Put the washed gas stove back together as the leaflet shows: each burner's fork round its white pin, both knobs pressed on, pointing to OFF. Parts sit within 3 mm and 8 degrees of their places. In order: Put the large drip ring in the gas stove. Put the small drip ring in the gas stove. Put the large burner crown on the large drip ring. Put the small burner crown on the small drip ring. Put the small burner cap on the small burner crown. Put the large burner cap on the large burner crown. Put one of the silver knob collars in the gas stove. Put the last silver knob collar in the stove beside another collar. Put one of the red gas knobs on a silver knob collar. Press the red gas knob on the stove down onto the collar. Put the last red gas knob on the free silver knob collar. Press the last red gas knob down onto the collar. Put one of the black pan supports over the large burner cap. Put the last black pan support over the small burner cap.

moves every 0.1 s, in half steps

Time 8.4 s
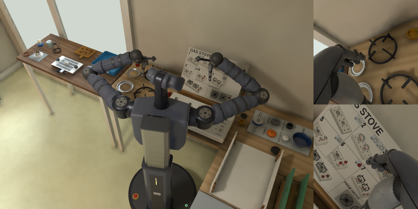C548 R577777561500600500520500598096t515488623i521606624m504606625r487607622l472604602e633762494 L473786584500600500480500402096t515512623i521394624m504394625r487393622l472396602e391764553

hold
B499500497
B498500490
B495500479
B493500468
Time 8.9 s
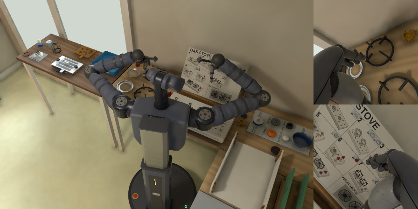C548 R581777557500600499524500597096t515488623i521606624m504606625r487607622l472604602e634762490 L477786584500600500476500403096t515512623i521394624m504394625r487393622l472396602e394764555

R503500497 L503498497 B491500458
B489501450
R501500496 B487501442
L501500498 B485501435
L501500498 B484501430
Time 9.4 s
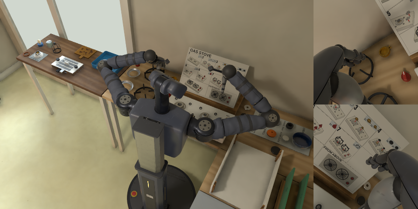C548 R595777533500600499541500591096t515488623i521606624m504606625r487607622l472604602e634762456 L499786579500600500459500409096t515512623i521394624m504394625r487393622l472396602e412764568

R501498498 B483501425
B482501422
B482501420
B482501420
L500498500 B482501420
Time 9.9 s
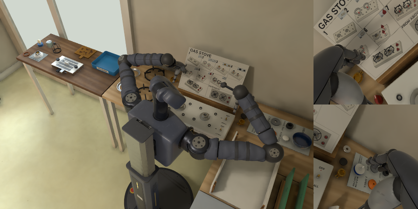C548 R609777488500600500568500573096t515488623i521606624m504606625r487607622l472604602e623762407 L532786563500600500432500427096t515512623i521394624m504394625r487393622l472396602e443764579

B482501422
B483501426
B485501432
B486501438
B487501445
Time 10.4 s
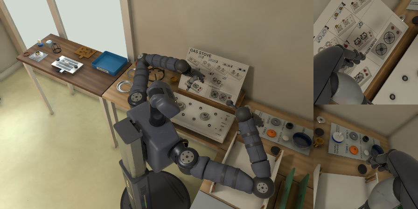C548 R609777450500600500585500553096t515488623i521606624m504606625r487607622l472604602e601762367 L554785542500600500415500447096t515512623i521394624m504394625r487393622l472396602e473764581

B489501454
R499500502 L497500501 B492501464
B494501473
R501500504 L499502504 B496500483
R501500504
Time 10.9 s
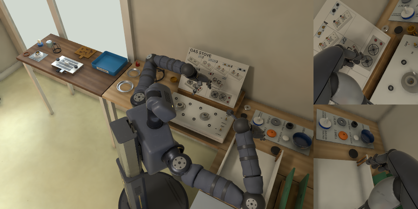C548 R606777435500600500590500544096t515488623i521606624m504606625r487607622l472604602e587762351 L561786532500600500410500456096t515512623i521394624m504394625r487393622l472396602e487764579

hold
L499500502
hold
hold
hold
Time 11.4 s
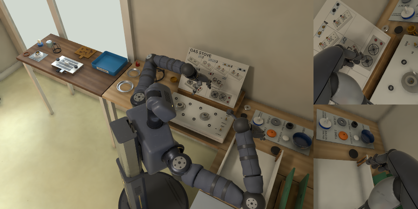C548 R606777435500600500590500544096t515488623i521606624m504606625r487607622l472604602e587762351 L561786532500600500410500456096t515512623i521394624m504394625r487393622l472396602e487764579

hold
Li501500500r500508501l500501501
Li502500500m501500500r500538496l502520507
Li502500500m502500500r502563471l505552498
Lr502553450l507562471
Lr502526452l505541452
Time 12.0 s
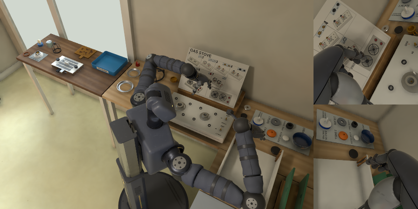C548 R606777435500600500590500544096t515488623i521606624m504606625r487607622l472604602e587762351 L561786532500600500410500456096t515512623i523395624m505394625r488447606l475435607e487764579

Lr501504473l502514462
Ll500500483
hold
L489496509t500492501i501511501m500508500r500500499l501499498
L469488523499500502500t500488501i501515501m500512500r500500499
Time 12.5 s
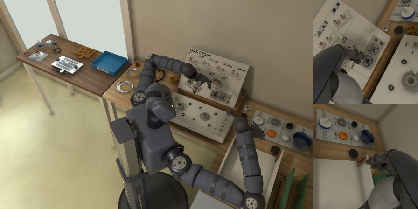C548 R606777435500600500590500544096t515488623i521606624m504606625r487607622l472604602e587762351 L560785533500600500410500456096t515510624i523397625m506396625r490460567l479462561e486764579

L441484543499502504500t500488501i500513500m500512500
L415488562498504506500t500488500i500511500m500512500l500500499
L400494573496504505500t500487500i500512500m500512500
L395500578496502505500t500487500i500512500m500512500
L395504578497502508500t500488500i500512500m500512500
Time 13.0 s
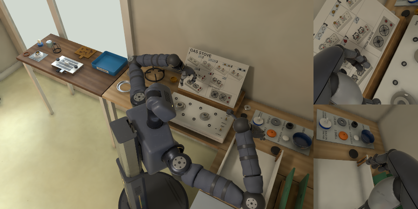C548 R606777435500600500590500544096t515488623i521606624m504606625r487607622l472604602e587762351 L541783547496600498409496459061t515492624i524418625m506414625r490460566l479461560e455768579

L395506576497504508500t500489500i500512500m500512500
L395508576497504508500t500490500i500512500m500512500
L395512578497502508500t500491500i500511500m500512500e381514440
L394516580497502508500t500490500i500505500m500507500e399516437
L397518578498504506500t500492500i500503500m500505500e415516434
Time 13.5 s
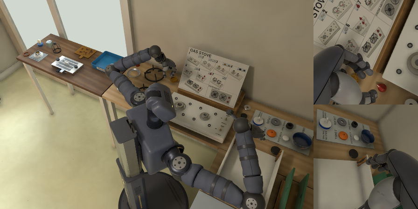C548 R606777435500600500590500544096t515488623i521606624m504606625r487607622l472604602e587762351 L509786571490599495408489461024t515474625i524436626m506434625r490460566l479461560e421772565

L397522576500504506500t500496500m500504500e431516438
L397526576499502508500t500497499i500503499m500502499e441514444
L398530575497502508500t501487496i499508498m500507497r500500498l500499498e454510450
L398534575497504508500t500499500i499500500m500501500r500501500l501500500e464510458
L400540573500504506500i500498501r500500501l500500501e474508466
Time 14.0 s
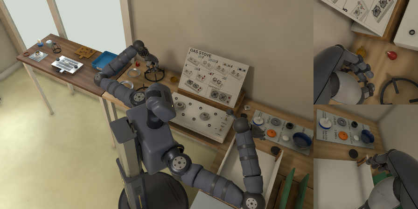C548 R606777435500600500590500544096t515488623i521606624m504606625r487607622l472604602e587762351 L481793591484599493408483464007t516463622i523442624m506440624r490460565l479461559e406775550

L403546572500504506500r500500501e481508474
L405554571500504506500e486504480
L409562568500504506500e493508489
L414572563500502506500
L423586558498502506500
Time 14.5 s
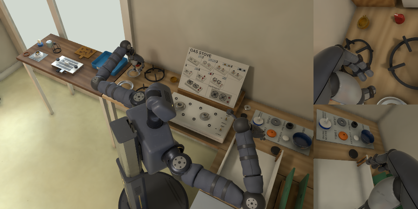C548 R606777435500600500590500544096t515488623i521606624m504606625r487607622l472604602e587761351 L456809610479598492408478467015t515469624i524438626m506438625r490460566l478461560e402778545

L437594546
L457596534501502503500
L474584521501502503500
L487566508
L497540503e501516498
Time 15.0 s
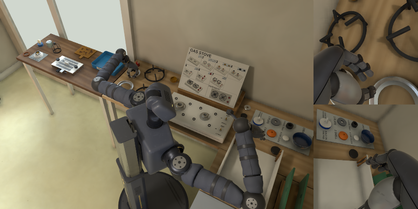C548 R606777435500600500590500544096t515488623i521606624m504606625r487607622l472604602e587761351 L445831618477597491408475469015t515469624i524438626m506438625r490460566l478461560e403780546

L500516500
hold
hold
hold
hold
L502520501
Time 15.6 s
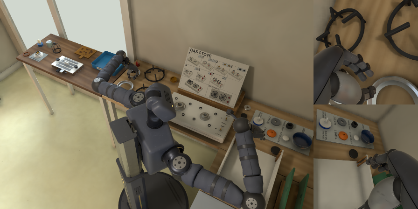C548 R606777435500600500590500544096t515488623i521606624m504606625r487607622l472604602e587762351 L445834618477597492408475468015t515469624i524438626m506438625r490460566l478461560e403782545

L504540499502500501500
L504550499
L502552501
L500546500
L501536498t500496500i500505500m500504500
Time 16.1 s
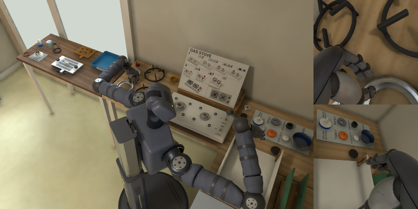C548 R606777435500600500590500544096t515488623i521606624m504606625r487607622l472604602e587762351 L446846619476597492409475468015t515469624i524438626m506438625r490460566l478461560e404784546

L500520500500500500500t500495500m500505500
L500508500t500495500i500506500
Lt500495500i500506500m500505500
L500504500t500496500i500506500m500505500
Lt500496500m500505500
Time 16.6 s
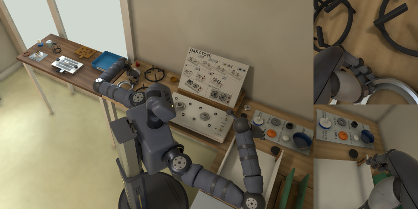C548 R606777435500600500590500544096t515488623i521606624m504606625r487607622l472604602e587762351 L446849619476597492409475468002t515463625i524447626m506446625r490460566l478461560e404784546

Lt501490497i499505498m500504498l501500499
Lt504470486i496514493m499511493r500500497l501500497
Lt507455470i494523487m499519486
Lt508452466i493526485m499522485r500500497l501500497
Li493528484m499522485r500500497l501500497
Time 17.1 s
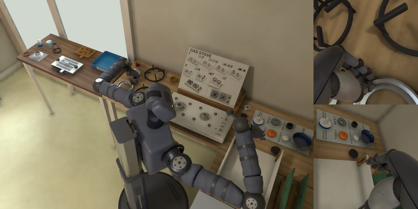C548 R606777435500600500590500544096t515488623i521606624m504606625r487607622l472604602e587762351 L446850619476597492409475468000t515459624i523447626m505448624r490460563l479461557e404784546

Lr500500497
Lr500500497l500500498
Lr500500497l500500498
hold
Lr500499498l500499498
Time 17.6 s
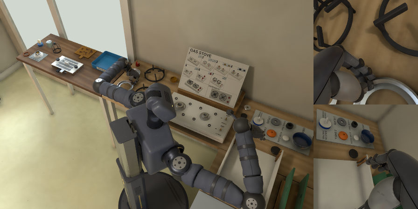C548 R606777435500600500590500544096t515488623i521606624m504606625r487607622l472604602e587762351 L446850619476597492409475468000t516459624i524448626m506448624r490460558l479460553e404784546

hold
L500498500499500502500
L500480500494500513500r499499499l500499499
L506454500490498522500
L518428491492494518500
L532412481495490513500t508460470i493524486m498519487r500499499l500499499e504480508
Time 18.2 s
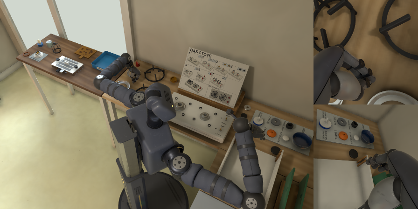C548 R606777436500600500590500544096t515488623i521606624m504606625r487607622l472604602e587762351 L447841618466593487413464468000t515451620i524451624m506452622r490459557l478459552e406779550

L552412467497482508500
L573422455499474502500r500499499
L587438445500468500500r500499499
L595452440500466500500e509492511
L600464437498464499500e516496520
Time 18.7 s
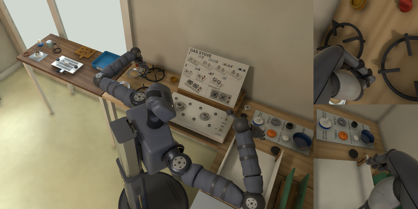C548 R606777435500600500590500544096t515488623i521606624m504606625r487607622l472604602e587762351 L467821605467592479424461449000t515451620i524451625m506452622r490458556l478458551e406775550

L602470438498462499500t507465474i493522487m499517488r500499499l500500499e526494530
L600478437498462499500t505471480i495518490m498514491r500499498l500499498e534492537
L601484436501462498500t503478486i496514494m499510495r500499498e542492542
L603490434501462498500t501485491i498510496m498506497r500499498l500499498e551494547
L603492434498462499500t500492494i501508497m497502499r499499498e564494554
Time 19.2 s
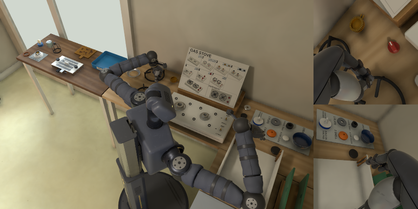C548 R606777435500600500590500544096t515488623i521606624m504606625r487607622l472604602e587762351 L494816587477592469445461426000t515453621i522448626m506452623r490456554l478457549e416774561

L603498436498462499500t499499498i503505499m498498501l500499499
L603504436500462500500t498508502i500498501m501495504r499499500l500500501
L603512434501462498500t498507502m501495503r500500503l501502503
L598518437499462497500r500501505l501502504
L587528444498468499500i500499500r500502505l501502504
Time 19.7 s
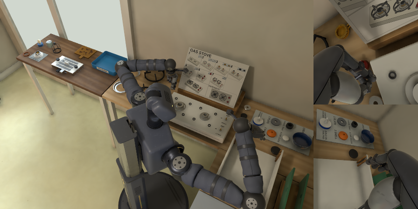C548 R606777435500600500590500544096t515488623i521606624m504606625r487607622l472604602e587762351 L520817571488592463470461413000t514457621i525450626m504448626r490457555l478458550e440772575

L571536455500474500500t502483493i498508497m500509495r500502504l501501504
L543540473501484498500t506465480i495517491m499518488r500501502l501501502
L517538487501492498500t507461474i494519489m499520486r500499498l501499499
L503524497t505471482i496513492m498516490r500499497l500499498
Lt504479487i499509495m497513492l500499498
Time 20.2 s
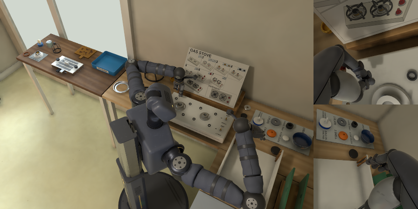C548 R606777435500600500590500544096t515488623i521606624m504606625r487607622l472604602e587762351 L533827562494592462485461409000t513451619i521454624m508448625r490458558l478458552e454773579

L500500500t503488492i501505498m496509496r500499498l500499498
Lt502496497i501501501m495505498r500499498
L496498501t500501498i501497501m495503499
L479490512500506500500t501505500i501495502m500498500r500501501l501501501
L458484523500514500500t500514502i503488503m500492501r500503506l501501503
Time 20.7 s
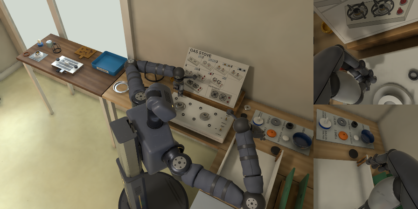C548 R606777435500600500590500544096t515488623i521606624m504606625r487607622l472604602e587762351 L531826563493592462484461409000t514453618i526452624m504448625r490457556l478458550e451773579

L432482538503522499500t500519503i502483503m500487502r500502509l501502505
L411486549504528499500t500515503i501486502m501490502r500501505l501502507
L398490556504532499500t500507502i499493500r500500502
L395494559504534499500t500502502i498499499m501499499r500500502l500501504e387502435
L395498559504536499500t500499502m501501499e397506430
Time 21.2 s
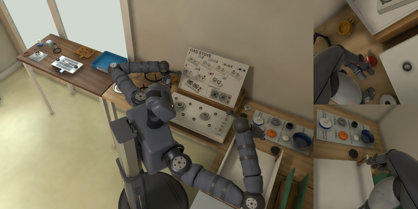C548 R606777435500600500590500544096t515488623i521606624m504606625r487607622l472604602e587762351 L507823577485593468461464415020t514471622i526436627m505436627r490460564l479461558e424772567

L395500559503536499500i498500499r500500502e409506428
L395500559503536497500e422504426
L393504558505536498500i499500500r500500501e438508430
L393504558505536498500e451510439
L395506559503536497500i500501500e460508446
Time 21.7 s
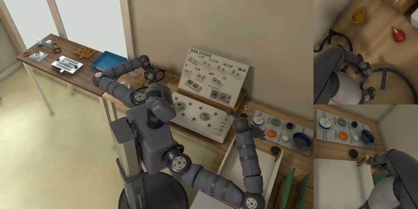C548 R606777435500600500590500544096t515488623i521606624m504606625r487607622l472604602e587762351 L479823593479595477434469432019t514470624i524437626m506437626r490460566l479461560e404774548

L395510559503536499500t501499501i499501499m501501499e472512459
L396512557503536499500e481512470
L396514557503536497500e489514482
L396518557503534497500e495518490
L406524550503530497500
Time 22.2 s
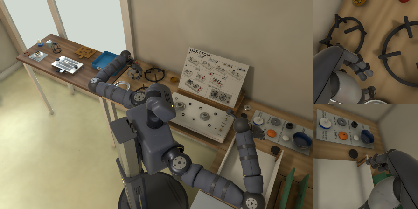C548 R606777435500600500590500544096t515488623i521606624m504606625r487607622l472604602e587762351 L451827609476596486415473455017t515469625i523438625m507438625r490460566l479461560e399778541

L422530543503526499500
L447532530503520499500
L471530517502512501500
L487518508502506501500
hold
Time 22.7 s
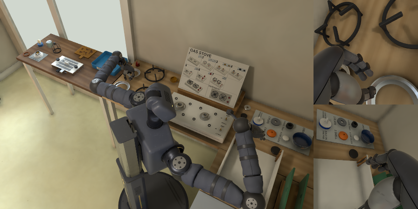C548 R606777435500600500590500544096t515488623i521606624m504606625r487607622l472604602e587762351 L438834617476597492409474468017t515469625i523438625m507438625r490460566l479461560e401780542

hold
hold
L504518499
L510538501
L508550503
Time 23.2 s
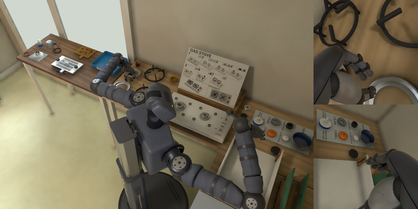C548 R606777435500600500590500544096t515488623i521606624m504606625r487607622l472604602e587762351 L439840617476597492409474468017t515469625i523438625m507438625r490460566l479461560e401781543

L504552501
L500546500
L500536500t500495500i500503500m500504500
L500520500t500494500i500504500m500505500
L500508500i500504500
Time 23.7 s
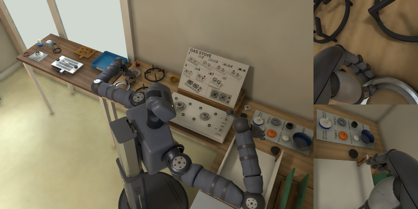C548 R606777435500600500590500544096t515488623i521606624m504606625r487607622l472604602e587762351 L439849617476597492409474468009t515465625i523441625m507441625r490460566l479461560e402783544

L501504498t500495500i500505500m500505500
Lt500495500i500505500m500505500
Lt500497500i500504500m500505500
Lt500501499i500505500m500501500
Lt501488496i499504499m499505498
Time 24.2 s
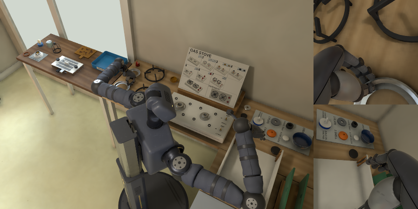C548 R606777435500600500590500544096t515488623i521606624m504606625r487607622l472604602e587762351 L439850617476597492409474468002t515463625i524446626m507446626r490460566l479461560e402784543

Lt504467485i497512494m498513492r500500498l500500498
Lt507452470i495520488m498521486r500500497l501500497
Lt509451465i494524485m498524483
Li495525486m499525483r500500497l501499497
Lt508453466i494525486r500500497
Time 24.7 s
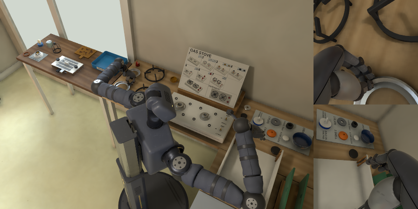C548 R606777435500600500590500544096t515488623i521606624m504606625r487607622l472604602e587762351 L439849617476597492409474468000t515458624i523446625m506446625r490460562l479460556e402784543

Ll500500498
Lr500500497l500500498
hold
Lr500499497l500499498
L499498502
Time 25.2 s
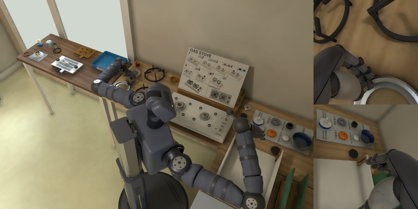C548 R606777435500600500590500544096t515488623i521606624m504606625r487607622l472604602e587762351 L439849617476597492409474468000t515458624i523446625m506446625r490460558l479460553e402784543

L501484503497500508500e504492508
L504464501492498516500r500499499l500499498e509478518
L509448499492498518500e509476516
L510446497495498515500e508478513
L505466498497498509500t508454467r499499499e504480508
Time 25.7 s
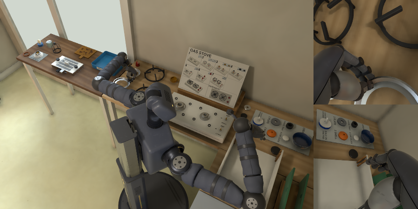C548 R606777435500600500590500544096t515488623i521606624m504606625r487607622l472604602e587761351 L440840617465593487413463469000t515458624i524446625m506446625r490458557l478459551e403779546

L501490498e501494503
Le500500500
hold
hold
L511478493500498500500
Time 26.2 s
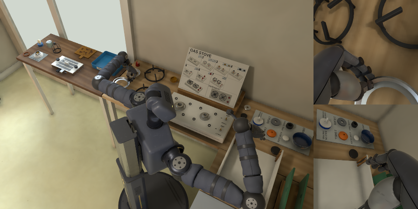C548 R606777435500600500590500544096t515488623i521606624m504606625r487607622l472604602e587762351 L440838616464592486413461468000t515458624i524446625m506446625r490458556l478458551e404778547

L524456485502494501500
L543442475502486501500
L563438465500480500500
L582442454499474502500e501488503
L590450449499470502500e506494508
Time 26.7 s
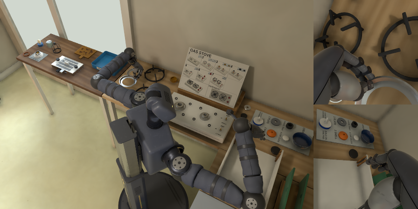C548 R606777435500600500590500544096t515488623i521606624m504606625r487607622l472604602e587762351 L456823607466592481420461454000t515458624i524446625m506447625r490458556l478458551e403775546

L594460448500468500500
L595468446498468499500
L597476445498466499500
L600480444500466500500e529494538
L600484444500466500500e535500544
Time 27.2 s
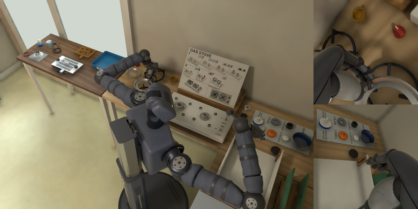C548 R606777435500600500590500544096t515488623i521606624m504606625r487607622l472604602e587762351 L479816593472592473436461434000t515458624i524446625m506447625r490458556l478458551e408772552

L600488444499466497500e548498551
L600494444499464497500e557496554
L599498441500464500500e570496560
L601502442500466500500e582498562
L601506442498466499500e593500560
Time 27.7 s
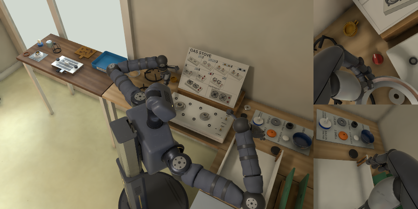C548 R606777435500600500590500544096t515488623i521606624m504606625r487607622l472604602e587762351 L510815575483592465462461416000t515458624i524446625m506447625r490458556l478458551e425772567

L598514443498466499500
L595520446500468500500
L582528452500472500500
L564534461499476497500
L538538477499486497500
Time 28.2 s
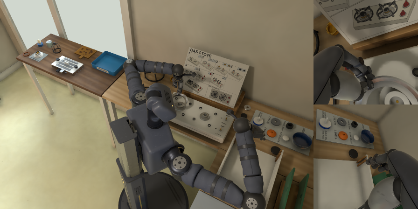C548 R606777435500600500590500544096t515488623i521606624m504606625r487607622l472604602e587762351 L531822562493592462484461409000t515458624i524446625m506447625r490458556l478458551e451773579

L516534491500494500500t507454468i494526485r500499500
L503520497
hold
hold
hold
L497502501498500499500
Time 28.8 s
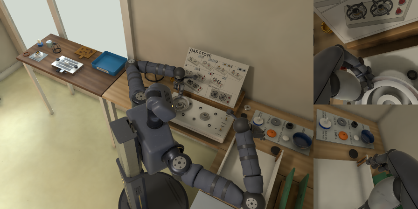C548 R606777435500600500590500544096t515488623i521606624m504606625r487607622l472604602e587762351 L532826562493592462485461409000t515458624i523446625m506447625r490457556l478458551e454774579

L499506502496500499500
L499510502
L500512500498500499500
L500512500
L498510499
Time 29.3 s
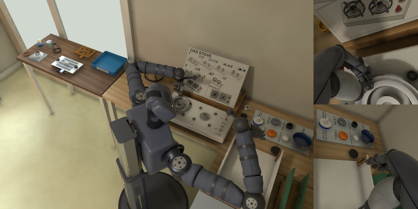C548 R606777435500600500590500544096t515488623i521606624m504606625r487607622l472604602e587762351 L532829562494591460485459410000t515458624i523446625m506447625r490457556l478458551e453775579

L498510499
L500510500
L500510500
L500510500
L500510500
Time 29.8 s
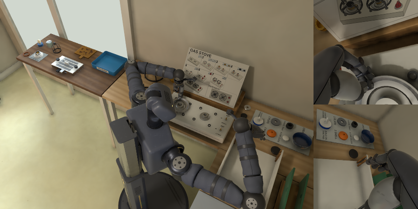C548 R606777435500600500590500544096t515488623i521606624m504606625r487607622l472604602e587762351 L532832562494591460485459410000t515458624i523446625m506447625r490457556l478458551e453775579

L500510500
L500510500
hold
L500502500t502474488i497514494m499513493
L500502500t500499500i500501500m500501500
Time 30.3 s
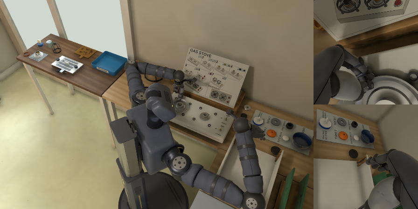C548 R606777435500600500590500544096t515488623i521606624m504606625r487607622l472604602e587762351 L532834562494591460485459410000t515459624i523446625m508447625r490457556l478458551e453775579

Lt500501500i500498500m499499500
Lt500502499i500497500m498497500
Lt500502499i500496500m500496500
Lt500506499i500493500m500494500r500501502l500501501
Li500492500m499496500r500500504l501502505
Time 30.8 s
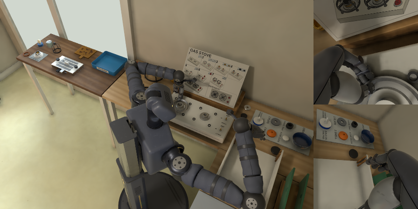C548 R606777435500600500590500544096t515488623i521606624m504606625r487607622l472604602e587762351 L532834562494591460485459410006t515464624i523443625m507442625r490457557l478459551e453776579

Lt500504500i500491500m499497500r500501504l500501504
L500502500i501493501l500501503
L500490500t500500501i501493502r500503504l500501504
L500468500m500499501l501501504
L491456507500494500500t500501501i500501501m500498501r500502504l501500504
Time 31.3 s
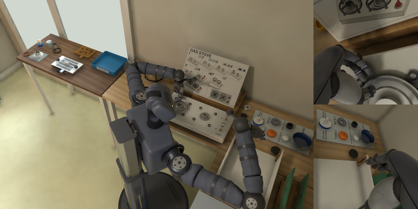C548 R606777435500600500590500544096t515488623i521606624m504606625r487607622l472604602e587762351 L532832562494591460485459410016t515468624i524434625m506440625r490460562l478461557e453775579

L471462522502484501500t500501500i500504500m500498500r500500502
L446474540502470501500
L421482562503456499500r500499501
L404488575504448499500i500501500
L398492581504444501500
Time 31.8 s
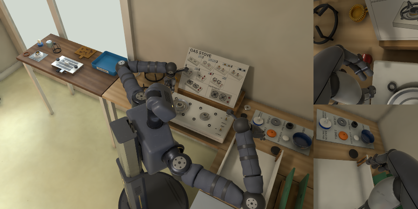C548 R606777435500600500590500544096t515488623i521606624m504606625r487607622l472604602e587762351 L517824575507592462514462409016t515468624i524437626m506438625r490460566l479461560e436772573

L398496581503442503500e423492460
L398498581505440504500e435498461
L398498581505440504500e445496462
L398500579505442504500e454498467
L398502579505442504500
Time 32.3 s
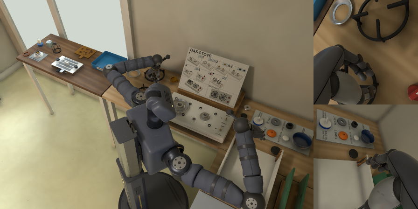C548 R606777435500600500590500544096t515488623i521606624m504606625r487607622l472604602e587762351 L490823598523594474561465429016t515468624i524438626m506437625r490460566l479461560e419771563

L400502582505442504500
L400504580502442505500
L400506580502442505500
L400508580502442505500
L400510580502442505500e509508510
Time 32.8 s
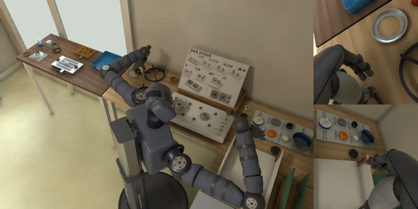C548 R606777435500600500590500544096t515488623i521606624m504606625r487607622l472604602e587762351 L463825620529595490591469471016t515468624i524438626m506437625r490460566l479461560e415769560

L403512578502442507500
L405516579502442507500
L410522577500444506500
L419526569501450504500
L437528554501462504500
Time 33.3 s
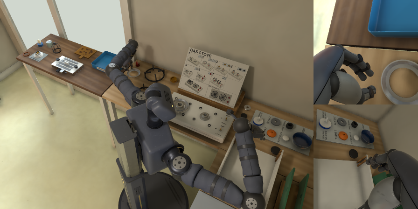C548 R606777435500600500590500544096t515488623i521606624m504606625r487607622l472604602e587762351 L437830642526596505594473521016t515468624i524438626m506437625r490460566l479461560e425771567

L460530537501476504500
L481524519501486503500
L494512506
hold
hold
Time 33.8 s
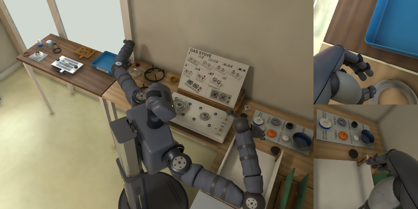C548 R606777435500600500590500544096t515488623i521606624m504606625r487607622l472604602e587762351 L431835647524597508591475532016t515468624i524438626m506437625r490460566l479461560e432772571

hold
L506520502
L508540503500502500500
L504550501
L500550500
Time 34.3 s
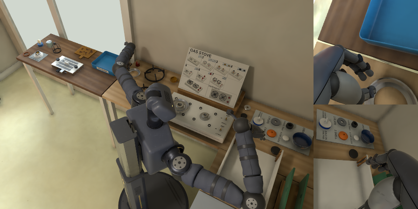C548 R606777435500600500590500544096t515488623i521606624m504606625r487607622l472604602e587762351 L432842647524597508591475531016t515468624i524438626m506437625r490460566l479461560e434773572

L500544500
L500534500t500496500i500505500m500504500
L500520500t500495500i500506500m500505500
L501508498t500495500i500507500m500505500
L501502498t500495500i500506500m500505500
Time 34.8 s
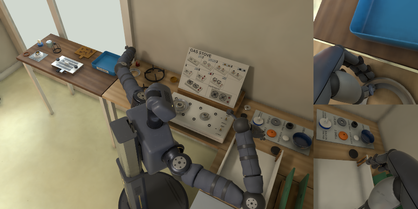C548 R606777435500600500590500544096t515488623i521606624m504606625r487607622l472604602e587762351 L432849647524597508592475531006t515464624i524443626m506442625r490460566l479461560e436774574

L500504500t500496500i500506500m500505500
Lt500496500m500505500
Lt500498499i500502499m500501499
Lt502478491i497511495m499508495r500500499l500500498
Lt505461477i494520489m498516489r500500497
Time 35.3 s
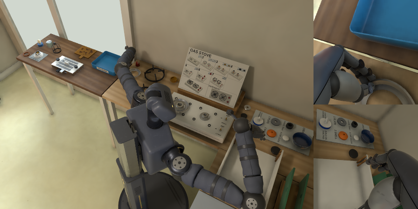C548 R606777435500600500590500544096t515488623i521606624m504606625r487607622l472604602e587762351 L432850647524597508591475532000t515461624i524448626m506447624r490460566l479461559e437775574

Lt509452466i492526485m498522485l501500497
Lr500500497
Li492526485r500500497l501499497
Lt508455468
Lr500500497l500500498
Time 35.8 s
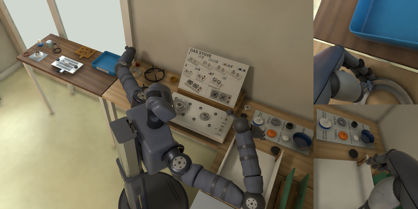C548 R606777435500600500590500544096t515488623i521606624m504606625r487607622l472604602e587762351 L432850647524597508592475531000t515458623i524448626m506448624r490460561l479460556e437775574

Li492527484r500499497l500500498
hold
Lr500499498l500499498
L500498500
L500482500503500491500r500499498l500499498
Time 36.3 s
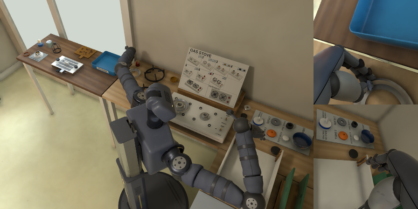C548 R606777435500600500590500544096t515488623i521606624m504606625r487607622l472604602e587762351 L432850647524597508592475531000t515458623i524448626m506448624r490459558l479459553e437775574

L499462497507500481500
L500446494507504481500
L505444491505506485500r499499499
L506464494
L503488497501502496500
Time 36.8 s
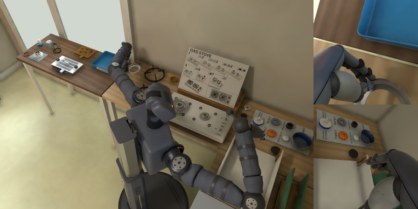C548 R606777435500600500590500544096t515488623i521606624m504606625r487607622l472604602e587762351 L433838646536592512588462528000t515458623i524448626m506448624r490458556l478459551e427771569

hold
L500500500
L501496498500502500500
L512480489500508500500
L526464479500516500500e472500482
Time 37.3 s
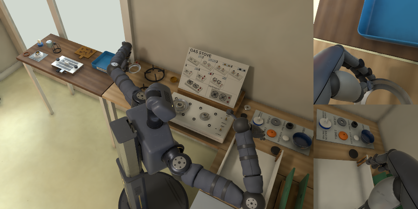C548 R606777435500600500590500544096t515488623i521606624m504606625r487607622l472604602e587762351 L434838646537592511588461526000t515458623i524448626m506448624r490458556l478459551e425770567

L547452463500530500500
L566450451500540500500
L578454440500548500500
L588462435498552499500
L593470435498554499500
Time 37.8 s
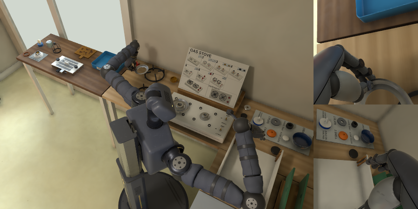C548 R606777435500600500590500544096t515488623i521606624m504606625r487607622l472604602e587762351 L452825631538592496592462490000t515458623i524448626m506448624r490458556l478459551e416769561

L593474433498554499500
L593478433499552497500
L595482434499552497500e506508506
L598486432498552499500
L600488433498552499500
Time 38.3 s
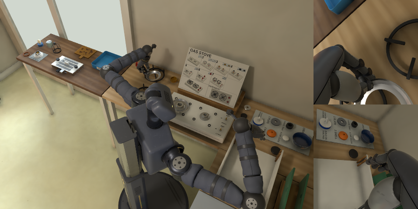C548 R606777435500600500590500544096t515488623i521606624m504606625r487607622l472604602e587762351 L475819614533592480579462452000t515458623i524448626m506448624r490458556l478459551e417769561

L600490433498552499500
L598490432498552499500
L598494432498550499500
L598494432501550498500t509455468i492528483r500499500
L598496432501550498500
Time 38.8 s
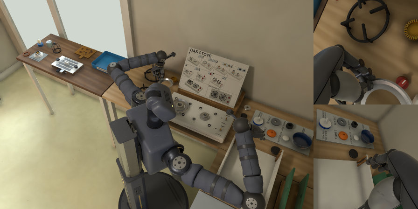C548 R606777435500600500590500544096t515488623i521606624m504606625r487607622l472604602e587762351 L501817595519592467548461421000t515458623i524448626m506448624r490458556l478459551e428770569

L598496432498550499500
L598498430498550499500
L599500429498548499500
L598502430500548500500
L598502430500548500500e597506525
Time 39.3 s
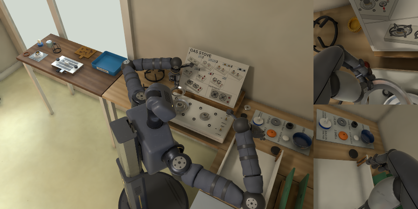C548 R606777435500600500590500544096t515488623i521606624m504606625r487607622l472604602e587762351 L529817573500592461503461408000t515458623i524448626m506448624r490457556l478459551e450774578

L597502428499548497500e600502518
L596502425499548497500e600504511
L596506425500548500500
L596506425500548500500
L594510425498548499500
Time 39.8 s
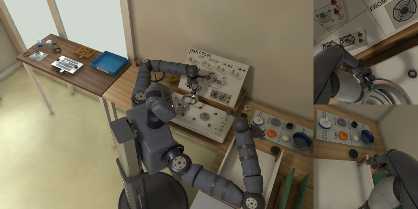C548 R606777435500600500590500544096t515488623i521606624m504606625r487607622l472604602e587762351 L552818555485592464465461414000t515458623i524448626m506448624r490457556l478459551e479776580

L592510424499546497500
L590512425501544498500e600506473
L583514427500542500500e596502468
L570518438500536500500e576502471
L555520451499528497500
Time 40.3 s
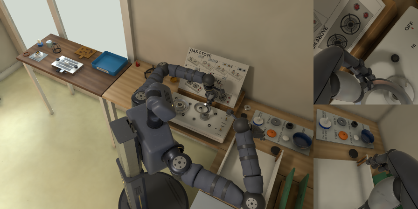C548 R606777435500600500590500544096t515488623i521606624m504606625r487607622l472604602e587762351 L577822534470592474432461438000t515458623i524448626m506448624r490457556l478459551e505777573

L533522471499518497500
L513524486
L502518494500502500500
hold
hold
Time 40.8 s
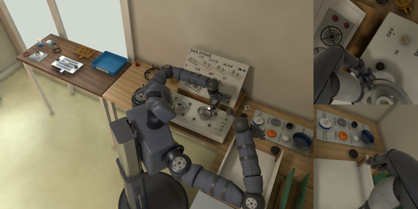C548 R606777435500600500590500544096t515488623i521606624m504606625r487607622l472604602e587762351 L582827530469592477426461445000t515458623i524448626m506448624r490457556l478459551e510780570

L499500502
hold
hold
L500500500501500498500
L498504499504500495500
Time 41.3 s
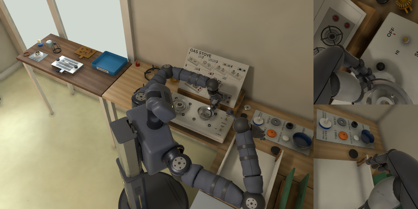C548 R606777435500600500590500544096t515488623i521606624m504606625r487607622l472604602e587762351 L582827530469592477426462444000t515458623i524448626m506448624r490457556l478459551e509780571

L498508499505500493500
L498510499504500495500
L500510500503500497500t510456469i492529482m498522486
L501510498
L500510500
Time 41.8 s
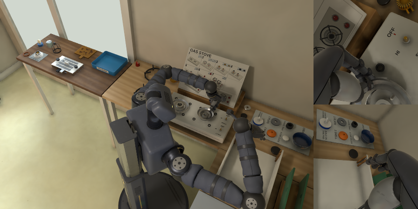C548 R606777435500600500590500544096t515488623i521606624m504606625r487607622l472604602e587762351 L582829530473594480425467443000t515459623i524449625m506448624r490457556l478459551e508781571

L498512499
L500512500
L500510500
L500510500
L500510500
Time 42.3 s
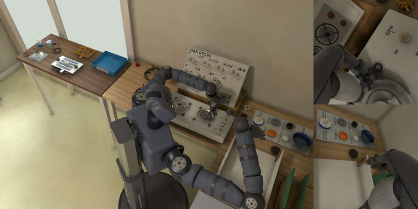C548 R606777435500600500590500544096t515488623i521606624m504606625r487607622l472604602e587762351 L582833530473594480425467443000t515459623i524449625m506448624r490457556l478459551e508782571

L500508500
hold
L498504499t504475488i496516493m499511494
Lt500499500i500501500m500501500
Lt500501500i501499500m500499500
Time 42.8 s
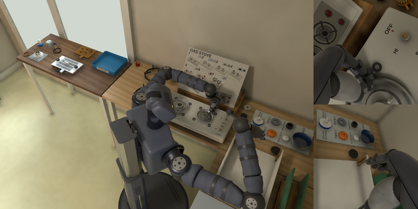C548 R606777435500600500590500544096t515488623i521606624m504606625r487607622l472604602e587762351 L582834530473594480425467443000t514460624i521447626m505448624r490457556l478459551e508783571

Lt501502500i502498500m501497500
Lt501502499i501496499m500496499
Lt500504499i500492499m500494500r500501502l500501501
Lt500505500i501492499r500500504l501503503
Lt500503501i500495500m500497501r500501505l501502505
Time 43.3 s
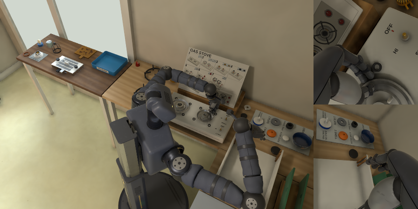C548 R606777435500600500590500544096t515488623i521606624m504606625r487607622l472604602e587762351 L581834530473594480425467443007t515464623i523443625m506442624r490457557l478459552e508783571

Li501497501r500503505
L500488500r500503504l500500502
L500464500i501497501r500502503l500500502
L497434501501502498500i500500501r500500502
L496406501503508497500i500501500r500500502l501500502
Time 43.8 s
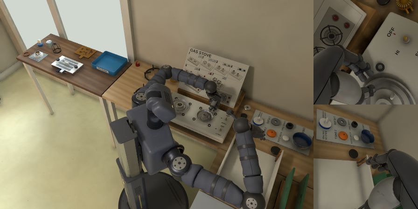C548 R606777435500600500590500544096t515488623i521606624m504606625r487607622l472604602e587762351 L581829530473594480425467443012t515466624i524438625m506440625r490460564l478461557e508780571

L484396503505520491500l501500502e487450508
L470396507509538486500r500500502e460454518
L458414511509550480500e438466525
L454440511509556475500
L455462514507556475500
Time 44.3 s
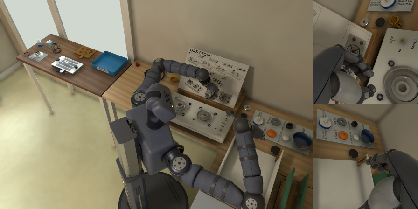C548 R606777435500600500590500544096t515488623i521606624m504606625r487607622l472604602e587762351 L574803532484599495405484473012t515466624i524440625m506440625r490460566l479461559e496771577

L459478513504552476500
L465492509502542482500
L475502506500530487500
L486506504499518491500
hold
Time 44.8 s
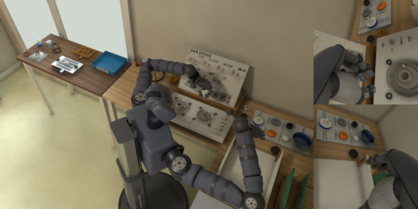C548 R606777435500600500590500544096t515488623i521606624m504606625r487607622l472604602e587762351 L566801535500600500400500506012t515466624i524440625m506440625r490460566l479461559e478774581

hold
hold
B500500502
B501500509
B501500520
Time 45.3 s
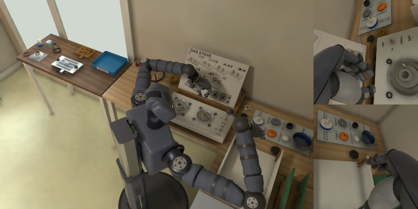C548 R606777437500600500589500545096t515488623i521606624m504606625r487607622l472604602e588762352 L565801536500600500400500505012t515466624i524440625m506440625r490460566l479461559e476774581

L499500502 B502500532
R499500504 L497500503 B502500541
L497500503 B503500550
R499500502 B503500557
R499500502 B504500564
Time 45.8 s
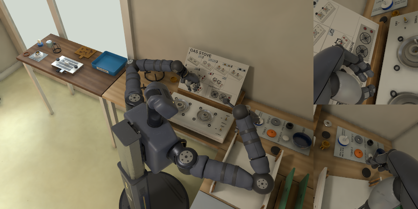C548 R606777461500600500580500560096t515488623i521606624m504606625r487607622l472604602e602762371 L547801551500600500401500487012t515466624i524440625m506440625r490460566l479461559e454774579

B504500570
L497500501 B504500575
L497500501 B504500578
B505500580
B505500581
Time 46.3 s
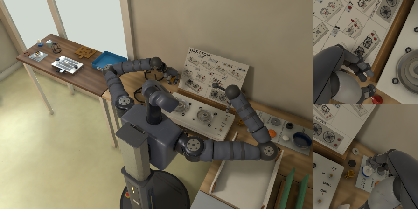C548 R597777498500600500559500581096t515488623i521606624m504606625r487607622l472604602e618762410 L515801567500600500409500460012t515466624i524440625m506440625r490460566l479461559e418774568

B505500580
B505500578
R498498499 B505500574
B504500569
B503500562
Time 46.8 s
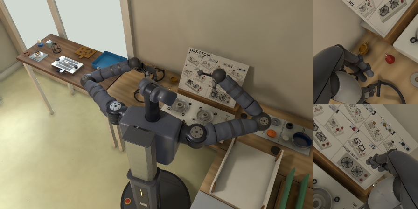C548 R578777529500600499535500594096t515488623i521606624m504606625r487607622l472604602e623762452 L480801574500600500423500436012t515466624i524440625m506440625r490460566l479461559e387774547

B503500554
B503500545
R503500499 B503500536
L502500501 B502500526
R503500499 L504500499 B501500516
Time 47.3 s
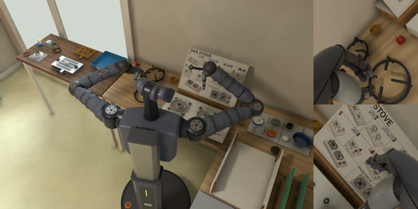C548 R565777543500600500521500598096t515488623i521606624m504606625r487607622l472604602e620762475 L462801573500600500433500426012t515466624i524440625m506440625r490460566l479461559e372774532

R503500497
L503498499
hold
hold
hold
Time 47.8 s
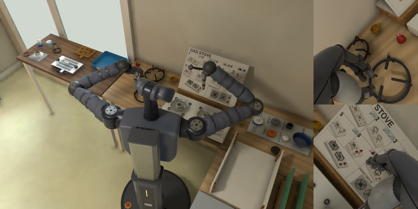C548 R565777543500600500521500598096t515488623i521606624m504606625r487607622l472604602e620762476 L462801573500600500433500425012t515466624i524440625m506440625r490460566l479461559e372774531

hold
hold
R520490490 L520490515t500506500i500495500m500494500
R543482479 L544482537t500514500i500486500m500486500
R573484466 L573484559t500522500i500479500m500479500
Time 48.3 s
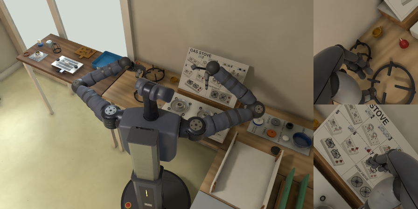C548 R571774540500600500521500598096t515488623i521606624m504606625r487607622l472604602e621763472 L468798578500600500433500426030t515475624i524431625m506431625r490460566l479461559e376774536

R596490455 L592492576t500521500i500480500m500480500
R607494448 L602502584500498500500
R609496447 L603510587e609494559
R609500447 L601520586
R607504448 L601526586
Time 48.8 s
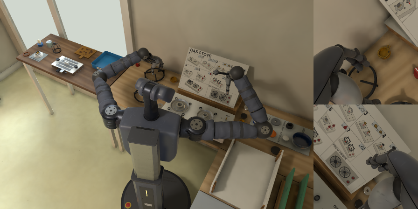C548 R600774526500600500521500598096t515488623i521606624m504606625r487607622l472604602e624769444 L496801601500600499434499425063t515493624i524414625m506414625r490460566l479461559e404773552

R609508449 L599538585
R609510447 L596548582
R609514447e484514429 L589564578503498499500
R607518448e484514442 L581578571
R604524449e484514450 L563590556
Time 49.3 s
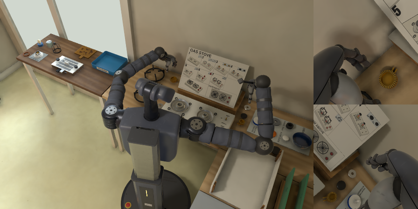C548 R630777512500600500521500598096t515488623i521606624m504606625r487607622l472604602e620773424 L520817621500600499434499425064t515493624i524414625m506414625r490460566l479461559e436778557

R602532451e481510457 L544594539
R589540457e485510463 L524580523
R571544466e487508470 L509558511e517520493
R543544479e489506477 L501530504e505508498
R520538490e490504480 L497510501
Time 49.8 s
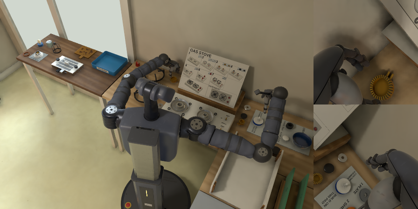C548 R649789503500600500521500598096t515488623i521606624m504606625r487607622l472604602e616775415 L525832625500600500435500424064t515493624i524414625m506414625r490460566l479461559e448784555

R506524496
hold
hold
hold
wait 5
L499520504499500502500
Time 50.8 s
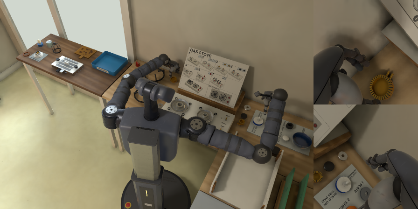C548 R649791502500600500521500598096t515488623i521606624m504606625r487607622l472604602e616775413 L525832625501600500435500424064t515493624i524414625m506414625r490460566l479461559e447785555

L498540506
L501552504
L501552503
L498548499
L498536499t500494500i500505500m500504500
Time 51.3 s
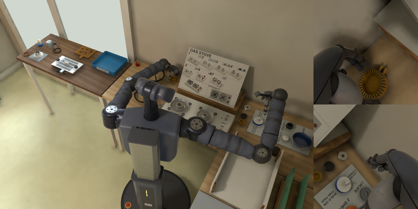C548 R649791502500600500521500598096t515488623i521606624m504606625r487607622l472604602e616775413 L524845626500600500435499424064t515493624i524414625m506414625r490460566l479461559e451791553

L500522500m500505500
L502508501t500494500i500505500
Lt500495500i500505500m500505500
Lt500501500i500505500m500504500
Li499500500m500504500
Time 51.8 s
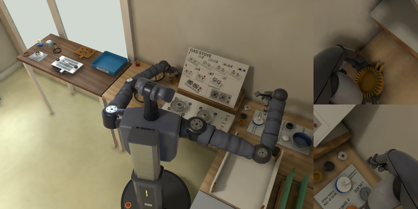C548 R649791502500600500521500598096t515488623i521606624m504606625r487607622l472604602e616775413 L525848626500600500435500424052t515488624i524421625m506420625r490460566l479461559e451792553

Lt500494500i499502500m500501500r500499499
Lt501483498i499505499m500504499r500500497l500499498
Lt502474495i499511498m500508498l501500497
Lt502475495i499512498m500510497r500500497l501500497
Lt502475495i499515498m500513497r500500497l501500498
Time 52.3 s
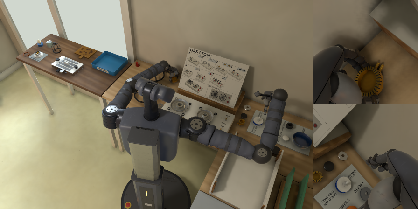C548 R649791502500600500521500598096t515488623i521606624m504606625r487607622l472604602e616775413 L524848626500600500435500424049t515484624i524421625m506421625r490460563l479461556e451792553

L498498499r500500497l500500498
L496480494r500500497l500500498
L493458485500502500500r500500497l500500498
R498498499 L480444461500504500500
L466442433500506500500r500499497l500499498e400480514
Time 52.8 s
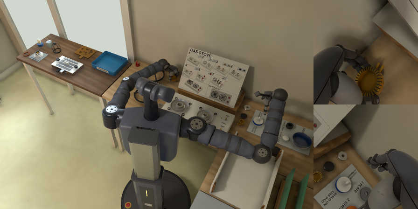C548 R649791502500600500521500598096t515488623i521606624m504606625r487607622l472604602e616775413 L523841622500600500433500425048t515485624i524422625m506422625r490460559l479461553e443790555

L461446412500508500500e395476510
L464450396500510500500
L476454388498512499500
L489456384498514499500r499499499l500499499
L508458384498516499500
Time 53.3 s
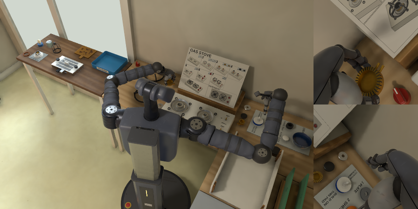C548 R649791502500600500521500598096t515488623i521606624m504606625r487607622l472604602e616775414 L515828595500600501427501432048t515485624i524422625m506422625r490459557l478460552e420786555

L526460384497516501500e493480502
L538466386497516501500r500498499l500499500
L548470387500516500500
L550478388500516500500
L547486389498516499500
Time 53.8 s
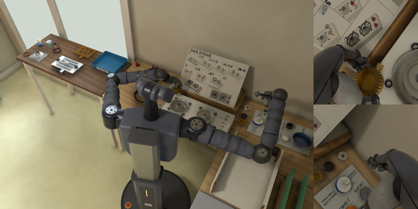C548 R649791502500600500521500598096t515488623i521606624m504606625r487607622l472604602e616776414 L523820567500600501418501442048t515485624i524422625m506422625r490457556l478458551e424783556

L537498401498514499500
L524510417500512500500e534502501
L513524450e522508499
L505530479e507516498
L500524494498502499500e501512498
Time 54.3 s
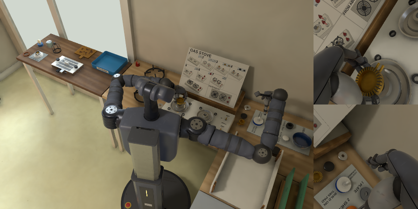C548 R649791502500600500521500598096t515488623i521606624m504606625r487607622l472604602e616775413 L530823546500600501413500450048t515485624i524422625m506422625r490457556l478458551e431785556

Le498504499
hold
hold
hold
L499502502498500499500
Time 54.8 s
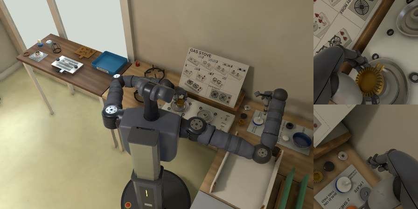C548 R649791502500600500521500598096t515488623i521606624m504606625r487607622l472604602e616775414 L530825546500600500413500451048t515485624i524422625m506422625r490457556l478458551e431785556

L499508502497500497500
L498510499
L498508499
L500508500
L500510500
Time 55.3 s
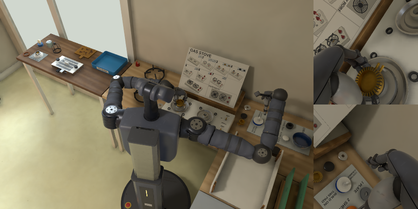C548 R649791502500600500521500598096t515488623i521606624m504606625r487607622l472604602e616775414 L530827546501600499413501451048t515485624i524422625m506422625r490457556l478458551e430787556

L500510500
L500510500
hold
L498502499t501480497i498511499m500509498
L500502500t500492499i499504499m500504499
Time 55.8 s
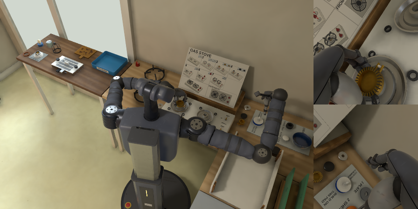C548 R649791502500600500521500598096t515488623i521606624m504606625r487607622l472604602e616775414 L530829546501600499413501451049t515485624i524422626m506422625r490457556l478458551e430789556

L500502500t500501500i500499500m500499500
Lt500502500i501498500m500498500
Lt500503500i500497500m500497500
Lt500503500i500496500m500496500
Lt500505500i500495500m500495500r500501502l500500502
Lt500503500i500497500r500502506l501502505
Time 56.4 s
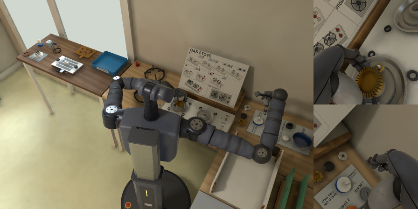C548 R649791502500600500521500598096t515488623i521606624m504606625r487607622l472604602e616775414 L530830546501600499413501451059t515490624i524416625m506417625r490457556l478458551e430789556

Lr500501504l501503505
Rr500499500 Ll501502505
Ri501500500m501500500r500480501l501492504 Lr500502504l500500503
Ri502500500m502500500r501448487l503463506 Ll500500502
Ri502500500r502438457l507439486 Ll500500502
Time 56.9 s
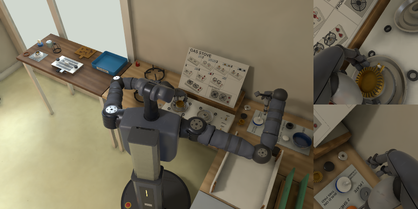C548 R649791502500600500521500598096t515488623i522605624m505606625r488582621l473591608e616775414 L530830546501600499413501451062t515492624i524415625m506415625r490460564l478460558e430789556

Rr502459447l506447460 Lr500500502
Rr502486461l505474456
Rr501498487 Lr500499501
Rr500500498 Lr500499501
R497498501t500504501i501493501m500496500r500500497l500500495 L500496500
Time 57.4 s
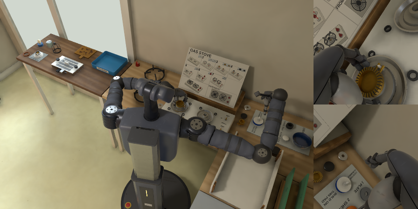C548 R649791502500600500521500598096t515488623i523606624m506606625r490540569l479539564e616775414 L530830546501600499413501451062t515492624i524415625m506415625r490460566l478461559e430789556

R488496511502494501500t500512501i500485501m500488500 L498474499
R475496523502486501500i500486501m500488500 L494450500
R461512533500478500500t500513500i500489500m500488500 L471436505
R452534540500472500500t500512500i500489500m500488500 L442434509499504502500
R450554540500472500500t500513500i500489500m500488500 L410444515499508502500
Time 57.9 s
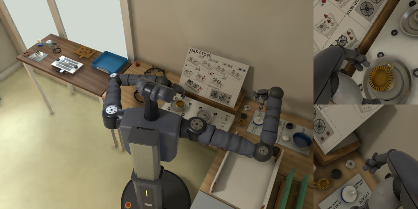C548 R642794509500600500506500600068t515505624i523586626m506589625r490540566l479539560e617775416 L524817547501600499412500452062t515492624i524415625m506415625r490460566l478461559e424782556

R453570537500476500500t500506500i500496500m500489500 L392456518500508500500e388474480
R465584528500482500500t500505500i500496500m501495500 L381468518500508500500
R474588521502486501500t500503500m501496500 L379478519499510502500
R483590513502490501500t500499500i500500499m500499500 L379488519499510502500
R488588511500494500500t500509499i500495499m500494499r500501499l500501499e499504502 L379492519499510502500
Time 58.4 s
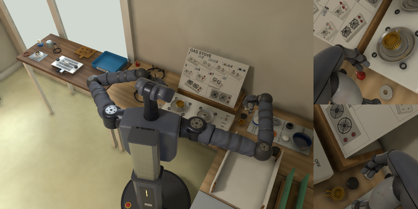C548 R633816516500600500489500599051t515513624i523579625m507579625r490540566l479539560e617774417 L493809553501600500409501459062t515492624i524415625m506415625r490460566l478461559e392779546

R494578506500496500500t500502500i500499500m500499500r500501500e499506504 L377496519499510502500
R497564503t500509499i500495500m500496499r500500499 L379500519499510502500
R500546500t500498500i500502500m500502500r500500501 L390504517499508502500
R498534499i500502500 L404512515499508502500
R500518500 L430516512
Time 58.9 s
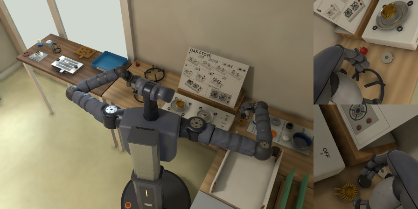C548 R632831517499600500487500599045t515517624i523577625m506577625r490540566l479540559e618775418 L463809558500600500406500467062t515492624i524415625m506415625r490460566l478461559e367779525

L455518508500504500500
L479512505
hold
hold
hold
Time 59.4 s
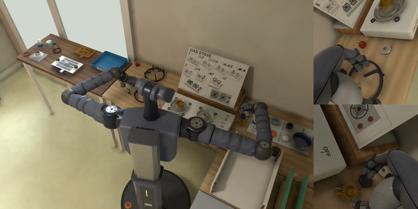C548 R632832517499600500487500599047t515516624i523578625m506578625r490540566l479540559e618775418 L457812559500600500405500469062t515492624i524415625m506415625r490460566l478461559e363779519

R500518500501498498500
R502540501
R502552501
R502554501
R500548500
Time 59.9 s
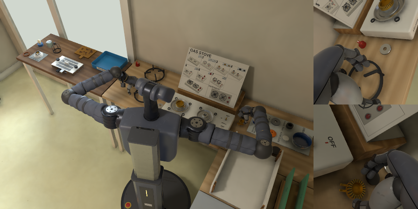C548 R632842517500600500486500599047t515516624i523578625m506578625r490540566l479540559e619774420 L457812559500600500405500469062t515492624i524415625m506415625r490460566l478461559e363779519

R500538500t500504500i500496500m500496500
R500522500t500505500i500495500
Rm500496500
R500502500t500504500i500496500m500496500
Ri500496500m500496500
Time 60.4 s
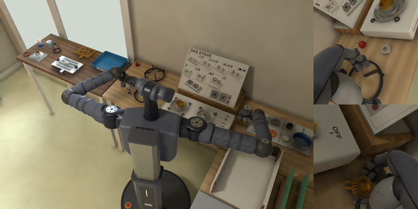C548 R632848517500600501487499599038t515520624i523573625m506573625r490540566l479540559e619774421 L457812559500600500405500469062t515492624i524415625m506415625r490460566l478461559e363779519

Rt500503500i500496500m500496500
Rt500499500i500501500m500501500
Rt500509498i500497499m500497499r500500499
Rt501518496i499492498m500493498r500500497l500500497
Rt502524494i499489498m499489497l501500497
Ri499489498r500500497
Rt502522494i499487497m499488496r500500497l501501498
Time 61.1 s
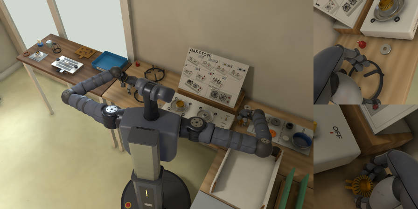C548 R632848517500600501487500599032t515524624i524571625m506570625r490540563l479540556e619774421 L457812559500600500405500469062t515492624i524415625m506415625r490460566l478461559e363779519

Rm500488496r500500497l500500498
Ri498488497r500500497l500500498
Rr500500497l500500498
R498494499
R498470499498498499500r500501497l500501498
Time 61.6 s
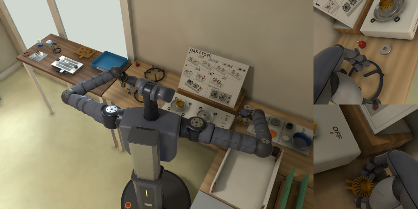C548 R632847517500600500487500599032t515523624i524570625m506570625r490540559l479540553e619774421 L457812559500600500405500469062t515492624i524415625m506415625r490460566l478461559e363779519

R491444501500492500500
R470420502500472500500
R448410503500450500500r499501499l500501499e499508502
R435424505500436500500e507510522
R428444507500428500500
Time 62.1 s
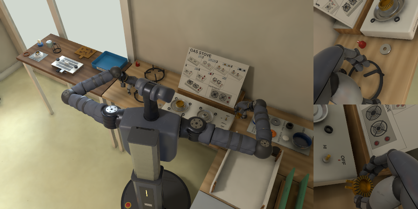C548 R623828518501600501456500590032t515523624i524570625m506570625r490542557l478542551e619775421 L457812559500600500405500469062t515492624i524415625m506415625r490460566l478461559e363779519

R426460506498426499500r500502499
R424468505497426501500
R424474505499424502500
R424480505499424502500
R423486507500426500500
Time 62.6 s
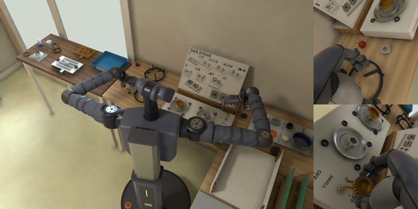C548 R603820520501600500409500540032t515523624i524570625m506570625r490543556l478542551e623774435 L457812559500600500405500469062t515492624i524415625m506415625r490460566l478461559e363779519

R425490508500426500500
R426492506498428499500
R427494504498428499500
R426498506500428500500e497486588 Le498500499
R426502506499428502500
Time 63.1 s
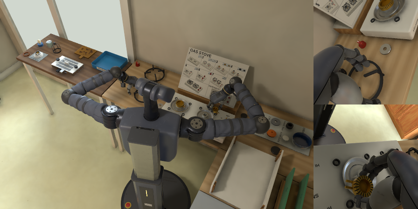C548 R582818521501600501404501473032t515523624i524570625m506570625r490543556l478542551e625771456 L457812559500600500405500469062t515492624i524415625m506415625r490460566l478461559e363779519

R433508504498434499500
R444516502498446499500
R465524503500466500500
R483530500499484502500
R494522498499494502500
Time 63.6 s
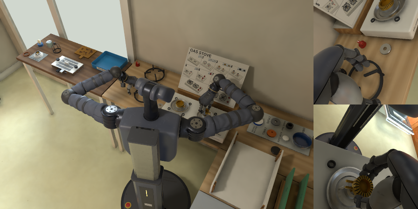C548 R570823522500600500423500436032t515523624i524570625m506570625r490543556l478542551e622771472 L457812559500600500405500469062t515492624i524415625m506415625r490460566l478461559e363779519

hold
hold
hold
R502502501
R501504503
R501508503
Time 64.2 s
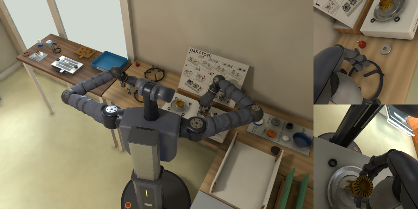C548 R570825522500600500424500435032t515523624i524570625m506570625r490543556l478542551e622772473 L457812559500600500405500469062t515492624i524415625m506415625r490460566l478461559e363779519

R500508500
R500508500500498500500
R501510498
R501510498
R500508500
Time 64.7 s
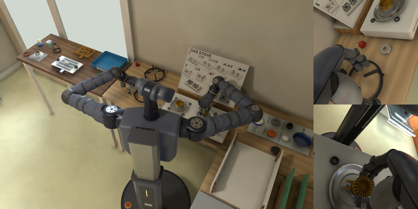C548 R570828523500600500424500435032t515523624i524570625m506570625r490543556l478542551e622773473 L457812559500600500405500469062t515492624i524415625m506415625r490460566l478461559e363779519

R500508500
R500510500
R500508500
R500504500
R500502500t501512498i499494499m500495499
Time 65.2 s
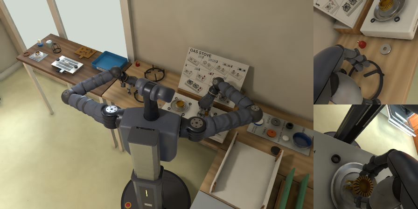C548 R570830523500600500424500435032t515523624i524570625m506570625r490543556l478542551e622774473 L457812559500600500405500469062t515492624i524415625m506415625r490460566l478461559e363779519

R500502500t500501500i500499500m500499500
Rt500499500i500502500m500501500
Rt500498500i500503500m500503500
Rt500497500i500504500m500504500
Rt500495500i500505500m500505500r500499502l500499501
Ri500503500r500496504l500500503
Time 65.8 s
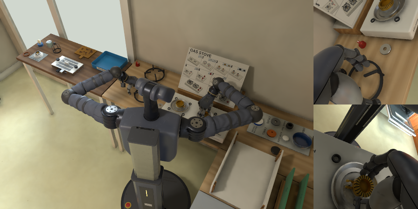C548 R570830523500600500424500435041t515519624i524575625m506575625r490543556l478542551e622774473 L457812559500600500405500469062t515492624i524415625m506415625r490460566l478461559e363779519

Rr500499505l500499504
R500486500t500499500i500501500m501501500r500499503
R500466500r500501504l501498505e499482497
R513458500501510498500t500497500i500503500m500503500 Le500494500
R533466503500522500500m500503500r500501503
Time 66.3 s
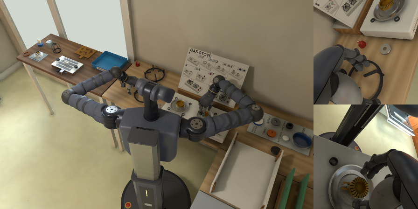C548 R570826523500600500424500435046t515516624i524577625m506577625r490541562l478540557e622771472 L457812559500600500405500469062t515492624i524415625m506415625r490460566l478461559e363779520

R559480506500538500500t500498500r500500502l500500502
R578492506500554500500
R586496502500564500500r500499501
R582498497500568500500r500499501
R576500495500570500500
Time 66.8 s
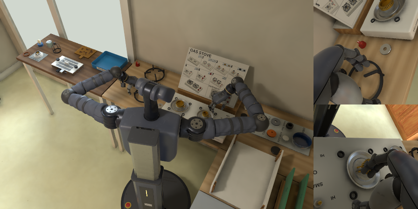C548 R591822523500600500402500482051t515514624i524579625m506580625r490541565l478539560e625772455 L457812559500600500405500469062t515492624i524415625m506415625r490460566l478461559e363778519

R570504493500570500500
R565506491501568498500
R561506489501568498500
R558506493500568500500
R555508494500568500500
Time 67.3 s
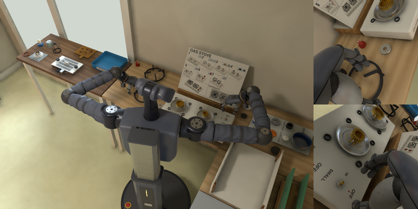C548 R607823521500600499408500540051t515514624i524579625m506580625r490540566l478539560e623774436 L457812559500600500405500469062t515492624i524415625m506415625r490460566l478461559e363778519

R554510498501568498500
R552510501501568498500
R553510506502568501500e488506462
R555512513502570501500e490504473
R556516522500570500500e494500487
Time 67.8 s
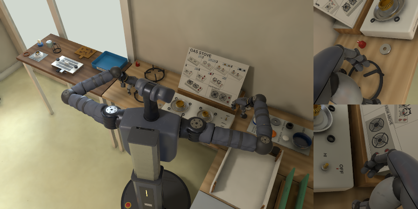C548 R623826522500600500457500590051t515514624i524579625m506580625r490540566l478539560e620775425 L457812559500600500405500469062t515492624i524415625m506415625r490460566l478461559e363778519

R556518528501568498500e497496501
R554520534501564498500e503498516
R553522537500558500500e508500526
R543526534500546500500
R529528527501532498500
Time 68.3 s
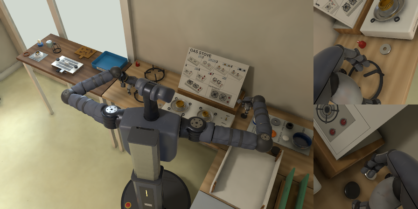C548 R637832530499600500511500599051t515514624i524579625m506580625r490540566l478539560e622774429 L457812559500600500405500469062t515492624i524415625m506415625r490460566l478461559e363778519

R516520516499518497500
R506508506
hold
R500500500500500500500
hold
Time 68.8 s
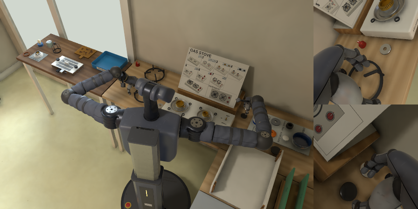C548 R640834532500600499519501598051t515514624i524579625m506580625r490540566l478539560e622774431 L457812559500600500405500469062t515492624i524415625m506415625r490460566l478461559e363778519

R500514500
R498532499502500501500
R498548499
R500554500
R502550501
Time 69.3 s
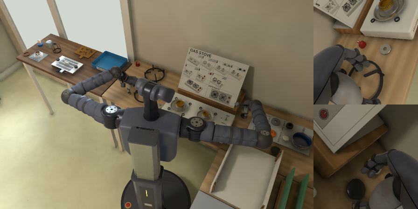C548 R639844533500600500519500598051t515514624i524579625m506580625r490540566l478539560e623774433 L457812559500600500405500469062t515492624i524415625m506415625r490460566l478461559e363778519

R500542500t500501500i500499500m500499500
R500526500t500505500i500495500m500495500
R500514500
Rt500505500i500495500m500495500
Rt500504500i500495500m500495500
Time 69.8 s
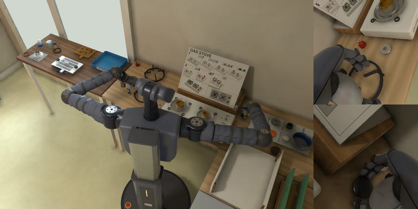C548 R639850533500600500519500598042t515518624i524575625m506575625r490540566l478539560e623775435 L457812559500600500405500469062t515492624i524415625m506415625r490460566l478461559e363778519

Rt500504500i500495500m500495500
Rt500499500i500498500m500501500
Rt501511498i499496499m500496498r500500499l501500499
Rt502522495i498491498m500491497r500500497l501500497
Rt502530492i498487497m499486496
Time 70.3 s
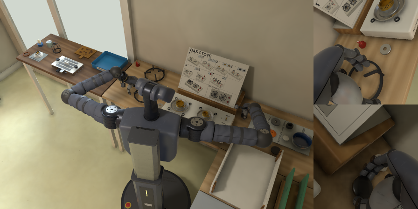C548 R639850533500600500519500598038t515520624i524572625m506573625r490540565l479539559e623775435 L457812559500600500405500469062t515492624i524415625m506415625r490460566l478461559e363778519

Rt502528492r500500497l501500497
Rt502528492i498485496m500485495r500500497l501500498
R499480497500498500500l500500498
R496454494r500500497l500500498
R477430481500488500500
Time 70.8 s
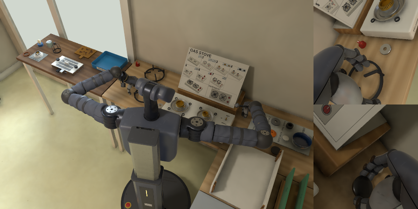C548 R639844532500600500517500598036t515521624i524572625m506572625r490540560l479539554e623774433 L457812559500600500405500469062t515492624i524415625m506415625r490460566l478461559e363778519

R447414463500474500500r500501497l500501498
R422416452500458500500e484500437
R401430449500444500500e479506444
R394446459500432500500i499486497m499486496r499501498l500501498e485508469
R391460473499426502500e498504495 L500500500
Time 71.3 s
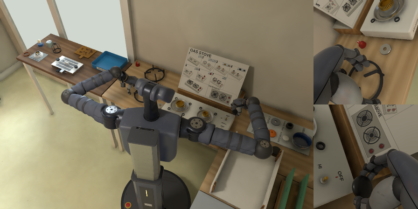C548 R618826521501600501477499597036t515521624i524571625m506572625r490541557l479541552e618775419 L457812559500600500405500469062t515492624i524415625m506415625r490460566l478461559e363778519

R394472488499424502500e509502522
R398480501497424501500r500502499l500501499
R402486508497424501500
R404490513499424502500
R409494513500426500500
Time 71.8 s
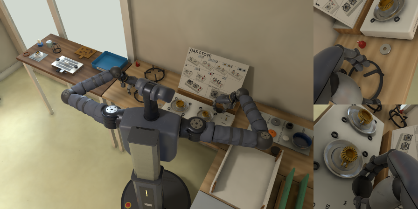C548 R589821522500600500415500553036t515521624i524571625m506572625r490543555l478542551e622774432 L457812559500600500405500469062t515492624i524415625m506415625r490460566l478461559e363778519

R411496511500426500500
R418500505499432502500
R430502499499442502500
R451508496500458500500
R472514496500476500500e498496531
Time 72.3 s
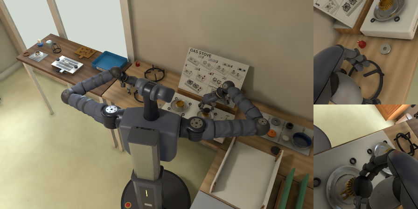C548 R572821523500600500400500506036t515521624i524571625m506572625r490543555l478542551e625773452 L457812559500600500405500469062t515492624i524415625m506415625r490460566l478461559e363778519

R486514497499490502500e497496514
Re499498504
hold
R500500500500500500500
R500500500
R500502500
R502506501
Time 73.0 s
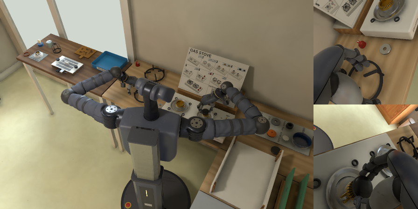C548 R570823522500600500400500501036t515521624i524571625m506572625r490543555l478542551e625773454 L457812559500600500405500469062t515492624i524415625m506415625r490460566l478461559e363778519

R502510501
R500512500
R500512500
R500510500
R500508500
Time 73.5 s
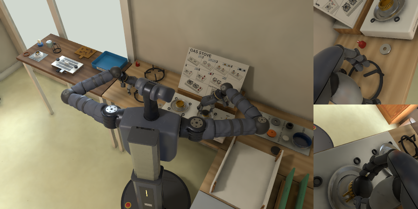C548 R570826522500600500400500501036t515521624i524571625m506572625r490543555l478542551e625773454 L457812559500600500405500469062t515492624i524415625m506415625r490460566l478461559e363778519

R500506500
R500504500t501516497i499492499m500492498
Rt500501500i500499500m500499500
R500502500t500499500i500501500m500501500
Rt500498500i500503500m500503500
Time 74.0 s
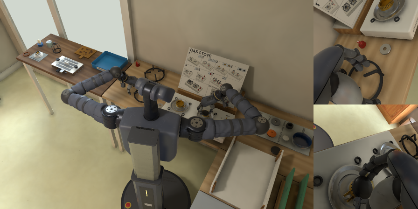C548 R570827523500600500400500501039t515519625i525572626m506573626r490543555l478542551e625773454 L457812559500600500405500469062t515492624i524415625m506415625r490460566l478461559e363778519

Rt500497500i500504500m500504500
Rt500495500i500506500m500506500r500499502l500499501
Rm500504500r500498504l500499503
Rt500498500i499503500r500498507l501498506
R501490498t500495500i499506500m500505500r500500505l501499504
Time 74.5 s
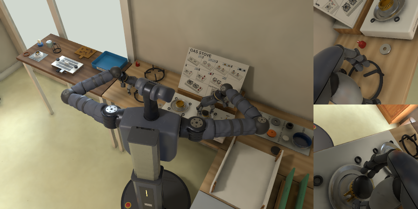C548 R570828523500600500400500501050t515514624i525579626m506579626r490542558l478541553e625774454 L457812559500600500405500469062t515492624i524415625m506415625r490460566l478461559e363778519

R501468498t500492500i499509500m500509500r500499503
R513458492500502500500r500500502l500500502
R537466479500508500500r500500502
R566478462500514500500r500500502
R592486447500518500500r500500502l500500501
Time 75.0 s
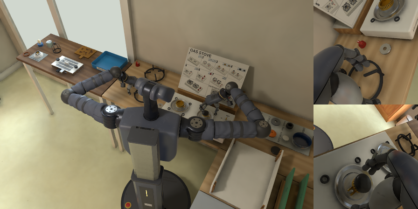C548 R578820518500600500400500507067t514506624i523588626m506588626r490541564l478540558e625773445 L456812559500600500405500469062t515492624i524415625m506415625r490460566l478461559e363778519

R608492438500520500500l500500501
R612496435500522500500r500499501e482510407
R612498435498522499500r500499501e478516418 Le504506501
R613500438498522499500l501499501
R613502438499522497500
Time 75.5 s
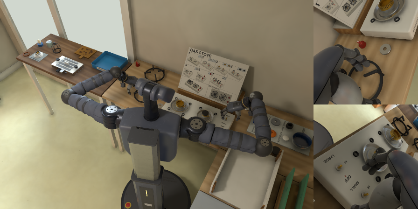C548 R607818501499600501404499527067t514506624i523588626m506588626r490540566l478540559e619775421 L457812559500600500405500469062t515492624i524415625m506415625r490460566l478461559e363778519

R613506436499520497500
R613506436498520499500
R613508438498522499500e488508479
R613512438501522498500
R613516438501522498500
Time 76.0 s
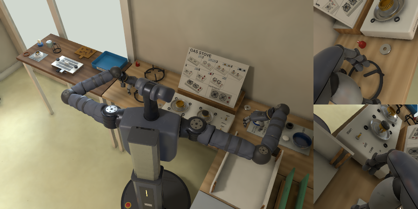C548 R635820485499600500410499544067t514506624i523588626m506588626r490540566l479539559e615776413 L457812559500600500405500469062t515492624i524415625m506415625r490460566l478461559e363778519

R613520438498522499500
R610524439498522499500
R604530443499520497500
R594538450499518497500
R574542462499514497500
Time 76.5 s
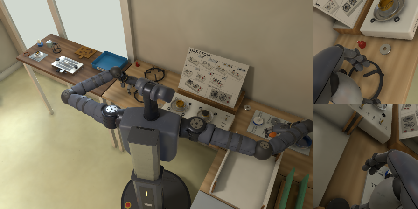C548 R666828466499600501422499562067t514506624i523588626m506588626r490540566l479539559e619775420 L457812559500600500405500469062t515492624i524415625m506415625r490460566l478461559e363778519

R547542480499508497500
R524534491
hold
hold
R499500502
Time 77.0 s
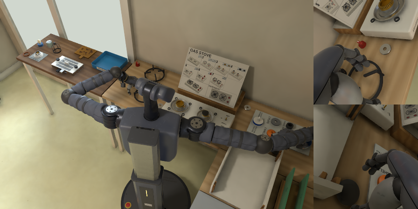C548 R672834463500600500424500565067t514506624i523588626m506588626r490540566l479539559e621775426 L457812559500600500405500469062t515492624i524415625m506415625r490460566l478461559e363778519

hold
hold
hold
R500520500498502499500
R501540498
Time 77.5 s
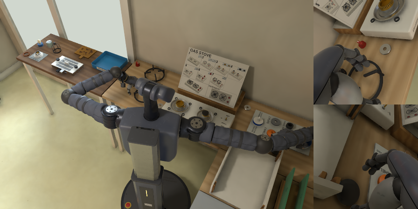C548 R672835463500600500424500565067t514506624i523588626m506588626r490540566l479539559e621775427 L457812559500600500405500469062t515492624i524415625m506415625r490460566l478461559e363778519

R501552498
R500554500
R500548500
R500536500t501504500i500497500m500496500
R500520500t501505500i500496500m500495500
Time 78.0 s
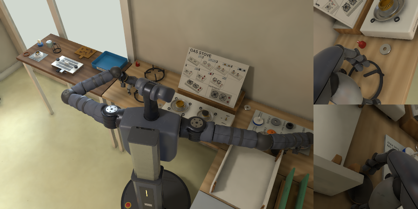C548 R672849463500600499425500566066t515506624i523587626m506588626r490540566l479539559e623776432 L457812559500600500405500469062t515492624i524415625m506415625r490460566l478461559e363778519

R500508500m500495500
Rt500504500i500496500m500495500
Rt500504500i500496500m500495500
Rt500504500i500496500m500499500
Rt500499500i501500500
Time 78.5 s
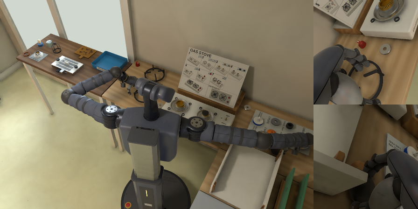C548 R672850463500600500425501566056t515511624i523582626m506582626r490540566l479539559e623776433 L457812559500600500405500469062t515492624i524415625m506415625r490460566l478461559e363778519

Rt500510499i500496499m500494498r500500499l500500499
Rt501521497i499491499m500488497r500500497l500500497
Rt502530494i499486498m500485496
Rr500500497l501500497
Rt502530494i499485498m500484496r500500497l501501498
Rr500500497l501501498
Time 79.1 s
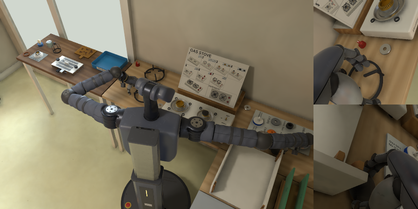C548 R672850463500600500425501566053t515513624i524581625m506581625r490540563l479539556e623776433 L457812559500600500405500469062t515492624i524415625m506415625r490460566l478461559e363778519

R498494499r500500497l500500498
R496472505
R489446513502498501500i498485498r500501497l500500498
R465428534500494500500
R442420558500490500500e481504445
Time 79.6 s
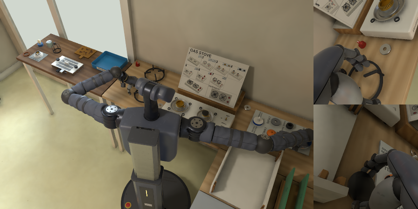C548 R669840467500600500423500564052t515513624i524580625m506580625r490540558l479540553e621775425 L457812559500600500405500469062t515492624i524415625m506415625r490460566l478461559e363778519

R425428576500488500500r499501498l500501499
R414446584499486502500
R406460588499484502500
R402466587502484501500r500502499l500501499
R397470583502484501500
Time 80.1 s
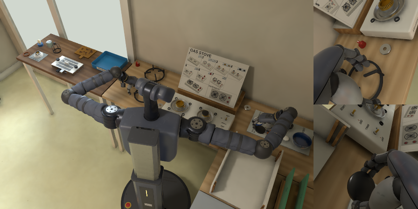C548 R649827487501600499416501555052t515513624i524580625m506580625r490541556l478541551e619776420 L457812559500600500405500469062t515492624i524415625m506415625r490460566l478461559e363778519

R393474581501484503500
R391480581501484503500
R390484578501484503500
R388486573499484502500
R386486571499484502500
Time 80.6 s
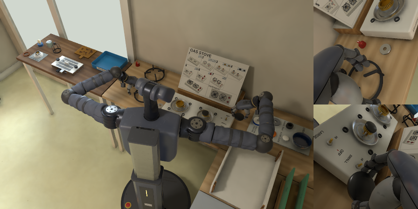C548 R617821510501600499408501540052t515513624i524580625m506580625r490543556l478542551e622774429 L457812559500600500405500469062t515492624i524415625m506415625r490460566l478461559e363778519

R385488568501484503500
R382490565501484503500
R379492562502484501500
R378494557502484501500e506488585 Le499500502
R377494555501484503500e500482591
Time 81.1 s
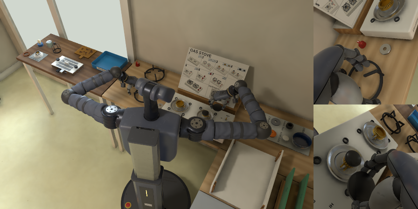C548 R586818528500600500403501526052t515513624i524580625m506580625r490543556l478542551e625772448 L457812559500600500405500469062t515492624i524415625m506415625r490460566l478461559e363778519

R378494553501484503500t503530494i498485498m500485497
R375498548500484500500
R374500545500484500500
R374502541502484501500e471488607
R375506537501484503500e464488604
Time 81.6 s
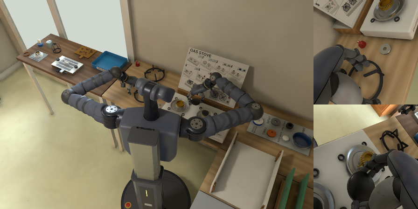C548 R555818540500600499401501512052t516513624i524580625m506580625r490543556l478542551e621769477 L457812559500600500405500469062t515492624i524415625m506415625r490460566l478461559e363778519

R388508529501486503500e458494596
R407512523500488500500e460496579
R440518515502492501500
R468522508
R489516502
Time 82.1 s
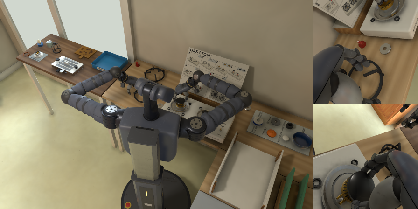C548 R531822546500600500400500501052t516513624i524580625m506580625r490543556l478542551e612768495 L456812559500600500405500469062t515492624i524415625m506415625r490460566l478461559e363779519

hold
hold
hold
hold
R500504500499500497500
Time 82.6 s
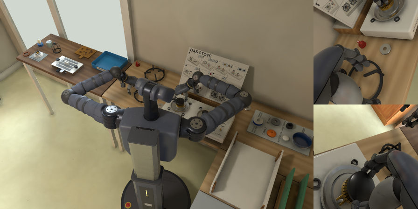C548 R530823546500600500400500502052t516513624i524580625m506580625r490543556l478542551e612769495 L457812559500600500405500469062t515492624i524415625m506415625r490460566l478461559e363778519

R500508500499500496500
R500510500
R500510500
R500512500
R500510500
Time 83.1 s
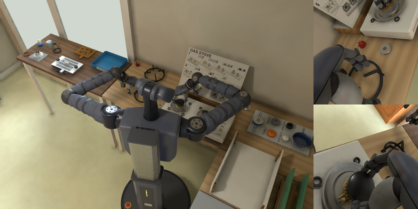C548 R530826546502600500400502502052t516513624i524580625m506580625r490543556l478542551e611770496 L457812559500600500405500469062t515492624i524415625m506415625r490460566l478461559e363778519

R500506500
R500504500t501523496i498489499m500489498
Rt500508500i499496500m500496500
Rt500499500i500501500m500501500
R500500500t500498500i500502500m500502500
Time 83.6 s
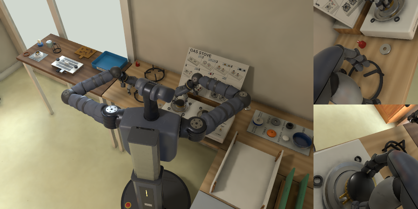C548 R530827547502600500400502502054t516512625i524581626m506580626r490543556l478542551e611770496 L457812559500600500405500469062t515492624i524415625m506415625r490460566l478461559e363778519

Rt500497500i500503500m500503500
Rt500497500i500504500m500504500
Rt500495500i500505500m500505500r500498504l500498504
Rt500497500i500503500r500499504l500499503
Rr500498507l501498506
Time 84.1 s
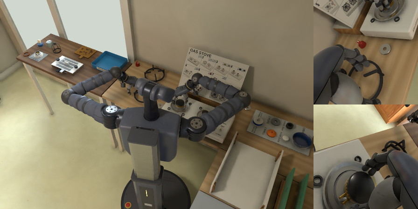C548 R530827547501600500400501502066t516506625i524587626m506587626r490541559l478540553e611770496 L457812559500600500405500469062t515492624i524415625m506415625r490460566l478461559e363778519

R501500498t499500500l501500503
Rm501500500r500500504l500500503
Rr500500502l500500502
Rt500501500r500500502
hold
Rr500500501l500500501
R500494500
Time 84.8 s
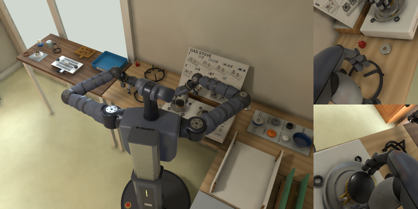C548 R530827546501600500400501502066t515506625i524587626m507587626r490541565l478540558e611770496 L457812559500600500405500469062t515492624i524415625m506415625r490460566l478461559e363778519

R500482500
R500470500
R501466498l501499501
R501474498
R500488500
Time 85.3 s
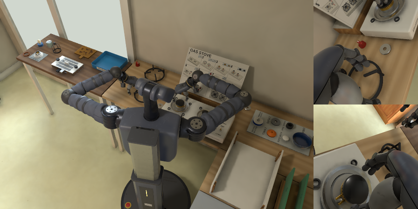C548 R530821546501600500400501502066t515506625i524587626m507587626r490541566l479539560e612768495 L457812559500600500405500469062t515492624i524415625m506415625r490460566l478461559e363778519

hold
hold
hold
Rt500499500i500501500m500499499
Rt500496500i498506500m499488496
Rt500489500i495513500m498469482
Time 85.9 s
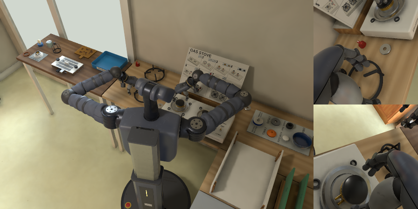C548 R530820546501600500400501502066t515504625i523591626m506579623r490541566l479539560e611768496 L457812559500600500405500469062t515492624i524415625m506415625r490460566l478461559e363778519

Rt500484499i493516499m499463464
Rt500486498i493512498m501472460
Rm501487472
hold
Rm500498493
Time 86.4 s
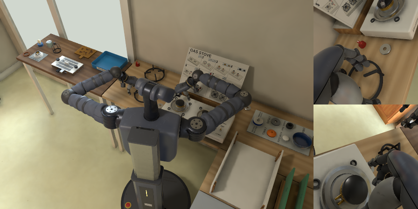C548 R530820546501600500400501502071t515488623i515605624m506544579r490541566l479539560e611768496 L457812559500600500405500469062t515492624i524415625m506415625r490460566l478461559e363778519

Rm500500495
hold
R497498501500498500500t500508502i500497501
R482490509500486500500t500515501i500489501e483492524
R460484518500470500500t500516497i500488501e461490552
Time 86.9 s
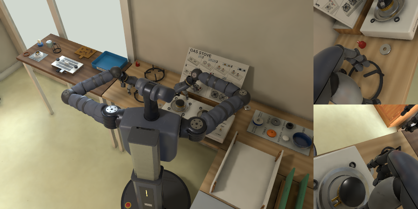C548 R528819548501600500400501494056t515499624i515597626m506544574r490541566l479539560e610767498 L457812559500600500405500469062t515492624i524415625m506415625r490460566l478461559e363778519

R434490530500452500500t500512494i500488497e434502581
R414504540500436500500t500510489i500489489e406512599
R404522545500428500500t500503495i500493491e378522606
R403538542499428502500t500505492i500496492e365528595
R415558536499436502500t500503497i500499499
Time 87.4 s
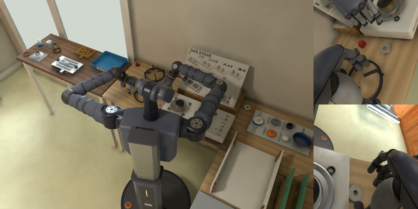C548 R505824558500600500421500438037t515512613i515583615m506544574r490541566l479539560e583771523 L456812559500600500405500469062t515492624i524415625m506415625r490460566l478461559e363779519

R433574529502450501500t500509496i501492499m500500498r500500499l500501498
R460572518502470501500t500503499i500498500m501500500r500499500l500500499
R485556507502486501500t501507498i501493498m500500498r500500499l500500498
R497532501t501510498i502489497m500500497r500500497l500500497
Rt501513497i502486496l501500497
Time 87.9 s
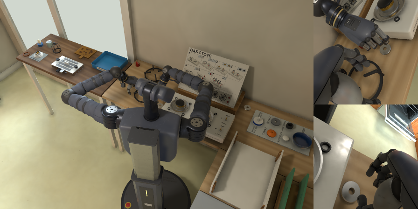C548 R497839562500600500435500424019t516523610i517571613m506544571r490540563l479539557e566781530 L457812559500600500405500469062t515492624i524415625m506415625r490460566l478461559e363779519

Rt501508498i501492498m500500497r500500497l501501497
Rt499488501i498512499m500500503r500500502l500500503
Ri498515500m500500504r500501503
Rl500500503
Rr500500502l500500502
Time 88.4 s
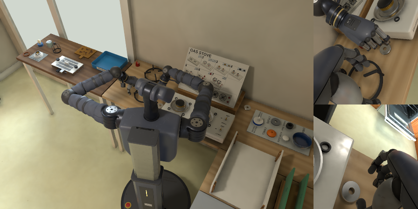C548 R497838562500600500435500424032t515515610i515580611m506544574r490541565l479539559e567781530 L457812559500600500405500469062t515492624i524415625m506415625r490460566l478461559e363779519

R500510500t500498500
R501530503e493508502
R501548503498502499500
R500556500
R501554498500500500500
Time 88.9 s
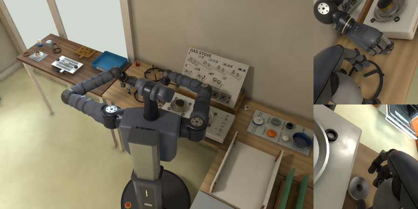C548 R497849562500600499434500425034t515513610i515581611m506544574r490540566l478539560e565785530 L457812559500600500405500469062t515492624i524415625m506415625r490460566l478461559e363778519

R500544500
R500528500
R500512500
hold
hold
Rt501505497i501495497
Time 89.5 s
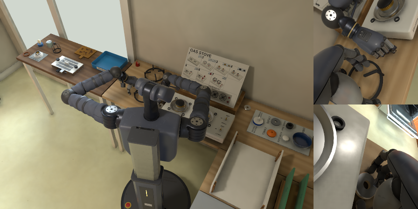C548 R497854562500600500434500424034t515513610i515580611m506544574r490540566l478539560e564789529 L457812559500600500405500469062t515492624i524415625m506415625r490460566l478461559e363778519

hold
Rt501504497
Rt500503498i500497499
Rt501505499i501495500
Ri501495500
Rt500501500i500499499
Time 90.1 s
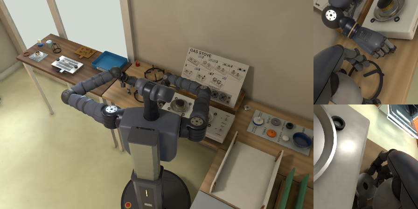C548 R497854562500600500434500424026t517519607i517574608m506544574r490540566l478539560e564789529 L457812559500600500405500469062t515492624i524415625m506415625r490460566l478461559e363778519

Rt499503499i500496498m500500498r500500498l501500498
R500502500m500500497r500500497l501500497
Rt500504499i501495499m500500497
Rm500500497r500500497l501500497
Rm500500497r500500497
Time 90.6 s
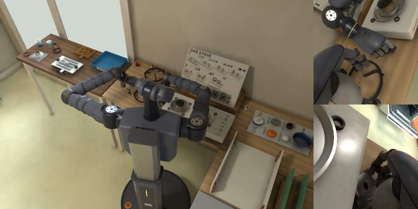C548 R497854562500600500434500425026t516519607i517575608m506544571r490540563l479539557e564789529 L457812559500600500405500469062t515492624i524415625m506415625r490460566l478461559e363778519

Rm500500497l500500498
Rm500500497r500500497l500500498
hold
Rm500500497r499501498l500501498
hold
R501484498t501506499i501493498m500501498
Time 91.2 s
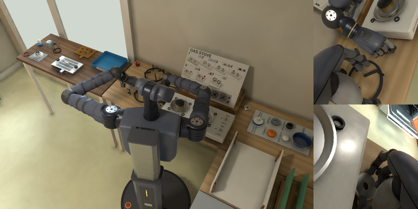C548 R497854562500600500434500424026t516519607i517575608m506544565r490541559l479540553e564789529 L457812559500600500405500469062t515492624i524415625m506415625r490460566l478461559e363778519

R503458499t501508498i501491497r500501498l500501499
R511426491m500501498
R526400475t500509498l500501499e547444493
R546394459r500501499l500501499e570442480
R567406443e588448465
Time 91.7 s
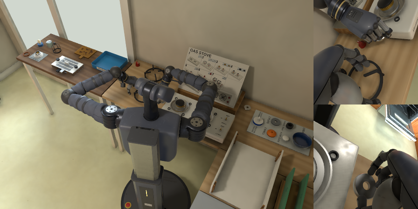C548 R502834557500600501434501424026t517519607i516574608m506545563r490542557l478542552e574778527 L456812559500600500405500469062t515492624i524415625m506415625r490460566l478461559e363778519

R584428430e600462450
R595446423e605472437 Le498498499
R602462421e600482427
R607476423e597490415
R611486424e593494403
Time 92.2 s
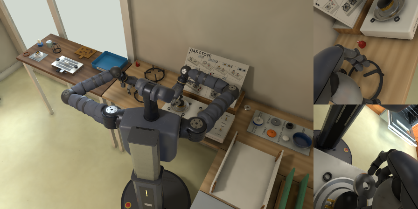C548 R528820537500600501434501425026t517519607i516574608m506545563r490542556l478542551e601771509 L457812559500600500405500469062t515492624i524415625m506415625r490460566l478461559e363778519

R611496424e585502396
R613502425e574508390
R614506427e563504384
R615516426e556508375
R612518427e544510373
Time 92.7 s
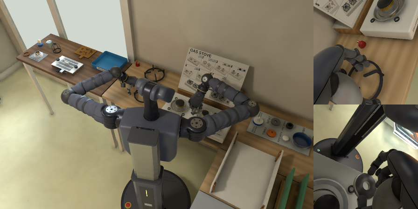C548 R558821517500600501434500425026t517519607i516574608m506545563r490542556l478542551e620772478 L457812559500600500405500469062t515492624i524415625m506415625r490460566l478461559e363778519

R612522427e531508375
R612526427
R603526430
R592528437
R570530452
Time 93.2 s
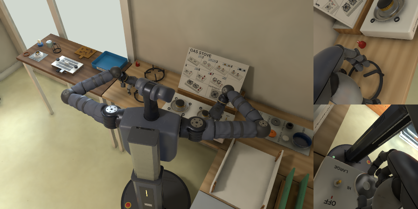C548 R583826499500600501434500425026t517519607i516574608m506545563r490542556l478542551e625774446 L457812559500600500405500469062t515492624i524415625m506415625r490460566l478461559e363778519

R542532470
R520526486
R508514496
hold
hold
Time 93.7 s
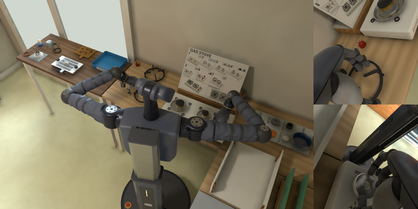C548 R591832493500600500434500424026t517519607i516574608m506545563r490542556l478542551e624774441 L457812559500600500405500469062t515492624i524415625m506415625r490460566l478461559e363778519

hold
R500502500
R500506500501500498500
R500508500
R498510499499500497500
R498510499
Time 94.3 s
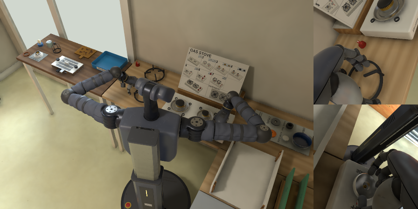C548 R591834493501600500434501425026t517519607i516574608m506545563r490542556l478542551e624774441 L457812559500600500405500469062t515492624i524415625m506415625r490460566l478461559e363778519

R500510500
R500510500
R500512500
R500510500
R500510500
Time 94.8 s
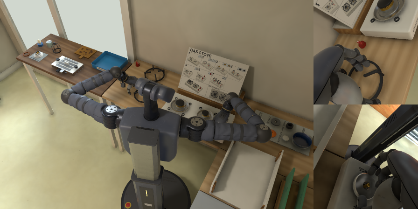C548 R591837494502600500434501425026t517519607i516574608m506545563r490542556l478542551e624775442 L457812559500600500405500469062t515492624i524415625m506415625r490460566l478461559e363778519

R500508500
R500506500
Rt500504499i501495499
R500502500t500499500i500499500
Rt499498500i500502500
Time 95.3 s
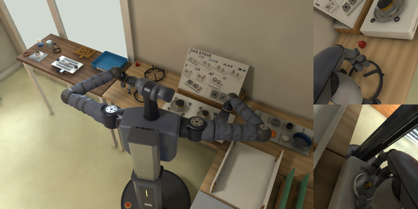C548 R591838494502600499434501425027t517518607i516574608m506545563r490542556l478542551e624775442 L457812559500600500405500469062t515492624i524415625m506415625r490460566l478461559e363778519

Rt499497501i499503500
Rt499495504i499507503m500499502r500499501l500499501
Rt499496503m500499505r500499504l500500503
Rm500498507l500499504
R500488500m500499507r500499507
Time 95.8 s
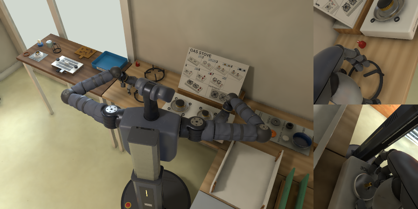C548 R591838494502600499434501425034t515513610i515581611m506543569r490541560l478541555e624775442 L457812559500600500405500469062t515492624i524415625m506415625r490460566l478461559e363778519

R502464501500502500500m500500506l501497504
R510452508500514500500r500499505l501498503
R526458517500532500500l501499503
R543470530500550500500m500500501
R555480538500562500500
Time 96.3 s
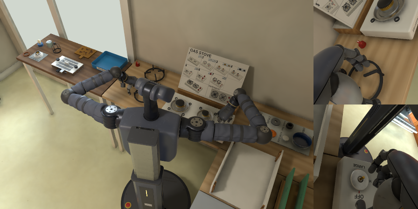C548 R598828498501600499416501446035t515513610i515581611m506543574r490540566l479539559e624774439 L457812559500600500405500469062t515492624i524415625m506415625r490460566l478461559e363778519

R560490540501568503500l500500501
R560494540502570501500
R561498538500570500500
R561502538500570500500
R560504540503570499500
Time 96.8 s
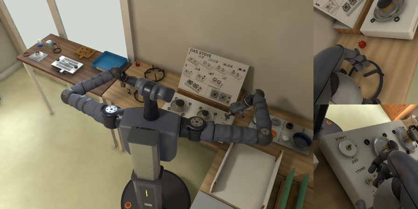C548 R614827509500600499400500509035t515513610i515581611m506543574r490540566l479539560e623773436 L457812559500600500405500469062t515492624i524415625m506415625r490460566l478461559e363778519

R560506542503570499500
R558508539501570498500
R558510541501570498500
R557510543503570499500
R556512547503570499500
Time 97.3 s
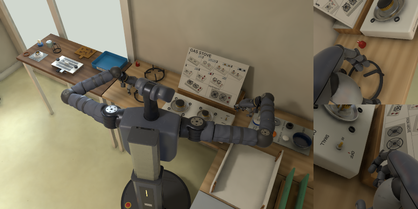C548 R630829520500600499427500568035t515513610i515581611m506543574r490540566l479539560e623773434 L457812559500600500405500469062t515492624i524415625m506415625r490460566l478461559e363778519

R554514551501570498500
R550516558501570498500
R549518566501570498500
R546520573503570499500
R543522578503568499500
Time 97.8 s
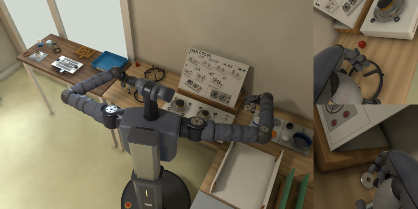C548 R643834535499600499478500597035t515513610i515581611m506543574r490540566l479539560e624774440 L457812559500600500405500469062t515492624i524415625m506415625r490460566l478461559e363778519

R535522582501562498500e505504559 Le499500502
R527520575501548498500e506502561
R519514562501534496500
R510510537499520496500
R500504517501508498500
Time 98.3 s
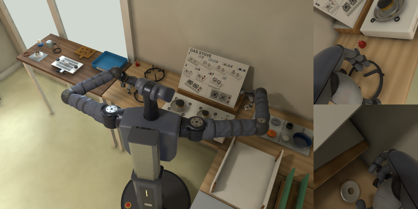C548 R651838552500600500518500598035t515513610i515581611m506543574r490540566l479539560e625775453 L457812559500600500405500469062t515492624i524415625m506415625r490460566l478461559e363778519

R499502502
hold
hold
R498520499
R497542497
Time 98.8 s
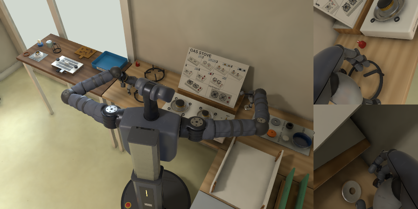C548 R650840552500600500518500598035t515513610i515581611m506543574r490540566l479539560e625776454 L457812559500600500405500469062t515492624i524415625m506415625r490460566l478461559e363778519

R497554497
R500554500
R500548500
R500538500
R500522500
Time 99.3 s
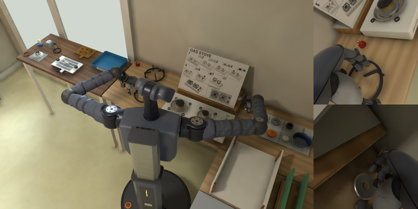C548 R650854552500600500518500598035t515513610i515581611m506543574r490540566l479539560e624779456 L457812559500600500405500469062t515492624i524415625m506415625r490460566l478461559e363778519

hold
hold
Rt501505497i501495497
hold
R500500500t501504497i501495497
Rt501503498i500497499
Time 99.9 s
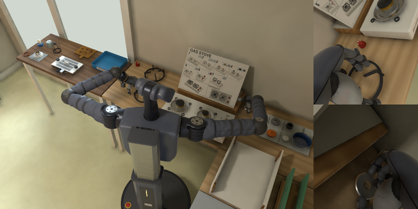C548 R650854552500600500518500598028t516517607i516576608m506543574r490540566l479539560e624779457 L457812559500600500405500469062t515492624i524415625m506415625r490460566l478461559e363778519

Rt501505499i500495500
Ri500495500
Rt499500500i500499499
Rt500503499i501496498m500500498r500501498l500500498
Rt500504499m500500497r500500497l501500497
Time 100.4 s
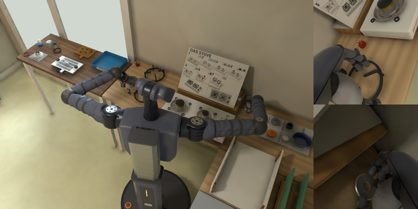C548 R650854552500600500518500598026t516518607i516575608m506543574r490540566l479539559e624779457 L457812559500600500405500469062t515492624i524415625m506415625r490460566l478461559e363778519

Rm500500497r500500497
Rm500500497r500500497l501501497
Rm500500497r500500497
Rm500500497r500500497l500500498
R499488497t500507498i501493498m500500497r500500497l500500498
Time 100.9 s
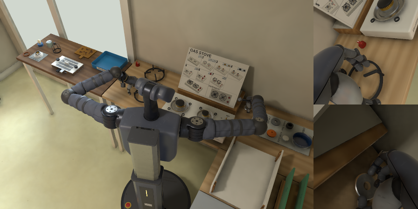C548 R650854552500600500518500598026t516519607i517575608m506543568r490540561l479540555e624779457 L457812559500600500405500469062t515492624i524415625m506415625r490460566l478461559e363778519

R495464490t500508498i501492498m500500497l500500498
R483446469500498500500m500500497r500501497l500501498
R467440438500492500500t500508498i501491497m500500497
R452444413500486500500m500501498l500501499
R441448403499482502500m500501498r499501499l500501499
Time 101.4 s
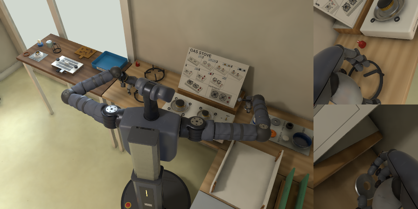C548 R645843543501600500514500599025t516519607i516575608m506544564r490541558l479540552e624775440 L457812559500600500405500469062t515492624i524415625m506415625r490460566l478461559e363778519

R426454409497474501500
R409458422497468501500
R395466436499464502500r500501499e479496427
R389474449499462502500
R394482459499464502500
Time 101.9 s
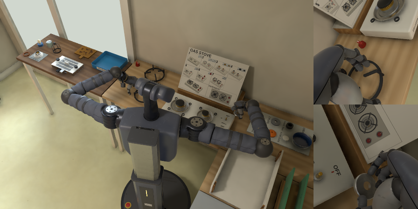C548 R619831521501600500484500599026t516519607i516575608m506545563r490542556l478541551e618772419 L456812559500600500405500469062t515492624i524415625m506415625r490460566l478461559e363778519

R408490466499470502500
R432500476499480502500
R460510486499488502500
R481514493499494502500
hold
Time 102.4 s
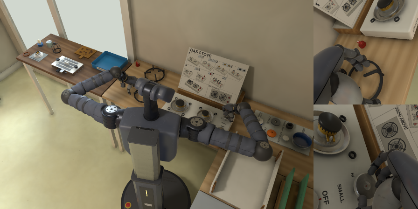C548 R603831515501600500468500595026t516519607i516575608m506545563r490542556l478541551e616771414 L457812559500600500405500469062t515492624i524415625m506415625r490460566l478461559e363778519

hold
hold
R500502500
R498508499
R498512499
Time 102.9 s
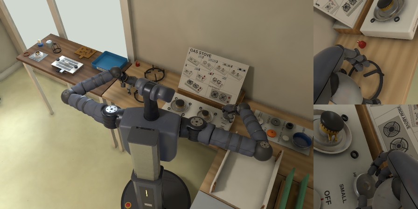C548 R603833515500600500468500595026t516519607i516575608m506545563r490542556l478541551e616771415 L457812559500600500405500469062t515492624i524415625m506415625r490460566l478461559e363778519

R500512500
R500510500
R500510500
R500512500
R500512500
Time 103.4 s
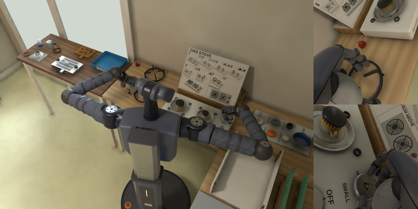C548 R603836515500600500468500595026t516519607i516575608m506545563r490542556l478541551e617771415 L457812559500600500405500469062t515492624i524415625m506415625r490460566l478461559e363778519

R500512500
R500510500
R500508500
R500506500
R500504500t500504499i501496499
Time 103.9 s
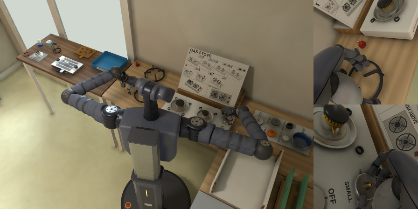C548 R603838515500600500468500595026t516519607i516575608m506545563r490542556l478541551e617771416 L457812559500600500405500469062t515492624i524415625m506415625r490460566l478461559e363778519

Rt500500499i500499500
R500502500t499498500i500502500
Rt499497501i499503500
Rt499495503i499505501
Rt500496504i499505504m500499504r500498502l500499502
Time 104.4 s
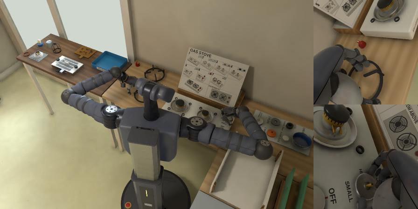C548 R603839515500600500468500595032t515515609i516579608m506544563r490542556l478541551e617771416 L457812559500600500405500469062t515492624i524415625m506415625r490460566l478461559e363778519

Ri499503503m500499506r500498506l500499503
R500492500m500500507
R501478498m500500506l501499505
R501464498m500500505r500500502
R500458500t499500499r500500502l501499504e497510490
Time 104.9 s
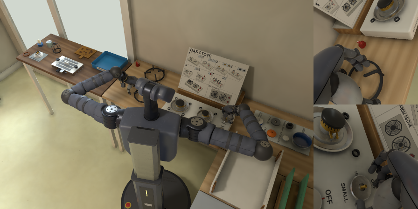C548 R603833515500600500468500595034t516513611i515581611m506543573r490540563l479539558e616771415 L457812559500600500405500469062t515492624i524415625m506415625r490460566l478461559e363778519

R498468499m500500502r500500502l500500502e497510497
Rr500500502e499502497
R500498500r500500502l500500501
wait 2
Rt501499501i500501502m500500501
Rt501495507i501507508m499501512
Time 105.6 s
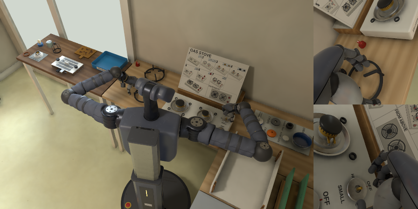C548 R603830515500600500468500595034t515513610i515581612m506543574r490540566l479539560e616772414 L457812559500600500405500469062t515492624i524415625m506415625r490460566l478461559e363778519

Rt503487513i503516513m499511533
Rt502480512i505521511m499539547
Rt500481506i507516505m501559537
Rt499489501i504505501m501550517
Rt498495499i504502500m501528502
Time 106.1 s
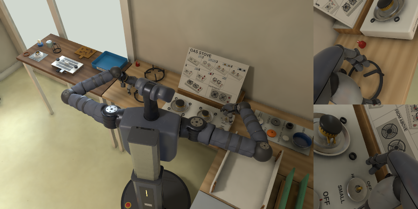C548 R603830515500600500468500595096t517489624i522605624m506597626r490540566l479539560e616772414 L457812559500600500405500469062t515492624i524415625m506415625r490460566l478461559e363778519

hold
hold
R486478510500486500500t499509501i500491500m500491499
R471456524500470500500t500511501i500488501m500488500
R443450548498454499500t500513501i500487500m500488500
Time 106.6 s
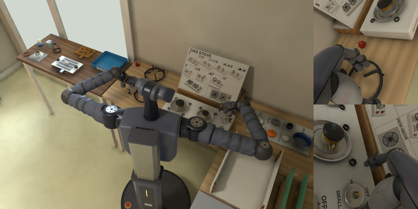C548 R600826517500600500458500591087t515496624i524596625m506598625r490540566l479539560e618772417 L457812559500600500405500469062t515492624i524415625m506415625r490460566l478461559e363778519

R419456569498444499500t500512500i500488500m500488500
R402468580500442500500t500512500i500488500m500488500
R399476583500448500500t500512500i500494500m500488500
R397484583500456500500t500505500i500495500m500495500
R395490584500460500500t500504500i500496500m500496500e495498649
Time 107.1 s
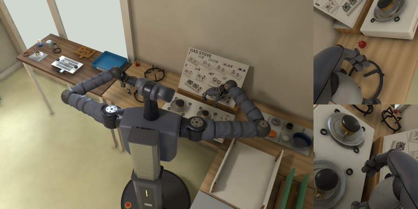C548 R575817538501600500420501561055t515512625i524582625m506581625r490540566l479539560e625773453 L457812559500600500405500469062t515492624i524415625m506415625r490460566l478461559e363778519

R395494584499466502500t500501500i500498500m500499500e481496646
R396498585502470501500t500507500i500497500m500496500r500500498l500500498e468498639
R396504585502472501500t500501500i500499500m500499500r500500501l501500500e455504635
R395506584502476501500t500506499i500496499m500496499r500500499l500500499e442502630
R395512584502480501500t500498500i500501500m500501500r500500501l500500501e430504622
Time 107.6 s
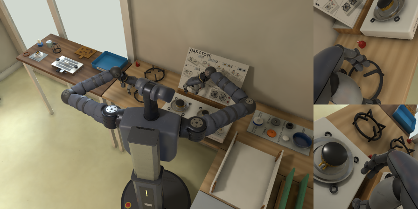C548 R547818561501600499407501536047t515516624i524578625m506578625r490540566l479539559e615773491 L457812559500600500405500469062t515492624i524415625m506415625r490460566l478461559e363778519

R396516585502482501500i500501500e420506614
R397526583502482501500e410512606
R400534580502484501500
R411544573502490501500
R428552562502492501500
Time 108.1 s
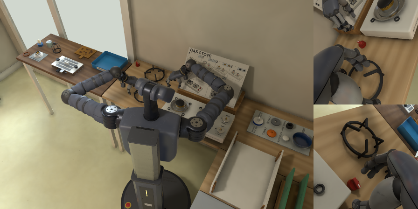C548 R520825583500600499402500521049t515515625i524579625m506579625r490540566l478539560e591777518 L456812559500600500405500469062t515492624i524415625m506415625r490460566l478461559e363778519

R455552539
R478546520
R495528507
hold
R503502499500500500500
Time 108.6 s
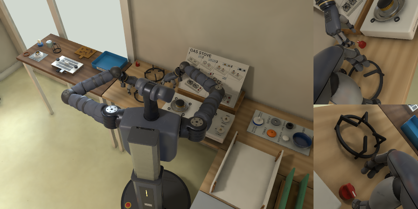C548 R514834589500600500402500519049t515515625i524579625m506579625r490540566l478539560e582783523 L457812559500600500405500469062t515492624i524415625m506415625r490460566l478461559e363778519

hold
R500500500
R500502500
R501518498500498500500e497502501
R501538496500496500500
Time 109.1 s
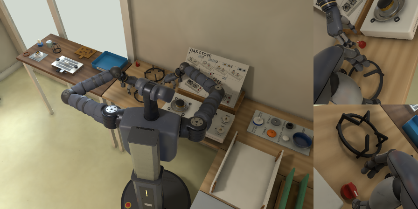C548 R514836589500600500402500518049t515515625i524579625m506579625r490540566l478539560e582783523 L457812559500600500405500469062t515492624i524415625m506415625r490460566l478461559e363778519

R501552498
R500554500
R500548500
R500538500t500505500i500496500m500496500
R498520499i500495500m500495500
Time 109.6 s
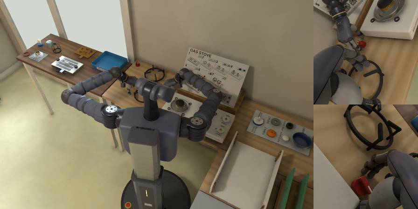C548 R514849589500600500401500517048t515515625i524578625m506578625r490540566l478539560e580790522 L457812559500600500405500469062t515492624i524415625m506415625r490460566l478461559e363778519

R500508500t500505500i500495500m500495500
Rt500505500i500495500m500495500
Ri500496500m500495500
Rt500504500i500496500m500495500
Rt500505500i500496500m500495500
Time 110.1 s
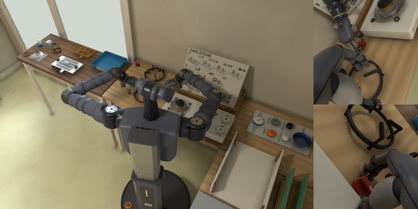C548 R514850589500600500401500517032t515523625i524570625m506570625r490540566l478539560e580791522 L457812559500600500405500469062t515492624i524415625m506415625r490460566l478461559e363778519

Ri500496500m500495500
Rt500501500i500501500m500499500
Rt500509498i500497499m500497498r500500499l500500499
Rt501518495i499493498m500493497r500500497l501500497
Rt501523493i499490497m500490496
Rt501521494i499490498r500500497l501501497
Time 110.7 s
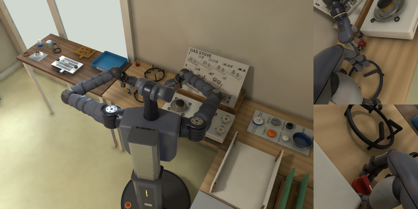C548 R514850589500600500401500517028t515526624i524569625m506568625r490540563l479539557e580791522 L457812559500600500405500469062t515492624i524415625m506415625r490460566l478461559e363778519

R501494498i499489497m500488496r500500497l501500498
R501470498t502520494l500500498
R503440499r500500497l500500498e513464500
R513414488e527450495
R531402473500498500500t502521494r500501497l500501498e545448482
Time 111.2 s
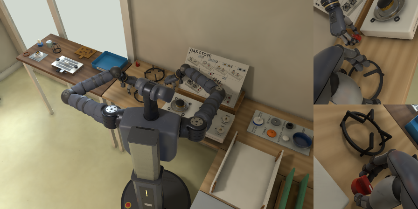C548 R516836587500600500401500517028t516526624i524568625m506568625r490540559l479540554e583784522 L456812559500600500405500469062t515492624i524415625m506415625r490460566l478461559e363778519

R559410453500496500500e566458462
R582426435500494500500e581468443
R595446423500492500500m499489496r500501498l500501498e586476430
R600458420500492500500e583480421
R603470417498492499500
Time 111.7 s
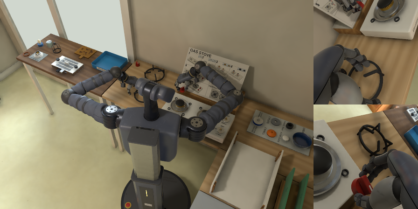C548 R539819568500600501401500511027t516526624i524568625m505568625r490541556l478541551e604775505 L457812559500600500405500469062t515492624i524415625m506415625r490460566l478461559e363778519

R604476415497494501500r499502499
R604482415497494501500
R605488416498492499500e554492398
R605492416498492499500
R604496415498492499500
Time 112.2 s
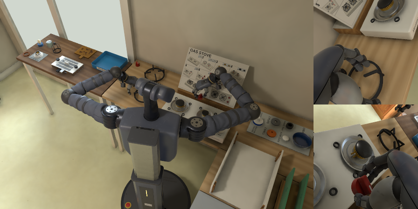C548 R566815545500600501400500505027t516526624i524568625m505568625r490543556l478541551e620774478 L457812559500600500405500469062t515492624i524415625m506415625r490460566l478461559e363778519

R606502414498492499500
R608508415498492499500
R605514416498492499500
R603520417498492499500
R594528425498492499500
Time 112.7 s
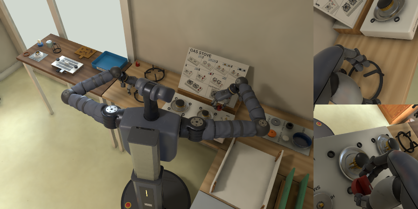C548 R594818522500600501400500498027t516526624i524568625m505568625r490543556l478541551e625775451 L457812559500600500405500469062t515492624i524415625m506415625r490460566l478461559e363778519

R580536435500494500500
R552544459
R526544481498498499500
R508528494
hold
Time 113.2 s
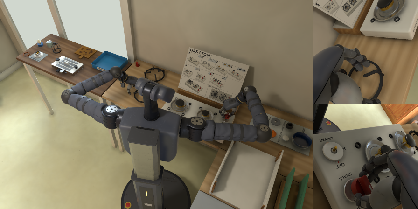C548 R603827515500600500400500495027t516526624i524568625m505567625r490543556l478541551e624774442 L457812559500600500405500469062t515492624i524415625m506415625r490460566l478461559e363778519

hold
hold
R500502500
R501506503499498497500
R501510503498496495500
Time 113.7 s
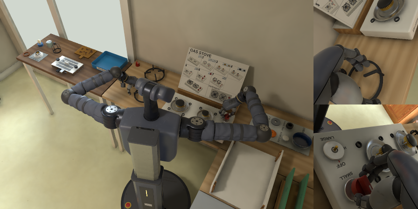C548 R603828515501600500400501494027t516526624i524568625m505567625r490543556l478541551e624775442 L457812559500600500405500469062t515492624i524415625m506415625r490460566l478461559e363778519

R499510502
R498510499
R500512500
R500512500
R500510500
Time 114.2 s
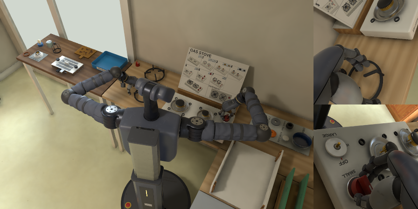C548 R603831515502600499400502494027t516526624i524568625m505567625r490543556l478541551e624775443 L457812559500600500405500469062t515492624i524415625m506415625r490460566l478461559e363778519

R500508500
R500506500
Rt500511497i499495499m500495498
R500502500t499500500i500499500m500499500
R500502500t500498500i500501500m500501500
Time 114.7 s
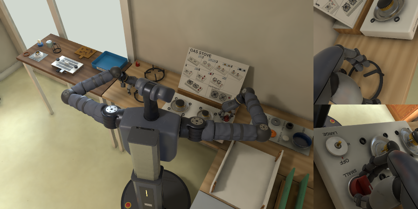C548 R603832515502600499400502494030t516524625i524569625m505568625r490543556l478541551e624775444 L457812559500600500405500469062t515492624i524415625m506415625r490460566l478461559e363778519

Rt500498500i500503500m500503500
Rt500497500i500504500m500504500
Rt500493500i500508500m500508500r500499502l500499501
Ri500505500r501497503l501497503
Rm501504500r500498506l501498505
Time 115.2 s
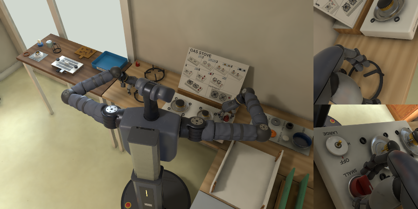C548 R604832515502600499400502494045t516517625i524577625m505576625r490541558l478539553e624775444 L457812559500600500405500469062t515492624i524415625m506415625r490460566l478461559e363778519

R498496499499512502500r500499504
R500492500501534503500t499500500i499501500l500500502
R501488498501550503500r500500502l500501503
R501484496501554503500l500500504
R499484497502554501500r500500502l500500503
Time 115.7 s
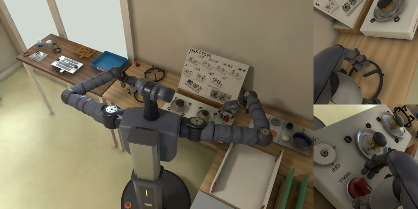C548 R603830515500600499405500530046t515516625i523577625m506577625r490540563l478539559e623773435 L457812559500600500405500469062t515492624i524415625m506415625r490460566l478461559e363778519

R498486499502554501500m500501500r500500502
R500490500501540503500t500505500i500496500m500495500r500500503
R500496500502518501500
R500502500t500505500i500496500m500495500
R500504500500500500500t500505500i500496500m500495500
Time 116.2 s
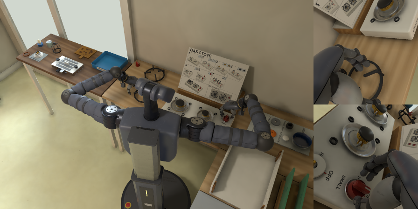C548 R603828515500600500414500551036t515521625i523573625m506572625r490540566l478539559e621771427 L457812559500600500405500469062t515492624i524415625m506415625r490460566l478461559e363778519

Rt500504500i500496500m500495500
Rt500505500i500496500m500495500
Rt500505500i500496500m500495500
Rt500505500i500496500m500495500
Rt500505500i500496500m500495500
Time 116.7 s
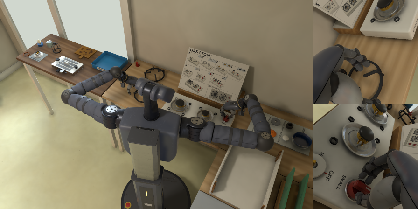C548 R603828515500600500414500551023t515528625i523567625m506564625r490540566l478539559e621771428 L457812559500600500405500469062t515492624i524415625m506415625r490460566l478461559e363778519

Rt500505500i500496500m500495500
Rt500505500i500496500m500495500
Rt500505500i500496500m500495500
Rt500505500i500496500m500495500
Rt500501500i500496501m500499500
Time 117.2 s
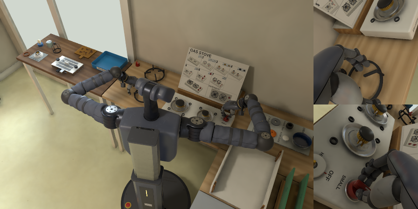C548 R603828515500600500414500551010t515534625i523561625m506558626r490540566l478539559e621771428 L457812559500600500405500469062t515492624i524415625m506415625r490460566l478461559e363778519

Ri500496500
Rt500503499i500499500m500498499
Rt500511497i500498499m500494498r500500499
Rt501517495i499495498m499491497r500500497l501500497
Rt502520493i499492497m499490496
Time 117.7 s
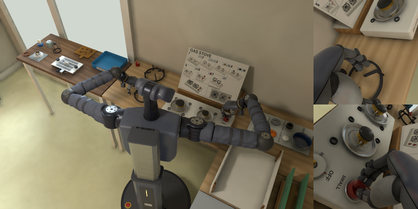C548 R603828515500600500414500551008t515536625i524559626m506557626r490540564l479539558e621771428 L457812559500600500405500469062t515492624i524415625m506415625r490460566l478461559e363778519

Rm499490495r500500497
Ri499492497r500500497l501501498
R500500500500498500500l501501498
R500500500500494500500r500500497l501501498
R500500500500492500500l500500498
R500500500500490500500r500501497l500500498
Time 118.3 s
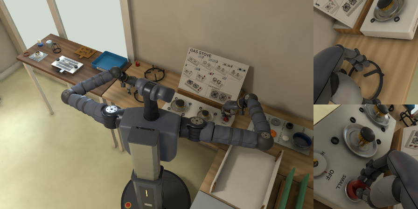C548 R603828515500600500412500548007t516536625i524559625m506557626r490540560l479540554e622771428 L457812559500600500405500469062t515492624i524415625m506415625r490460566l478461559e363778519

R500500500500488500500
R500500500500490500500r500501498l500501498
hold
R500500500500498500500r499501498
hold
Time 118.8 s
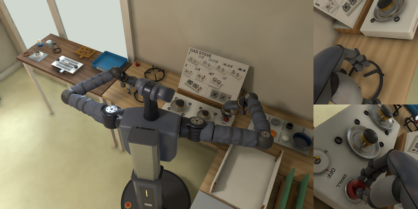C548 R603828515500600500409500542007t516536625i524559625m506557626r490541557l479541552e622771430 L457812559500600500405500469062t515492624i524415625m506415625r490460566l478461559e363778519

hold
R500502500
R500508500
R500512500
R500516500
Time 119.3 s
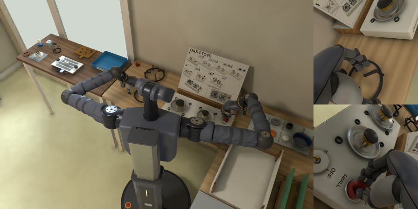C548 R603829515500600501409499542007t516536625i524559625m506556625r490542556l478541551e622771430 L456812559500600500405500469062t515492624i524415625m506415625r490460566l478461559e363778519

R500520500
R500524500
R503528499
R503532499
R502536501 L503500503499500502500
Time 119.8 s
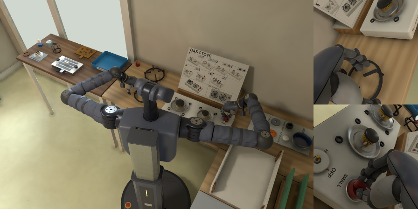C548 R603829515500600501409500542007t516535624i524558625m506556625r490542556l478541551e622771430 L456812558501600500405500469062t515492624i524415625m506415625r490460566l478461559e363778519

R502540501
R502544501
R505504504499500502500
R503504503497500501500
R503508503499500502500 L505500504
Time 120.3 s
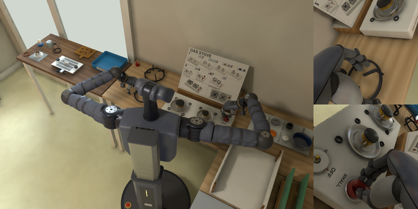C548 R603829515500600500409500542007t517536624i524559625m506556625r490542556l478541551e622772430 L456812559500600500405500469062t515492624i524415625m506415625r490460566l478461559e363778519

hold
hold
hold
R502506501
R500502500
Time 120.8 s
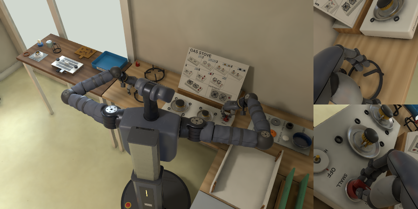C548 R603829515500600501409499542007t516536624i524559625m506556625r490542556l478541551e622771430 L456812559500600500405500469062t515492624i524415625m506415625r490460566l478461559e363778519

R500498500t500518494m499490496r500501499l500501500
R500494500
R500492500
R500490500500500500500
hold
hold
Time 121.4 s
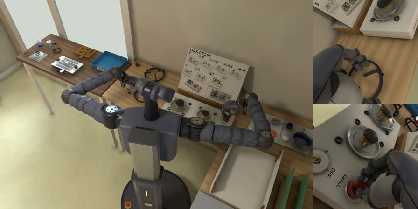C548 R603829515500600500409500542007t516536625i524559625m506557626r490543556l478542551e622771430 L457812559500600500405499469062t515492624i524415625m506415625r490460566l478461559e363778519

Rt500515494i498493497m500490495
R500490500t500507498i499497499m500496498
Rt500499500i500501500m500501500
Rt500498500i501502500m499502500
Rt500497500i500503500m499503500
Rt500496500i500504500m500504500
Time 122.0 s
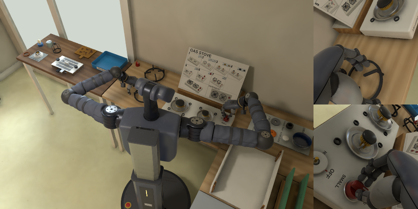C548 R603827515500600501409499542012t516533625i524561625m505559626r490543556l478542551e622771430 L456812559500600500405500469062t515492624i524415625m506415625r490460566l478461559e363778519

Rt500494499i500505500m500507499r500499504l501498502
Rt499496500i500502500m501505499r500499503l500499503
Ri500501500r500498507l501498505
Rr500499504l500499504
R498484499
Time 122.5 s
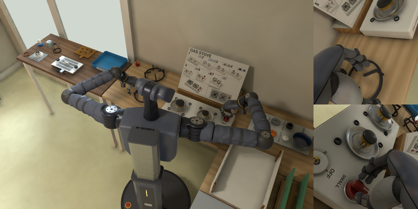C548 R603827515500600500409500542023t515528625i524565625m506565626r490541562l478540556e622771430 L456812559500600500405500469062t515492624i524415625m506415625r490460566l478461559e363778519

R498456499r500500502l500500502
R496426501500512500500r500500502
R491404501500532500500r500500502l501500502
R484406503498550499500r500500502
R478426503497564501500
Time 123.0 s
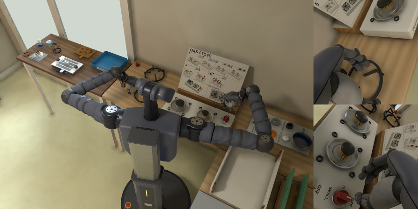C548 R601806515500600500424500565023t515528625i524565625m506565626r490541565l479540559e621770425 L456812559500600500405500469062t515492624i524415625m506415625r490460566l478461559e363778519

R475452504499570502500l500499501
R478472503500568500500
R482488502500558500500
R486498504499544502500
R492500504501526503500
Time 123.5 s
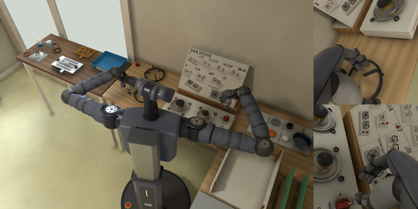C548 R596801516500600500467500594023t515528625i524565625m506565626r490541566l478539560e617767417 L456812559500600500405500469062t515492624i524415625m506415625r490460566l478461559e363778519

R497500501500510500500
R498500499500502500500
hold
hold
B500500497
B500500490
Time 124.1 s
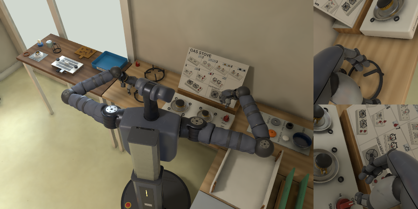C548 R596801516500600500469500595023t515528625i524565625m506565626r490541566l478539560e617767417 L457812559500600500405500469062t515492624i524415625m506415625r490460566l478461559e363778520

B500500480
R503500499 B500500469
L503500499 B500500460
Re501506498 B500500451
R501500498 B500500443
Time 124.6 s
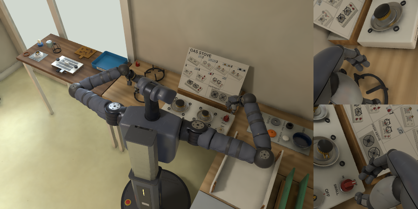C548 R604801502500600500481500598023t515528625i524565625m506565626r490541566l478539560e613767400 L471812561500600500402500481062t515492624i524415625m506415625r490460566l478461559e373778534

R501500498 L502500501 B500500435
B500500430
R501500498500502500500 B500500425
B500500422
L501498498 B500500420
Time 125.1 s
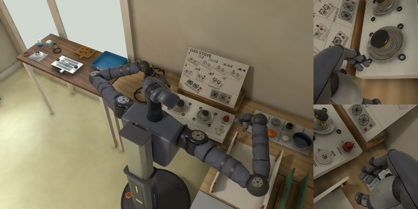C548 R614801471499600500505500600023t515528625i524565625m506565626r490541566l478539560e596767368 L499812561500600500400500505062t515492624i524415625m506415625r490460566l478461559e401778560

B500500420
B500500421
B500500423
B500500426
B500500431
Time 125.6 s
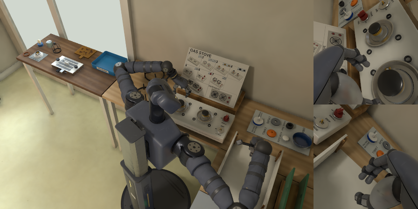C548 R615801429500600500537500593023t515528625i524565625m506565626r490541566l478539560e568767338 L535812550499600500407499536062t515492624i524415625m506415625r490460566l478461559e438778579

B500500438
L499500502 B500500446
R499500502 B500500454
L497500501 B500500463
B500500473
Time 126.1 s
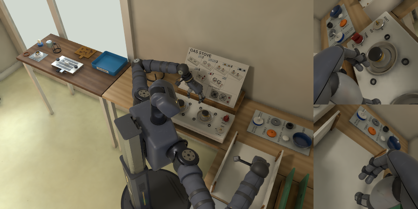C548 R609801404500600500554500584023t515528625i524565625m506565626r490541566l478539560e546767324 L554812538499600500416499554062t515492624i524415625m506415625r490460566l478461559e464778586

R499500502 L497500501 B500500483
R501500504500498500500
hold
hold
hold
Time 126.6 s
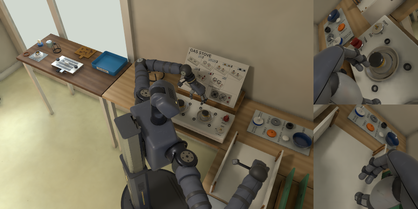C548 R608801400500600500556500583023t515528625i524565625m506565626r490541566l478539560e543767322 L556812536499600500417500556062t515492624i524415625m506415625r490460566l478461559e468778586

hold
L484492522500488500500t500496500i500504500m500504500
L465486547500476500500t500495500i500505500m500505500
L443484573500464500500t500495500m500505500
L428488591500454500500t500498500i499501500m500501500
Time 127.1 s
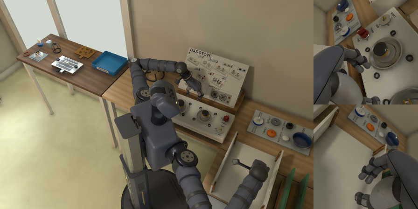C548 R608801400500600500556500583023t515528625i524565625m506565626r490541566l478539560e543767322 L552810543500600500411500546055t515488624i524419625m506418625r490460566l478461559e455775584

L421492604500446500500t500490499i499505499m500504499r500500498l501500499
L421496606500446500500t500497500i500502500m500502500r500500499l501500500
L421498606500446500500t500489499i500506500m500506500r500500498l501500498
L419500605500446500500t500504501i500498501m500499501r500500501l500500501e414476438
L418502607502446501500t500504500i500498500e429482442
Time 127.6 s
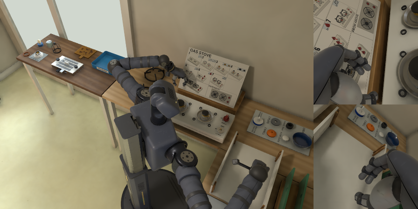C548 R608801400500600500556500583023t515528625i524565625m506565626r490541566l478539560e543768322 L528809574500600499400500493041t515479624i524424625m506424625r490460565l479461558e425767570

L420502608502446501500e444486449
L421504606501446503500t500503500e456486457
L421504606500444500500
L421506606500444500500
L421508606502446501500
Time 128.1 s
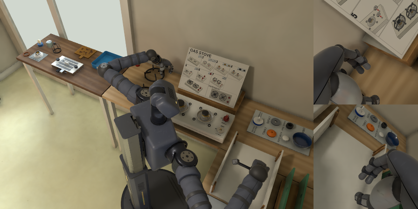C548 R608801400500600500556500583023t515528625i524565625m506565626r490541566l478539560e543767322 L507810603500600499417500444050t515486625i524421625m506421626r490460566l479461560e413763558

L421510606502446501500
L421512606502446501500e499498497
L421512606501446503500
L423514607501446503500
L423518607502446501500
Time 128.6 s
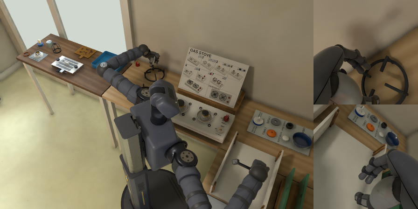C548 R608801400500600500556500583023t515528625i524565625m506565626r490541566l478539560e543767322 L485813632500600499455500411050t515486625i524421625m506421626r490460566l479461560e413761558

L423520605502446501500
L425524605500446500500
L425528605502446501500
L426534603502448501500
L429542600501450503500
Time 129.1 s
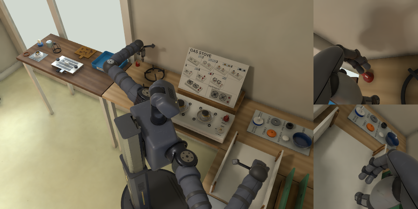C548 R608801400500600500556500583023t515528625i524565625m506565626r490541566l478539560e543767322 L464820661501600500503500400050t515486625i524421625m506421626r490460566l479461560e423763567

L437552588501454503500
L449558573502462501500
L468554548502476501500
L487546525502488501500
L497528509
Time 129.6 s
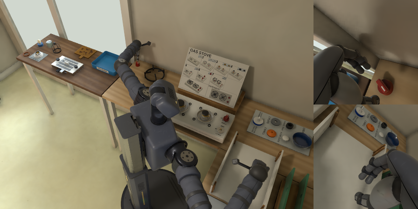C548 R608801401500600500556500583023t515528625i524565625m506565626r490541566l478539560e543767322 L452833677500600500532500405050t515486625i524421625m506421626r490460566l479461560e437771577

L501510503499498502500
hold
L502502501500500500500
Lm500499500
Lm501498500
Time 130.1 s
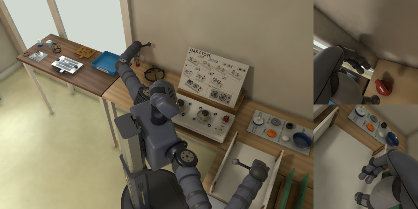C548 R608801400500600500556500583023t515528625i524565625m506565626r490541566l478539560e543767322 L452834678500600500533501406050t515486625i524421625m506422626r490460566l479461560e437771578

L502504501498502499500
L502520501498512499500
L502538501498520499500
L499550502500516500500
L500554500500508500500m499501500
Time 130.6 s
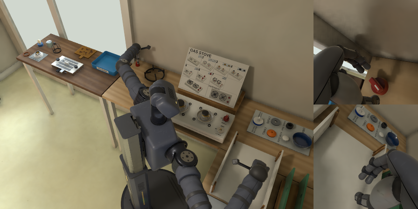C548 R608801400500600500556500583023t515528625i524565625m506565626r490541566l478539560e543767322 L452841678500600500523500403051t515486625i524421625m507420625r490460566l479461560e439772578

L500550500
L503540499t500495500i500504500m500505500
L500522500i500505500m500505500
L500508500t500495500i500505500m500505500
Lt500495500i500505500m500505500
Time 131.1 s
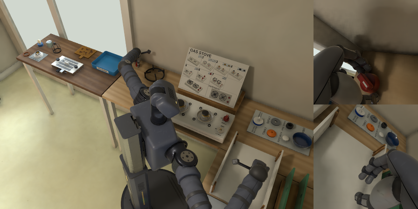C548 R608801400500600500556500583023t515528625i524565625m506565626r490541566l478539560e543767322 L452850678500600499522499403042t515482625i524425625m506425625r490460566l479461560e442775580

Lt500496500i500505500m500505500
Lt500496500i500505500m500505500
Lt500495500i500505500m500505500
Lt500495500i500505500m500505500
Lt500500499i500505500m500501500
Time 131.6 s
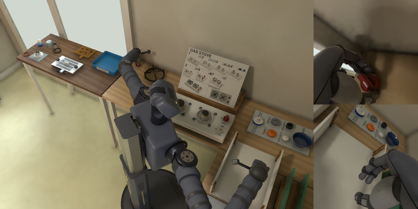C548 R608801400500600500556500583023t515528625i524565625m506565626r490541566l478539560e543767322 L452850678500600499522500403030t515477625i524432626m506432626r490460566l479461560e442775580

Lt500491498i500503499m500504498r500500499l500500499
Lt501482496i499506498m500507497r500500497l500500497
Lt502475493i498508497m500510496l501500497
Lt502478493i498509497r500500497
L501496498t502478494i498511497m499511496r500500497l501499498
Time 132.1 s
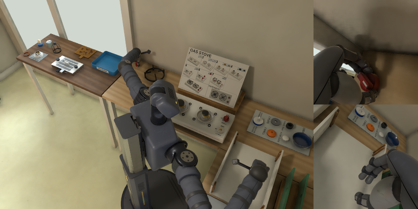C548 R608801400500600500556500583023t515528625i524565625m506565626r490541566l478539560e543767322 L452850678500600499522500403027t515475624i524433625m506432625r490460563l479461557e442775580

L503474497500502500500l501500498
L508446488501508498500r500500497l500500498
L528428463501524498500i499511497r500500497l500500498
L547424438500540500500e427462455
L562432418500554500500r500499497l500499498
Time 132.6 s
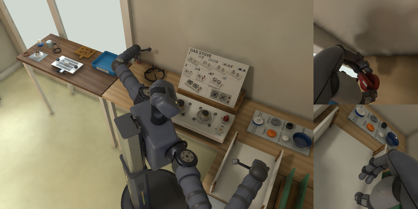C548 R608801400500600500556500583023t515528625i524565625m506565626r490541566l478539560e543767322 L458836670500600500506500400027t515475624i524433625m505432625r490460559l479460554e430768573

L570446408498562499500
L574458403498564499500
L577466400498566499500r499499499l500499499
L580472399498568499500
L580474397498568499500
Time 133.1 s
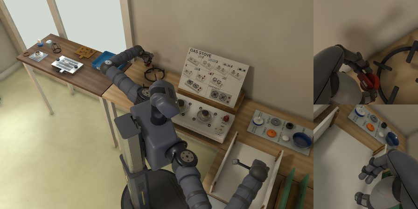C548 R608801400500600500556500583023t515528625i524565625m506565626r490541566l478539560e543767322 L477825644499600500449500414027t515475624i524433625m505432625r490458557l478459552e417762562

L580478397498568499500r500498499l500500499
L580482397498568499500e487518489
L580484397496570499500
L580486397496570499500
L580488397498570499500
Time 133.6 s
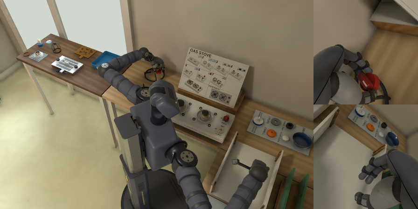C548 R608801400500600500556500583023t515528625i524565625m506565626r490541566l478539560e543767322 L498820617499600500408499460027t515475624i524433625m505432625r490457556l478458551e414765559

L582488397498568499500
L582488397496568499500
L580490397496570499500
L580492397498570499500
L580494397498568499500
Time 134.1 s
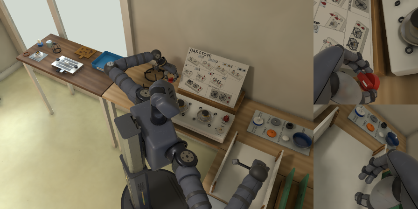C548 R608801400500600500556500583023t515528625i524565625m506565626r490541566l478539560e543767322 L519817589499600500403499523027t515475624i524433625m505432625r490457556l478459551e423768568

L580496397498568499500
L580496397498568499500
L580498397498568499500
L580498399500568500500
L580498399500566500500e634520542
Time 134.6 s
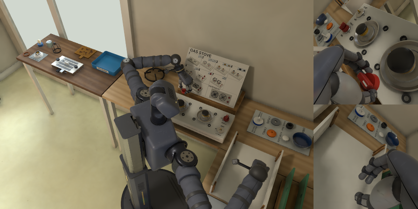C548 R608801400500600500556500583023t515528625i524565625m506565626r490541566l478539560e543767322 L540816561499600500436499577027t515475624i524433625m505432625r490457556l478459551e450774583

L580500399498566499500e646514530
L579502396498568499500e651514517
L579502396500568500500e663514500
L580502397500566500500e663514483
L580506397498566499500e666514462
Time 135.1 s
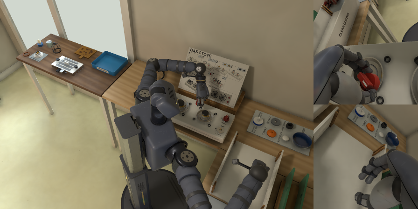C548 R608801400500600500556500583023t515528625i524565625m506565626r490541566l478539560e543767322 L562816533499600501494499600027t515475624i524433625m505432625r490457556l478459551e492778585

L579510396498568499500e661512444
L579510396500568500500e657504426
L579512396501566498500
L575516399501564498500
L565522410500558500500
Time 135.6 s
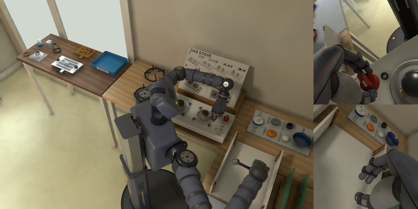C548 R608801400500600500556500583023t515528625i524565625m506565626r490541566l478539560e543768322 L581819508500600500549500587027t515475624i524433625m505432625r490457556l478459551e533780563

L553526427500548500500e584504400
L533532454501530498500e548502434
L516532478501514498500
L504520495
hold
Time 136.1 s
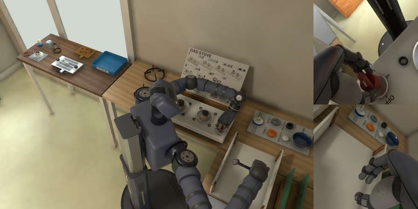C548 R608801400500600500556500583023t515528625i524565625m506565626r490541566l478539560e543767322 L591827494499600501573500568027t515475624i524433625m505432625r490457556l478459551e545782547

L500502500
Lt501479494i498512497m501511496
hold
L500504500500502500500
L500508500
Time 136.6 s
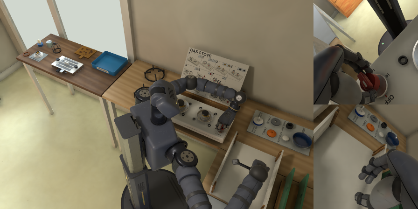C548 R608801400500600500556500583023t515528625i524565625m506565626r490541566l478539560e543767322 L591827494500600501573500568027t515475624i524433625m507432625r490457556l478459551e545782547

L500510500
L500510500
L500512500
L500512500
L500512500
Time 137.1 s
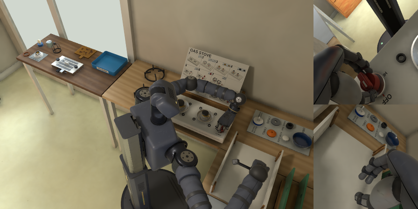C548 R608801400500600500556500583023t515528625i524565625m506565626r490541566l478539560e543767322 L591830494499600501574500568027t515475624i524433625m507432625r490457556l478459551e545784546

L500510500
L500506500
L500504500t502484496i498509498m499508498
Lt501494499i499503499m500503499
L500502500t500501500i500499500m500499500
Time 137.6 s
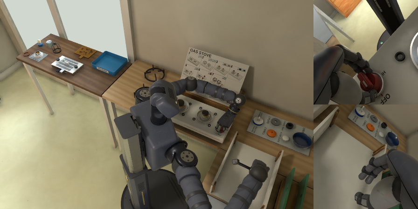C548 R608801400500600500556500583023t515528625i524565625m506565626r490541566l478539560e543767322 L591832494500600501573500568028t515475624i523433626m506432625r490457556l478459551e545785546

Lt500502500i500498500m501498500
Lt499503500i500497500m500497500
Lt500504500i500496500m500496500
Lt500507500i500492500m500492500r500502504l501501504
Lt500505500m500494500r500501503l500501503
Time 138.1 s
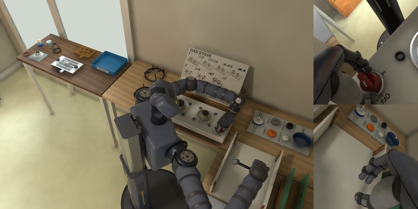C548 R608801400500600500556500583023t515528625i524565625m506565626r490541566l478539560e543767322 L591832494500600501573500568039t515481625i524427626m507426625r490457557l478459552e545785546

L500500500500504500500i500496500r500502507l501502506
L500498500500522500500r500501504l500501503
L500494500500542500500r500500504l500500503e521478469
L500492500500554500500r500500502l500500502e526464462
L500492500500558500500r500500502l501501502e521454463
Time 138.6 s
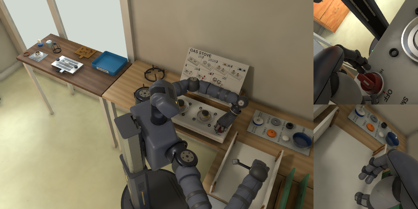C548 R608801400500600500556500583023t515528625i524565625m506565626r490541566l478539560e543767322 L591832494500600500586500551046t515484625i524423626m507423626r490459563l478460557e548781541

L498492499500558500500r500500502l501500501e525454460
L500492500500558500500r500500502l501500501e518458462
L500492500500558500500r500501501e516478465
L500490500500558500500r500501501l500500501
L498494499499558502500e509484474
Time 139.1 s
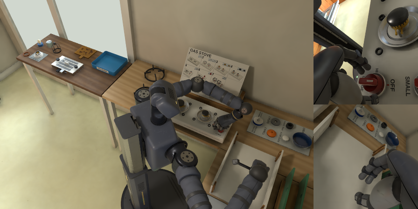C548 R608801400500600500556500583023t515528625i524565625m506565626r490541566l478539560e543767322 L591830494500600500600500493046t515484625i524423626m507423626r490460566l479461559e553773532

L500492500500558500500e505468479
L500492500500556500500e504468482
L500492500500552500500t500496500i500504500m500504500e503472486
L500498500500534500500t500495500i500505500m500505500e501482492
Lt500495500i500506500m500505500
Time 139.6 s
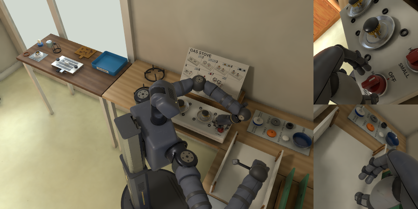C548 R608801400500600500556500583023t515528625i524565625m506565626r490541566l478539560e543767322 L591828494500600500586500449040t515481625i524426626m507426626r490460566l479461560e554766527

L500502500t500495500i500506500m500506500
L500502500t500495500i500506500m500506500
Lt500496500i500506500m500506500
Lt500495500i500506500m500506500
Lt500495500i500506500m500506500
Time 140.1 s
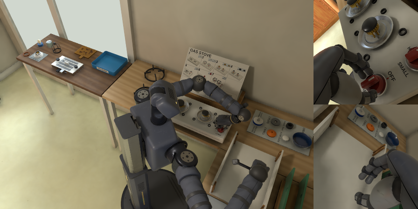C548 R608801400500600500556500583023t515528625i524565625m506565626r490541566l478539560e543767322 L591828494500600500586500448026t515475625i524434626m507434626r490460566l479461560e554766527

Lt500495500i500506500m500506500
Lt500495500i500506500m500506500
Lt500495500i500506500m500506500
Lt500495500i500503500m500503500
Lt500494500i500501499m500500499
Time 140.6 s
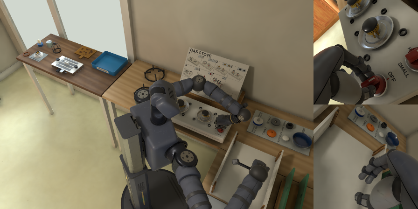C548 R608801400500600500556500583023t515528625i524565625m506565626r490541566l478539560e543767322 L591828494500600500586500449010t515467625i524442626m507442626r490460566l479461560e554766527

Lt500496500
Lt501494498i499506498m499506498r500500499l500500499
Lt501489496i498510498m499510497r500500497l500500497
Lt502484493i497513496m499512495l501500497
Lr500500497
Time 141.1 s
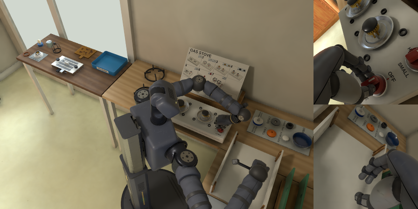C548 R608801400500600500556500583023t515528625i524565625m506565626r490541566l478539560e543767322 L591828494500600500586500449007t515465624i524443626m506443626r490460564l479461557e554766527

Lt502483494i498510496m499509496r500500497l501499498
Ll501500498
Lr500500497l500500498
Lr500500497l500500498
L501504498
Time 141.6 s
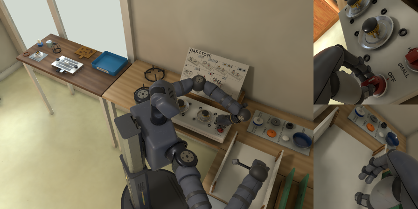C548 R608801400500600500556500583023t515528625i524565625m506565626r490541566l478539560e543767322 L591828494500600500586500449007t515465624i524444626m506443626r490460560l479460554e554766527

L501510498r500499497l500499498
L503514499e503516499
L503516499e502520501
L503522499r499499499l500499499
L503526499
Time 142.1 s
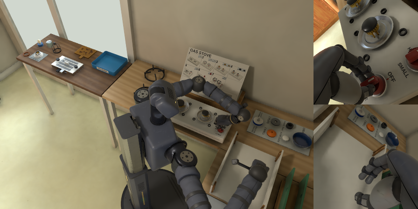C548 R607801400500600500556500583023t515528625i524565625m506565626r490541566l478539560e543767322 L591829494500600500586500449007t515465624i524444626m506443625r490459557l478459552e554768528

L503530499
L503536499r500498499
L503538499e503528499
L503544499e503532499
L506504502499500502500e501498498
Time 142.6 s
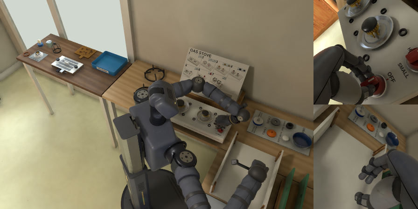C548 R607801400500600501556500583023t515528625i524565625m506565626r490541566l478539560e543767322 L590829494501600501586500449007t515466624i524444625m506444625r490457556l478459551e554769528

R508502503 L504504499e502488494
L504506499e501496496
hold
hold
hold
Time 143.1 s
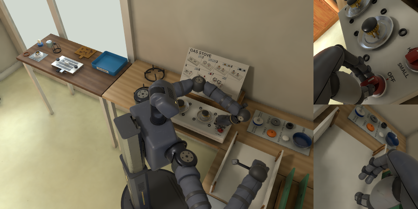C548 R608801400500600500556500583023t515528625i524565625m506565626r490541566l478539560e543767322 L591829494500600501586500449007t515465624i524443626m506443626r490457556l478459551e554768528

L503504499498500499500
L503502499
L503500499
L503496497
L503494497
L503494499t502484495i498511496m500510495
L503494499500500500500
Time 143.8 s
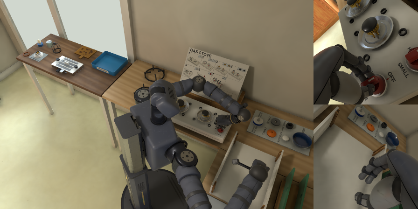C548 R608801400500600500556500583023t515528625i524565625m506565626r490541566l478539560e543767322 L591829494500600500586500449007t515465624i524443626m506443626r490457556l478459551e554768528

hold
L503496499
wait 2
L503494499t501491497i499506498m499506497e499486497
Lt500499500i500501500m500501500
Lt500501500i500499500m500499500
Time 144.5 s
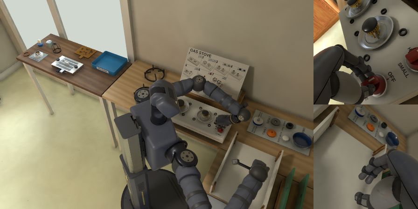C548 R608801400500600500556500583023t515528625i524565625m506565626r490541566l478539560e543767322 L591829494500600500586500449008t515465624i524443626m506442626r490457556l478459551e554766527

Lt500503500i500498500m500498500
Lt500504500i499497499m500497499
L500498500t500507500i500493499m500493499r500501502l500501502
Lt500504500i499493499m500494499r500503503
Li500496500m500497500r500502506l501502505
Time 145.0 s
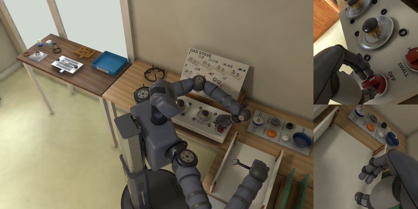C548 R608801400500600500556500583023t515528625i524565625m506565626r490541566l478539560e543767322 L591828494500600500586500449022t515472625i524435625m507435626r490458558l478459553e554766527

L500496500r500500504l500501504
L497476501i500501500m500501500r500500503e497480501
L492456504500496500500r500500502l500500502e494460504
L479460512500484500500r500500502e488464521
L466476518500474500500r500500502l501500502e482480540
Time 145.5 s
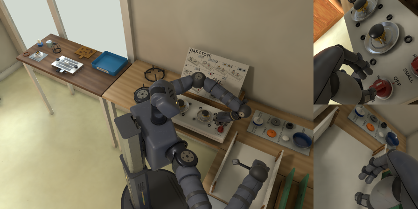C548 R608801400500600500556500583023t515528625i524565625m506565626r490541566l478539560e543767322 L589821494500600500588500453022t515472624i524434625m507435626r490459563l478461558e552760529

R499500502 L476490515500480500500r500500502
Lr500500502
Ll500500501
Lr500501501
L498500499
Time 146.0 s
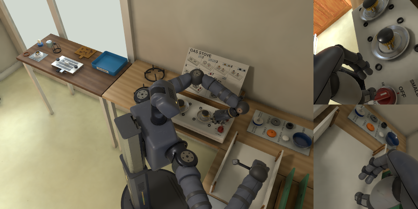C548 R608801400500600500556500583023t515528625i524565625m506565626r490541566l478539560e543767322 L586820496500600500592500461022t515472624i524434625m507435626r490459566l478461559e551759533

hold
Lt500501500i500498500m500501499
Lt500509502i499488503m499508494
Lt500524502i497474502m498519477
Lt500534499i493467498m499520461
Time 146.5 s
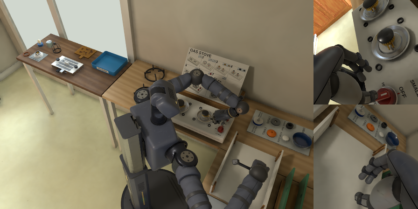C548 R608801400500600500556500583023t515528625i524565625m506565626r490541566l478539560e543767322 L586820496500600500592500461033t515481626i523421628m506445617r490460566l478461559e551759533

Lt501531497i493473496m499511463
Lm501502474
Lt500508498i497494498m501502490
Lm501500494
hold
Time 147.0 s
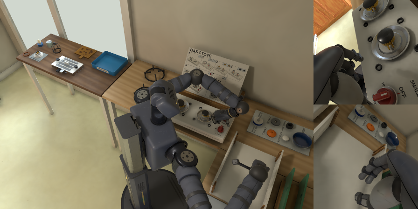C548 R608801400500600500556500583023t515528625i524565625m506565626r490541566l478539560e543767322 L586820496500600500592500461071t515512623i515394624m506457577r490460566l478461559e551759533

hold
L478492516498488499500t500499500i500504501
L452484534498474499500t500491501i500516502
L424482554499460497500t500487501i500517501e444478595
L401486565499450496500t500485501i500514501e421454604
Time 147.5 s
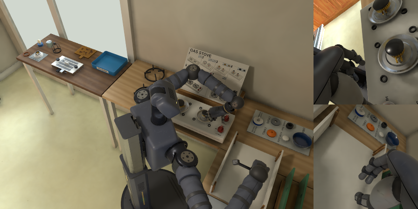C548 R608801400500600501556500583023t515528625i524565625m506565626r490541566l478539560e543767322 L577817503501600499597499477057t515504624i515408625m506456574r490460566l478461559e544756546

L390490572499444496500t500488500i500505500e400458611
L385492574499440497500t500494500i500502500e383476612
L385496574498440499500t500497500i500503500e368490605
L387498575501440498500t500493500i500509500m500500498r500499498l501500499e353500595
L387498575501440498500t500499500i499500500m500501500r500499500l501500500e340522584
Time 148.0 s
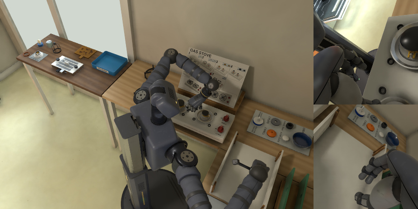C548 R608801400500600501556500583023t515528625i524565625m506565626r490541566l478539560e543767322 L547816523505600501595495530040t515492624i515417626m506456574r490460566l478461559e512750574

L385500574501440498500i500497500m500500501r500500501e324534568
L385502574503440499500m500500501r500500501e312540547
L388502573503440499500
L388504573503440499500
L388506573504440499500
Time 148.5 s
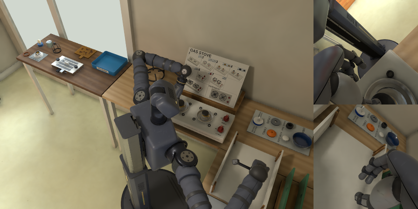C548 R608801400500600500556500583023t515528625i524565625m506565626r490541566l478539560e543767322 L520816541506600505568493573042t515492624i515414626m506456574r490460566l479461559e461764585

L388506573504442499500
L388508573504442499500
L390512574504440501500
L392516573504440501500e386552403
L398518568506446502500e406508410
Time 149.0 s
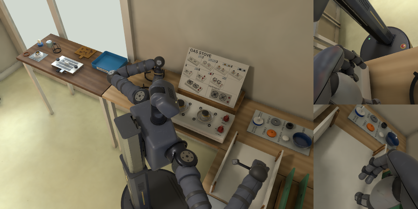C548 R608801400500600500556500583023t515528625i524565625m506565626r490541566l478539560e543767322 L490818560504599510520490598042t515492624i515414626m506456574r490460566l479461559e420786564

L407520561505454504500e425478423
L431524546503466503500e449472444
L457524532504478501500e468470464
L481516517504490501500e486480485
hold
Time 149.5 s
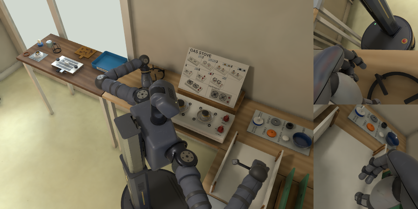C548 R608801400500600500556500583023t515528625i524565625m506565626r490541566l478539560e543767322 L471825573499599513487487598042t515492624i515414626m506456574r490460566l479461559e407780551

hold
L500500500
L500504500
L500520500e498484499
L500538500497500501500e499476502
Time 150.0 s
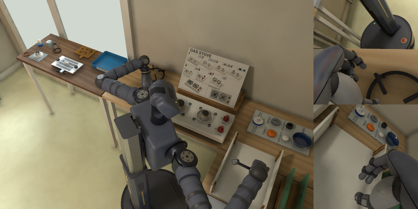C548 R608801400500600500556500583023t515528625i524565625m506565626r490541566l478539560e543767322 L472826573499599513487487598042t515492624i515414626m506456574r490460566l479461559e407779551

L500550500
L500554500
L500546500
L500536500t500495500i500503500
L500520500i500504500
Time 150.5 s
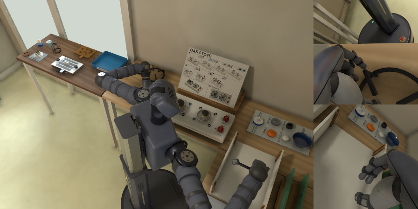C548 R608801400500600500556500583023t515528625i524565625m506565626r490541566l478539560e543767322 L472838573498599512487488598042t515492624i515414626m506456574r490460566l479461559e408777552

L500508500t500495500i500504500
Lt500496500i500505500
Lt500497500i500505500
Lt500497500i500505500
Lt501500500i500501500
Lt501490499i501510499m500500498r500500499l500500499
Lt501480497i502520497m500500497r500500497l500500497
Lt502474495i503526494m500500497
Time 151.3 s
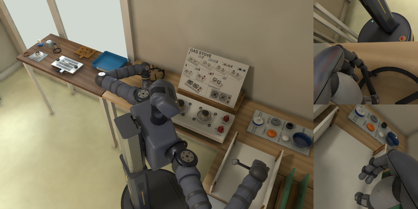C548 R608801400500600500556500583023t515528625i524565625m506565626r490541566l478539560e543767322 L472840573498599512487488598031t515484624i515421626m506456573r490460565l479461558e408777552

Lm500500497r500500497
Lt501473494i503527493m500500497r500500497l501500498
Lm500500497l501499498
Lm500500497r500500497l501499498
Lm500500497r500500497l500500498
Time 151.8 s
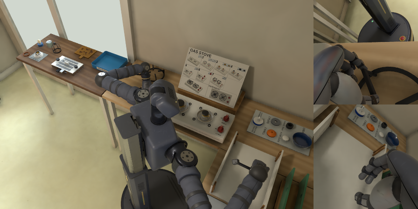C548 R608801400500600500556500583023t515528625i524565625m506565626r490541566l478539560e543767322 L472840573498599512487488598030t515484624i515423625m506456568r490460561l479460555e408777552

L500496500
L500478500504500499500m500500497r500499497l500500498
L501454498506500500500
L510430491506498500500e498502495
L523412483i503526494m500499498r499499499l500499499e504504506
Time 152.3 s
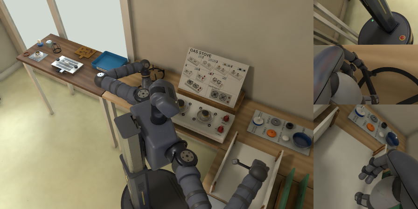C548 R608801400500600500556500583023t515528625i524565625m506565626r490541566l478539560e543767322 L472831573498599515486485598030t515484625i515423625m506456564r491459557l479460552e407777551

L541412472502498501500e516500522
L559422463502498501500e530496540
L575438454502496501500r500498499l500499499
L582452448502496501500
L587464445500496500500
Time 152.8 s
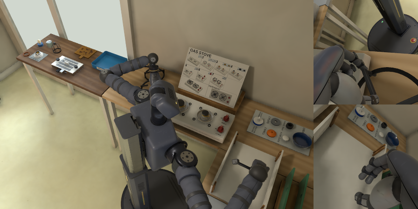C548 R608801400500600500556500583023t515528625i524565625m506565626r490541566l478539560e543768322 L486814564497599516484484597030t514484625i515423625m506455562r490457556l478458551e416776561

L587472445500494500500
L589482444501494498500
L592490443501494498500
L592496443
L592502443503494499500
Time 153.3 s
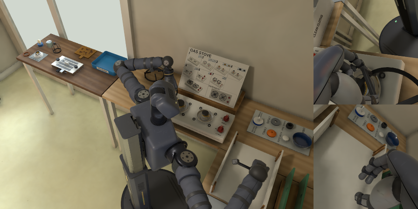C548 R608801400500600500556500583023t515528625i524565625m506565626r490541566l478539560e543768322 L512809547496599515479484597030t514484625i515423625m506455562r490457556l478458551e438773578

L589510444503494499500t503472493e604488541
L584520447501494498500e600488530
L570530457e583496523
L554538468e565504514
L531538483501498498500e536506506
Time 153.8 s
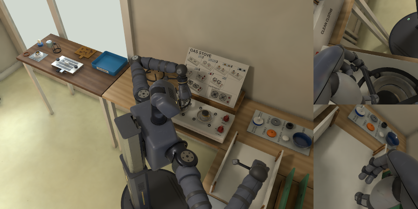C548 R608801400500600500556500583023t515528625i524565625m506565626r490541566l478539560e543767322 L532815534496599515476484596030t514484624i515423625m506455562r490457556l478458551e462772586

L513534494e512506502
L502520501
L498506499
hold
hold
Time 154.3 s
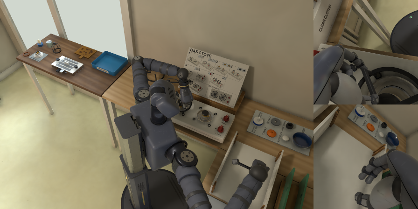C548 R608801400500600500556500583023t515528625i524565625m506565626r490541566l478539560e543767322 L534820533496599515475485596030t515484624i515423625m506455562r490457556l478458551e463773586

L500498500
L501502503503498503500
L501506503502496505500
L502508501
L501508498
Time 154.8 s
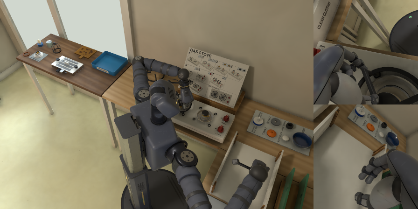C548 R608801400500600500556500583023t515528625i524565625m506565626r490541566l478539560e543767322 L534822533494599515474484595030t515484624i515423625m506455562r490457556l478458551e464773586

L499508497
L498508499
L500506500
L500504500500500500500t503479496i502520496
L500502500t501493499i501507499
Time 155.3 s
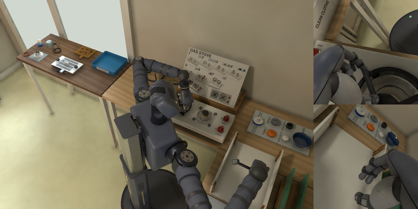C548 R608801400500600500556500583023t515528625i524565625m506565626r490541566l478539560e543767322 L534824533494599515474484595030t515484625i515423625m506455562r490457556l478458551e464774586

Lt500501500i500499500
Lt500502500i500498500
Lt500503500i500497500
Lt500503500i500496500
Lt500507500i500494500m500501505r500502504l500502504
Lt500504500i500497500m500501506l500501503
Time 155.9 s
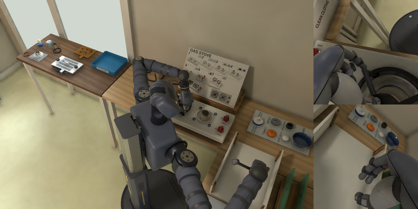C548 R608801400500600500556500583023t515528625i524565625m506565626r490541566l478539560e543767322 L534824533494599515474484595041t515491625i515416625m506456565r490458558l478459553e464774586

Lm500500506r500502507l501502506
L500496500m500500506r500500504l500500503
L500478500t500499500m500500505r500500504l500500503
L499458504500498500500t500501500i500499500m500501504r500500502l500500502
L493458521500492500500t500501500m500500502r500500502
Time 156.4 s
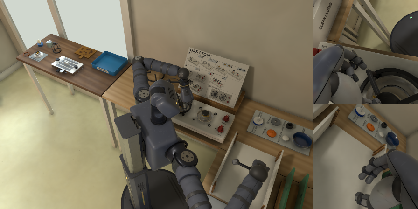C548 R608801400500600500556500583023t515528625i524565625m506565626r490541566l478539560e543767322 L534818534494599515472484595041t515492625i515415625m506457573r490459564l478460558e464773586

L486468546500482500500r500500502
L476478576498470499500m500500501l501500501
L468486603498462499500r500501501
L464492617500456500500l500501501
L462494622500454500500l500501501
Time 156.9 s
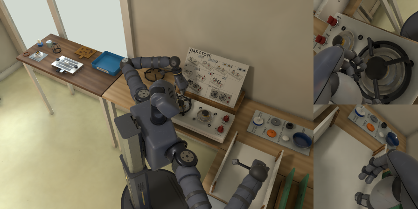C548 R608801400500600500556500583023t515528625i524565625m506565626r490541566l478539560e543767322 L527814558490599511443485581042t515493625i515415625m506457574r490460566l478461559e445772581

L462496622500454500500
L464498623500454500500
L464502623502454501500e464504481
L462504622503454499500e473506486
L462504620501454498500e482504492
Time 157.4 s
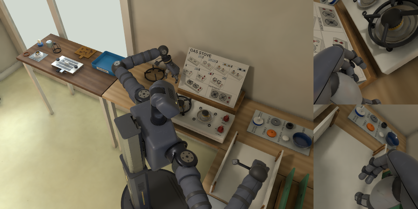C548 R608801400500600500556500583023t515528625i524565625m506565626r490541566l478539560e543768322 L517814588487599506417486553042t515493625i515415625m506457574r490460566l478461560e432773575

L464504621501454498500e492500497
L464508623502454501500e501498503
L464512623502454501500e509498505
L464514621503454499500e516500510
L466518617503456499500
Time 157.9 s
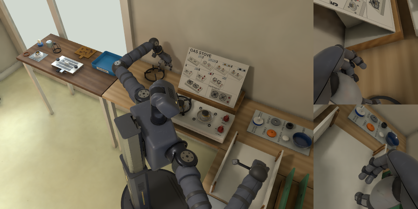C548 R608801400500600500556500583023t515528625i524565625m506565626r490541566l478539560e543767322 L506817624487599500401487509042t515493625i515415625m506457574r490460566l478461560e433773575

L469524608503460499500
L474528593502464501500
L483532566502474501500
L493532540502486501500
L498518518
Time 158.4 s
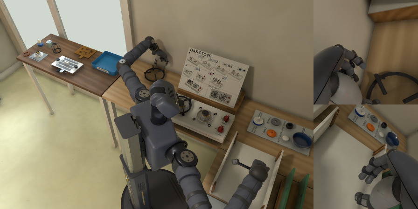C548 R608801400500600500556500583023t515528625i524565625m506565626r490541566l478539560e543767322 L501824643487599497402487485042t515493625i515415625m506457574r490460566l478461560e439773578

L501506504502498501500
hold
L501500498
L503502499
L503520497
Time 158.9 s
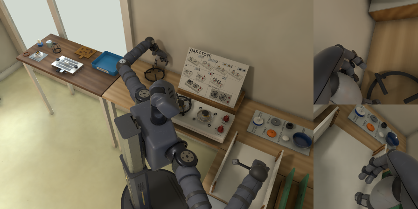C548 R608801400500600500556500583023t515528625i524565625m506565626r490541566l478539560e543767322 L501825643487599497402487484042t515493625i515415625m506457574r490460566l478461560e439773579

L502538494503502499500
L499550496
L500554500
L502548501
L500538500t500497500i500505500
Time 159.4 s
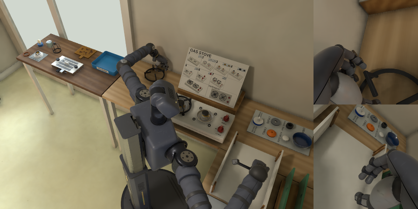C548 R608801400500600500556500583023t515528625i524565625m506565626r490541566l478539560e543767322 L501838643488599499402487485042t515493625i515415625m506457574r490460566l478461560e440774579

L500522500t500496500
Li500505500
L500500500t500497500i500505500
Lt500497500i500505500
Lt500497500i500505500
Lt500496500i500499500
Li500504500
Lt501487498i501514498m500500497r500500498l500499498
Lt501478496i502525495r500500497l501500497
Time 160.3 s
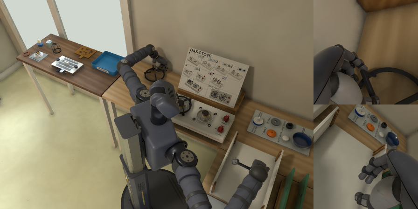C548 R608801400500600500556500583023t515528625i524565625m506565626r490541566l478539560e543767322 L501840643488599499402488484032t515486625i515422625m506457574r490460566l478461560e440774579

Lt502476495i503527493m500500497r500500497l501499497
Lt502473495i503528493m500500497r500500497l501499497
Lt502473494m500500497r500500497
Lm500500497r500500497l500500498
Lm500500497r500500497l500500498
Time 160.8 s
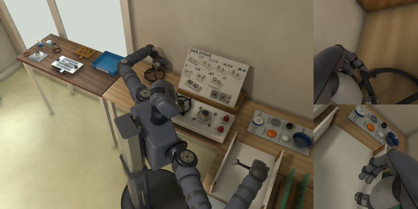C548 R608801400500600500556500583023t515528625i524565625m506565626r490541566l478539560e543767322 L501840643488599499402488484030t515485624i515424625m506457569r490460561l479460555e440774579

L500496500499500502500
L500478500499500504500m500500497r500499497l500499498
L503454497498500506500
L505430485498500506500m500500497l500499498
L508414471m500499498r499499499
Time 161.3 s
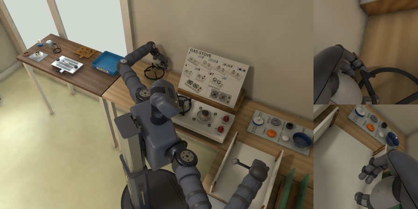C548 R608801401500600500556500583023t515528625i524565625m506565626r490541566l478539560e543767322 L501834642485599498402485485030t515485624i515424625m506456565r490459557l478459552e439773579

L513414451
L519424433
Re502500501 L524436419499498502500m500499499r500498499e468504483
L528446412
L533452410
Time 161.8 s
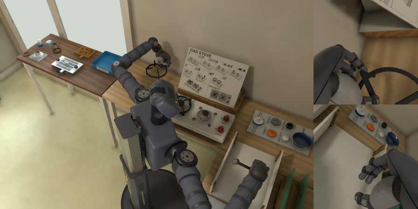C548 R608801400500600500556500583023t515528625i524565625m506565626r490541566l478539560e543767322 L506815626485599498403485484031t515485624i515424625m506455563r490457556l478458551e430773574

L537458411
L544462411499498502500
L547466413
L551470414497498501500
L556472413
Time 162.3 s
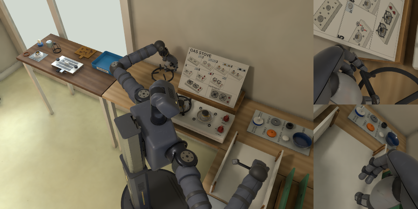C548 R608801400500600500556500583023t515528625i524565625m506565626r490541566l478539560e543767322 L518804600485599497403484483031t515485624i515424625m506455562r490457556l478458551e430772573

L561476415499498502500
L564480419
L567482422
L571484425497498501500t500473494
L572488426
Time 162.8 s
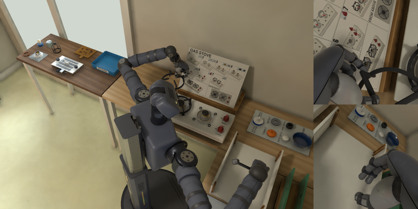C548 R608801400500600500556500583023t515528625i524565625m506565626r490541566l478539560e543767322 L536799578484599497403484481031t515485624i515424625m506455562r490457556l478458551e444772581

Re499500502 L574492426e585488530
L576496427499498502500
L578496428
L576504427500498500500
L576506429500498500500
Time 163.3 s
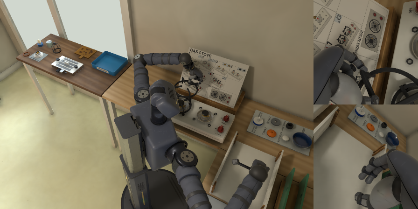C548 R608801400500600500556500583023t515528625i524565625m506565626r490541566l478539560e543767322 L554799560484599496403483480031t514485624i515424625m506455562r490457556l478458551e469769586

L572510428e602488499
L570514427500498500500
L569520424
L564528425499498502500
L559536427
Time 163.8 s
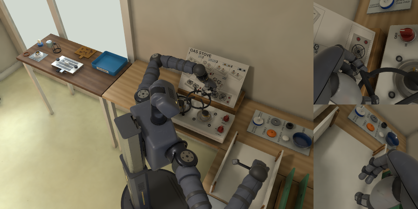C548 R608801400500600500556500583023t515528625i524565625m506565626r490541566l478539560e543767322 L573804540484599496404483479031t514485624i515424625m506455562r490457556l478458551e496768584

L551542433
L537548447498500499500e556512479
L523550464
L511544481
L503534492
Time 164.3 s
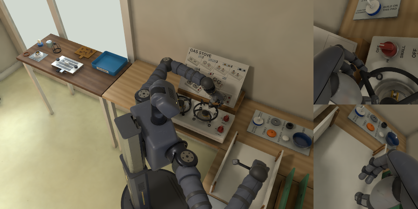C548 R608801400500600500556500583023t515528625i524565625m506565626r490541566l478539560e543767322 L584818525484599496404483478031t514485624i515424625m506455562r490457556l478458551e510773579

L500518500
hold
hold
hold
hold
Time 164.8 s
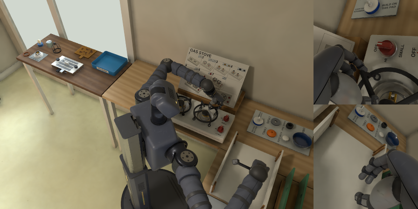C548 R608801400500600500556500583023t515528625i524565625m506565626r490541566l478539560e543767322 L584820525484599496404484478031t514485624i515424625m506455562r490457556l478458551e510774579

L498498499
L496502499
L496506499500500500500
L498508499
L498508499
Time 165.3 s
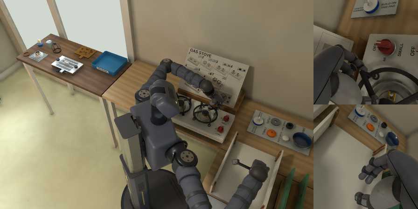C548 R608801400500600500556500583023t515528625i524565625m506565626r490541566l478539560e543767322 L584822525485599496404484478031t514485624i515424625m506455562r490457556l478458551e509775579

L500508500
L500508500
L500506500
L498504499501500498500t501477496i503523495
Lt500490499i501510499
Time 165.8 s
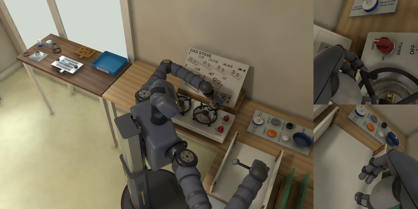C548 R608801400500600500556500583023t515528625i524565625m506565626r490541566l478539560e543767322 L584825525486599496404485478031t514485624i515424625m506455562r490457556l478458551e509776579

L498500499t500501500i500499500
Lt500502500i500498500
Lt500503500i500497500
L500500500t500503500i500497500
Lt500505500i500494500m500501504r500502504l500500502
Lt500503500m500502507r500501503l500501503
Lt501502500m500501508r500502507l501503504
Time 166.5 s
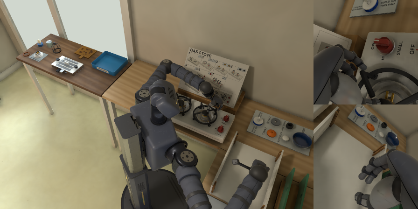C548 R608801400500600500556500583023t515528625i524565625m506565626r490541566l478539560e543767322 L584825525486599496404485478041t514492625i514416625m506456566r490458559l478459553e509776579

L500498500t501500500m500500507r500500504l501502505
L500480500m500500505r500500504l500500503
Rt500499500i500502500m500502500 L500454500r500500502l500500503
Rt500490500i500510500m500510500 L487428508500502500500r500500502
Rt500482500i500518500m500518500 L467412520502506501500t500503500i501496500e466454513
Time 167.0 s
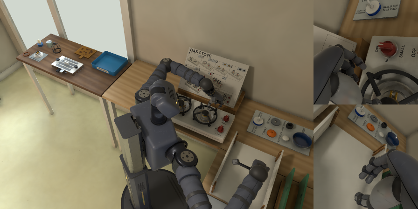C548 R608801400500600500556500583028t515526625i524568625m506569626r490541566l478539560e543767322 L583816526486599496403485479041t515492625i514415625m506457574r490459564l478461558e508773580

Rt500479500i500521500m500521500 L444416540501512498500t500511500i501488500r500501501l501500501
L423428556501516496500t500513500i500486500r500501501
L407446565501518496500l500500501
L402458568499520496500i500497500r500500501
Rt500499499 L402470568499522496500
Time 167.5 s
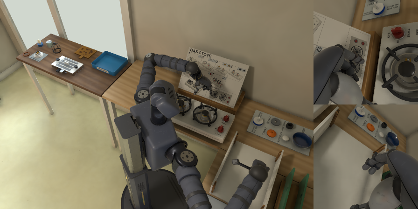C548 R608801400500600500556500583069t515505625i524589625m506589626r490541566l478539560e543768322 L562798541489599499401489493062t515505625i515400625m506457574r490460566l479461560e481768586

L400476569501522496500
L400480569501522496500
L397484570499522497500
L398490573499522497500
L398494573499522496500
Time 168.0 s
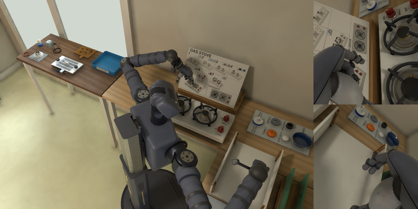C548 R608801400500600500556500583070t515505624i524589625m506589626r490541566l478539560e543768322 L538793558494600501401494511062t515505625i515401626m506457574r490459566l478461560e442771580

L399496571499522496500
Re502500501 L399500571499522496500e414516443
L407504565499522496500e433520449
L418508558499520497500e451516460
L437514546500514500500e469510472
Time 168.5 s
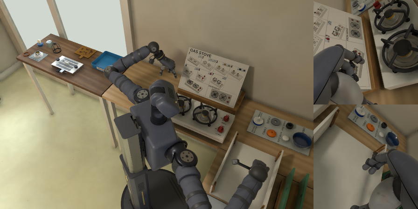C548 R608801400500600500556500583070t515505624i524589625m506589626r490541566l478539560e543767322 L510793578500600500405500532062t515505625i515401626m506457574r490459566l478461560e420775566

L458518530500510500500
L478512516
hold
hold
hold
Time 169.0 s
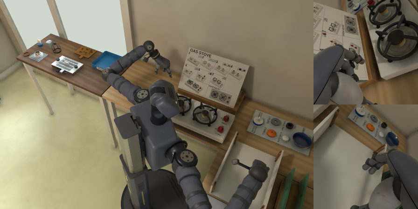C548 R608801400500600500556500583070t515505624i524589625m506589626r490541566l478539560e543767322 L504796582500600500407500536062t515505625i515401626m506457574r490459566l478461560e417776563

hold
hold
hold
hold
hold
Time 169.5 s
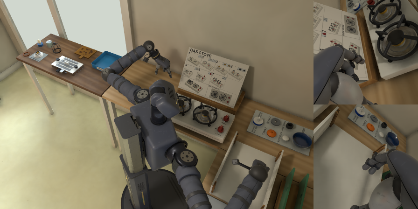C548 R608801400500600500556500583070t515505624i524589625m506589626r490541566l478539560e543767322 L504796582500600500407500536062t515505625i515401626m506457574r490459566l478461560e417776563

hold
hold
hold
hold
hold
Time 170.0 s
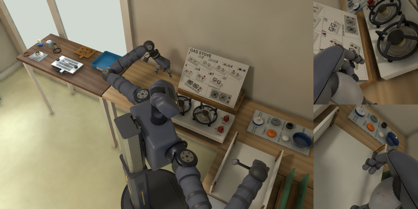C548 R608801400500600500556500583070t515505624i524589625m506589626r490541566l478539560e543767322 L504796582500600500407500536062t515505625i515401626m506457574r490459566l478461560e417776563

done
